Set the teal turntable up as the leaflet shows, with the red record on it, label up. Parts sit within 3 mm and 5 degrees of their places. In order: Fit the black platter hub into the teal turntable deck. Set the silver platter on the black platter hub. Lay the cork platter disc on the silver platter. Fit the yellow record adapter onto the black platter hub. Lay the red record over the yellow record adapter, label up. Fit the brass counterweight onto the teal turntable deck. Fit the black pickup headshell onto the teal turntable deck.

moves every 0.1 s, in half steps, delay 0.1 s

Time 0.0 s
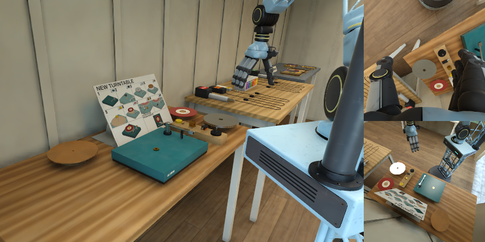C521 R586559540500600500407500464153t500408676i530590678m500590678r470590678e614422450

hold
R492510501500496500500t500503500i500497500m500497500r500497500
R479524503500492502500t500507500i500493500m500493500r500493500
R469538506500486502500t500510500i500490500m500490500r500490500
R465544506500484502500t500510499i500490499m500490499r500490499
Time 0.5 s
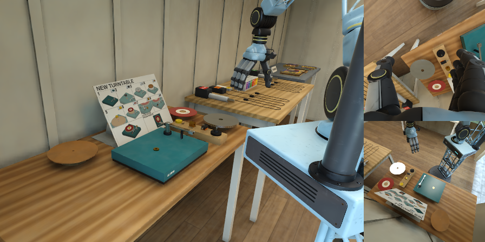C521 R583562540499600500408499460149t500413677i530584679m500584679r470584679e614423452

R461548505498482502500t500509499i500490499m500490499r500490499
R461548507498482504500t500507500i500490500m500490500r500490500
R461548507499482504500t500507500i500490500m500490500r500490500
R461548505499482504500t500507500i500489500m500489500r500489500
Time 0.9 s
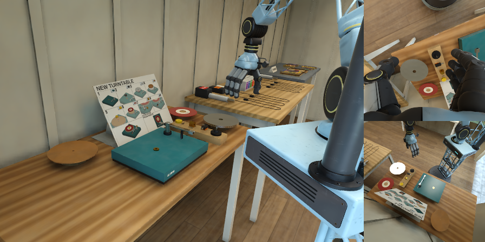C521 R575573542497600498414497448125t500423676i530571678m500571678r470571678e613428462

R459548505500482502500t500507500i500489500m500489500r500489500
R461548509500482502500t500508499i500489500m500489500r500489500
R461548507498482502500t500508499i500489500m500489500r500489500
R463548505498482504500t500509500i500489500m500489500r500489500
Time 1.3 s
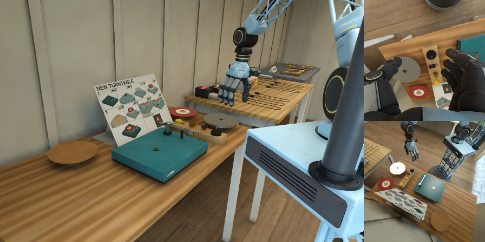C521 R566583543496600496422495437103t500432676i530558678m500558678r470558678e611435471

R461548505499484504500t500509500i500489500m500489500r500489500
R461548507500484502500t500510500i500488500m500488500r500488500
R461548507500482502500t500511500i500488500m500488500r500488500
R463550505498482504500t500510500i500488500m500488500r500488500
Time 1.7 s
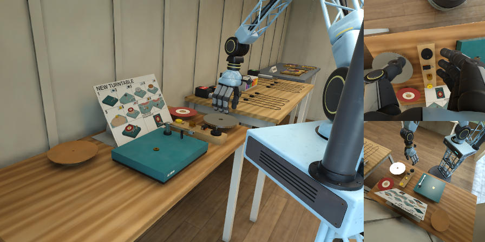C521 R557595545495600494432493427075t500444676i530542678m500542678r470542678e608444482

R467548506498482504500t500510500i500488500m500488500r500488500
R469544506500484502500t500511500i500488500m500488500r500488500
R475536503500488502500t500511500i500489500m500489500r500489500
R486526502500492500500t500512500i500489500m500489500r500489500
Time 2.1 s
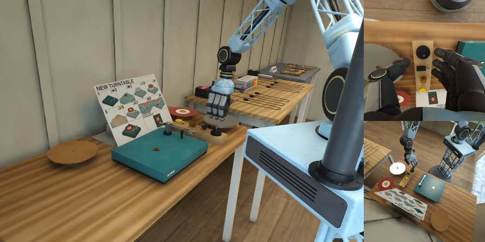C521 R551604546495600492441491420053t500454676i530530678m500530678r470530678e606451489

R494514501500496500500t500512500i500495500m500495500r500495500
R498508500t500512500i500495500m500495500r500495500
R500504500t500512500i500497500m500497500r500497500
Rt500512500
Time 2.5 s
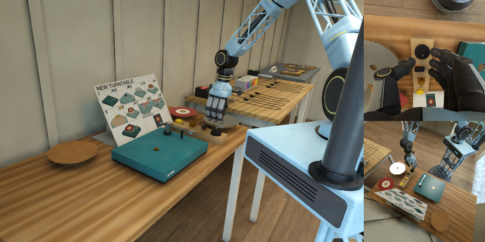C521 R549607546495600492443490418031t500467676i530522678m500522678r470522678e605454492

Rt500504498i500497499m500497499r500497499
R500498498500498500500t500512496i500492498m500492498r500492498
Rt500502500i500500501m500500501r500500501
R500500500t500503500i500499500m500499500r500499500
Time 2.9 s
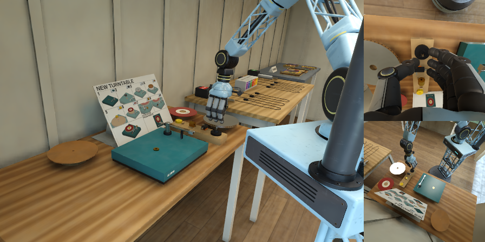C521 R550607546495600492444490418014t500479674i530516677m500516677r470516677e605454492

Rt500510497i500496498m500496498r500496498
Rt500500501i500502500m500502500r500502500
hold
R500510500
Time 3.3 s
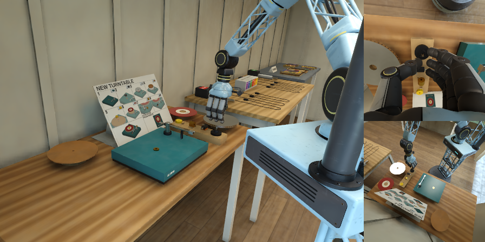C521 R549607546495600492444490418011t500482674i530516677m500516677r470516677e605454492

R500528502
R500542502
R500544500
R500536500
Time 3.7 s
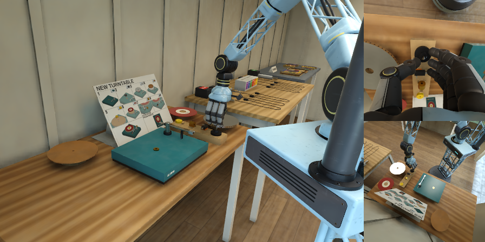C521 R549613546495600492444490418017t500479676i530519678m500519678r470519678e604457494

R500526500
R500516500t500503500i500497500m500497500r500497500
R500508500t500504500i500496500m500496500r500496500
R500504500t500504500i500496500m500496500r500496500
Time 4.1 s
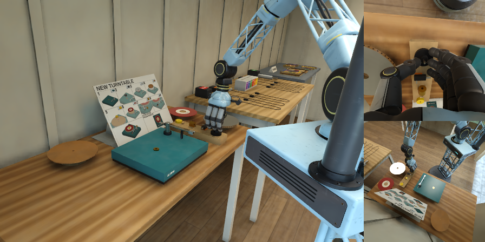C521 R549618546495600492443490418015t500480676i530518678m500518678r470518678e603461497

Rt500504500i500496500m500496500r500496500
Rt500501500i500499500m500499500r500499500
Rt500504498i500498499m500498499r500498499
Rt500502500i500498500m500497500r500498500
Rt500504500i500496500m500496500r500496500
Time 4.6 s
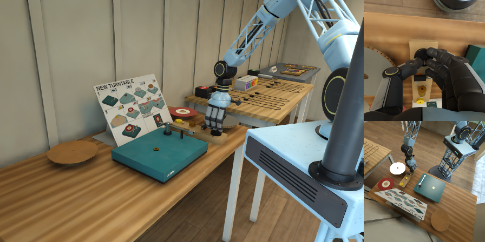C521 R549619546495600492444490418006t500485675i530513677m500513678r470513677e603461497

Rt500498501m500501501
Ri500496500r500496500
Ri500496500r500496500
Rt500504499i500500499m500497499r500500499
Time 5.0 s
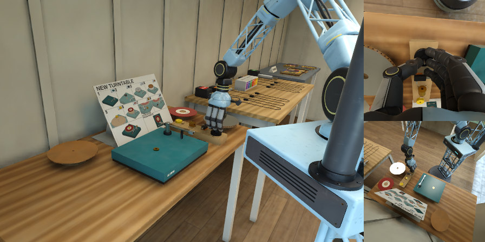C521 R549619546495600492444490418007t500483676i530509678m500514679r470509678e603461497

Rt500509497i500499499m500494498r500499499
Rt500501500i500499501m500497500r500499501
Rt500501500i500501501m500498500r500501501
Rt500504498i500499499m500495498r500499499
Rt500509496i500496498m500493497r500496498
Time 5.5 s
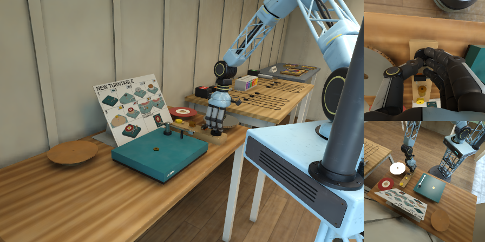C521 R549619546495600492444490418005t500485676i530508678m500513679r470508678e603461497

Rt500510496
Rm500493497
Ri500498500m500492497r500498500
Ri500498500m500491497r500498500
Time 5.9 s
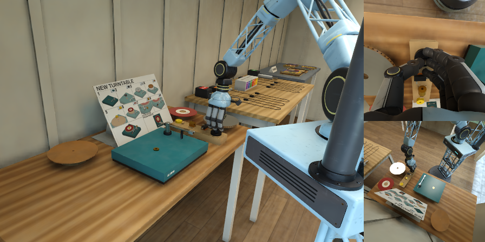C521 R549619546495600492444490418002t500488675i530504676m500514679r470504676e603461497

Rm500490496
R500490500
R500472500
R500458500
R500452498
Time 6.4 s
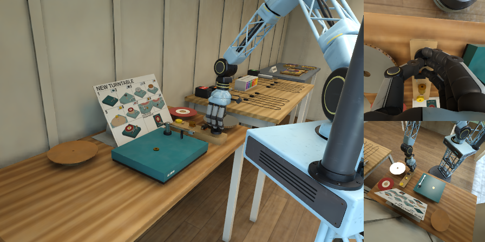C521 R549615546495600492444490418002t500488675i530503676m500514678r470503676e603459496

R498446498
R495434495
R482424484
R464418469
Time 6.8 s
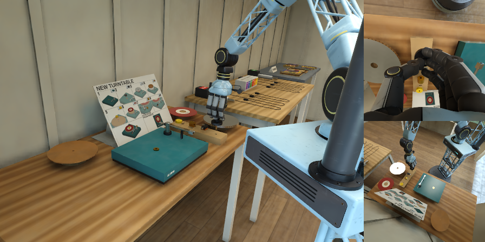C521 R549602545495600492444491418002t500488675i530503676m500514678r470503676e605452490

R442428452
R427448440
R418472431
R412488428
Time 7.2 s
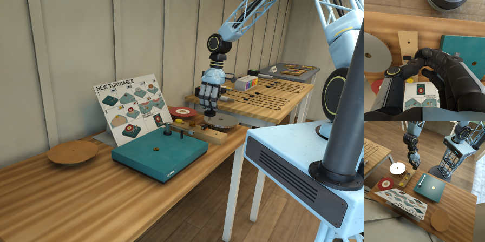C521 R533589533495600492444491418002t500488675i530503676m500514678r470503676e599442479

R413496426
R413500426
R414500429
R414498429
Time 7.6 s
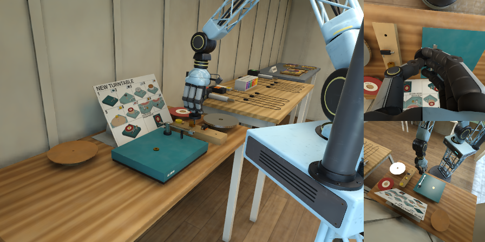C521 R517588519495600492443491418002t500488675i530503676m500514678r470503676e590440476

R413498426m500489496
R413498426
R412500428
R414502429
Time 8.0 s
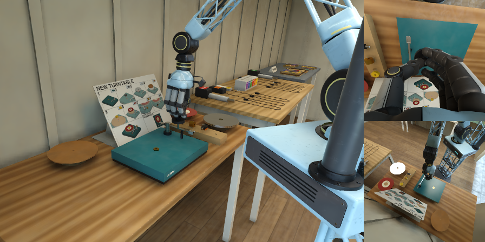C521 R498588503495600492443491418002t500488675i530503676m500513678r470503676e578440472

R422506434
R433508441
R451512457
R471516476
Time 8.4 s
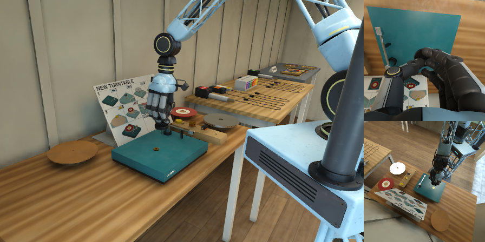C521 R483590489495600492443491418002t500488675i530503676m500514678r470503676e566441468

R487516490
R496510498
R500504498500500502500
hold
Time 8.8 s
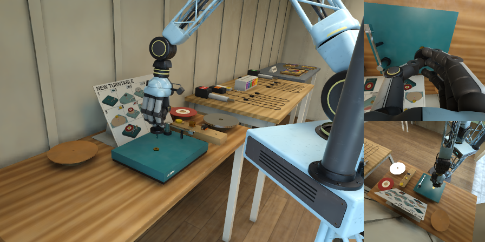C521 R480593487495600492443490418002t500488675i530503676m500513678r470503676e563443469

hold
R500502502
R500518502498500502500
R500534500
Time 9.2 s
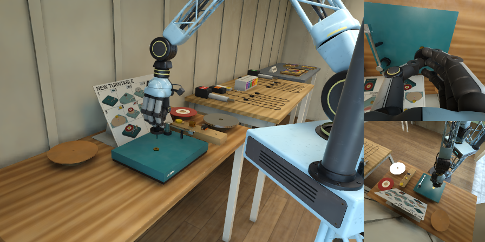C521 R480594487494599491444489418002t500488675i530503676m500513678r470503676e562444470

R500542500496500503500
R500540500
R502536500t500507498m500488496
R500530500
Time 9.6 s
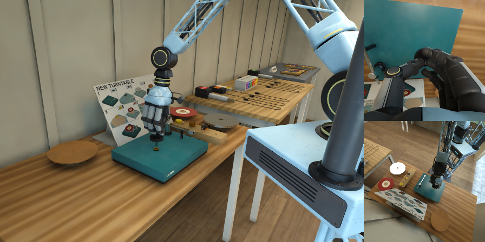C521 R480602488493599489444487418002t500488675i530503676m500513678r470503676e561448474

R500526500
R502524502
R502524500t500508497i500499500m500487495r500499500
R500524498
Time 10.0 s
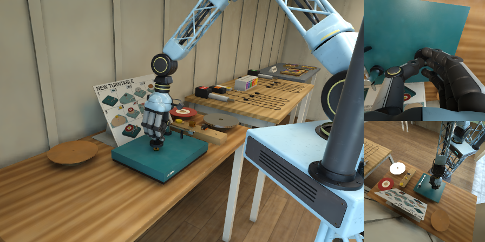C521 R480608488493599489444487418002t500488675i530503676m500513679r470503676e558452476

R500522498
R500518500
R502510500
R502506500
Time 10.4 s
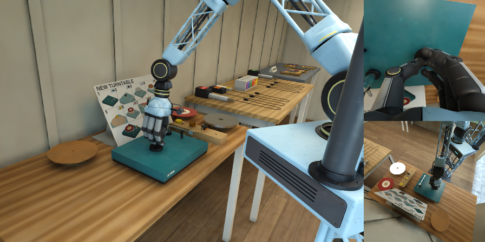C521 R480612488493599489444487418002t500488675i530502676m500513679r470502676e556454477

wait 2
Rt500506498m500490496
Rt500502499m500496499
Rt500499500m500501500
R500500498i500501500r500501500
R500488498t500499500i500502500m500501500r500502500
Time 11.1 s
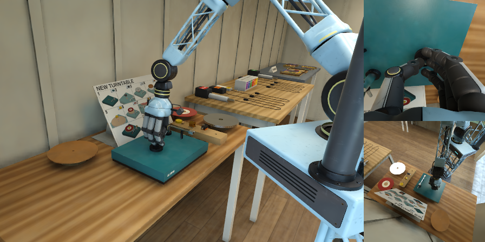C521 R480612488492599489444487418004t500488675i530502676m500515679r470502676e556454477

R500478500t500498500
R502476500t500497500i500504500m500503499r500504500
R502480500t500493500i500510501m500505499r500510501
R500488500t500490500i500515501m500508499r500515501
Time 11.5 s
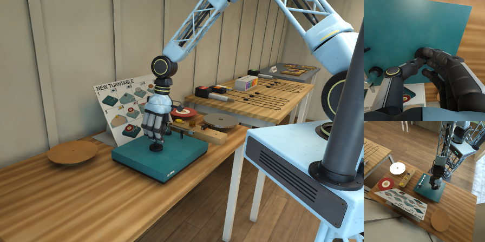C521 R480608488493599490444487418008t500485675i530505676m500516679r470505676e558452476

R500494500i500514502m500506500r500514502
R500498500t500495500m500502500
R500498500
Ri500502500r500502500
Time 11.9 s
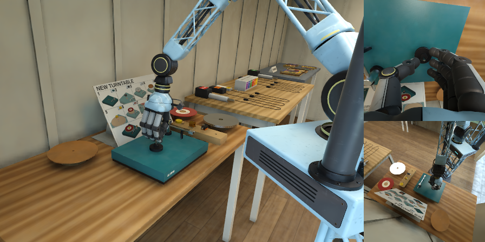C521 R480607488493599489444487418023t500476675i530520678m500522678r470520678e558451476

hold
R500498500500502500500t500498500i500503500m500502500r500503500
R502492502500508500500t500495500i500506500m500505500r500506500
R507484505502516498500t500492500i500509500m500508500r500509500
R517480512504526497500t500489500i500511500m500510500r500511500
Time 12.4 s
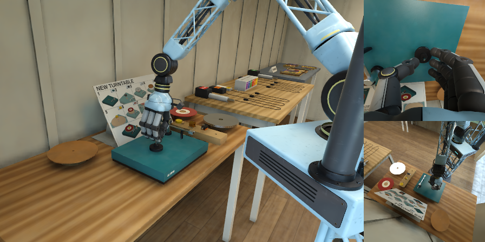C521 R480606488492599490442487420026t500475676i530523678m500524678r470523678e559451475

R524480519504532497500t500490500i500509500m500509500r500509500
R529484526504536497500i500506500r500506500
R533488528505538495500
R533490528503538494500
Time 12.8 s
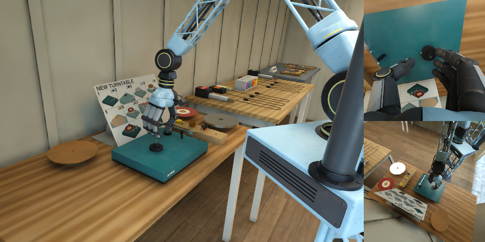C521 R484603492493600494425491434047t500464676i530534678m500534678r470534678e559446470

R533494528503538494500m500501500
R534496531503538494500
R533496528503540492500
R533496528503538492500
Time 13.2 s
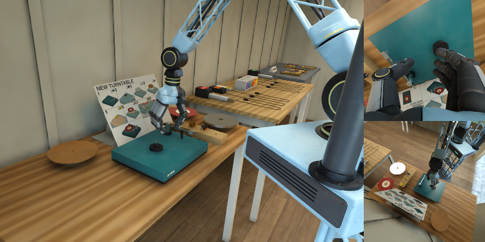C521 R492601499496600498408496462050t500462676i530535678m500535678r470535678e559442465

R532500530503538492500
R532500530503538494500
R532500530501538494500
R533498528501538492500
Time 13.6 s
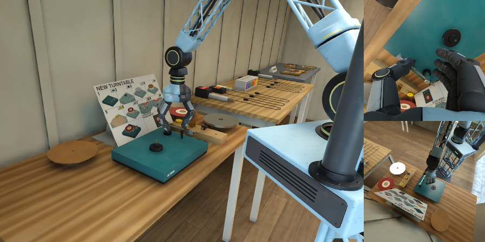C521 R499601505501600500401501489050t500462676i530535678m500535678r470535678e558441463

R534500531501538492500
R532500530501538494500
R534500531499538494500
R534500531499538494500
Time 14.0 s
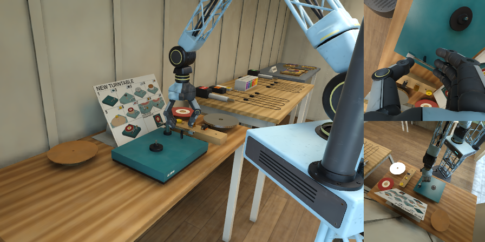C521 R505601511505600500401505515050t500462676i530535678m500535678r470535678e557442463

R532500530499538494500
R532500530497538494500
R534500533497538494500
R534500533497538494500
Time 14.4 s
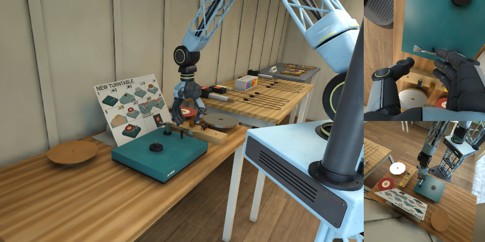C521 R513601517509600496410510542050t500462676i530535678m500535678r470535678e556443465

R532500530497538494500
R534500531497538494500
R534500531497538496500
R534500531497538496500
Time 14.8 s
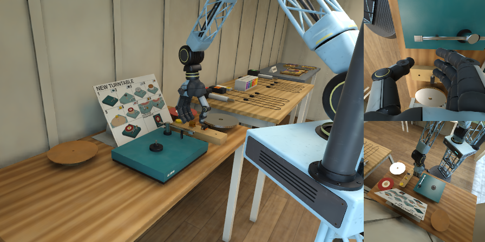C521 R520601524511599490426515565050t500462676i530535678m500535678r470535678e556446468

R534500531495538495500e500514516
R534500531495538495500
R532500532494538497500
R536500533494540497500
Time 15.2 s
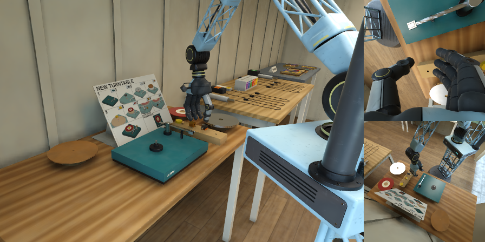C521 R528601531511598483451520584050t500462676i530535678m500535678r470535678e557450473

R534500531494540497500
R535502529494538497500
R534500531494538499500
R536500531494538499500
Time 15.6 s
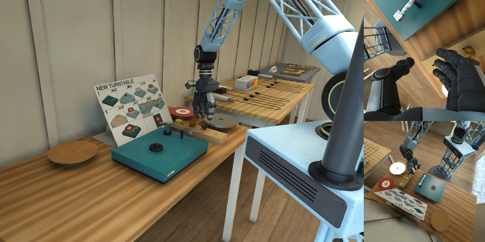C521 R535601538506597476477525594050t500462676i530535678m500535678r470535678e561453478

R536500533494538499500
R534500531494538499500
R534500531494538501500
R537500529494538501500
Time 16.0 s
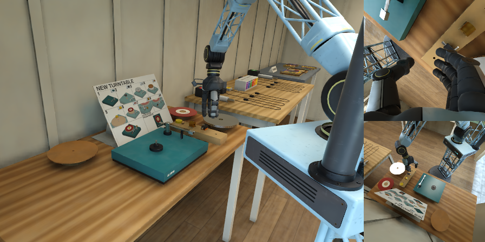C521 R541601544500596471501529596050t500462676i530535678m500535678r470535678e564455482

R539502529494538501500
R534500531496538501500
R534500531496538503500
R535500529496540503500
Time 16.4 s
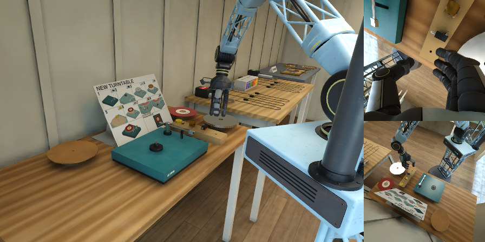C521 R549601550491594468528533590050t500462676i530535678m500535678r470535678e569458487

R537500529494540503500
R537500529494538503500
R537500529496538503500
R537500529496538503500
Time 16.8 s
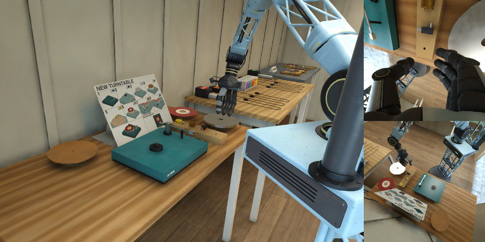C521 R556601556479592468551538577050t500462676i530535678m500535678r470535678e576460492

R535500529497538506500
R537500529497538506500
R537500529497538506500
R537500529497540506500
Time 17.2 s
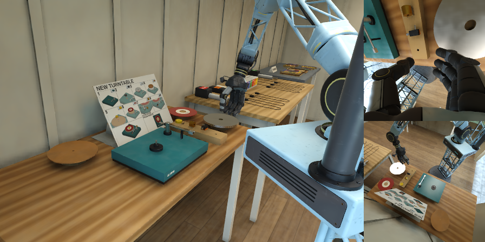C521 R563601563468591473569542558050t500462676i530535678m500535678r470535678e583462495

R537502529497540506500
R537502527497538506500
R535502527497538506500
R535502527499538506500
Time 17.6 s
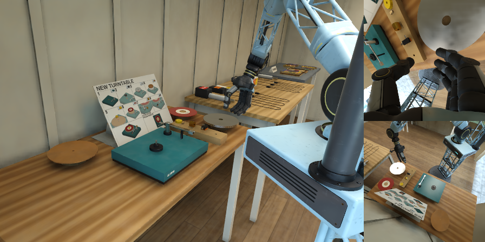C521 R572601570456588482582547532050t500462676i530535678m500535678r470535678e592462497

R535504527499538506500
R535506527501540506500e524498503
R533508526501540506500e522498501
R533510524501538506500e524500501
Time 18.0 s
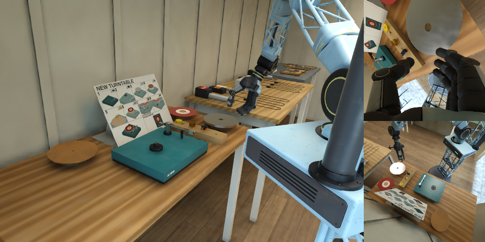C521 R578602575450586494586551510050t500462676i530535678m500535678r470535678e596462498

R533514524501538506500
R529518522501538506500
R524522517501534506500
R515522510501528504500
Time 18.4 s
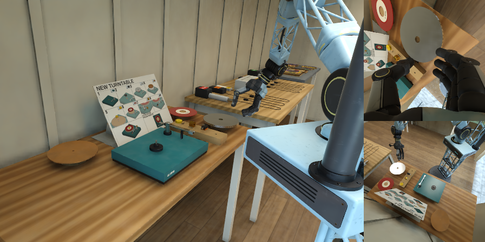C521 R584605581446584508583555486050t500462676i530535678m500535678r470535678e601463498

R509518507502522502500
R504512502502514502500
R502508500
R500504500502504500500
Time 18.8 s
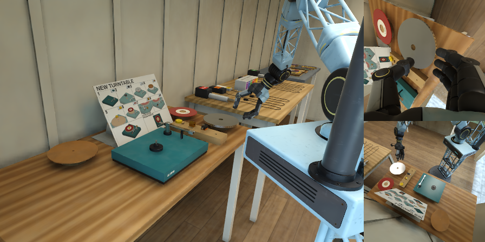C521 R587609583446582518578557473050t500462676i530535678m500535678r470535678e604464499

R498502500
hold
hold
hold
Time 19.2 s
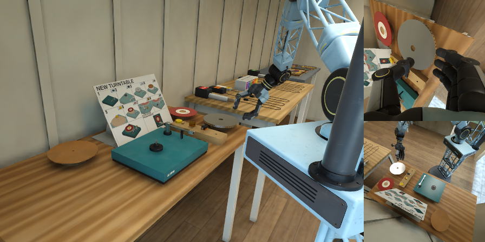C521 R587609583446582520577557472050t500462676i530535678m500535678r470535678e604463499

hold
hold
R496520501
R492540503
R489556505
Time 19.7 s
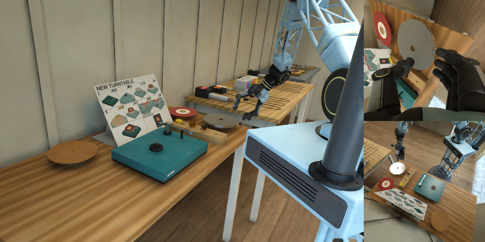C521 R586611583446582519577557473050t500462676i530535678m500535678r470535678e604464500

R489558505
R487554504502500502500
R485546506501500506500t500501500i500498500m500498500r500498500
R483530508506502515500t500505500i500495500m500495500r500495500e528534520
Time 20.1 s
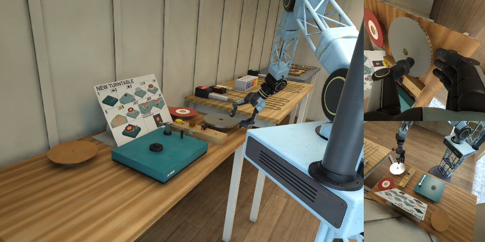C521 R583624585445581519577558473050t500462676i530535678m500535678r470535678e606475506

R479512507509500523500m500495500
R481502506511500526500t500505500i500495500m500495500r500495500
R485498506509500523500t500504500i500496500m500496500r500496500
R490500503506500517500i500498500r500498500
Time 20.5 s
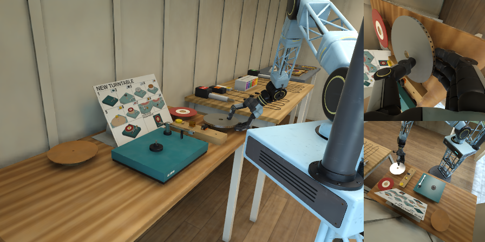C521 R580626586435572523568569476041t500467676i530531678m500531678r470531678e613479508

R492500501505500511500t500511497i500494499m500494498r500494499
R494498501503500506500t500502500i500499500m500499500r500499500
Rt500505499i500497499m500496499r500497499
R500502500500500502500t500498502i500500501m500501501r500500501
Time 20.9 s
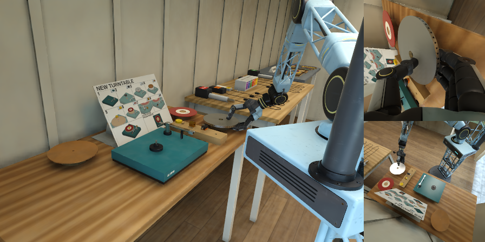C521 R578626587429565526562576479029t500474674i530526678m500526677r470526678e618482509

R500504498t500502501i500496500m500497500r500496500
R502504498t500503501i500496501m500496501r500496501
Rt500504500i500495500r500495500
R502502498t500505500i500495500m500495500r500495500
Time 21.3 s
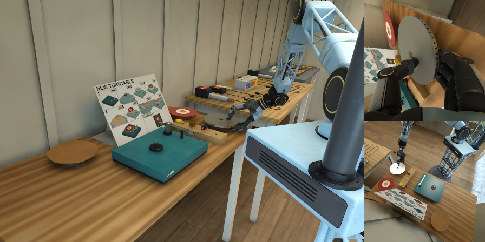C521 R578627587428565526561576478026t500474676i530523678m500524678r470523678e619483510

Rt500505500i500495500m500494500r500495500
R502502500t500499500i500495500m500495500r500495500
Rt500499500i500495500m500495500r500495500
Ri500495500m500494500r500495500
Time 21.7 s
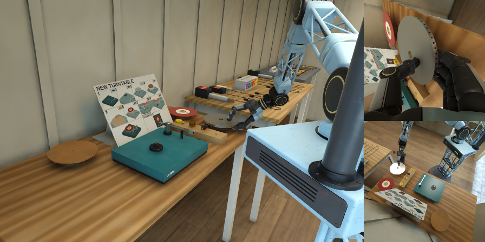C521 R578627587428565526561576479018t500476676i530517678m500517678r470517678e619483510

Ri500495500m500494500r500495500
R498498500t500507498i500497499m500497499r500497499
R498484500t500518493i500493496m500493496r500493496
R496470499t500528488i500488494m500488494r500488494
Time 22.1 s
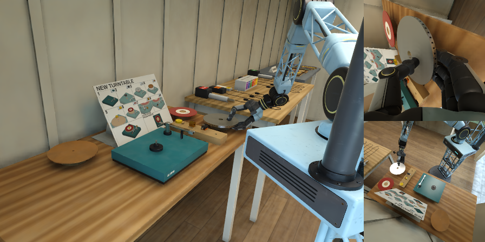C521 R578627587428565526561576478015t500476676i530515678m500514679r470515678e619483510

R496462501t500528487i500485493m500485493r500485493
R496462503i500485494m500485493r500485494
R491456505t500523489i500485494m500485494
R485448504
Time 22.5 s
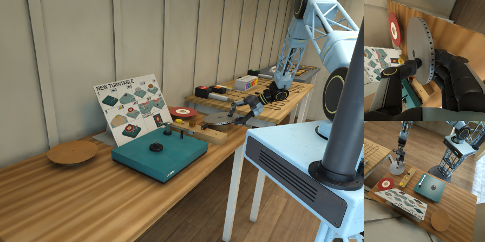C521 R577618587428565526561576478007t500482674i530512677m500512677r470512677e618477507

R481444508t500523489
R477444509
R472444511
R470444510
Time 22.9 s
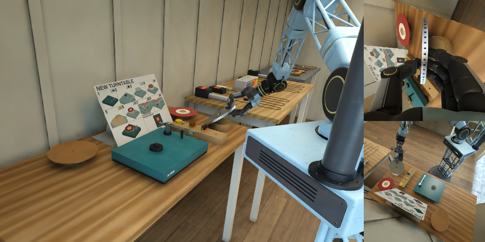C521 R573608589428565525561576478005t500482674i530510676m500510676r470510676e615471504

R475442509t500524488i500489496m500489495r500490496e478468481
R483438506e483466478
R490436503501500504500e489466476
R498438500e497466475
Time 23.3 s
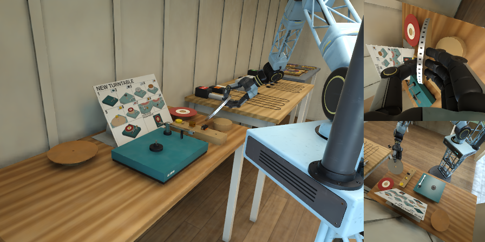C521 R568596590429565525562576478006t500481675i530510676m500510676r470510676e610464499

R500450500e501474480
R500466500e502482486
R500480500e501492492
R502488500e502494496
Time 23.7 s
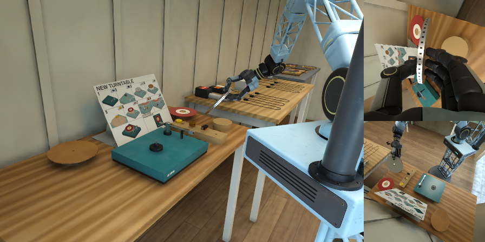C521 R567587590428565525561576478006t500481675i530510676m500510676r470510676e609457495

Re504498499
hold
hold
R498474498
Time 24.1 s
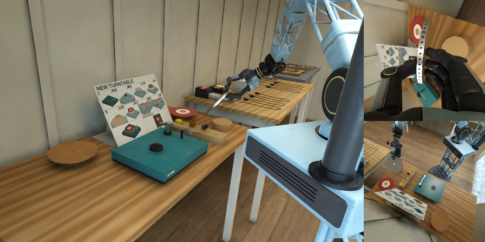C521 R568587590428565525561576478006t500481675i530510676m500510676r470510676e609457494

R493450491
R481432473502496502500
R465430455502494502500
R450444437500494502500t500526487i500490496m500490496r500491497
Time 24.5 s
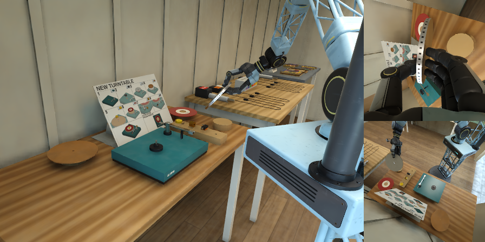C521 R565577587428564525561576480006t500481675i530510676m500510676r470510676e608452490

R439462424500494502500
R432480415500494502500
R432490415500494502500
R432494413500494502500
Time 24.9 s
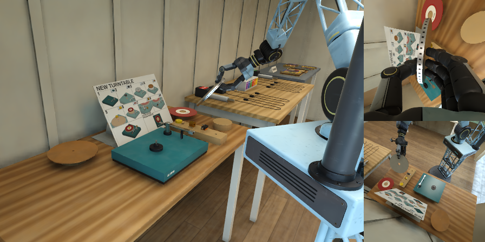C521 R550570568427564522562576482006t500481675i530510676m500510676r470510676e603439477

R432496415500494502500
R432496415500494502500
R432498415500492502500
R432496413500492502500
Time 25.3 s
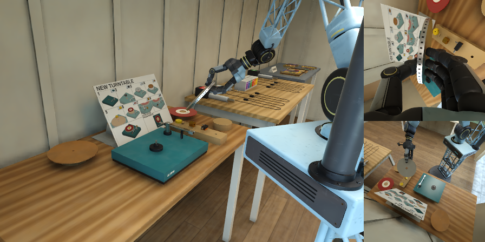C521 R537570552426564519562577484006t500481675i530510676m500510676r470510676e600435470

R434496413500494502500
R434496413500494502500
R434496415500494502500e470482466
R432498415500494502500e470484468
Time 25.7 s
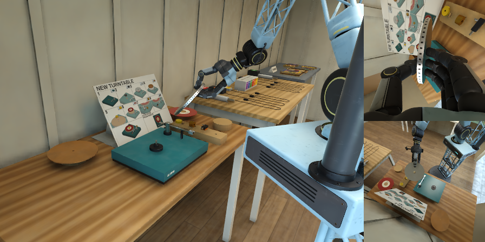C521 R522570534425564516563577487006t500481675i530510676m500510676r470510676e596430463

R430496415500494502500e476486469
R432496415500492502500e477486471
R434496415500492502500e477488473
R432498415500494502500e477490473
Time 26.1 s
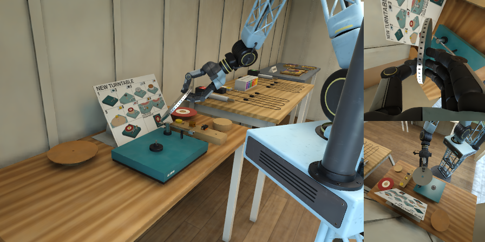C521 R507570515425564512564576490006t500481675i530510676m500510676r470510676e590427456

R434500415500494502500e475492475
R436506415500494502500e468496482
R436516417500494502500e463502493
R443540426500494502500e452518514
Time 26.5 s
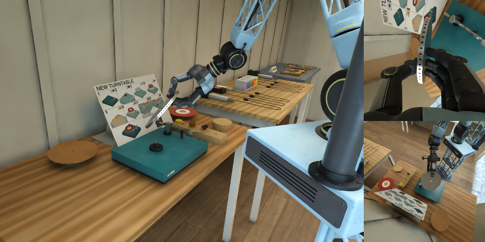C521 R493572497424565509564576492006t500481675i530510676m500510676r470510676e584425451

R455560442500494502500e444532531
R474566464e448540544
R490560485500496502500e458540545
R501548496e469534538
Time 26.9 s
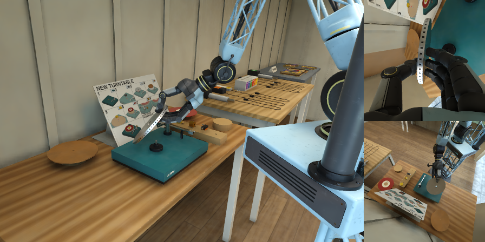C521 R484584486424565507564576494006t500481675i530510676m500510676r470510676e573431456

R504536499e478526529
R514530498e487522525
R527532497e493522525
R537538497e492526531
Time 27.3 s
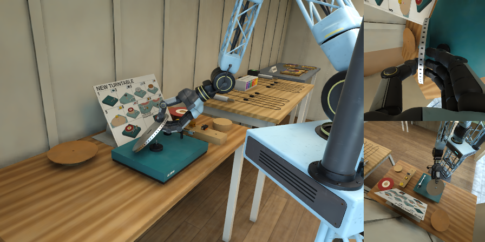C521 R486593486424564506564576495006t500482675i530510676m500510676r470510676e567437463

R537542497e491530535
R535546496e489532537
R529544498i500488495m500487495r500488495e488534535
R518536498e488528529
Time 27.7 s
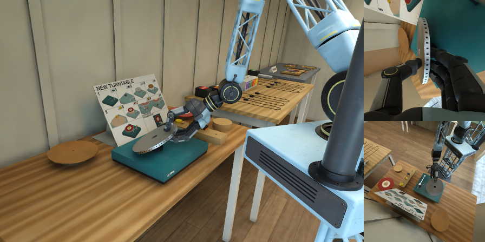C521 R494604486423564506564577495005t500484673i530512677m500513678r470513678e564445472

R510528497500500498500t500521489i500486494r500486494e491522521
R506516499
R502508498i500485493m500484493r500485493
R502502500
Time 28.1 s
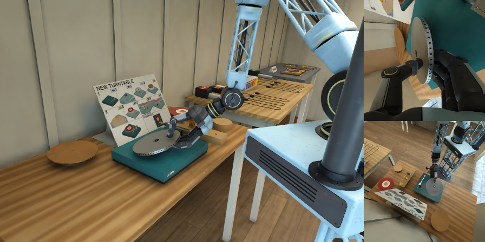C521 R495608485423564506564577495005t500485673i530513678m500513678r470513678e563449475

R500500500
R500500500500500498500
hold
Rt500519491i500484493r500484493
hold
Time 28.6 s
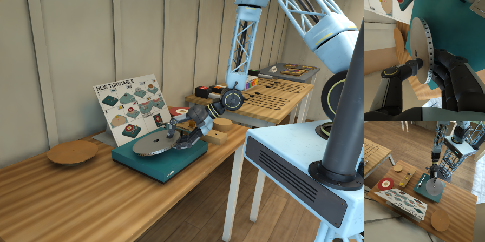C521 R495608485424564506564577495005t500485673i530513678m500513678r470513678e563449476

hold
R498498504
R495500505
R498508504
R500518500
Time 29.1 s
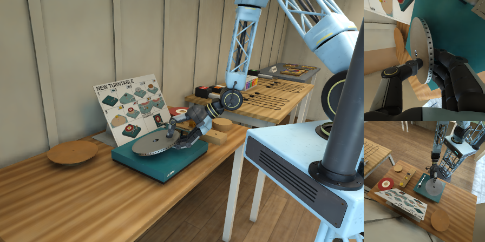C521 R495608486424564506564577495005t500485673i530513678m500513678r470513678e563449476

R504522501
R504520501
R502514498t500518492i500483492m500482492r500483492
R502510498
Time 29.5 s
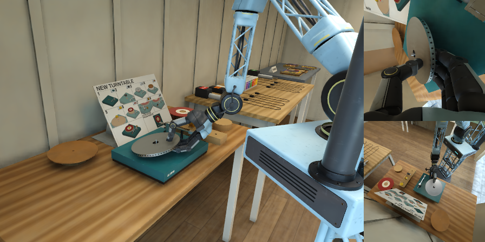C521 R495612486423564506564577495005t500486672i530514678m500514679r470514678e561453479

hold
hold
Rt500517493m500482491r500482491
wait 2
R502502498t500516494m500483492r500483492
R510502499t500508497i500492496m500492496r500492496
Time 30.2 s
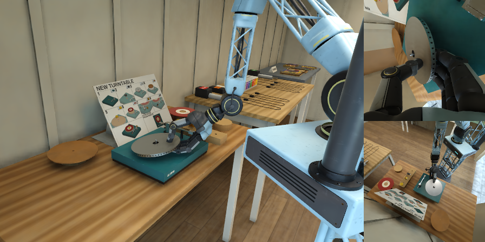C521 R495613486423564506563577495005t500485672i530514678m500514679r470514678e560454480

R520504499t500500499i500501500m500501500r500501500
R529504498t500499500
R533500496
R531498496i500500499m500500499r500500499
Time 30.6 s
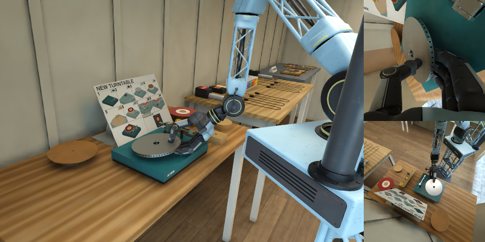C521 R498614486423564506564577495010t500482673i530516679m500516679r470516679e561455481

R527498497t500500499i500501499m500501499r500501499
R524498499t500497499i500504499m500504499r500504499
R522492499i500504500
R520480499t500498500i500503500m500503500
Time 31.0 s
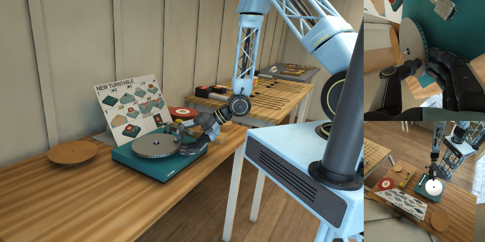C521 R504614485424565506564576495013t500482672i530518678m500518678r470517678e564454481

R518470498t500497502i500504500m500504500r500504500
R514470498t500496503i500503500
R510476497i500502500m500502500r500502500
R504484501t500498502
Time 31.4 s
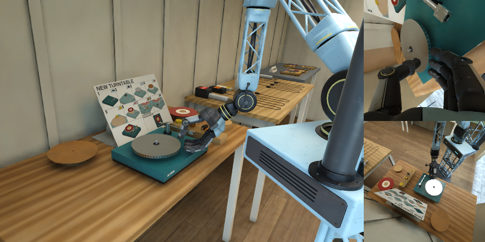C521 R508608485424565506565576495022t500477674i530523678m500523678r470522678e569448477

R502490500
hold
hold
hold
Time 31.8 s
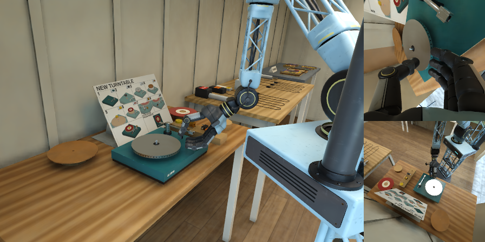C521 R509606485424565506565576495024t500476676i530523678m500523678r470523678e570446476

R498492500500492498500t500496500i500503500m500504500r500504500
R494486501499484496500t500492500i500507500m500507500r500507500
R488482500499476494500i500507500m500507500r500507500
R480482499501468494500
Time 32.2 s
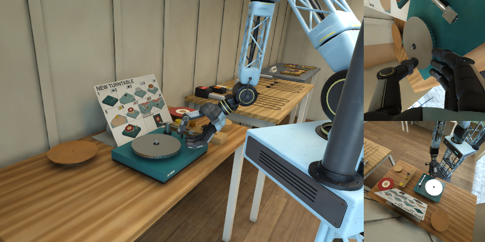C521 R508605485425566500566575500033t500471676i530527678m500527678r470527678e571445475

R472484500501464492500
R468488500501462490500
R466490498501462490500t500499500
R466492498503462490500
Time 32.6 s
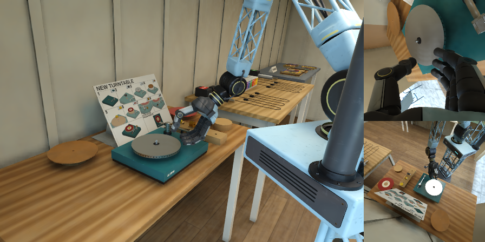C521 R502602484432571482568571518039t500468676i530530678m500530678r470530678e572442473

R466494498503462492500
R464496495503460492500
R464496495505460493500
R464496495505462493500
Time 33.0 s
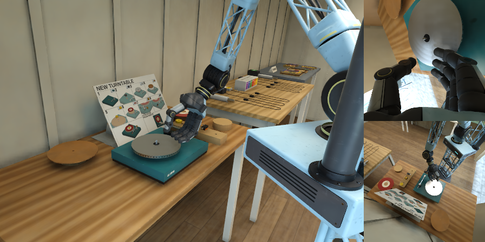C521 R495601483444575466564566539040t500467676i530530678m500530678r470530678e566443470

R464496495505462493500
R462498495507462493500
R462500495507462493500
R463498493507462495500
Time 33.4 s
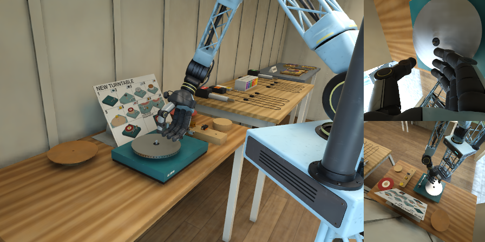C521 R486600481461580455552560561040t500467676i530530678m500530678r470530678e553446466

R463498493507462495500
R465500493509462495500e448518479
R465500493509462495500
R463500493508462497500
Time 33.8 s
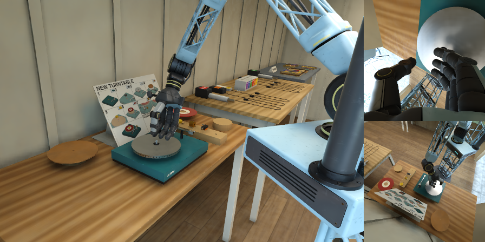C521 R480600480476584451537555575040t500467676i530530678m500530678r470530678e546449464

R465500493508462497500
R465498493508462497500
R463498491508462497500
R463500491510462499500
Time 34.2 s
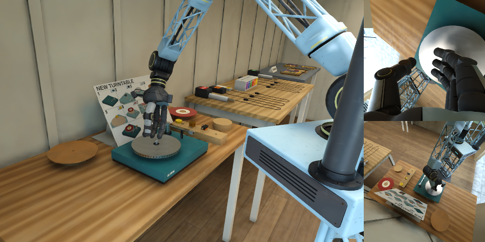C521 R473600478492587452515549586040t500467676i530530678m500530678r470530678e537453460

R463500491510462499500
R463498491510462501500
R465500491508462501500
R467500494508464501500
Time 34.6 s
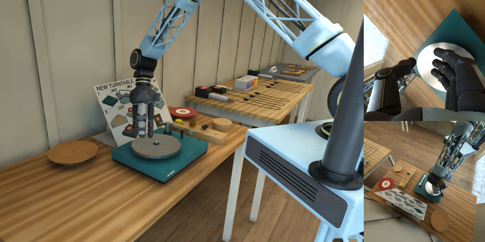C521 R465600477505590457490543590040t500467676i530530678m500530678r470530678e529457456

R465500491510462501500
R465500490510462503500
R465498490510462503500
R467498492510462503500
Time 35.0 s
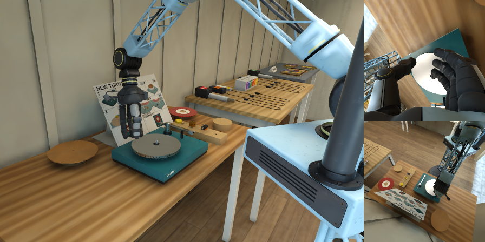C521 R457600475515593467461536585040t500467676i530530678m500530678r470530678e522461450

R465498491507462505500
R465500490507462505500
R467500492504462502500
R465500491500462500500
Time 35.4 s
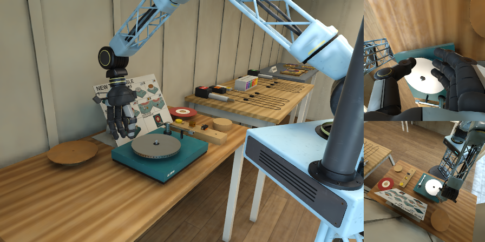C521 R450600473520595477438531572040t500467676i530530678m500530678r470530678e517464447

R463500491498462498500
R463500491499462496500
R463500491497462496500
R465502491497462496500
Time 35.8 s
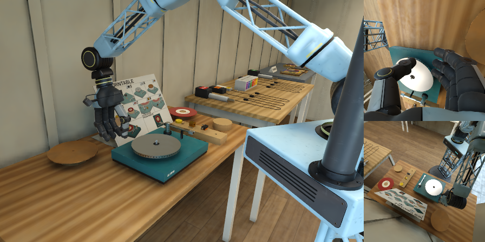C521 R443600472527594482422533554040t500467676i530530678m500530678r470530678e513469446

R465502491499462496500
R463500489499460496500
R463500489499460496500
R465500491499462496500
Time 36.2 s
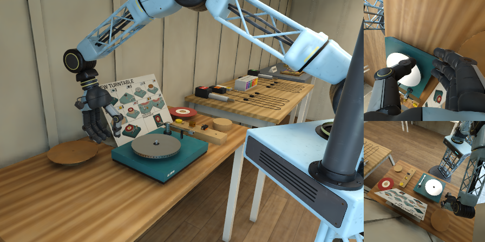C521 R435600470535593489411537528040t500467676i530530678m500530678r470530678e507478444

R465500491499462494500
R463500491501462494500
R463502489501462494500
R465500490501460496500
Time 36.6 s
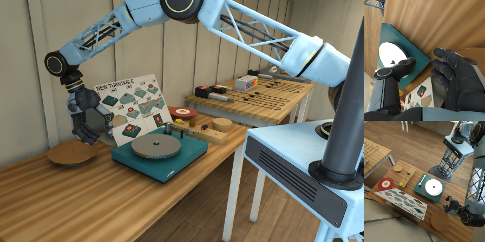C521 R428600468540591499409540503040t500467676i530530678m500530678r470530678e500486440

R467500490501460496500
R465500491502462496500
R465500490503462494500
R465500490503462494500
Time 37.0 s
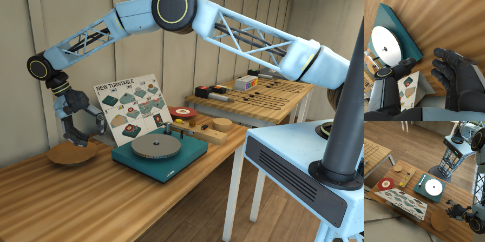C521 R419600466542590513414544474040t500467676i530530678m500530678r470530678e495495433

R465502490502460496500
R465500490502460496500
R467500490502462496500
R467502490504462497500
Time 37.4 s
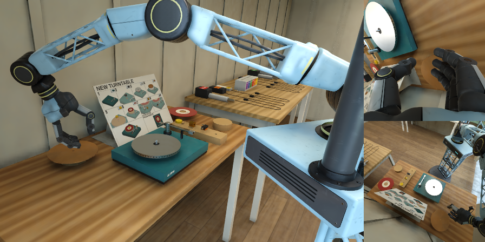C521 R412600464540588526427547451040t500467676i530530678m500530678r470530678e491499427

R467502492504460497500
R467504490504460497500
R467506492504462497500
R467508490504462497500
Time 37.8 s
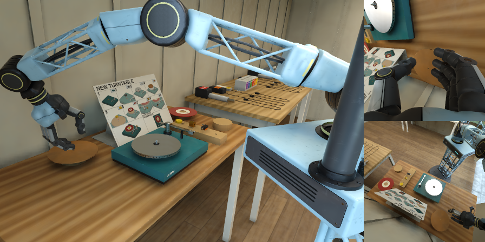C521 R405601463534587537442550436040t500467676i530530678m500530678r470530678e490501423

R467508490504460499500
R469510492504460499500
R473514493506462499500
R475520493506462499500
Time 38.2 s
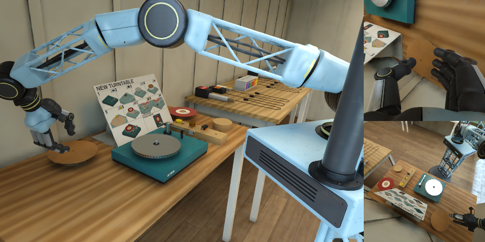C521 R398603461523585548464553423040t500467676i530530678m500530678r470530678e489501418

R479522493504462499500
R485522494504464501500
R491520495504472501500
R497514496502482500500
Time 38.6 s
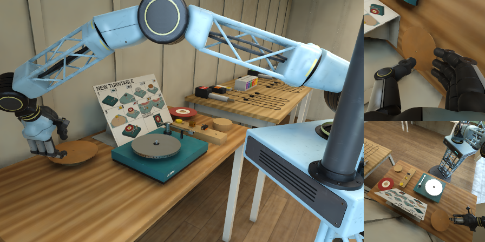C521 R393608460509582556487557419040t500467676i530530678m500530678r470530678e489498414

R500510500500488500500
hold
R502502500500496502500
hold
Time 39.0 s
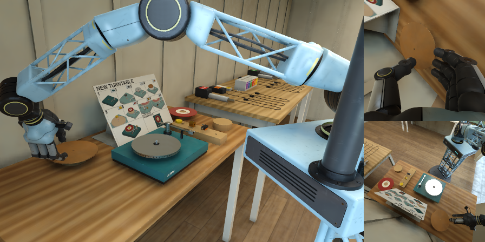C521 R393610460506582557492557418040t500467676i530530678m500530678r470530678e489497414

R500502500500498500500
hold
hold
hold
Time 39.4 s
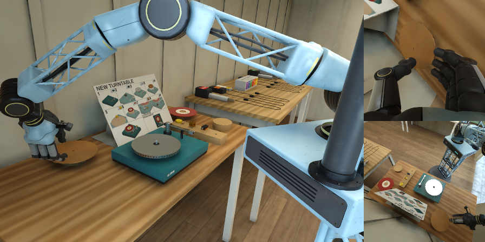C521 R393610460505582557493557418040t500467676i530530678m500530678r470530678e490496414

hold
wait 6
R501518504
R503540506
R503556510
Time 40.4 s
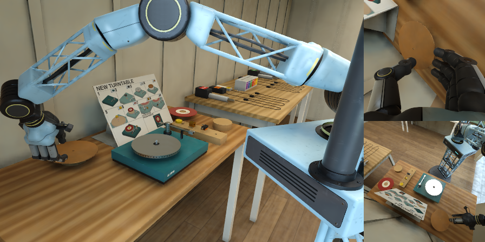C521 R393614461505582557493557418040t500467676i530530678m500530678r470530678e489499414

R501558510
R502552512504500501500
R504544515508500501500t500501500i500498500m500498500r500498500
R504528517516500498500t500505500i500495500m500494500r500495500
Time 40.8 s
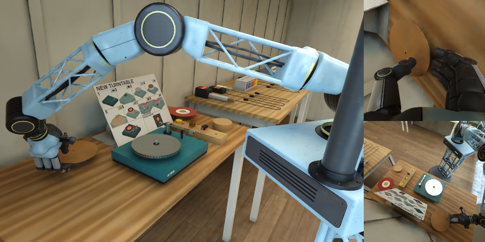C521 R393625463506581558493559419040t500467676i530530678m500530678r470530678e487505415

R502512518525498497500i500495500
R500504516529498498500t500504500i500495500m500495500r500495500
R500498512524500499500t500501500i500499500m500499500r500499500
R503498508518500500500t500504499i500498499m500497499r500498499
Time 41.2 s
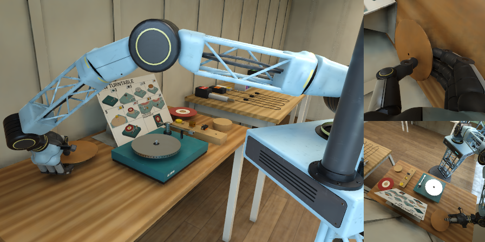C521 R393627467507570571494571430030t500472676i530525678m500524678r470525678e485513409

R501498506512500500500t500502500i500499500m500499500r500499500
R501500504t500502500i500498500m500498500r500499500
Rt500500501i500499500m500499500
R502500500502500500500t500503500i500496500m500496500r500497500
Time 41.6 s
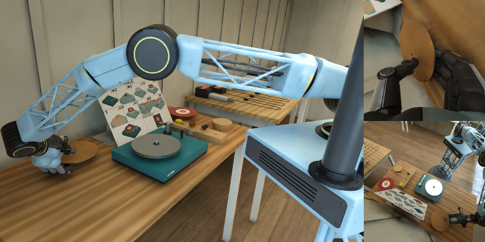C521 R394627468507565576494576435026t500474676i530523678m500523678r470524678e484517405

R500500498t500504500i500495500m500495500r500496500
R501502496t500505500m500495500r500496500
R500502498t500504500i500495500m500495500r500496500
R500502498t500504500i500495500m500495500r500496500
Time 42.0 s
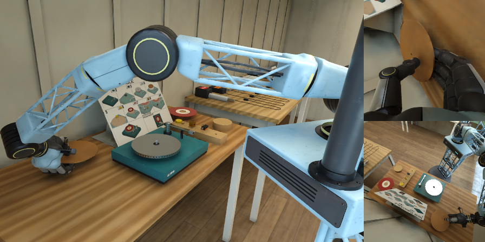C521 R394628468507564576494577436017t500478676i530519678m500518678r470520678e484517404

R500502498t500504500i500495500m500495500r500496500
Rt500504500i500495500m500495500r500496500
Rt500504500i500495500m500495500r500496500
Rt500501500i500495500m500495500r500496500
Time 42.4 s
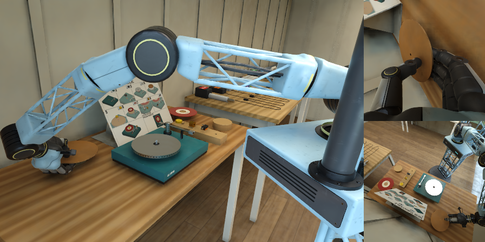C521 R394628467507564576494577436008t500482676i530513678m500513678r470515678e484518404

Rt500499500i500499500m500500499r500496500
R500498500m500501499r500495500
R502482502r500495500
R501462504t500501500i500499500r500500499
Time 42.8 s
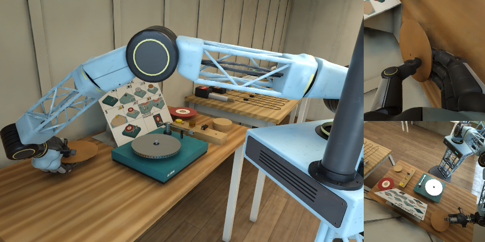C521 R394628467507564576494577436009t500481676i530512678m500512678r470511678e484517404

R501446506t500505498i500497499m500498499r500500499
R501442508t500508497i500495498m500496499r500498499
R501436508t500509497i500494498m500495499r500496499
R501432506m500496499
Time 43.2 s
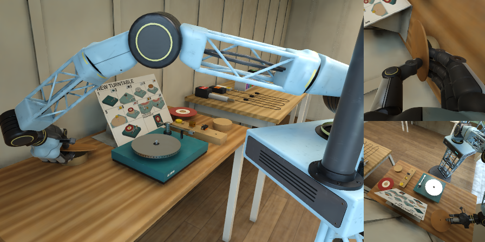C521 R394615469507564576494576436002t500485675i530509677m500510677r470510677e486507405

R503426506t500506498r500496499
R501420508t500507498m500497499
R501422508
R499432506t500507497m500497499r500496498
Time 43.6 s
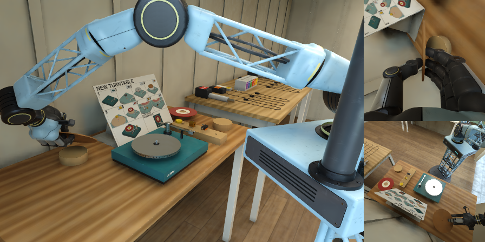C521 R394601470507565576494576436000t500485675i530508677m500509677r470509677e488498405

R500454502i500496499
R502472502t500507497m500496499r500495498
R502484502
R500488502
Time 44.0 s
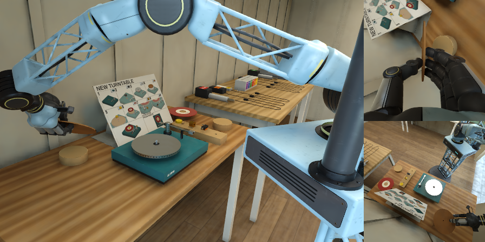C521 R394591471507565576494576436000t500485675i530508678m500508677r470508677e490491406

hold
hold
hold
R520490499
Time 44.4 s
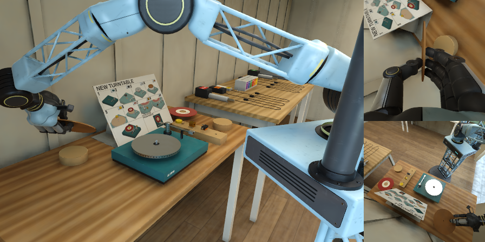C521 R394591471507564576494576436000t500485675i530508678m500508677r470508677e490491406

R540482499
R569480499
R589486497
R601490497
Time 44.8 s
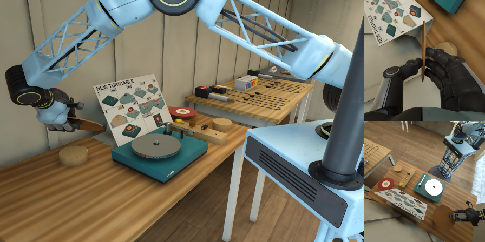C521 R404588471506564576494577436000t500485675i530508678m500508677r470508677e494482405

R607492497
R609494498
R609496498
R607496497
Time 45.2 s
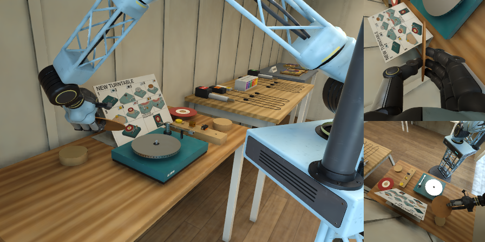C521 R429587470506564577494577436000t500485675i530508678m500508677r470508677e506461401

R607496497
R609496498
R607496495r500497499
R607494497
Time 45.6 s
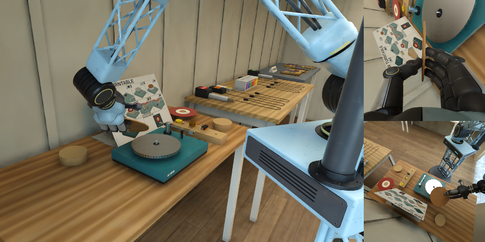C521 R450586470506564577494577436000t500485675i530508678m500508677r470508677e513452399

R607496499
R603496497
R593500496
R561518498498502498500
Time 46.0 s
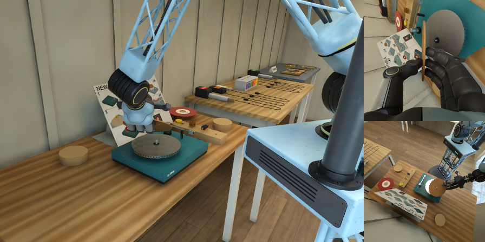C521 R472585469506564577494577436000t500485675i530508678m500508677r470509677e523443396

R528538500
R506554499494502499500
R501558494488502500500
R501554494484502502500
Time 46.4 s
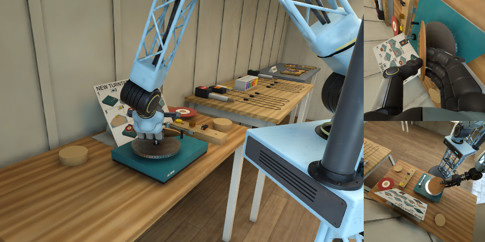C521 R478594469507566575494575434000t500485675i530508678m500509677r470509677e521444396

R501550496486500502500
R500540498
R500530498496498499500
R500516500m500494498r500494498
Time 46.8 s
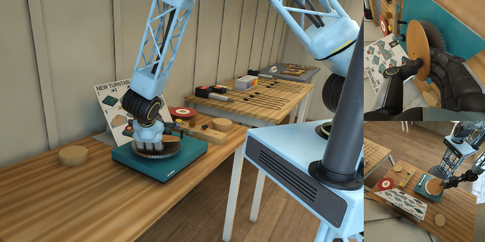C521 R478604468506572569493570429001t500486675i530509678m500510678r470510678e517449399

R502510500
R502504500
hold
hold
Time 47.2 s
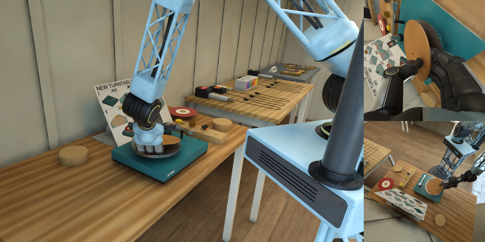C521 R478606468506572569494569428001t500486675i530509679m500510678r470510678e515450399

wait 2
R499500504
R499502506
R501508506
R502512502
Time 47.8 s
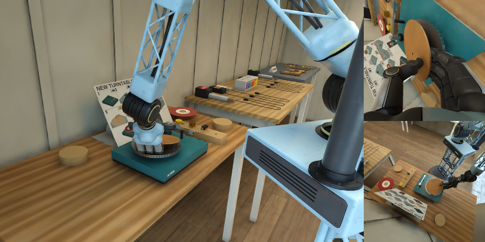C521 R477606469506572569494569428001t500486675i530510679m500510678r470510678e515450400

R500514500
R500512498t500505498i500494497m500493496
R500510498
R500508500
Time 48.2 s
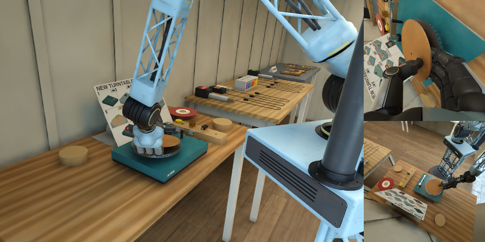C521 R478609469506572569494569428002t500486674i530510679m500510678r470510679e513452399

R500504500
Rr500493497
hold
hold
R500498500t500503500i500497499m500496499r500496499
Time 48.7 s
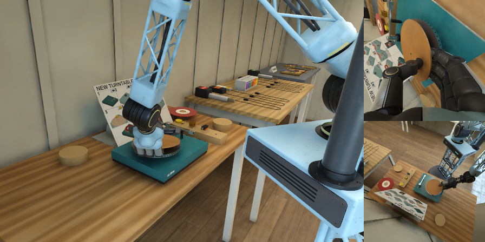C521 R477610469506572569494569428002t500485674i530510678m500510678r470510679e513453399

R500494500t500501500i500499500m500500501r500500501
R501494494t500499500i500501500m500501500r500501500
R500498488
R499500480t500499500i500501500m500501499r500500499
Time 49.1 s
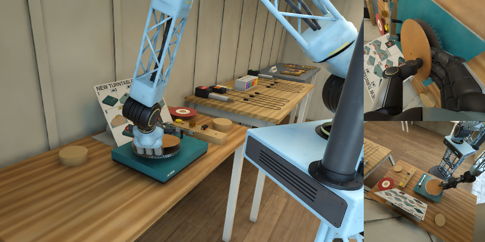C521 R477609468506572569494569428005t500484675i530511679m500512679r470512680e513452399

R499500474t500499499i500501499r500501499
R499500474t500496499i500504499m500504499r500504499
R499500478i500505499m500504499r500505499
R499494480t500496500i500504500r500504500
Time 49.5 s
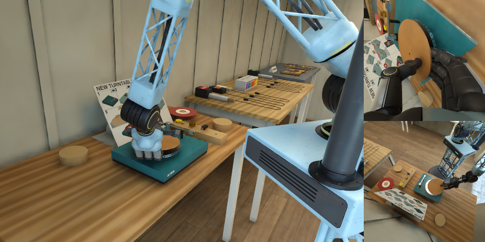C521 R477609462506572569494569428011t500481674i530515678m500515678r470515678e514452397

R498486482t500498501i500503500m500503500
R500480486t500500501i500501500
R499478490t500502500
R499482494t500502500i500502500m500501500r500502500
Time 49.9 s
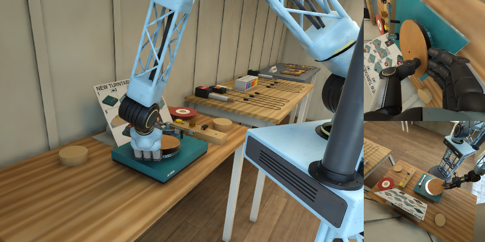C521 R477606459506572569494569428016t500479675i530517678m500518678r470517678e515450396

R500488498t500501501
Rt500500501r500501500
hold
R500500500
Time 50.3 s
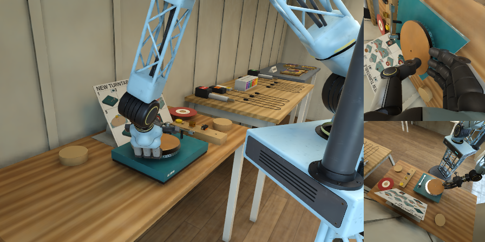C521 R477604458506572569494569428015t500480675i530519678m500518678r470519678e517448396

Rt500499500
hold
R499502504
R501506506
R501508508
R501508508
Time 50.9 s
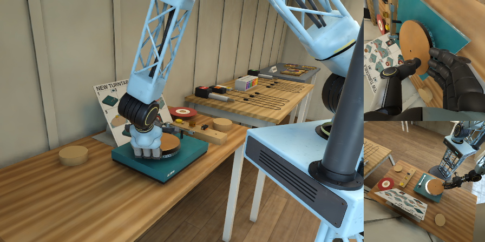C521 R477605460506572569494569428016t500479675i530519678m500518678r470519678e516449396

R501506508
R501504506
R501504504
R501504504
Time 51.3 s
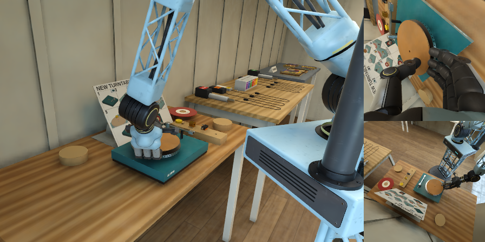C521 R477606461506572569494569428016t500479676i530519678m500518678r470519678e516450397

R501504504
R501502504
R501502504
R501502506
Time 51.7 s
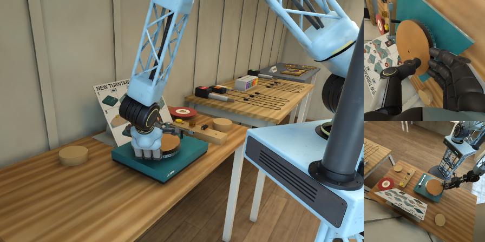C521 R477607462506572569494569428016t500479676i530519678m500518678r470519678e515450397

R501502506
R501502504
hold
hold
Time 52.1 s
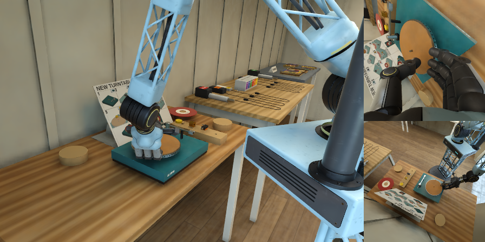C521 R477607463506572569494569428016t500479676i530519678m500518678r470519678e515451397

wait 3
R502480502498502500500
R503460508496504501500t500498500i500502500m500502500r500502500
R509454539492508503500t500494500i500505500m500506500r500506500
R515460572488514502500t500491500i500509500m500509500r500509500
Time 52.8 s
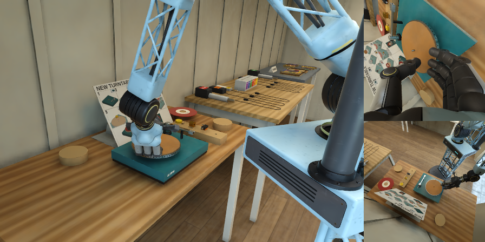C521 R477602464507574567492567427018t500478676i530520678m500519678r470520678e520446401

R518474597484518502500t500489500i500511500m500511500r500510500
R523486606481518504500t500489500i500511500m500511500r500510500e528488580
R525492608481518506500i500507500m500507500e518498563
R524496612481520506500e509504554
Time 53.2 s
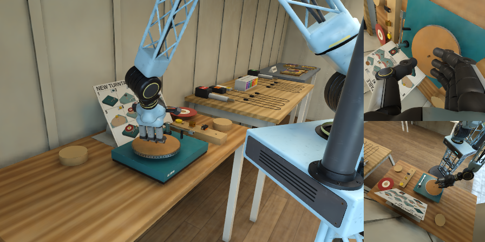C521 R482597484513582556481558421042t500467676i530532678m500532678r470531678e526442417

R524498614481520506500e507510557
R524498616481520506500e508514564
R526496614483520508500e509516570
R526498614483518508500e509520572
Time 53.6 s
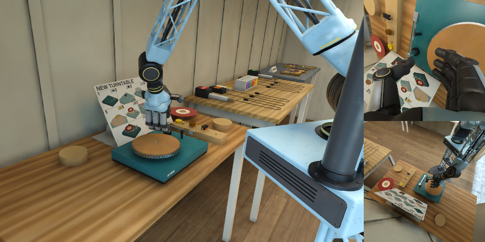C521 R487597508517589542467545417047t500464676i530534678m500534678r470534678e527445431

R528498614483518510500e509524574
R526500614483518510500e509530576
R524498610485518510500e519530585
R523500604485518510500e531530593
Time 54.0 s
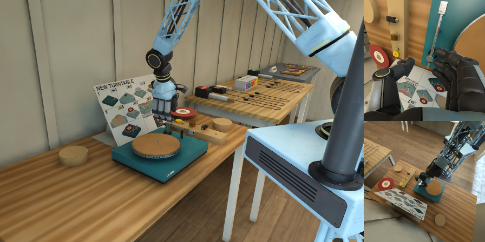C521 R491597529517594529455534417047t500464676i530534678m500534678r470534678e528450443

R527500606485518510500
R528500610484518512500
R526504612486520514500
R526510612486520514500
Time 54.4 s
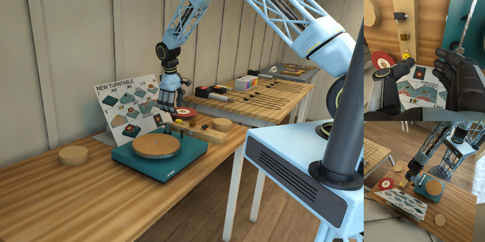C521 R497597555512598514440518422047t500464676i530534678m500534678r470534678e538460469

R525524604486518512500
R524542596488518513500
R517552569490516513500
R511552540493512511500e516556546
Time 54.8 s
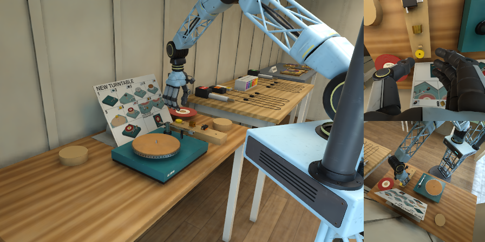C521 R501602574505600504430507429047t500464676i530534678m500534678r470534678e544472484

R504540517495508507500
R499528504498504504500
R500516500500502502500
R500508500
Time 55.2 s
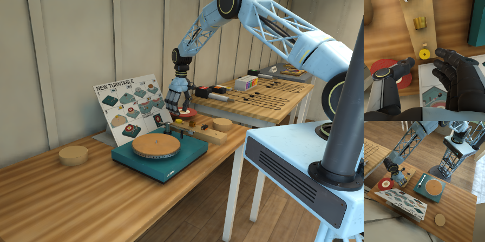C521 R503611579500600499425499434047t500464676i530534678m500534678r470534678e546482492

R500502500500502502500
hold
hold
R500500500
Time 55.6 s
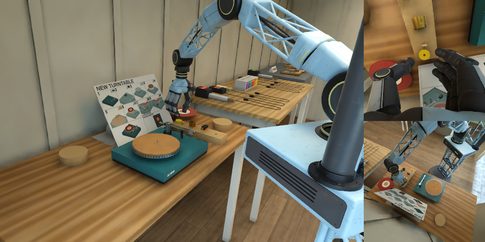C521 R503612579499600499424498435047t500464676i530534678m500534678r470534678e547482492

hold
hold
hold
R500518500
R500536498
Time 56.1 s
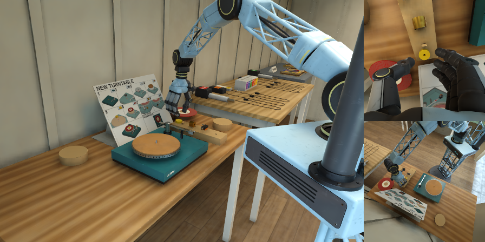C521 R502613579499600499424498435047t500464676i530534678m500534678r470534678e547483493

R500546498
R500542500
R500530500
R500522500t500501500i500498500m500499500r500497500
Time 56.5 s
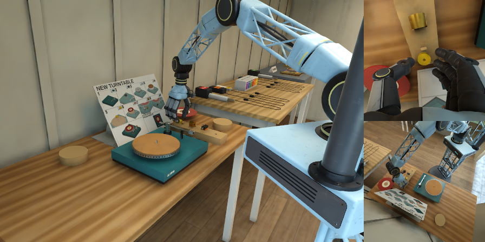C521 R502622579499600498424498435047t500464676i530534678m500534678r470534678e546488495

R500512500t500505500i500495500m500495500r500494500
R500508500i500495500
Ri500495500m500495500r500495500
Rt500504500m500496500
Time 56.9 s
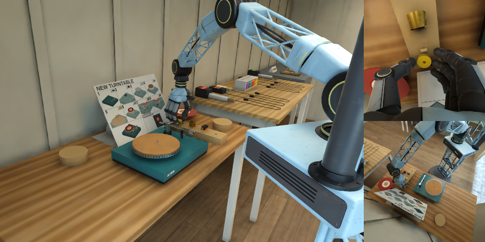C521 R502624580499600499424498435039t500467676i530530678m500530678r470528678e546489495

Rt500503500m500499500r500498500
Rt500505499i500498499m500498499r500497499
Rt500505499i500497499r500497499
Rm500498500r500497499
hold
Rm500497500
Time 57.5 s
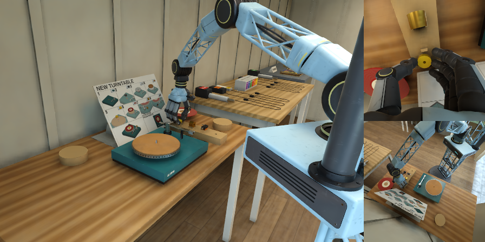C521 R502624579499600499424498435033t500471675i530525677m500528678r470524678e546489495

Ri500499500m500496499r500499500
hold
Ri500499500r500499500
R502498500
R502482500
R500462498500498500500
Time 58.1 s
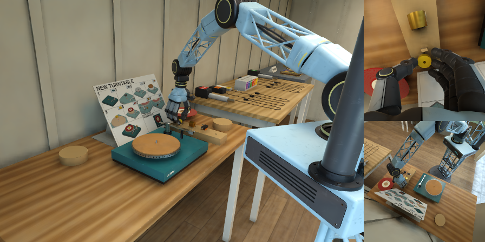C521 R502623579499600499424498435033t500472675i530524677m500527678r470522677e546488495

R497440494502496500500
R496428485500496500500
R492418469500494500500e501434464
R486420448500494500500
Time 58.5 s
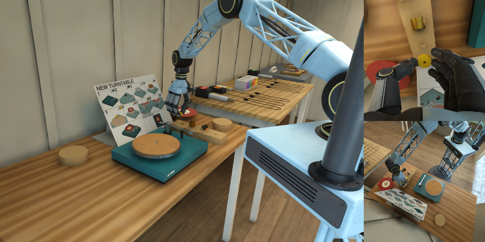C521 R502610577499600499426498433033t500472675i530524677m500527678r470522677e547481492

R480434423500494500500
R477456408498494498500
R476476402498492498500m500496499
R473490398498492500500
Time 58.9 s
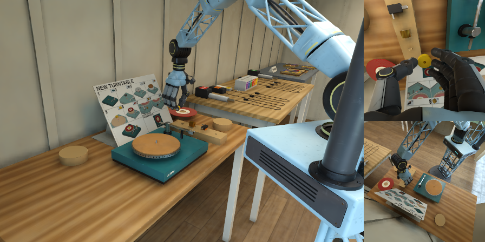C521 R497598558499600500430499429033t500472675i530524677m500527678r470522677e546462478

R473498396498494500500
R473500398498494500500e485462446
R473500398498492500500
R473498396498492500500
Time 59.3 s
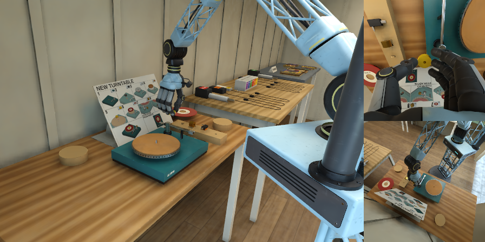C521 R491598536499600499434498425033t500472675i530524677m500527678r470522677e544453466

R475498398500494500500
R475498398500494500500
R473500396498494498500
R475500398498492498500
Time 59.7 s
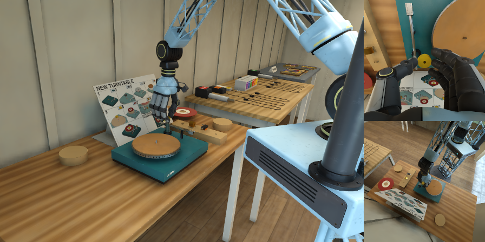C521 R486597516499600499437499422033t500472675i530524677m500527678r470522677e543447458

R474502400498492500500e484478448
R474504402500494500500
R479508415500494500500
R482510433
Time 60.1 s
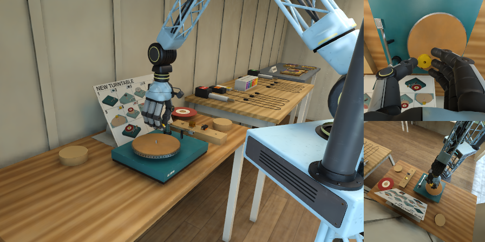C521 R481598495499600500441499419033t500472675i530524677m500527678r470522677e539443447

R491514459498498500500
R497516479498498500500
R497514494
R500508500
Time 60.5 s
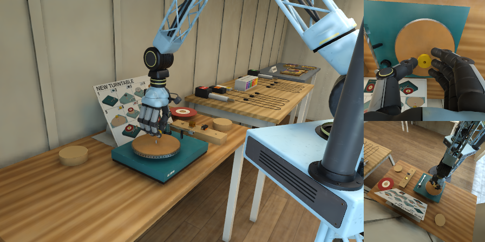C521 R479601487500600499442499418033t500472675i530524677m500527678r470522677e537442443

R500502500
hold
hold
R500500500
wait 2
R502514500
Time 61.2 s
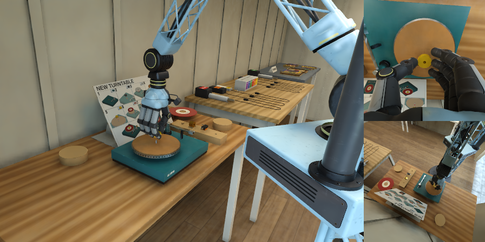C521 R479602487499600499442498418033t500472675i530524677m500527678r470522677e537443443

R502528500
R502530500
R500524500
R502518500
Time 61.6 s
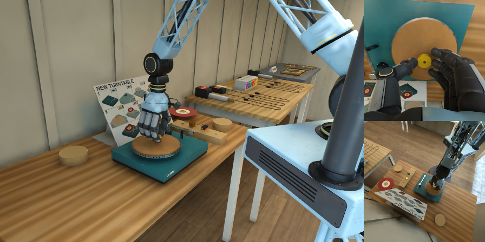C521 R479607487499600499442498418033t500472675i530524677m500527678r470522677e535445445

R500514500
R500510500
R502506500
R502504500
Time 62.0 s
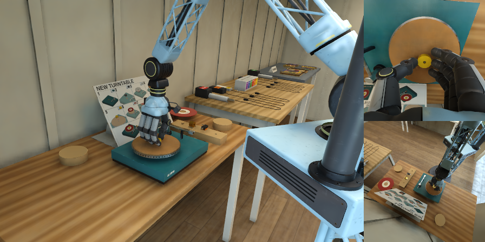C521 R479610487499600499442498418033t500472675i530524677m500527678r470522677e533447446

hold
hold
hold
R500498500t500501500m500498500
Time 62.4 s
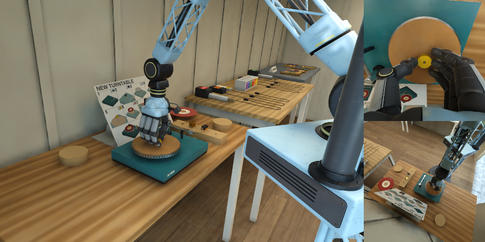C521 R479610487499600499442498418033t500472675i530524677m500527678r470522677e533448447

R500496500t500499500m500499500
Ri500501500m500501500r500501500
Rt500499500
R500492500t500499500i500502500m500501500r500502500
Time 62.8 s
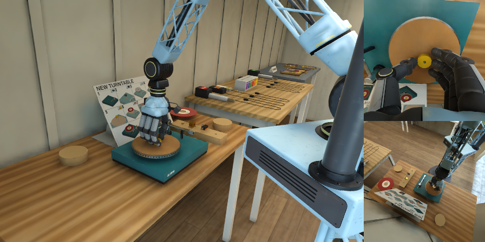C521 R479610487499600499442498418035t500471675i530524677m500529678r470523677e533447446

R500484500t500498500i500502500m500502500r500502500
R502482500t500494500i500507500m500505500r500508500
R502486500i500507500r500509500
R500492500i500506501
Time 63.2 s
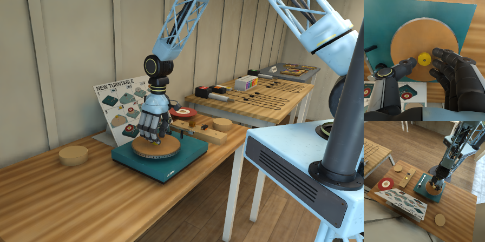C521 R479607487499600499442498418041t500467675i530529677m500532678r470527677e535446446

R500494500r500504501
hold
Ri500501500
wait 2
R500490502502508500500t500503501i500497500m500497500r500497500
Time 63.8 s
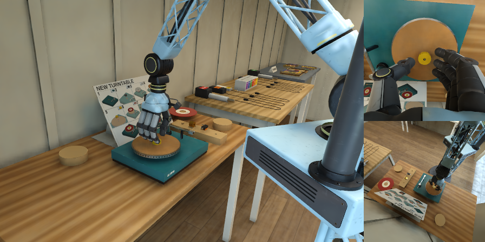C521 R479606487499600499442498418046t500465675i530533678m500533678r470533678e535445445

R501480504502516498500t500505499i500497499m500497499r500497499
R506470513502526498500t500501500i500499500m500499500r500498500
R509468523504532497500t500503500i500498500m500498500r500498500
R514472536504536497500t500500501i500500501m500499500r500499500e493494475
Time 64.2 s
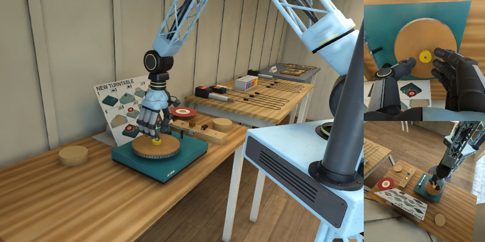C521 R480602489500600500431500427041t500467675i530531678m500531678r470531678e536443441

R515478540503538494500e488500482
R517484544503540494500t500499500
R518488547503540494500
R518492547505538495500
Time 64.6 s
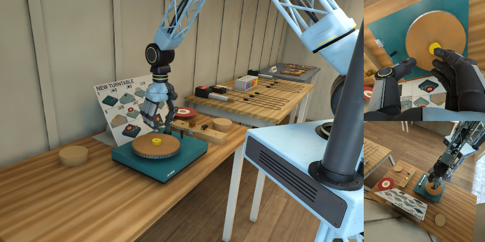C521 R483598497504600502416504447040t500468676i530531679m500530678r470530678e534443439

R518496547505538495500
R518498547503538494500
R518498547501538494500
R518498547501538494500
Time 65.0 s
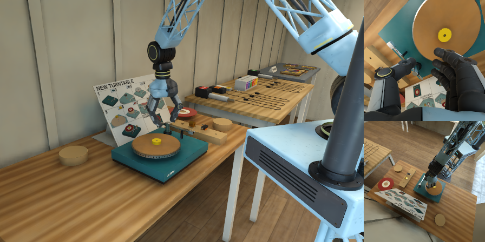C521 R487597507508600502404509473040t500467676i530531679m500530678r470530678e531446440

R518500547501538494500
R518500547501540494500
R520500549501540494500
R518500549501538494500e480532518
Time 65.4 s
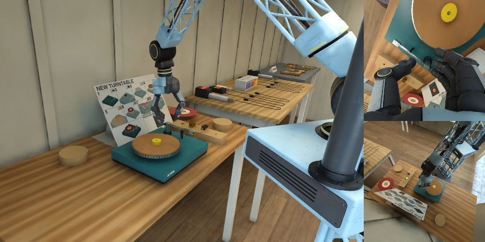C521 R491596517513599499401513502040t500467676i530531679m500530678r470530678e528451444

R518500549501538494500
R518500547499538494500
R520500549499538494500
R520500549499538496500
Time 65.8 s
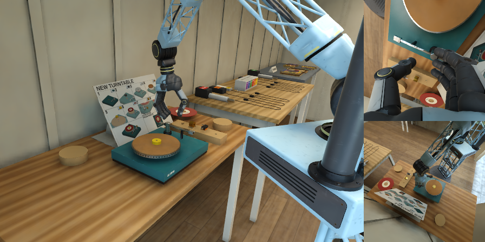C521 R495596528517598494407518533040t500467676i530531679m500530678r470530678e524459450

R518502547499538496500
R520500549497538496500
R520502549497538496500
R520500549497540496500
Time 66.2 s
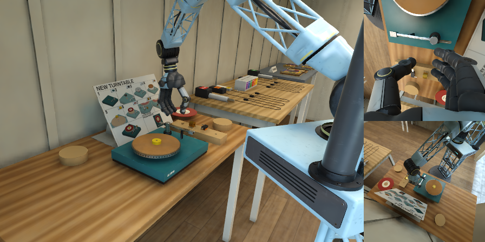C521 R498596537518598488419522555040t500467676i530531679m500530678r470530678e523465457

R520500547497540496500e499538538
R520500547496538498500e503538541
R518502549496538498500
R520500549496538498500
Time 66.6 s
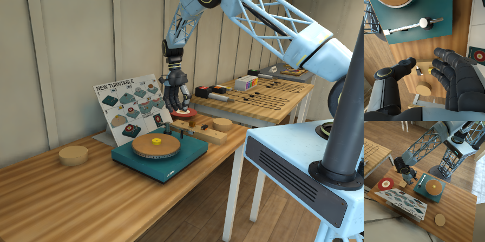C521 R503596548516596479442526577040t500467676i530531679m500530678r470530678e524475468

R520500549494538497500
R520500547494538499500
R522502547496540499500
R522500547496540499500
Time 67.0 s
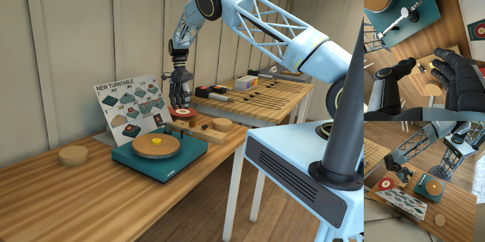C521 R506596557512595472463530588040t500467676i530531679m500530678r470530678e527481476

R520500547494538499500
R520502549494538499500
R520502549494538499500
R520500547496540501500
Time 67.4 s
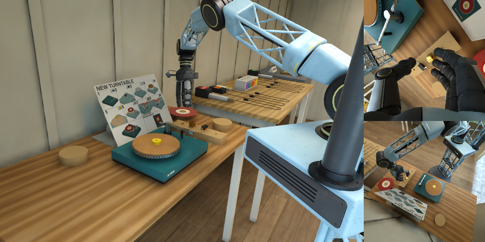C521 R511596569503594465493535594040t500467676i530531679m500530678r470530678e535491489

R522500547496540501500e533534540
R522502547496538501500
R520502547496538503500
R520500547496540503500
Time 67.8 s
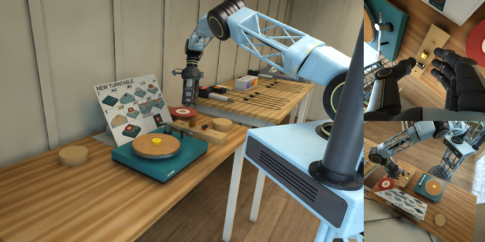C521 R515596579493592463520538590040t500467676i530531679m500530678r470530678e543499497

R522498547496540503500
R520502547494538503500
R520502547496538503500
R522502545496540503500
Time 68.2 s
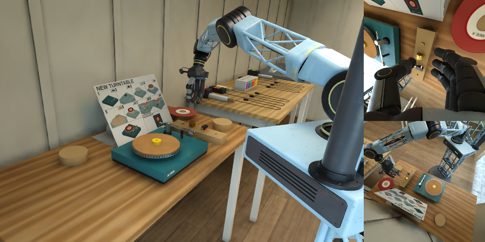C521 R518596588482591462541542581040t500467676i530531679m500530678r470530678e550504503

R521498545497540506500
R521500545497540506500
R521502545497538506500
R521502545497538506500
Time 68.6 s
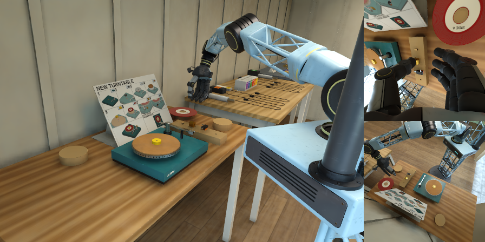C521 R523596598469589467562546564040t500467676i530531679m500530678r470530678e559508509

R522504547497540506500
R522506545497540506500
R521508543499540506500e519504510
R519512543499538506500
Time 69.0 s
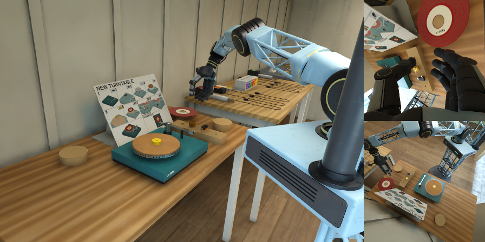C521 R527597608457587475576550543040t500467676i530531679m500530678r470530678e567512513

R519516541499538506500
R519522541499540506500
R518526536501540506500
R515532528501538504500
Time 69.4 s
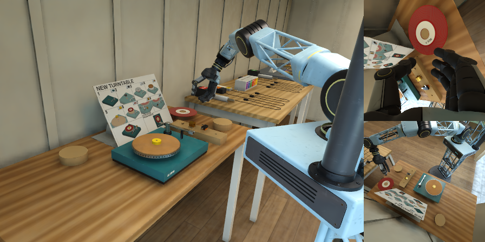C521 R531601618447584489583554516040t500467676i530531679m500530678r470530678e571512514

R510536517501534504500
R505532509501528504500
R501522504502520502500
R502512502502512500500
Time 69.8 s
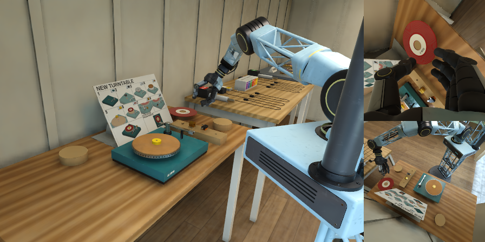C521 R533608622443582502582557497040t500467676i530531679m500530678r470530678e570509513

R500508500500508500500
R500506498500504500500
R500504498500502500500
R500502500
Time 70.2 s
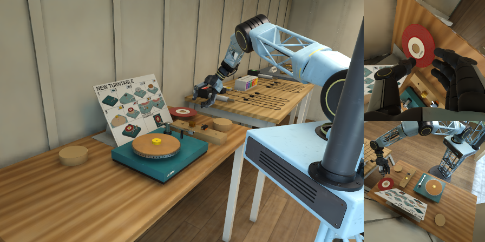C521 R533610622443582504582557493040t500467676i530531679m500530678r470530678e569508512

hold
hold
hold
hold
R496520499
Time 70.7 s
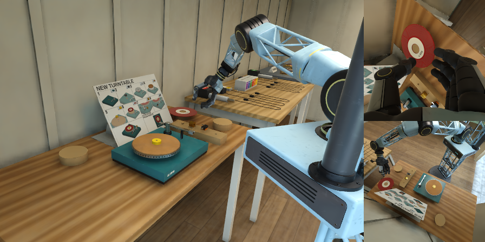C521 R533610622443582505582557493040t500467676i530531679m500530678r470530678e569508512

R492540501e492530503
R490556501
R488556500
R488554500502500502500
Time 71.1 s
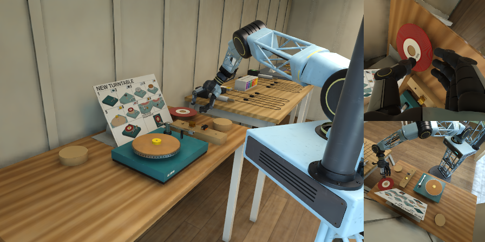C521 R531619622443582504582557493040t500467676i530531679m500530678r470530678e568513513

R486546500501502506500t500502500i500497499m500499500r500499500
R486530500502502516500t500505500i500494499m500496500r500495500
R488512500503500527500
R494502501502500529500t500505500i500495500m500496500r500495500
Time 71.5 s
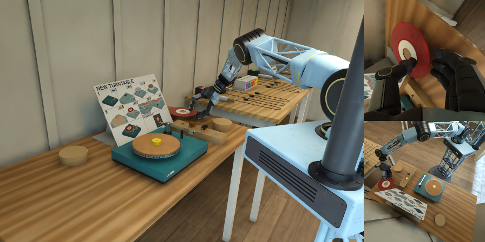C521 R527627622435576506575566493034t500471676i530527678m500528678r470527678e572521516

R492500501503500525500t500501500i500500501m500500501r500499500
R492500501502500518500t500504499i500499500m500498500r500499500
R496500501500500512500t500501500i500499500m500499500r500499500
R500500500501500506500r500499500
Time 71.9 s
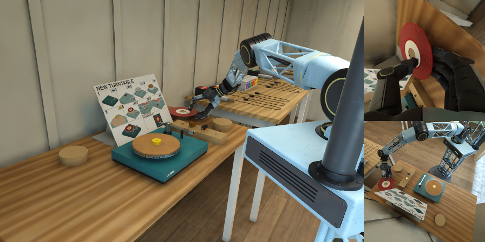C521 R526627623425566506566575494030t500473675i530525678m500526678r470525678e577524517

Rt500503499i500497499m500498499r500498499
R500500500500500502500t500502500i500497500m500497500r500498500
R500502500t500504500i500495500m500495500r500496500
R502504500
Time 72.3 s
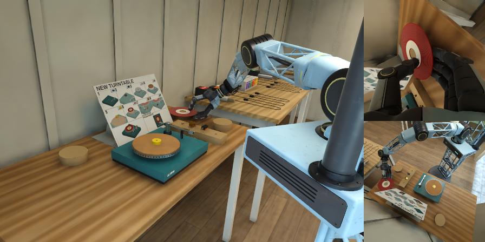C521 R526627623424565507564576494026t500475675i530522678m500524678r470523678e578524518

R502500498t500504500i500495500m500495500r500496500
R502502498t500504500i500495500m500495500r500496500
R502502500i500495500m500495500r500496500
R502502500t500504500i500495500m500495500r500496500
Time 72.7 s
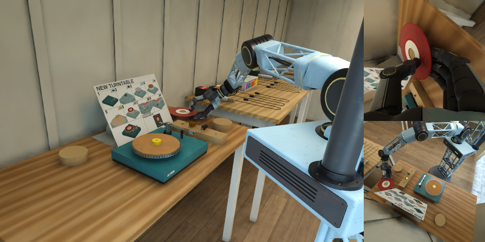C521 R526628623424565507564576494016t500479675i530517678m500518678r470518678e579525518

Ri500495500m500495500r500496500
Rt500504500i500495500m500495500r500496500
Rt500504500i500495500m500495500r500496500
R500496500t500499500i500495500m500495500r500496500
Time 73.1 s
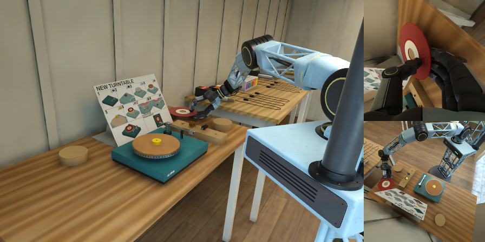C521 R526628623424565507564576494006t500483676i530511678m500512678r470513678e579525518

R498480500i500500499m500495500r500496500
R496462499i500501499m500500499r500495500e489472495
R494448499t500501500i500499500m500499500r500501500
R492444501t500504499i500496499m500498499r500500499
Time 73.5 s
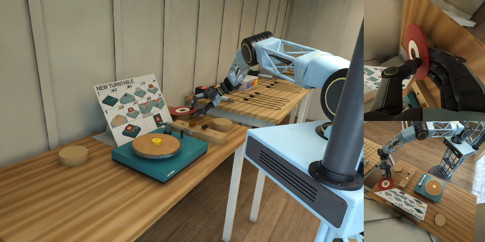C521 R526621623424564507564576494005t500482676i530510678m500509678r470509678e577520517

R494442501t500507498i500495499m500496499r500499499
R494438501t500500501i500499500m500499500r500499500
R492430501t500499501i500501501r500501501
R492424501t500501500i500500499m500499500r500501500e486452484
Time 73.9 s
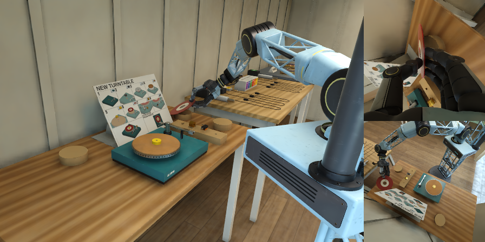C521 R524610623424565507564576494001t500484676i530507678m500508678r470509678e576513516

R494430499t500506498i500497499m500496499r500497499e490458487
R494444499t500508497i500496499m500495498e495466489
R496462501500500500500
R498476502r500498500
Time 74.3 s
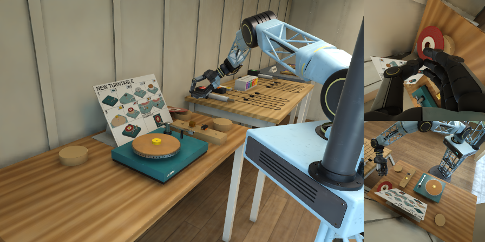C521 R523595623424565507564576494000t500487675i530504677m500507678r470507677e575503513

R498488500i500499500r500498500
R498492500i500499500m500496499
R500496500
hold
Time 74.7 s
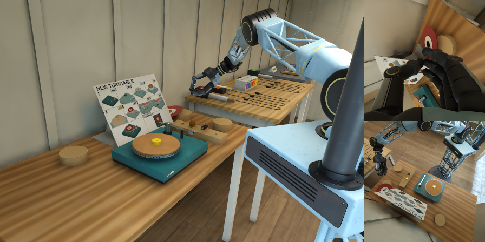C521 R523594623424565507564576494000t500488674i530503677m500507678r470506677e574502513

Rt500500501i500502501m500498500r500502501
hold
Rt500501500m500498499
Rr500499500
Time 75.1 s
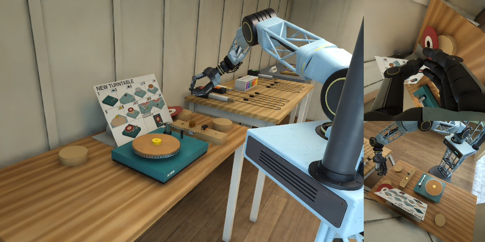C521 R523593623424565507564576494000t500486676i530505678m500507679r470507678e575502513

Rt500502499r500499500
hold
hold
hold
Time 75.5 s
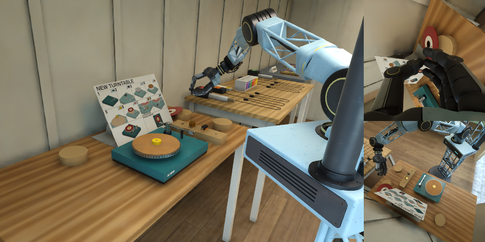C521 R523594623424565507564576494000t500487675i530505678m500507678r470506678e575502513

hold
hold
R482510502501500496500i500501500m500499499r500501500
R463524503499500492500t500495500i500509501m500506500r500508501
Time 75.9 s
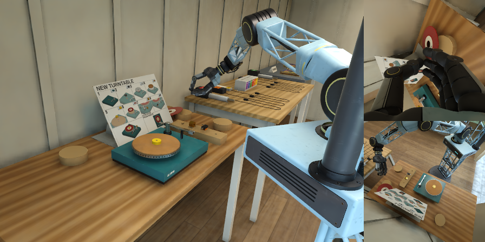C521 R523594623424565507565576494000t500487675i530505678m500507678r470506678e575502513

R443538505500500486500t500486501i500518501m500511500r500518501
R435544506500500484500t500481501i500518500m500518500r500518500
R429546505498500482500i500518500m500519500r500517500
R429550507498502482500m500513500
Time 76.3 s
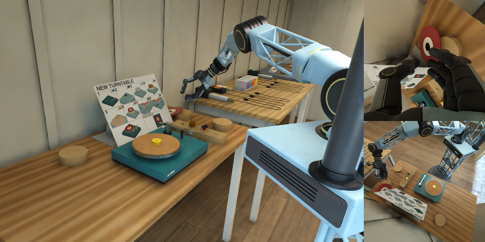C521 R509603624433574506573568494030t500471676i530524678m500524678r470525678e566512512

R429548507500502484500
R435546506500500484500
R449540504500500488500
R465538504499500492500
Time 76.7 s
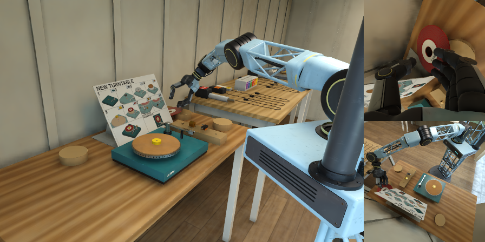C521 R496612625441581505580559493040t500467676i530530678m500530678r470530678e561525512

R484530502
R496526501
R502520500
R504516501
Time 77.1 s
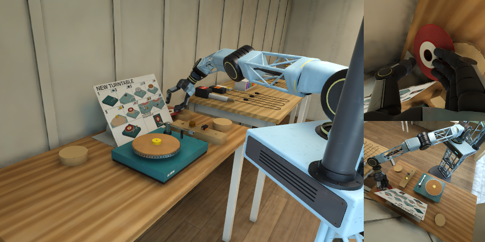C521 R493619625443582504582557493040t500467676i530531678m500530678r470530678e561537513

R512508500
R522504499
R527502497
R527502497r500502500
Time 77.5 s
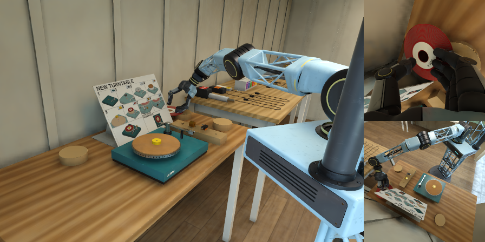C521 R496620625443582505582557493039t500467676i530529678m500529678r470529678e561535513

R523502497i500502500m500502500
R520502499r500503500e488482498
R514502498m500502501e493492495
R508502501i500503501e498494498
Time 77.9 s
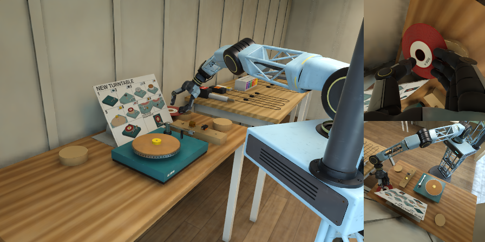C521 R501620625443582505582557493040t500467676i530530678m500530678r470530678e560530513

Ri500501501e500498500
R502502500i500502501r500502501
R500504498500500500500m500501500
Rr500500501
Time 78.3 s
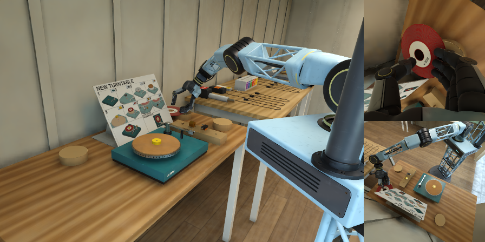C521 R502620625443582505582557493039t500467676i530530678m500530678r470530678e560529513

hold
hold
R498494500i500502500m500502500
R498486500r500502500
R498478500
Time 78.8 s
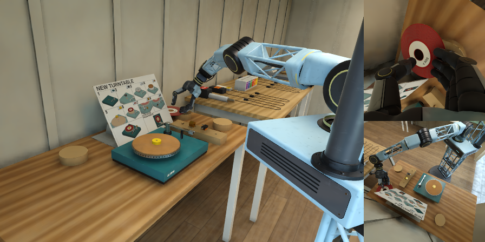C521 R502620625443582505582557493040t500467676i530530678m500530678r470530678e560529512

R498476500i500499500r500500499
R496476501504500499500i500499500m500499500
R490478501507500495500
R473480505513502490500
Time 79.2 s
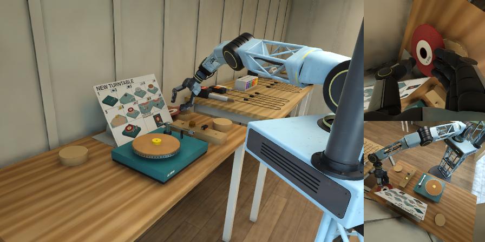C521 R501616625443582506582557493041t500467676i530531678m500531678r470530678e559524512

R460486511518502486500
R449496518520502484500
R449504524522502485500
R455508522520502486500
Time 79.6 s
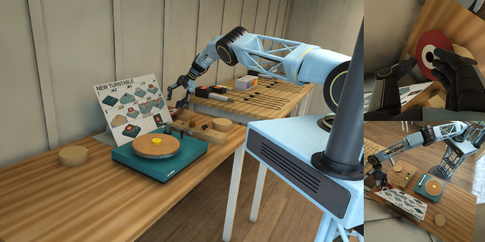C521 R494613627451585516586550499040t500467676i530530678m500530678r470530678e551521508

R462506517517502490500
R474504511513502494500
R483502506509502495500
R493502505
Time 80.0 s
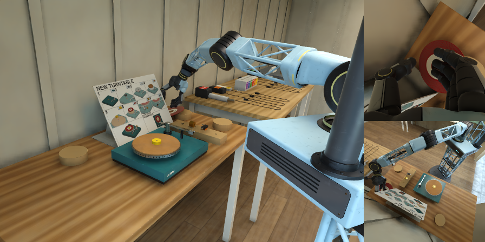C521 R486614631458587527590543503040t500467676i530530678m500530678r470530678e544525505

R496502503502500498500
hold
hold
hold
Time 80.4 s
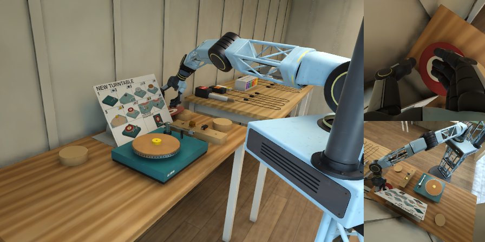C521 R485615632459587529591542504040t500467676i530530678m500530678r470530678e544526504

hold
hold
R496498499t500497500i500503500m500503500r500503501
R492498499t500493500i500507500m500507500r500507501
R488498500498500500500t500490499i500510500m500510500r500510500
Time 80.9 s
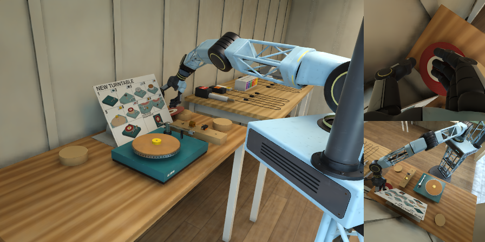C521 R484615632459587529591542504041t500467676i530531678m500531678r470531678e544526504

R488498500t500489500i500511500m500511500r500511500
R492500501t500488500i500511500m500511500r500511500
R492500499498500502500t500489500i500511500m500511500r500511500
R490500499
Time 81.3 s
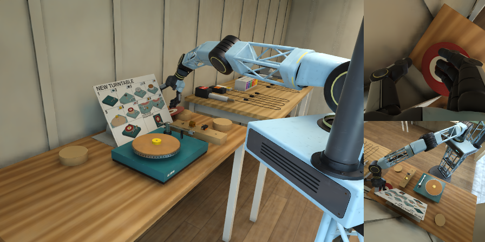C521 R482614632459587528591541503064t500455676i530543678m500543678r470543678e545529505

R492500501
R490502501
R494510499
R496518499t500499500
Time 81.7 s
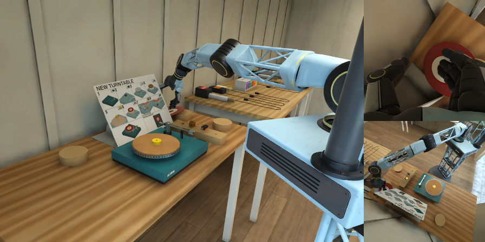C521 R480614632459587527591542503079t500448676i530550678m500550678r470550678e547532506

R498520500
R504516501
R510510499
R512502500
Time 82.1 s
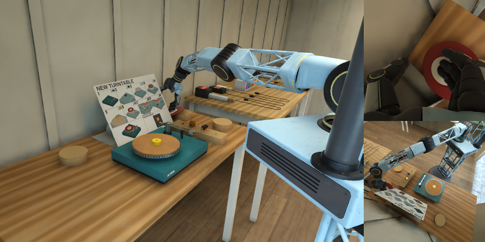C521 R480618632459587527591542503079t500448676i530550678m500550678r470550678e548536507

R512496500
R514494500
R516494498
R517496496
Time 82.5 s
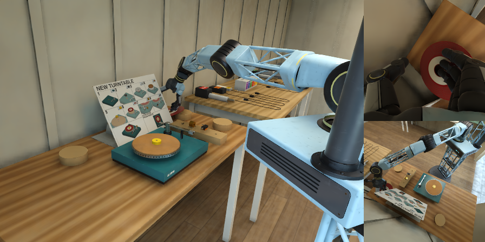C521 R483618632458587527591542503079t500448676i530550678m500550678r470550678e546530506

R520498499
R522500499
R525500497
R525498497e495486495
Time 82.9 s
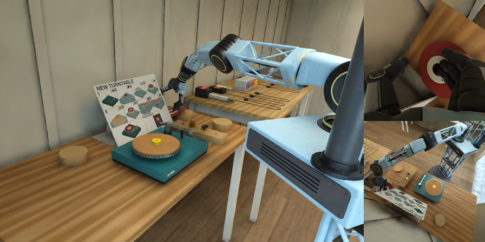C521 R486618631458587527591542503079t500448676i530550678m500550678r470549678e545527505

R527500497r500503500e494486497
R529502498r500502500
R531498498
R533502496r500503500
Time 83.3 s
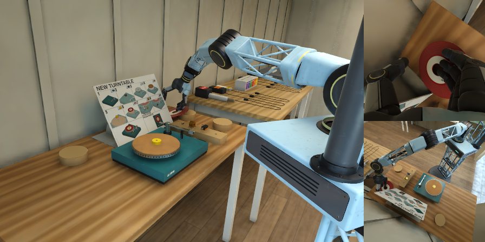C521 R492617631458587527591542503079t500448676i530550678m500550678r470549678e544522504

R531500496
R527500497498500500500
R523500497r500504500
R516502498r500504500
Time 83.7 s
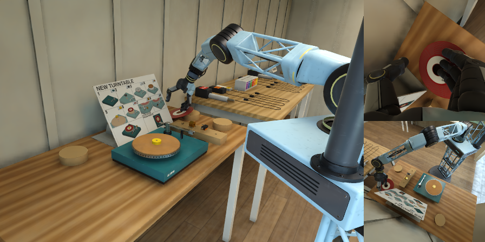C521 R498617630458587527591542503079t500448676i530550678m500550678r470550678e545518504

R510498499
R504486501
R502472502t500502500i500498500m500498500r500499501
R508462499498500502500t500505500i500495500m500495500r500493500
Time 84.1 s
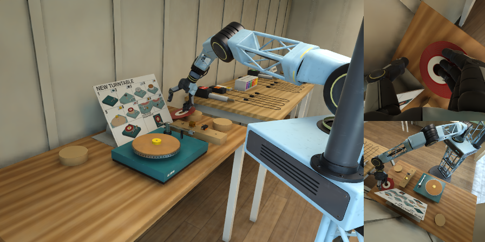C521 R500617630459587526591542503079t500448676i530550678m500550678r470552678e546516504

R523464497494500503500t500509500i500491500m500491500r500489500
R541470497491498507500t500511500i500489500m500489500r500488500
R553474493489498509500t500512500i500489500m500489500r500488500e530476514
R562486488487498510500t500512500i500489500m500489500r500488500
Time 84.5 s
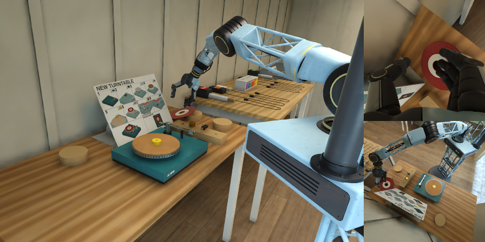C521 R505609630456587523589545501064t500455676i530542678m500542678r470542678e549510505

R563498484485498510500t500504499i500498499m500498499r500498499
R565508484485498510500t500513497i500493499m500493499r500493499
R563508484487500510500t500502500i500497500m500498500r500498500
R561510482487500510500t500504500i500498500m500498500r500498500
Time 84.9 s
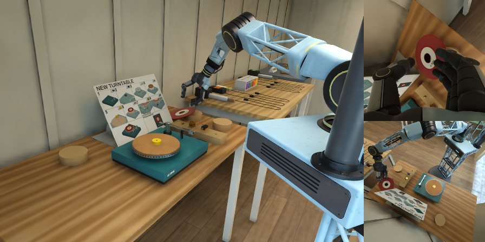C521 R520608626449585513586552497042t500468675i530533678m500532677r470532678e559506510

R555510483487498510500t500513497i500493499m500493499r500493499
R542510487489498507500t500501500i500499500m500499500r500499500
R527506491493498505500t500497501
R513502494t500493502m500502501
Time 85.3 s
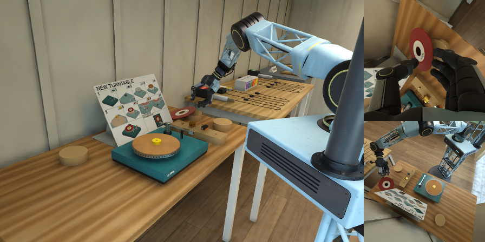C521 R529610623444583507582556493031t500474674i530528677m500528677r470528677e566507512

R510502497
R504502501498500500500
hold
R500500500
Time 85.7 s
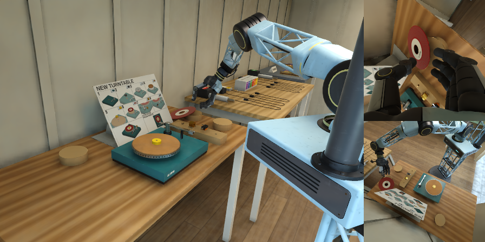C521 R531611622443582505582557493039t500468676i530530678m500531678r470530678e567507513

hold
hold
hold
R510510499501500508500t500498500i500502500m500502500r500502500e508504503
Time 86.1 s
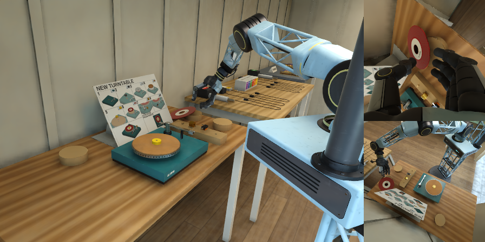C521 R531611622443582505582557493040t500468676i530530678m500531678r470530678e567507513

R523520497502500516500t500497500i500503500r500503500e527510509
R535532496503500523500m500502500e544516516
R535536494503500527500
R527538495501500524500m500501500
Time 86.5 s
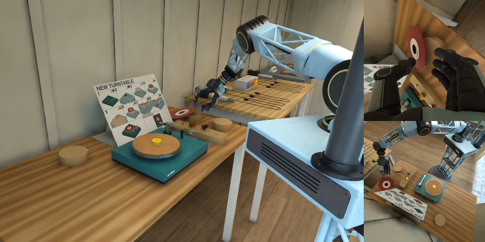C521 R536615622434574506574567494044t500465676i530533678m500532678r470533678e575510516

R517542496500500518500
R502536500500500512500
R492524499501500508500
R488512500501500504500
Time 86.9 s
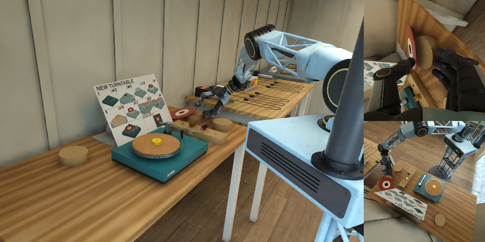C521 R538622621425566506566575494045t500465676i530533678m500533678r470533678e581517518

R482506502
R471502502
R466500502
R465498504
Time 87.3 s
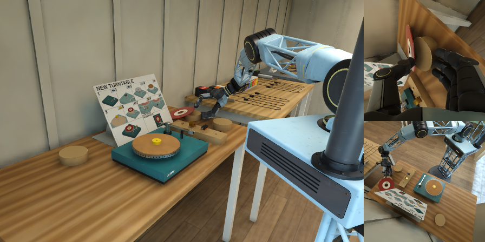C521 R535624622424565507565576494045t500465676i530533678m500533678r470533678e580519518

R467498504
R469500502
R473500503
R482500502
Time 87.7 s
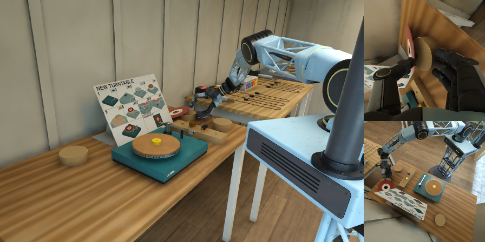C521 R527624622424565507565576494045t500465676i530533678m500533678r470533678e577521518

R492498501
R500488500
R506476499501500496500t500502500i500499500m500498500r500499500e489478495
R502464500500498488500t500504500i500496500m500495500r500496500e475470491
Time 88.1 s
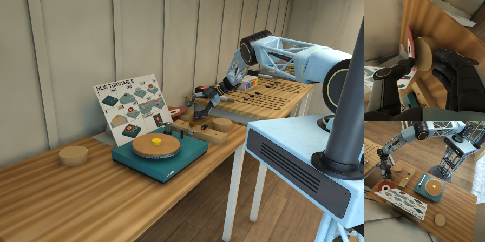C521 R525623623424565507565576494045t500465676i530533678m500533678r470533678e577521518

R492462501499496478500t500507499i500497500m500496500r500497500
R475474503498496471500t500501500i500500501m500499500r500500501
R465492504496496467500t500501500i500498500m500499500r500498500
R463500505498496469500t500508498i500495499m500495499r500495499
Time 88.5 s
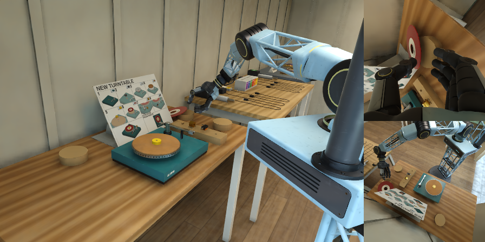C521 R524617623434575505575566495037t500469675i530530678m500529678r470530678e570515515

R469502504499496476500t500500501i500499500m500499500r500499500
R482504502500498484500i500500501r500500501
R488504500501498490500t500497501i500501501r500501501
R494502499
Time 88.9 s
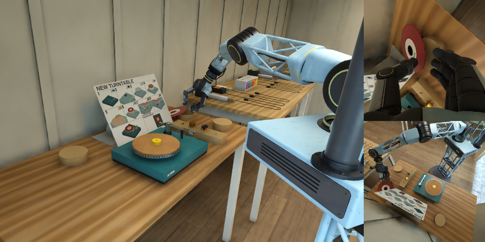C521 R518618623449586502586551496034t500470676i530529678m500528678r470529678e562520513

R496500499500500498500
hold
R500500500
hold
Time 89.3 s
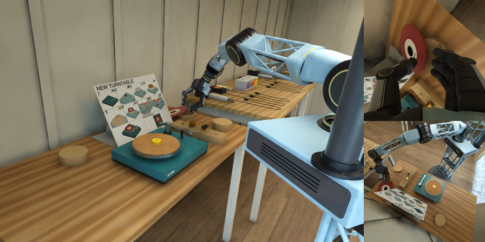C521 R517618624450587502587550497035t500470676i530529678m500528678r470529678e562521513

hold
hold
R490482497500504502500
R481468494499506506500
R460470497
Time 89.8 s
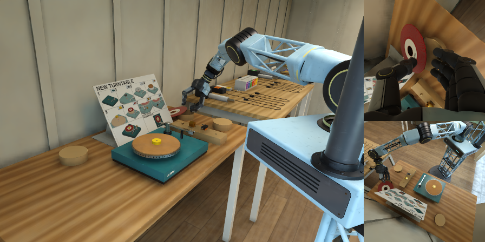C521 R516616623449586503586551495036t500470676i530529678m500528678r470529678e560517512

R445488501500502502500
R437502506
R441508505
R457516505
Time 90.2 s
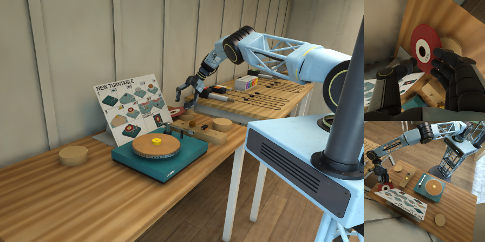C521 R506613623448585503585552494036t500470676i530529678m500528678r470529678e559520511

R475526503
R490526503
R498522502
R502520500
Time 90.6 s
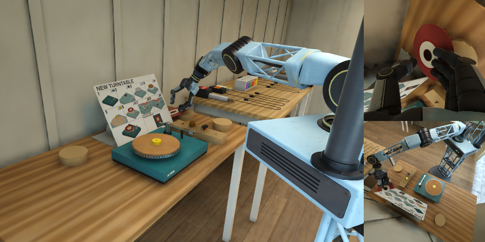C521 R499618624448585503585552494036t500470676i530529678m500528678r470529678e559529512

R504518499
R510508497
R519504496i500501500r500501500
R523504497
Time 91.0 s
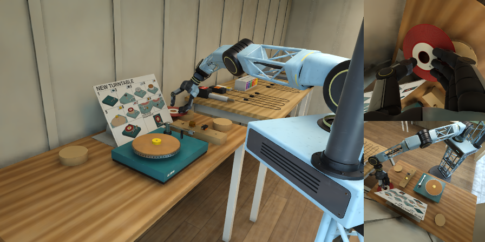C521 R500621624448585503585552494035t500470676i530527678m500528678r470527678e560530512

R522502499
R520502499r500503500e494490497
R516502498i500503501m500503501
R512502498
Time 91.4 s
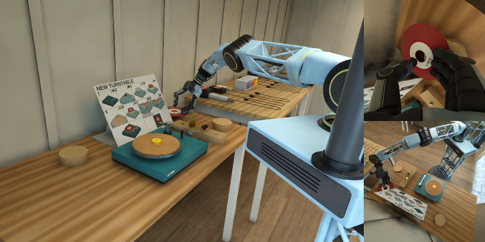C521 R505621623448585503585552494035t500470676i530528678m500528678r470528678e559526512

R508504499i500501500m500501500
Rr500501501
Ri500502500
hold
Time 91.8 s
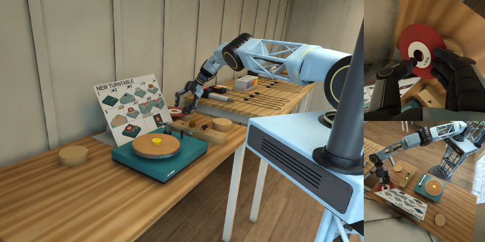C521 R506621623448585503585552494035t500470676i530527678m500527678r470528678e559526512

Rm500502501r500502501
hold
Ri500502501m500503501
Ri500502501
hold
R502504500
R506506499r500503501
R510506499i500503501
R514506498m500504501
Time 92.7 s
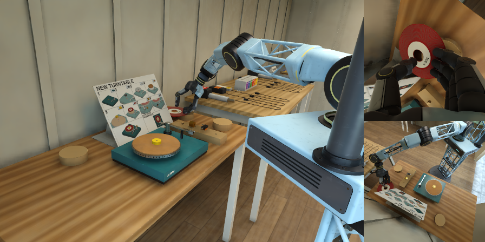C521 R507621623448585504585552494035t500470676i530528678m500528678r470528678e559525512

R518506498
R516506498
R514506498r500504501
R512506498
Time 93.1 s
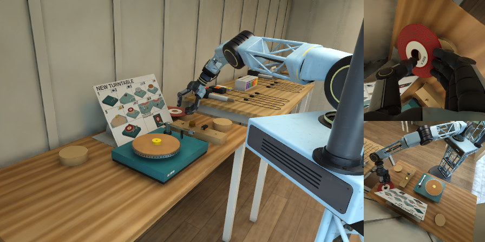C521 R510621623448585504585552494035t500470676i530528678m500528678r470528678e559524512

R508506499
R506498501i500504501m500505501r500504501
R504488501m500505500
R504478499i500503500m500504500
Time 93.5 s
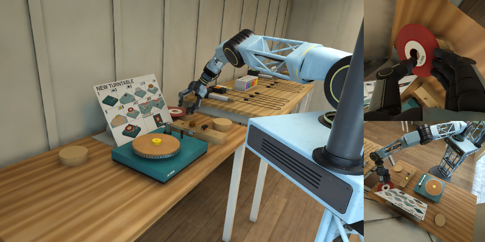C521 R512620623448585503585552494037t500470676i530530679m500530679r470530679e559522512

R504472499i500499500m500499500r500499500
R508472499i500498499m500497500r500498499
R512478500i500497499
R525488497
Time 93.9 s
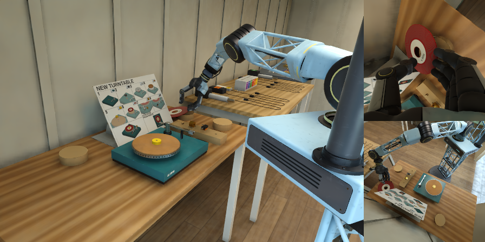C521 R513615623448585504585552494037t500470676i530530678m500530678r470530678e559518512

R533496496i500499500m500499500r500499500
R531508498
R518516498
R508518499
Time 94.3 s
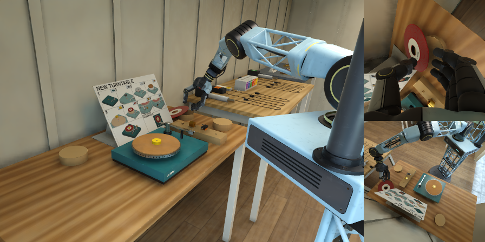C521 R519616622448585504585552494036t500470676i530529678m500529678r470529678e561514512

R502510498
hold
hold
R500500500
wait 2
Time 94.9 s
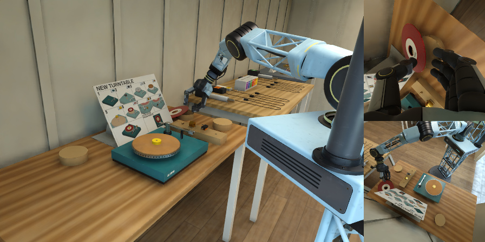C521 R520617622448585503585552494036t500470676i530529678m500529678r470529678e561515512

R493506505500494498500
R485512510501488496500
R483514510501488496500
R483510506501492496500t500502500i500498500m500498500r500498500
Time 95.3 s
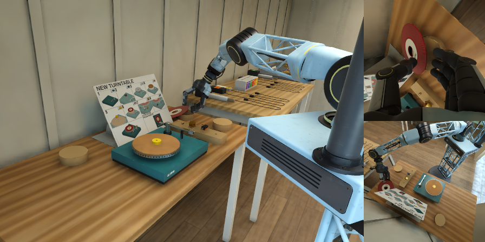C521 R517619623450586500586550499036t500470676i530529678m500529678r470529678e563523514

R484506502500496498500t500501500i500499500m500499500r500499500
R484508502t500504499i500498499m500498499r500498499
R484508502t500501500i500499500m500498500r500499500
R484506500i500501500m500499500
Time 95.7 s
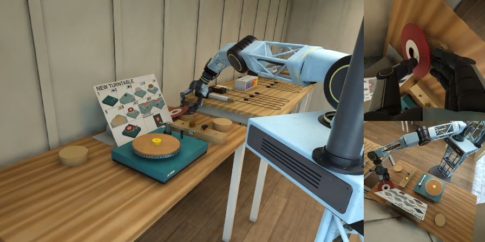C521 R514621624451587499587549501032t500472676i530527678m500527678r470527678e564528514

R486502498t500503499i500499500m500499500r500499500
R492502499t500501500i500499500m500499500r500499500
Rt500504500i500496500m500495500r500496500
R502502500t500504500i500496500r500495500
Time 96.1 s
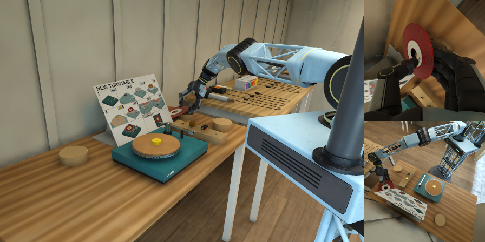C521 R512621624451587499587549501029t500473675i530526678m500525678r470525678e564530514

R504502501t500504500i500496500m500495500
R504502501t500504500i500496500m500495500r500495500
R504502501t500504500i500496500m500495500r500495500
R504502499t500504500i500496500m500495500r500495500
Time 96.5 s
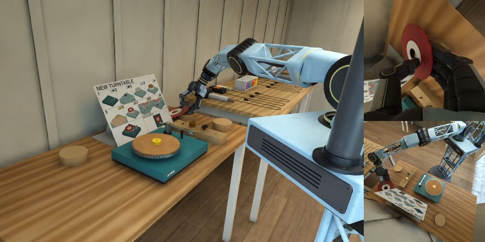C521 R513622624450587499587550501019t500478675i530521678m500520678r470520678e565530514

Rt500504500i500496500m500495500r500495500
Rt500504500i500496500m500495500r500495500
Rt500504500i500496500m500495500r500495500
Rt500504500i500496500m500495500r500495500
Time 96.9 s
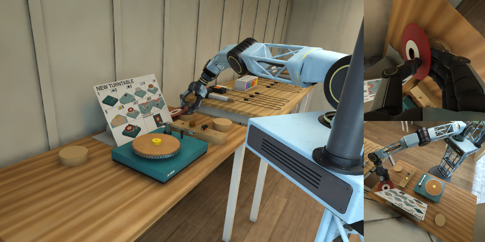C521 R513622624450587499587550501009t500482675i530517678m500514678r470514678e565530514

Rt500504500i500496500m500495500r500495500
Rt500504500i500496500m500499499r500495500
R502498500499500504500t500499500i500495500m500500499r500496500
R502496500499500508500t500502499i500499499m500497499r500499499
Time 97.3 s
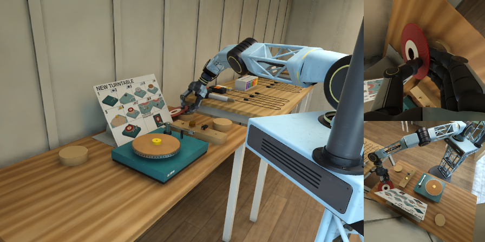C521 R513622624450586499586550501004t500484676i530513678m500512678r470509679e565530514

R504494501501500510500t500505498i500499499m500495499r500499499
R504494501501500510500t500509497i500499499m500494499r500498499
R504494501501500508500i500498499m500496499r500497499
R506494501499500508500i500497499m500495498
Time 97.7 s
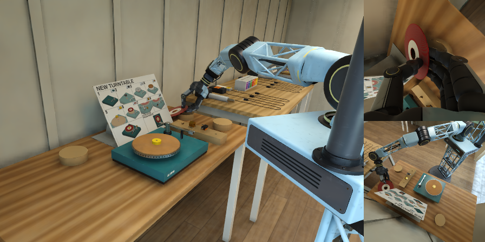C521 R513621624444583499583556501001t500486675i530513678m500510678r470509678e566528515

R504494499499500510500i500496499r500496499
R502494498501500510500m500494498
R502492500501500510500
R504492501500500512500
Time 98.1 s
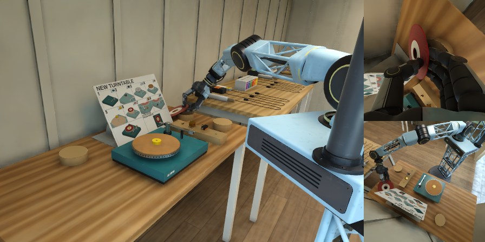C521 R514619624438578500578562501000t500486675i530511678m500509678r470508678e569526516

R506492501498500514500e512502503
R506490499498500514500
R504490499500498514500
R504490501500500514500
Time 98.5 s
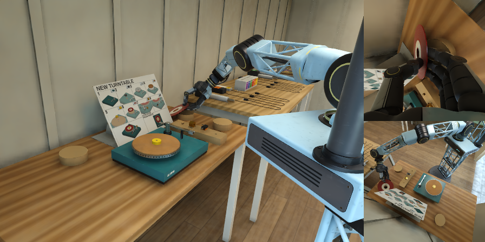C521 R515617624431573499573569501000t500486675i530511677m500508678r470507678e571527516

R504488501500500512500
R504484499499500508500
R506480499499500504500
R504476501499500504500
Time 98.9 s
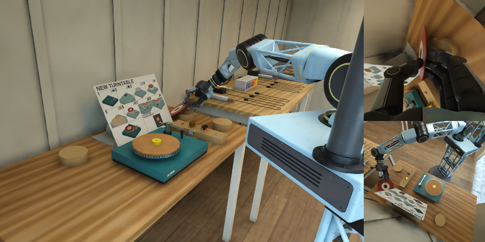C521 R516614624426567499567574501000t500487675i530510677m500508678r470507678e573526517

R502476500499500504500
R504478499499500504500
R506476499
R508470499500500502500
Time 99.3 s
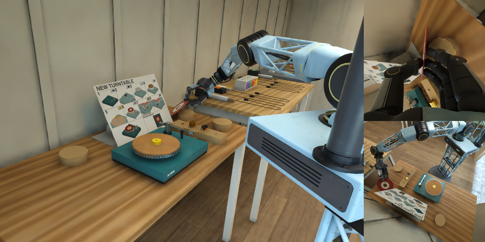C521 R516609624424565499565576501000t500487675i530510677m500508678r470507678e574522517

R512458500
R516450500
R518444500
R516450500
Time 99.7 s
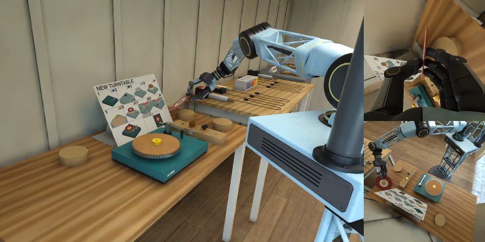C521 R519600624424565499565576500000t500486675i530510677m500508678r470507678e575514517

R512460502
R510474499e498488498
R506484501
R502492500
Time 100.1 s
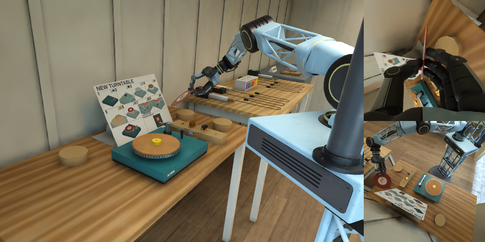C521 R522593624424565499565576500000t500486675i530510677m500508678r470507678e575508516

R500496500t500507497i500499500
hold
hold
hold
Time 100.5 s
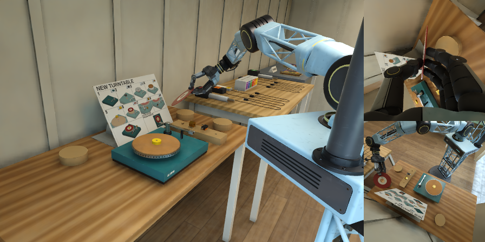C521 R522592624424565499565576501000t500487675i530511678m500508678r470507678e575508516

hold
R501476496
R503454488
R512444467
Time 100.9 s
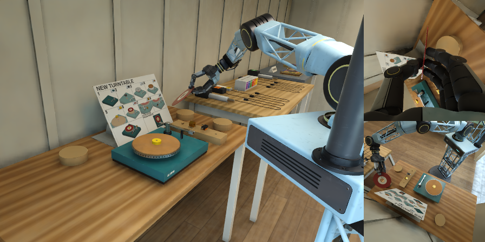C521 R522588623424565499565576500000t500487675i530511678m500508678r470507678e575503515

R519452444500502500500
R516468423e471392458
R508484408e466402453
R497498399500500500500e466410449
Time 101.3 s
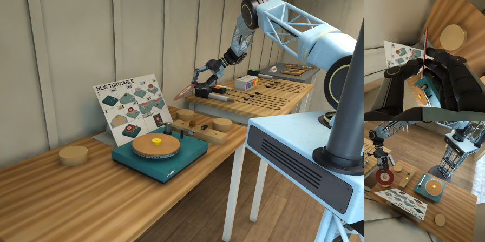C521 R525581611423564501564577500000t500487675i530511678m500508678r470507678e571486509

R487500394498502500500e469414446
R482500387e471420444
R478500386498500498500e473424444
R474500388e475430444
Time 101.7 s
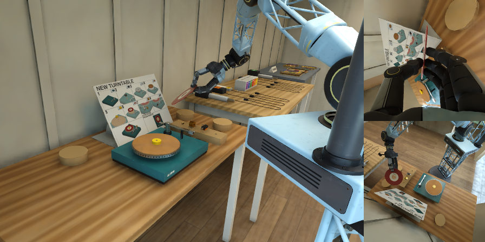C521 R522581588423564502564577499000t500487675i530511678m500508678r470507678e565467498

R474500388498500498500e477436443
R474500388e479442443
R472500390498500500500e483446443
R469498391500502500500e485448446
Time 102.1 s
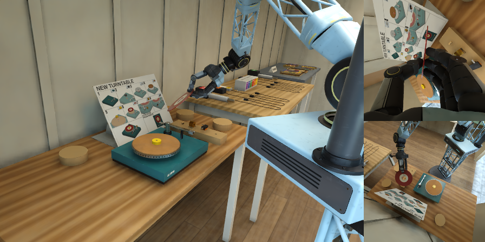C521 R516581564424564503564576498000t500487675i530511678m500508678r470507678e560453485

R472500390e487450446
R470500389498500500500e489454446
R470500389498500500500e491460446
R471500392e491460446
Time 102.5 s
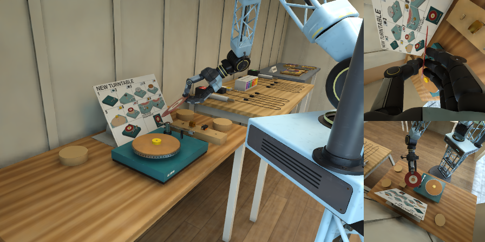C521 R510581541424564504564577497000t500487675i530511678m500508678r470507678e557443474

R472498390498502500500e492462449
R469500391e492464449
R469500391e490468448
R471500392500500500500
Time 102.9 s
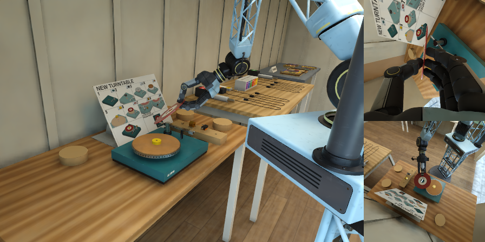C521 R504581518424564505564577495000t500487675i530511678m500508678r470507678e556434462

R472500390
R471504392498502500500
R473510398
R476522416
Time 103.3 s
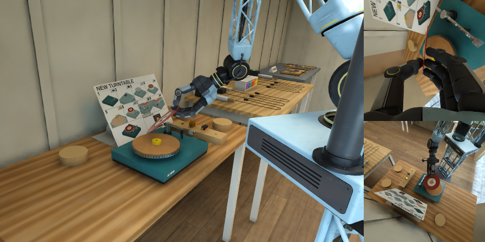C521 R498582494424564506564576494000t500487675i530511678m500508678r470507678e554429452

R488540454m500495498r500499499e458524501
R498556484500500498500
R504564497499500492500
R506564499498500486500
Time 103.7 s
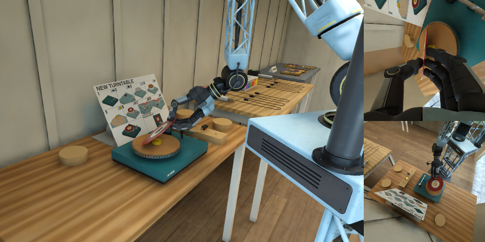C521 R496593486426566506566575494000t500487675i530511678m500508678r470507677e544435452

R508560499498500486500
R506552501500500488500
R504540501
R502526498
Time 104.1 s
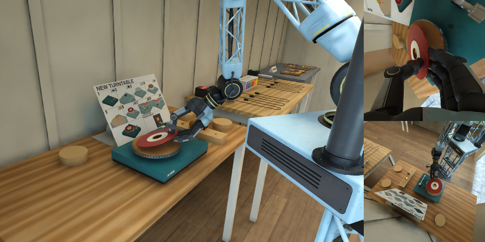C521 R497604485431572506572569494000t500487675i530511678m500509678r470509678e537442455

R502514500t500506498i500497499m500493497r500496499
R500508500
hold
R500500500
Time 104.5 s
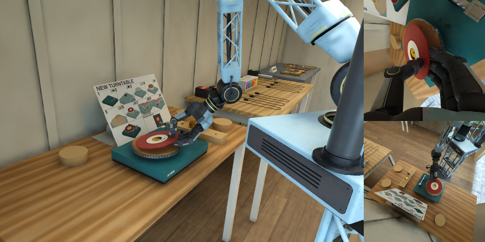C521 R497606485431572506572569494000t500487675i530512678m500510679r470509679e536444456

hold
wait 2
R498498502
R496496503
R496500503
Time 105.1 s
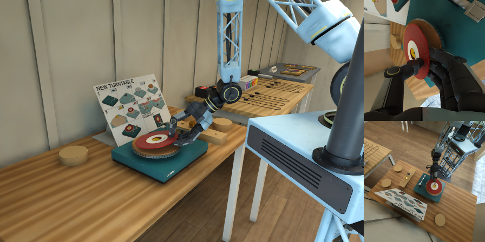C521 R497606486431572506572569494000t500487675i530512678m500510679r470509679e536444456

R498506504
R500510502
R500512502
R502510500t500505498m500491496r500495498
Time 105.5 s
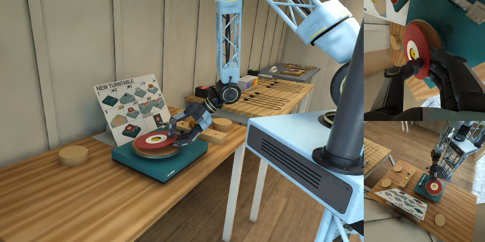C521 R496607486431572506572569494000t500487675i530512678m500510679r470509679e535445457

hold
R504502499
R506500499
hold
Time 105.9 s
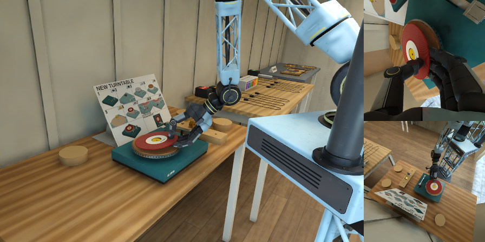C521 R497609486431572506572569494000t500487675i530512678m500510679r470509679e535446458

hold
hold
R500496500500500498500t500503499i500498499m500496498r500497499
R500494500501500496500t500501500i500499500m500499500r500499500
R502492500t500499500i500501500m500501500r500501500
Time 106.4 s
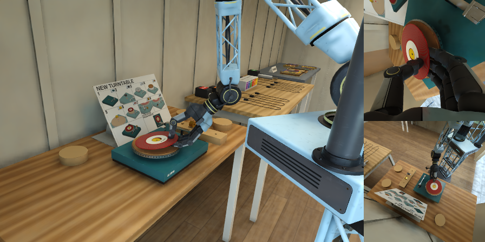C521 R497608486431572506572569494000t500487675i530512678m500510679r470510679e535446457

R504494501499500494500
R512496500499500492500t500498500i500501500m500501500r500501500
R520498499499500490500i500501500r500501500
R525500497499500490500t500495499i500505499m500505499r500506499
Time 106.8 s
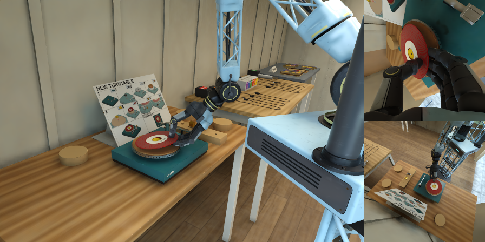C521 R499607486435576506575565494005t500484675i530513679m500512679r470511679e536443455

R523500497499500490500t500493500i500506500m500509499r500509499
R518492498497500490500i500504500m500508499r500507500
R516484498498500488500t500497501i500502500m500504500r500503500
R518468498498500482500t500501501m500500499e527456461
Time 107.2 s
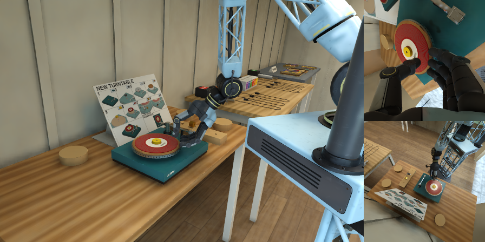C521 R503606486441580505580560493018t500478675i530518678m500519678r470518678e539440453

R521456497499500478500m500499500
R523450495499500476500t500501500
R527454497499500478500
R522466501498500482500
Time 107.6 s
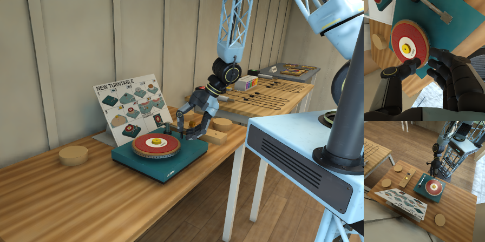C521 R509597485455589504589545492017t500479676i530519678m500519678r470518678e550426443

R514478500498500488500
R506488499499500492500
R502494500
hold
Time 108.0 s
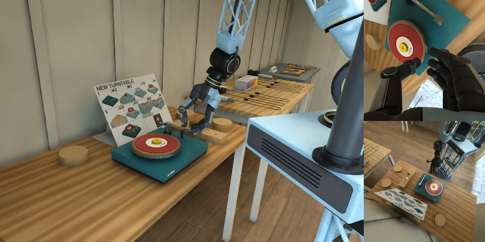C521 R511594484461592503592539492017t500479676i530519678m500519678r470518678e553423440

hold
R502500500
hold
Ri500501500r500501500
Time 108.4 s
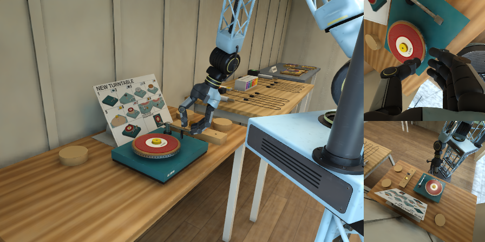C521 R511594485461592503592539492017t500479676i530519678m500519678r470518678e553423440

Rt500490504i500515504m500510503r500516504
Rt500466508i500548506m500533507r500539506
Rt500443504i500579494m500552503r500585490
Rt500443498i500584477m500558496r500587477
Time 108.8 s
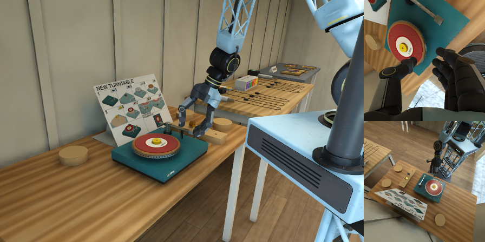C521 R511593485461592503592539492056t500461682i530549685m500540684r470545684e553423440

Rt500455492i500557475m500541493r500561475
Rt500476493
Ri500512490r500508493
Ri500506495m500503499r500505496
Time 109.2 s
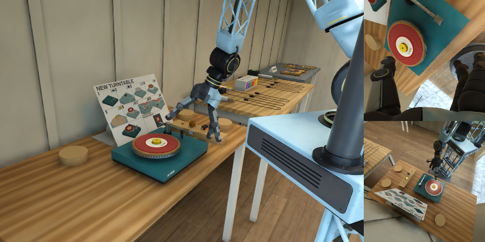C521 R511593485461592503592539492153t500411677i530620661m500589678r470620661e553423440

R500500502t500499499m500499500
R502502518500494498500t500503499m500495500r500504496
R503506541499486494500t500507499m500491500
R506510563499476490500t500509500m500490500
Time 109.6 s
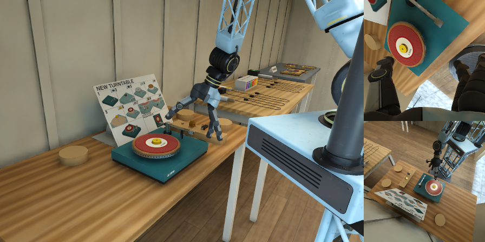C521 R511594487462593502592538495151t500411676i530625657m500586678r470624658e553424441

R508514580500470488500t500510500m500490500
R511514590502468486500t500509500m500490500
R510514594502466486500t500508499m500490499e454548532
R508514594504464486500t500506499m500489499e454552532
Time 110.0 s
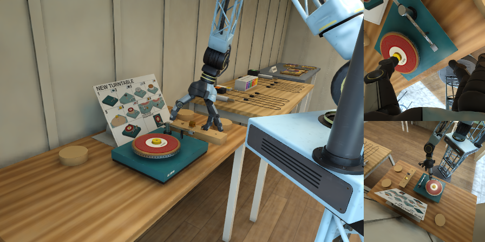C521 R513597504471596495594529516127t500423677i530625657m500573678r470624657e547430448

R508516594504464486500t500506500m500489500
R508516594506466487500t500507500m500489500
R510514594508466487500t500508500m500489501
R510514594508466487500t500509500m500489500
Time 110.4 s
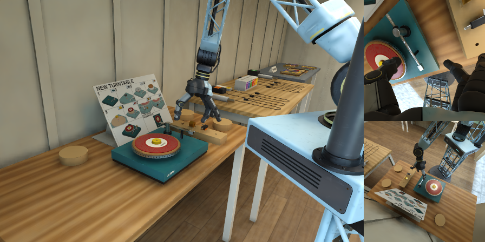C521 R516600527484598492588518544103t500431676i530625657m500557678r470624657e536444458

R510514594508466487500t500509500m500489500
R508516594509466489500t500509500m500489500
R509516592511466489500t500509500m500488500
R511518590511466489500t500509500m500488500
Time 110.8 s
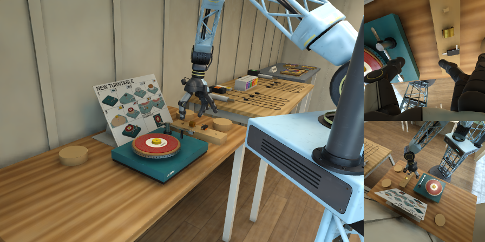C521 R518603544494600494577508564083t500440676i530625657m500546678r470624657e533453464

R510518584511466491500t500509500m500489500e486550532
R507518571509472493500t500509500m500495500e490542529
R507518555509478495500t500510500m500496500
R505516537506486497500t500511500
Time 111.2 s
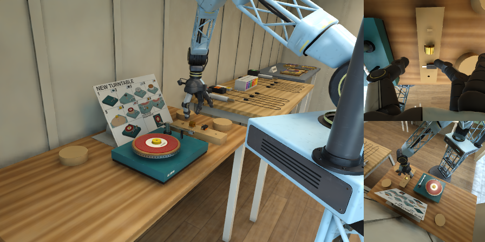C521 R520607561501600500560500580062t500450676i530625657m500535678r470624657e531463472

R501512520504492499500t500512500
R499506508504496499500t500503500m500498500
R502506502t500507498i500497502m500488497r500498502
Rt500502500i500499500m500499500r500501500
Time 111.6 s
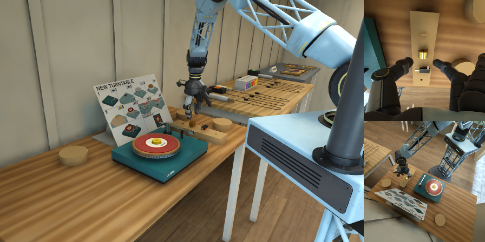C521 R520610565503600503555496583047t500460676i530624658m500530678r470624657e530467475

Rt500505500i500501499m500503501
Rm500506501
Rt500503500
hold
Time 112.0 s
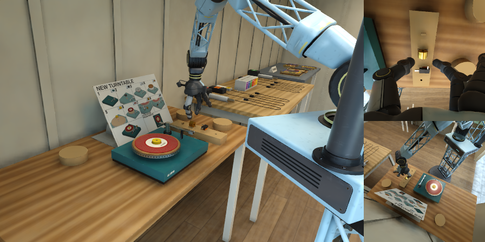C521 R520610565502600503556496583045t500464676i530625656m500532678r470624658e530467475

R500500500500498500500
hold
hold
R498518498
R496538498
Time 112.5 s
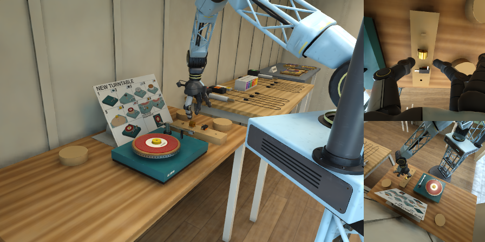C521 R520610565502600503555496584045t500465676i530625656m500533678r470623658e531467475

R496548498
R498544498
R500536498
R498526500t500502500m500499500
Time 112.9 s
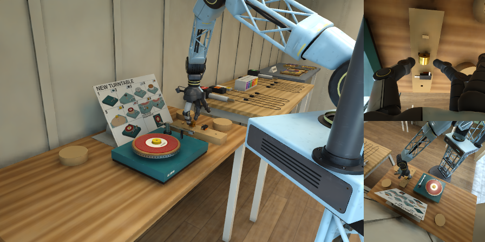C521 R520620565503600503555496583045t500465676i530625656m500533678r470623658e529473478

R498514500t500505500m500495500
R500508500t500509500m500492500
Rt500505500m500495500
Rt500505500m500495500
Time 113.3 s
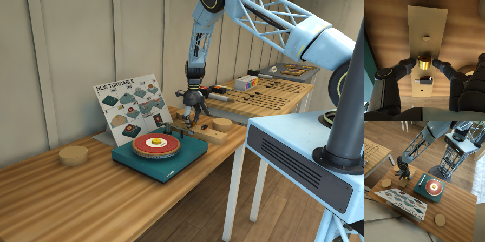C521 R519623565503600503555496583037t500469676i530625656m500528678r470623658e529475479

Rt500502499i500499501m500497499r500501499
Rt500510497i500495504m500486495r500499501
Rt500517494i500493506m500474490r500495504
Rt500523491i500492506m500466485r500492506
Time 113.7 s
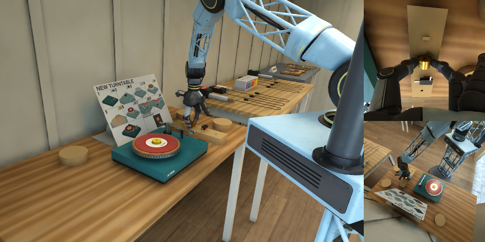C521 R519623565502600503555496583028t500473675i530623658m500524677r470623659e529475479

Ri500492506r500492507
Rt500523491i500492506r500492506
Ri500492505r500492505
Rt500522491i500492505r500492505
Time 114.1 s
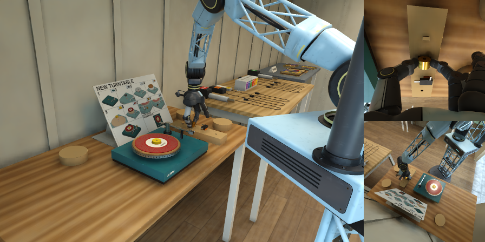C521 R519623565502600503555496583025t500475675i530614665m500522677r470613666e529475479

Ri500492505m500467485r500492505
R500496500i500492505r500492505
R500484500500498500500i500492504r500493504
R500474498500492500500i500492504
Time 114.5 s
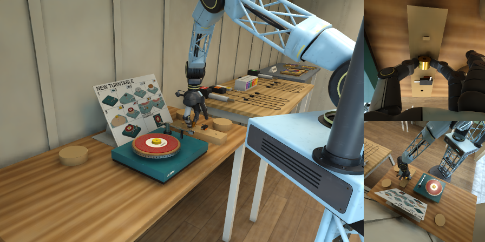C521 R519623565502600503555496583024t500475675i530604672m500523677r470603673e529475479

R500472498500482500500i500493503
R500474498500474500500r500498501
R498474500500468500500
R497474496500464498500
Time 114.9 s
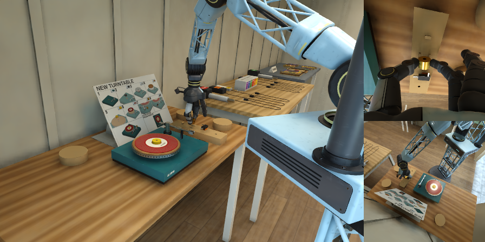C521 R519617565502600504542496591024t500475675i530595676m500523677r470599675e532469478

R495474495502462498500
R491474495502462500500
R491474493500462500500e513476494
R489476493500462500500e511478493
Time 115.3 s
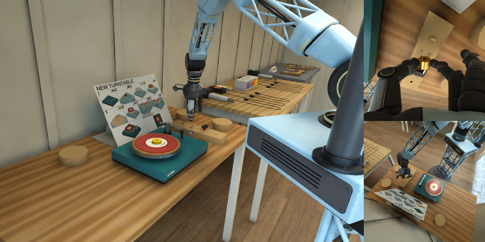C521 R518612564501600506518494598024t500475675i530595676m500523677r470598675e535465477

R485480488500462500500
R483480490500462500500
R483480490502462500500
R481484488502462500500
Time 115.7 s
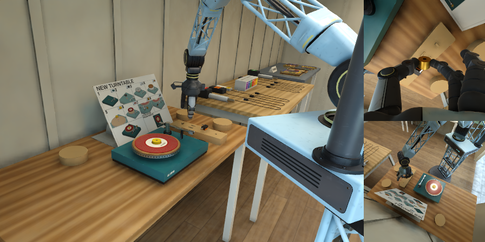C521 R515608562500600506490494599024t500475675i530595676m500523677r470598675e537460476

R479486487500462500500
R479488487500462500500
R480490485500462502500
R480492485500462502500
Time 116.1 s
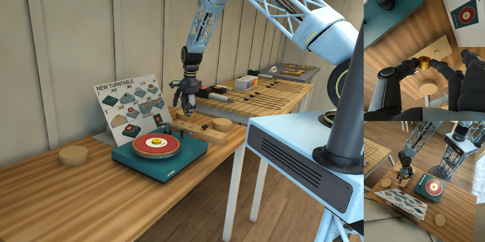C521 R510605559497600507459493591024t500475675i530595676m500523677r470598675e542456475

R479492487502462502500
R477494487502462500500
R478494485500462500500
R478494485500462502500
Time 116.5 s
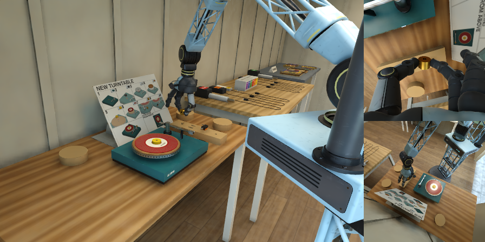C521 R506603556495600507437491577024t500475675i530595676m500523677r470598675e544454476

R479496487500460502500
R478496485500462502500
R478498485500462502500
R478498485500462502500
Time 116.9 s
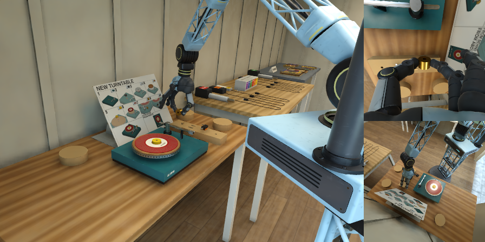C521 R500603553492600505416491553024t500475675i530595676m500523677r470598675e548453478

R477498487500462502500
R477498487502462502500
R477500487502462502500e503504504
R480500485500462500500e503506504
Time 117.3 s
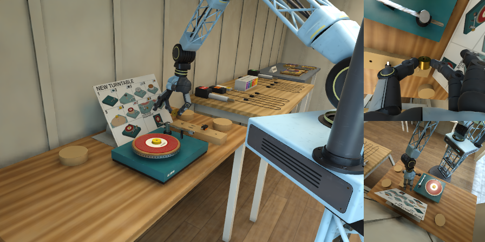C521 R496603550490599503404489527024t500475675i530595676m500523677r470598675e550453480

R478500485500462500500
R477498487500462502500
R478498485500462502500
R478500485500462502500
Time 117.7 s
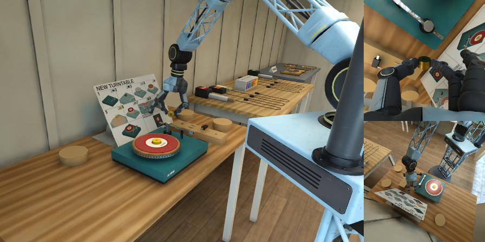C521 R491602547488599500401488499024t500475675i530595676m500523677r470598675e552455482

R477502487498462502500
R477502487498462502500
R477500487500462502500
R478500485500462502500
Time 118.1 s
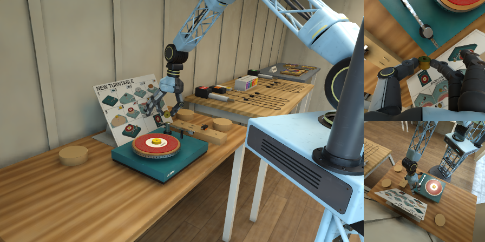C521 R487603544488599496404488474024t500475675i530595676m500523677r470598675e553457484

R476500485500462502500
R475502487498462502500
R477502487498462502500
R477502487500462502500
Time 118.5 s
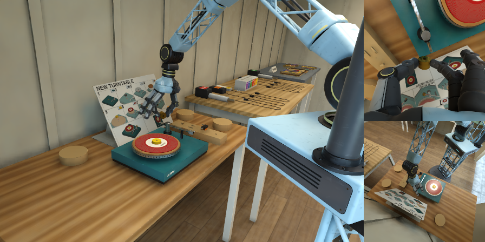C521 R481603541489599492418486445024t500475675i530595676m500523677r470598675e554460488

R478504485500462502500
R480508485498462500500
R483514490498468500500
R489518495500476502500
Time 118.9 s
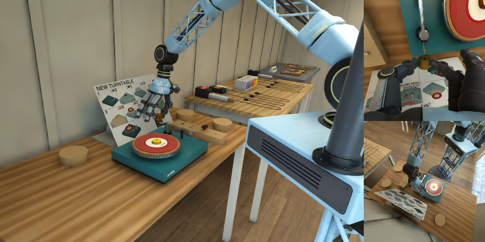C521 R476605538491599488436485424024t500475675i530595676m500523677r470598675e553465490

R496524498500488502500
R500524500500496500500
R500518500
R500510498
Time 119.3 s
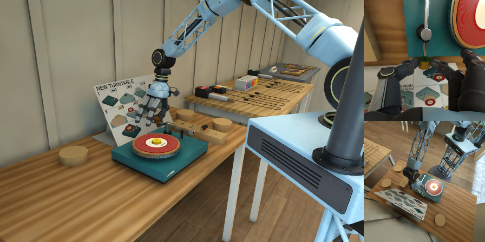C521 R476609537491599487443485419024t500475675i530595676m500523677r470598675e553468492

R500502500
hold
hold
hold
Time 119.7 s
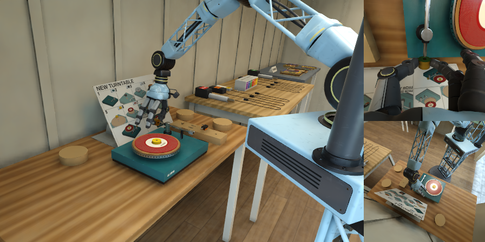C521 R475611537492599488443485419024t500475675i530595676m500523677r470598675e552469492

hold
R504494499502498502500
R508492497e505484493
R511492495502498502500
R511496491
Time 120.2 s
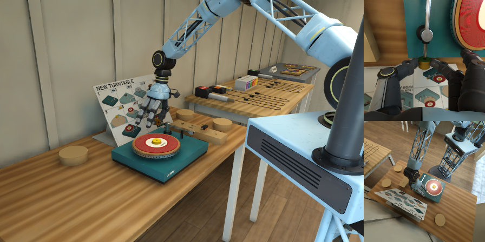C521 R476610537491599488444485419024t500475675i530595676m500523677r470598675e553466491

R515498490
R518498488
R522498487
R522498485
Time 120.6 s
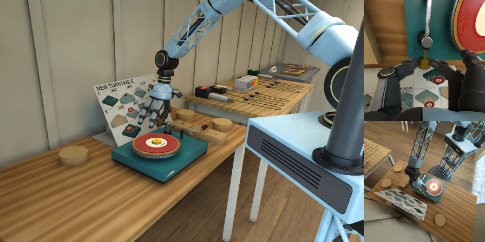C521 R479609535490599489444485418024t500475675i530595676m500523677r470598675e555464491

R522498485
R518498488
R513500492
R509498495
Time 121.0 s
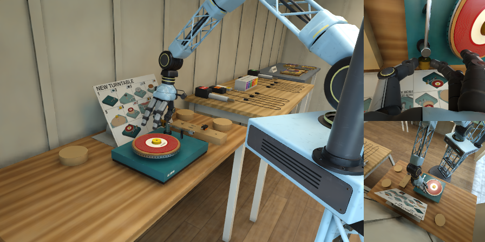C521 R484609532490599489444485418024t500475675i530595676m500523677r470598675e557461490

R504498497
hold
hold
R502500498t500512496m500483494
R502500500t500499500m500499500
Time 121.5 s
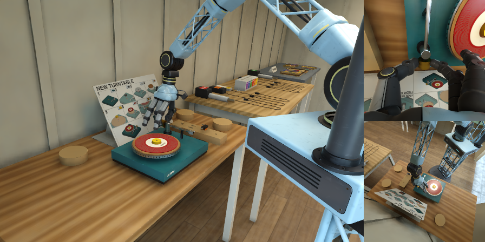C521 R484609532490599489444485418025t500475675i530595676m500523677r470598675e558461490

Rm500501500
R500498498
R500488498t500499500
R500478500t500499500i500502499m500500499r500502499
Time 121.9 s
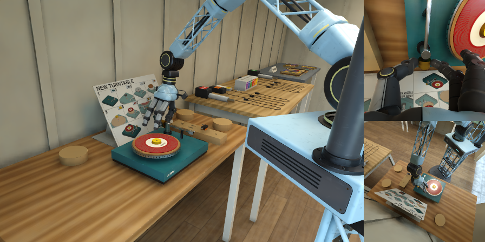C521 R484609531490599489444485418029t500473675i530595676m500525677r470598675e558460490

R500476500t500495500i500504498m500504500r500503498
R500482500t500494500i500516492m500506500r500514491
R500490500i500520489m500505501r500516490
R500494500i500516490m500503501r500516489
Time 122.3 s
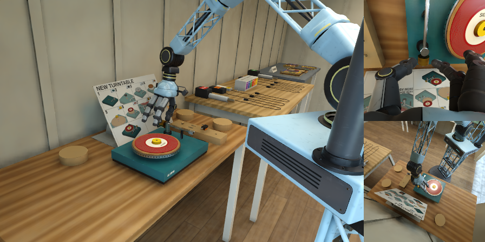C521 R484605532490599489444485418037t500469675i530605671m500529677r470606670e559458489

Ri500514490m500502501r500513490
Ri500510492r500510492
Rt500499500i500507494
hold
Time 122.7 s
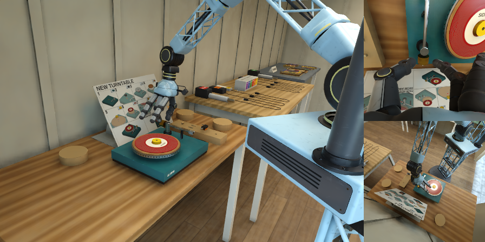C521 R484605531490599489444485418041t500467675i530622660m500531678r470623658e559458488

R502498500500502500500t500501501i500503497m500498500
R506490503500508500500t500504501m500495500r500501499
R511480505500516498500t500504500
R525476511500526498500m500495499
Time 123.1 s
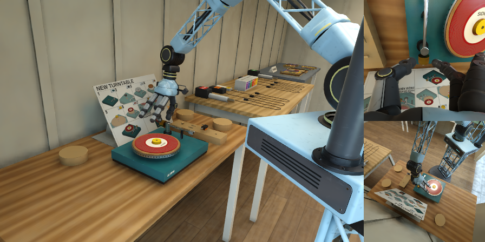C521 R485603532490599489441485421037t500469676i530620661m500528678r470624657e559457488

R536478517502532498500t500511497i500501499m500484495r500495504
R546484522502536498500t500502499i500504496m500497499r500500501
R550488522502538498500t500500501i500503497m500504501r500501499
R550492522500540498500i500503497
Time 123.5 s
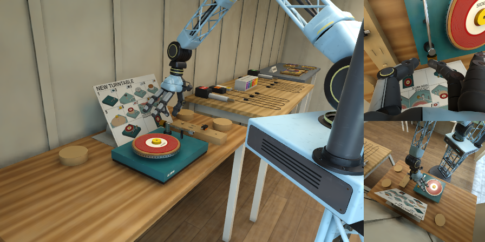C521 R493599536489599493423487437022t500474675i530619662m500519676r470623658e562452485

R550494522500540498500t500498501
R549496524501538496500i500503497
R550498522501538496500i500503497
R550500522502538496500i500503497
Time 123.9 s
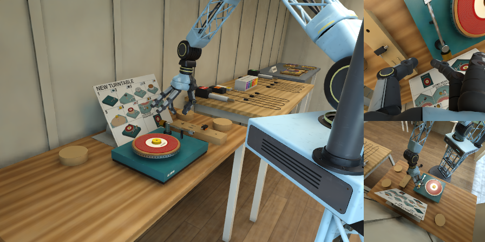C521 R504598541490599496407489465031t500472676i530617664m500526678r470624657e565447482

R549498524502540498500i500504496
R550498522500540498500
R549500524501538496500i500506495
R549502524501538496500
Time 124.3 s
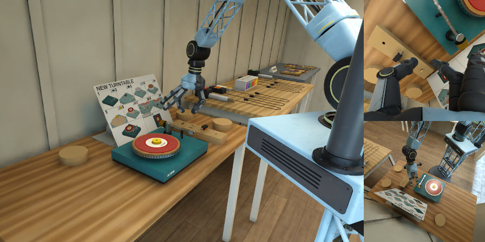C521 R514598546490600500401490491031t500472676i530615665m500526678r470624657e566445481

R550504522501538496500
R552506523498538498500i500505496e494500497
R548510522498538498500i500505496e492504501
R546514522501538496500i500505496
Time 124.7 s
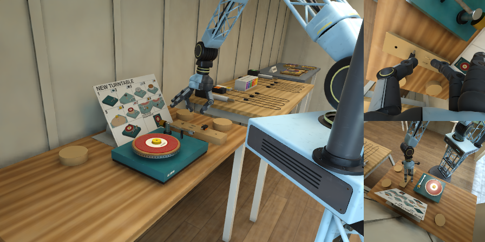C521 R524599551492600501402492519031t500472676i530619662m500526678r470624657e565445481

R544520522501538496500i500504496
R540528517498538498500i500503497
R532532514498534498500
R521530511500526498500
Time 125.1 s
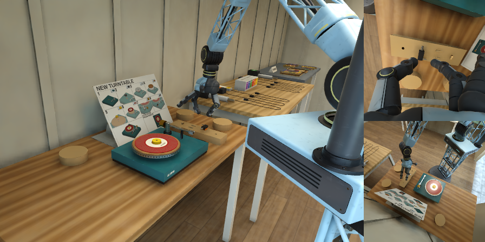C521 R534605556495600502413495548031t500472676i530624657m500526678r470624657e563449483

R509524505500520498500
R502516502500512500500
R500508500500506500500
R500504500500504500500
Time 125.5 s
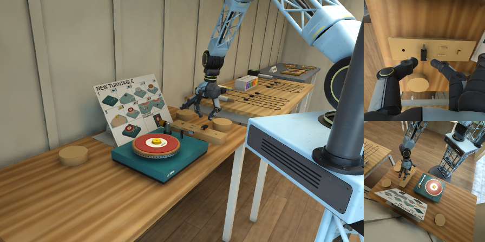C521 R535609557496600502418495557031t500472676i530625657m500526678r470624657e562451485

R500504500
hold
hold
hold
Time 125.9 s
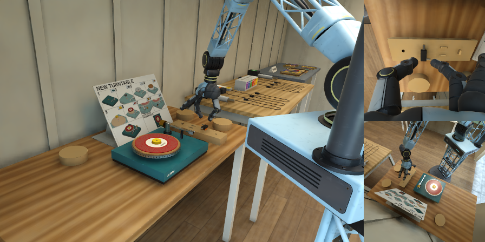C521 R535610557496600502419496558031t500472676i530625657m500526678r470624657e561452485

hold
hold
R500518498
R499538496500498500500
R499550496
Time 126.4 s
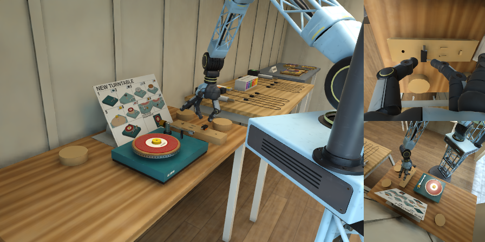C521 R535614556496600502418496558031t500472676i530625657m500526678r470624657e561454486

R498546498502498500500
R500536498
R500524500t500502500m500499500
R502514500t500505500m500496500
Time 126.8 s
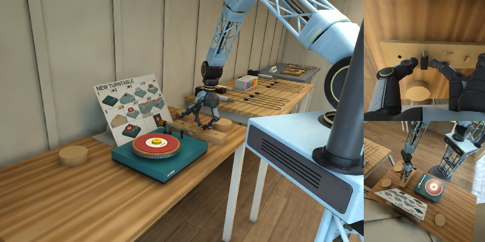C521 R535621556496600503418495557031t500472676i530625657m500526678r470624657e560458489

R500508500t500505500
R500502500500500500500t500505500m500496500
Rt500505500m500496500
Rt500505500m500496500
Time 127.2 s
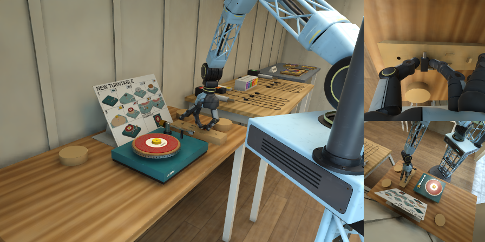C521 R535623556496600503418495557022t500477676i530625657m500522678r470624657e559460490

Rt500504500m500496500
Rt500502499m500497499
Rt500507497i500495504m500489496r500496504
Rt500512495i500493506m500481492r500493506
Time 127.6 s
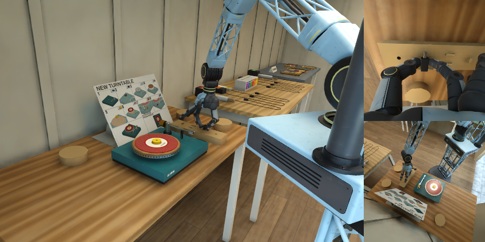C521 R535623556496600503418495557016t500480676i530624658m500519678r470624657e559460490

Rt500513494i500492506m500479491r500493506
Rt500514495i500492506r500492506
Ri500492506r500492506
Ri500492505r500492506
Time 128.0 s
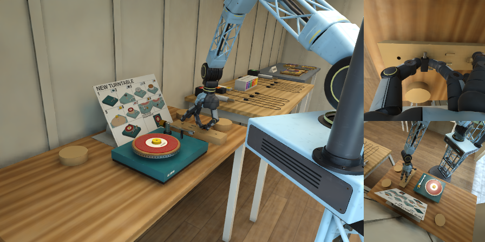C521 R535623556496600503418495557014t500481675i530615665m500519677r470616664e559460490

Rt500513495i500492505r500492505
Ri500492505r500492505
R500498498i500492505r500492505
R501488496500504500500i500492505r500492505
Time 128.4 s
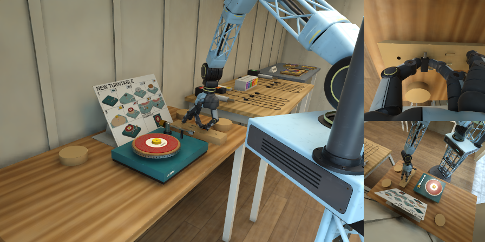C521 R535623556496600503418495557014t500481675i530605671m500519677r470606671e559460490

R501476492500510500500i500492504
R501474480500520500500
R501480464500530500500
R500484456500536500500i500498501
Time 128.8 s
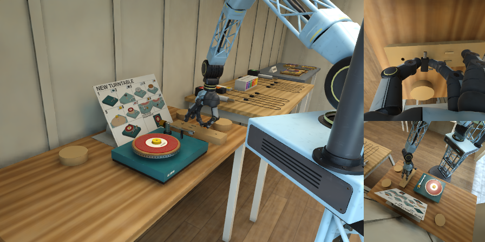C521 R535618552496600503427495568014t500481675i530596676m500519677r470599675e558455485

R500486452500538500500
R502488452500538500500
R502490452500538500500
R502490450498538498500
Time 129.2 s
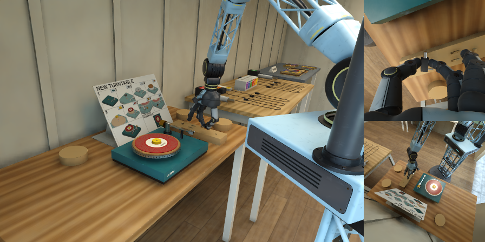C521 R535616543497600504446495584014t500481675i530595676m500519677r470599675e554450480

R500490450498538498500
R500492450500538500500
R500492452500538500500
R500490452500538500500
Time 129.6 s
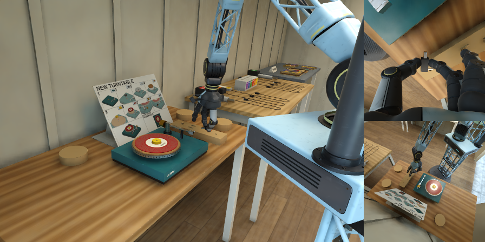C521 R536614532499600505472495596014t500481675i530595676m500519677r470599675e549446472

R498490451500538500500
R494492451500538500500
R494492451498538500500
R490492450498538500500e464492451
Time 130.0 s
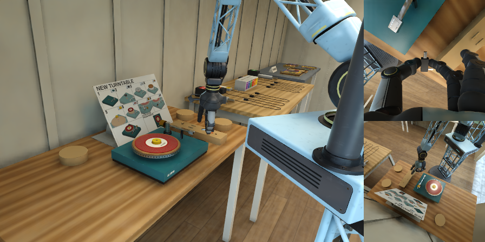C521 R535612521500600505500495600014t500481675i530595676m500519677r470599675e545442463

R488490452500538498500e462492449
R486490452500538498500e466492449
R483490456500538500500e468492452
R477490459500538500500
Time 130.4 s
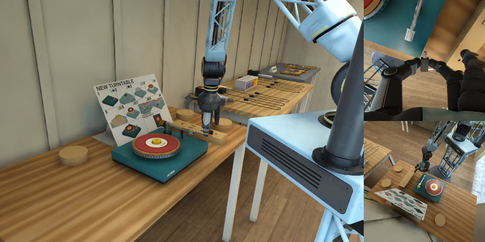C521 R532610511501600504529495596014t500481675i530595676m500519677r470599675e538440453

R473490462500536500500
R476492469500532500500
R481494477500526500500
R486500486500516500500
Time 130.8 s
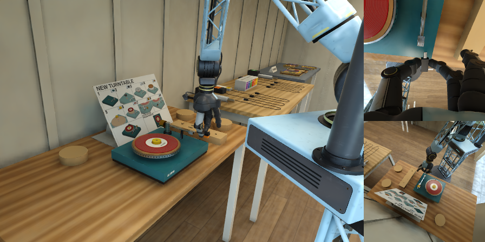C521 R527608503502600504554495584014t500481675i530595676m500519677r470599675e531439441

R491506493500508500500
R496510498
R498508500
hold
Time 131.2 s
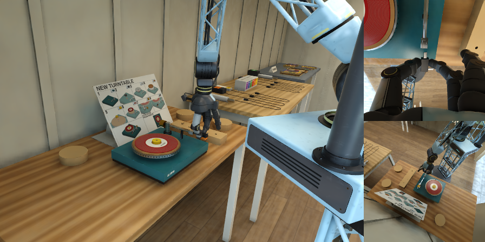C521 R525609502503600504557495582014t500481675i530595676m500519677r470599675e529440441

hold
hold
R502500500
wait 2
R496500499498502498500
R492502501
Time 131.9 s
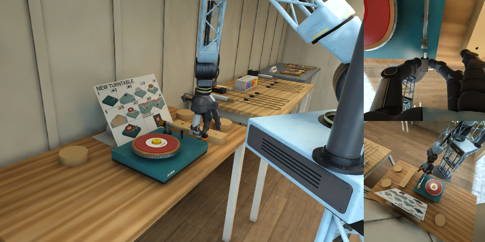C521 R525610502503600503558496582014t500481675i530595676m500519677r470599675e528441441

R490502501498502498500
R492502503498502498500
R491500505
R491500505
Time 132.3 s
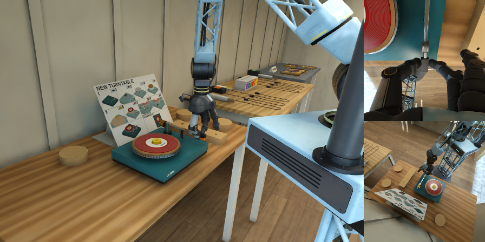C521 R523610503504600502558495581014t500481675i530595676m500519677r470599675e526443440

R493500505
hold
R498500502
hold
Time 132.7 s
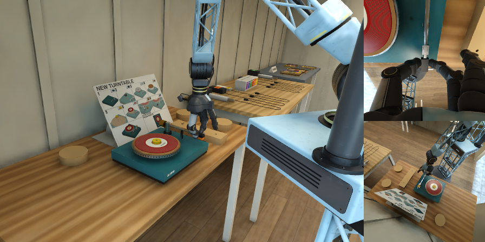C521 R522610503504600502558495581014t500481675i530595676m500519677r470599675e525444440

hold
hold
R493500505
R487500510
R487500510
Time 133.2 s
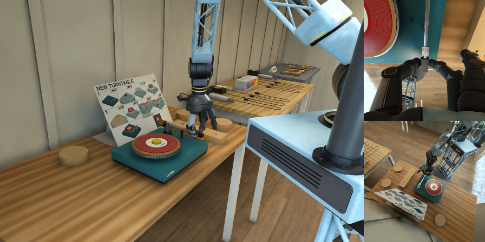C521 R521610504504600502558496581014t500481675i530595676m500519677r470599675e525444440

R491500507
hold
hold
Rt500507498m500489497
Rt500499500m500499500
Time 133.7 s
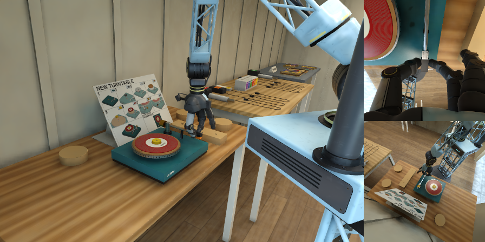C521 R520610505505600502558495581015t500481676i530595676m500519678r470599675e524445440

Rm500501500
R500498500
R500482500t500500499m500501500
R500462500t500501500m500499500
R500438498t500497500m500502500
R500424500t500492500i500512494m500507500r500511494
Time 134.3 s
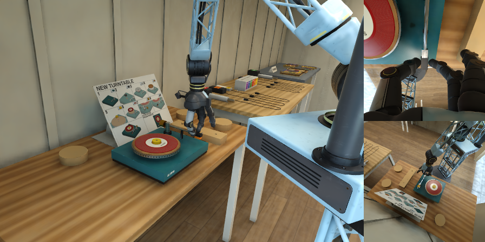C521 R519605505504600502558495581018t500479675i530595676m500520678r470599675e526440435

R500416500t500488500i500517491m500511500r500518488
R500418500t500487500i500517490m500512500r500517488
R500432500t500487500i500515490m500512500r500508494
R500448500t500488500i500512490m500511500r500507494
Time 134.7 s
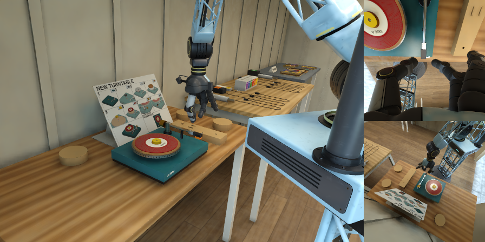C521 R519587505504600503558495581041t500467676i530612667m500532678r470613667e533431427

R500468502i500510492m500507500r500506495
R500480500r500505496
R500490500r500506495
R500492500i500501499
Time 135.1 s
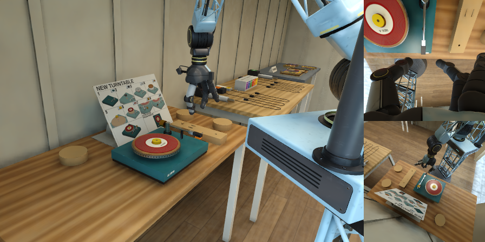C521 R519581505504600502558495581059t500458676i530624658m500540678r470616665e535429425

Rr500505496
Rr500505496
Rr500505496
Ri500502498r500503497
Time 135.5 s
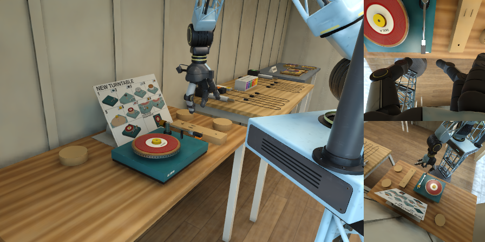C521 R519580505505600502558495581060t500458676i530623659m500540678r470622660e535429424

hold
hold
hold
hold
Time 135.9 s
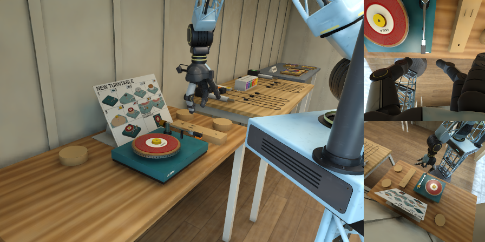C521 R519580505505600502558495581060t500458676i530623659m500540678r470624657e535429424

Ri500503497
hold
hold
hold
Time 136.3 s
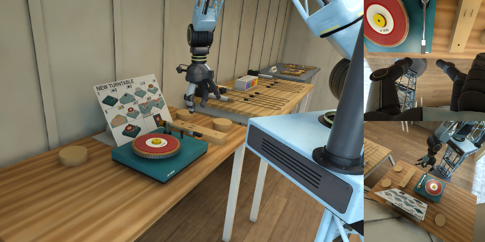C521 R519580505505600502558495581060t500458676i530623659m500540678r470624657e535429424

hold
hold
hold
hold
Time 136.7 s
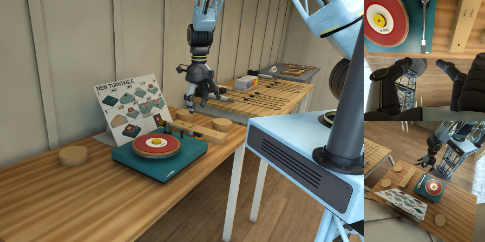C521 R519580505505600502558495581060t500458676i530622659m500540678r470624657e535429424

done
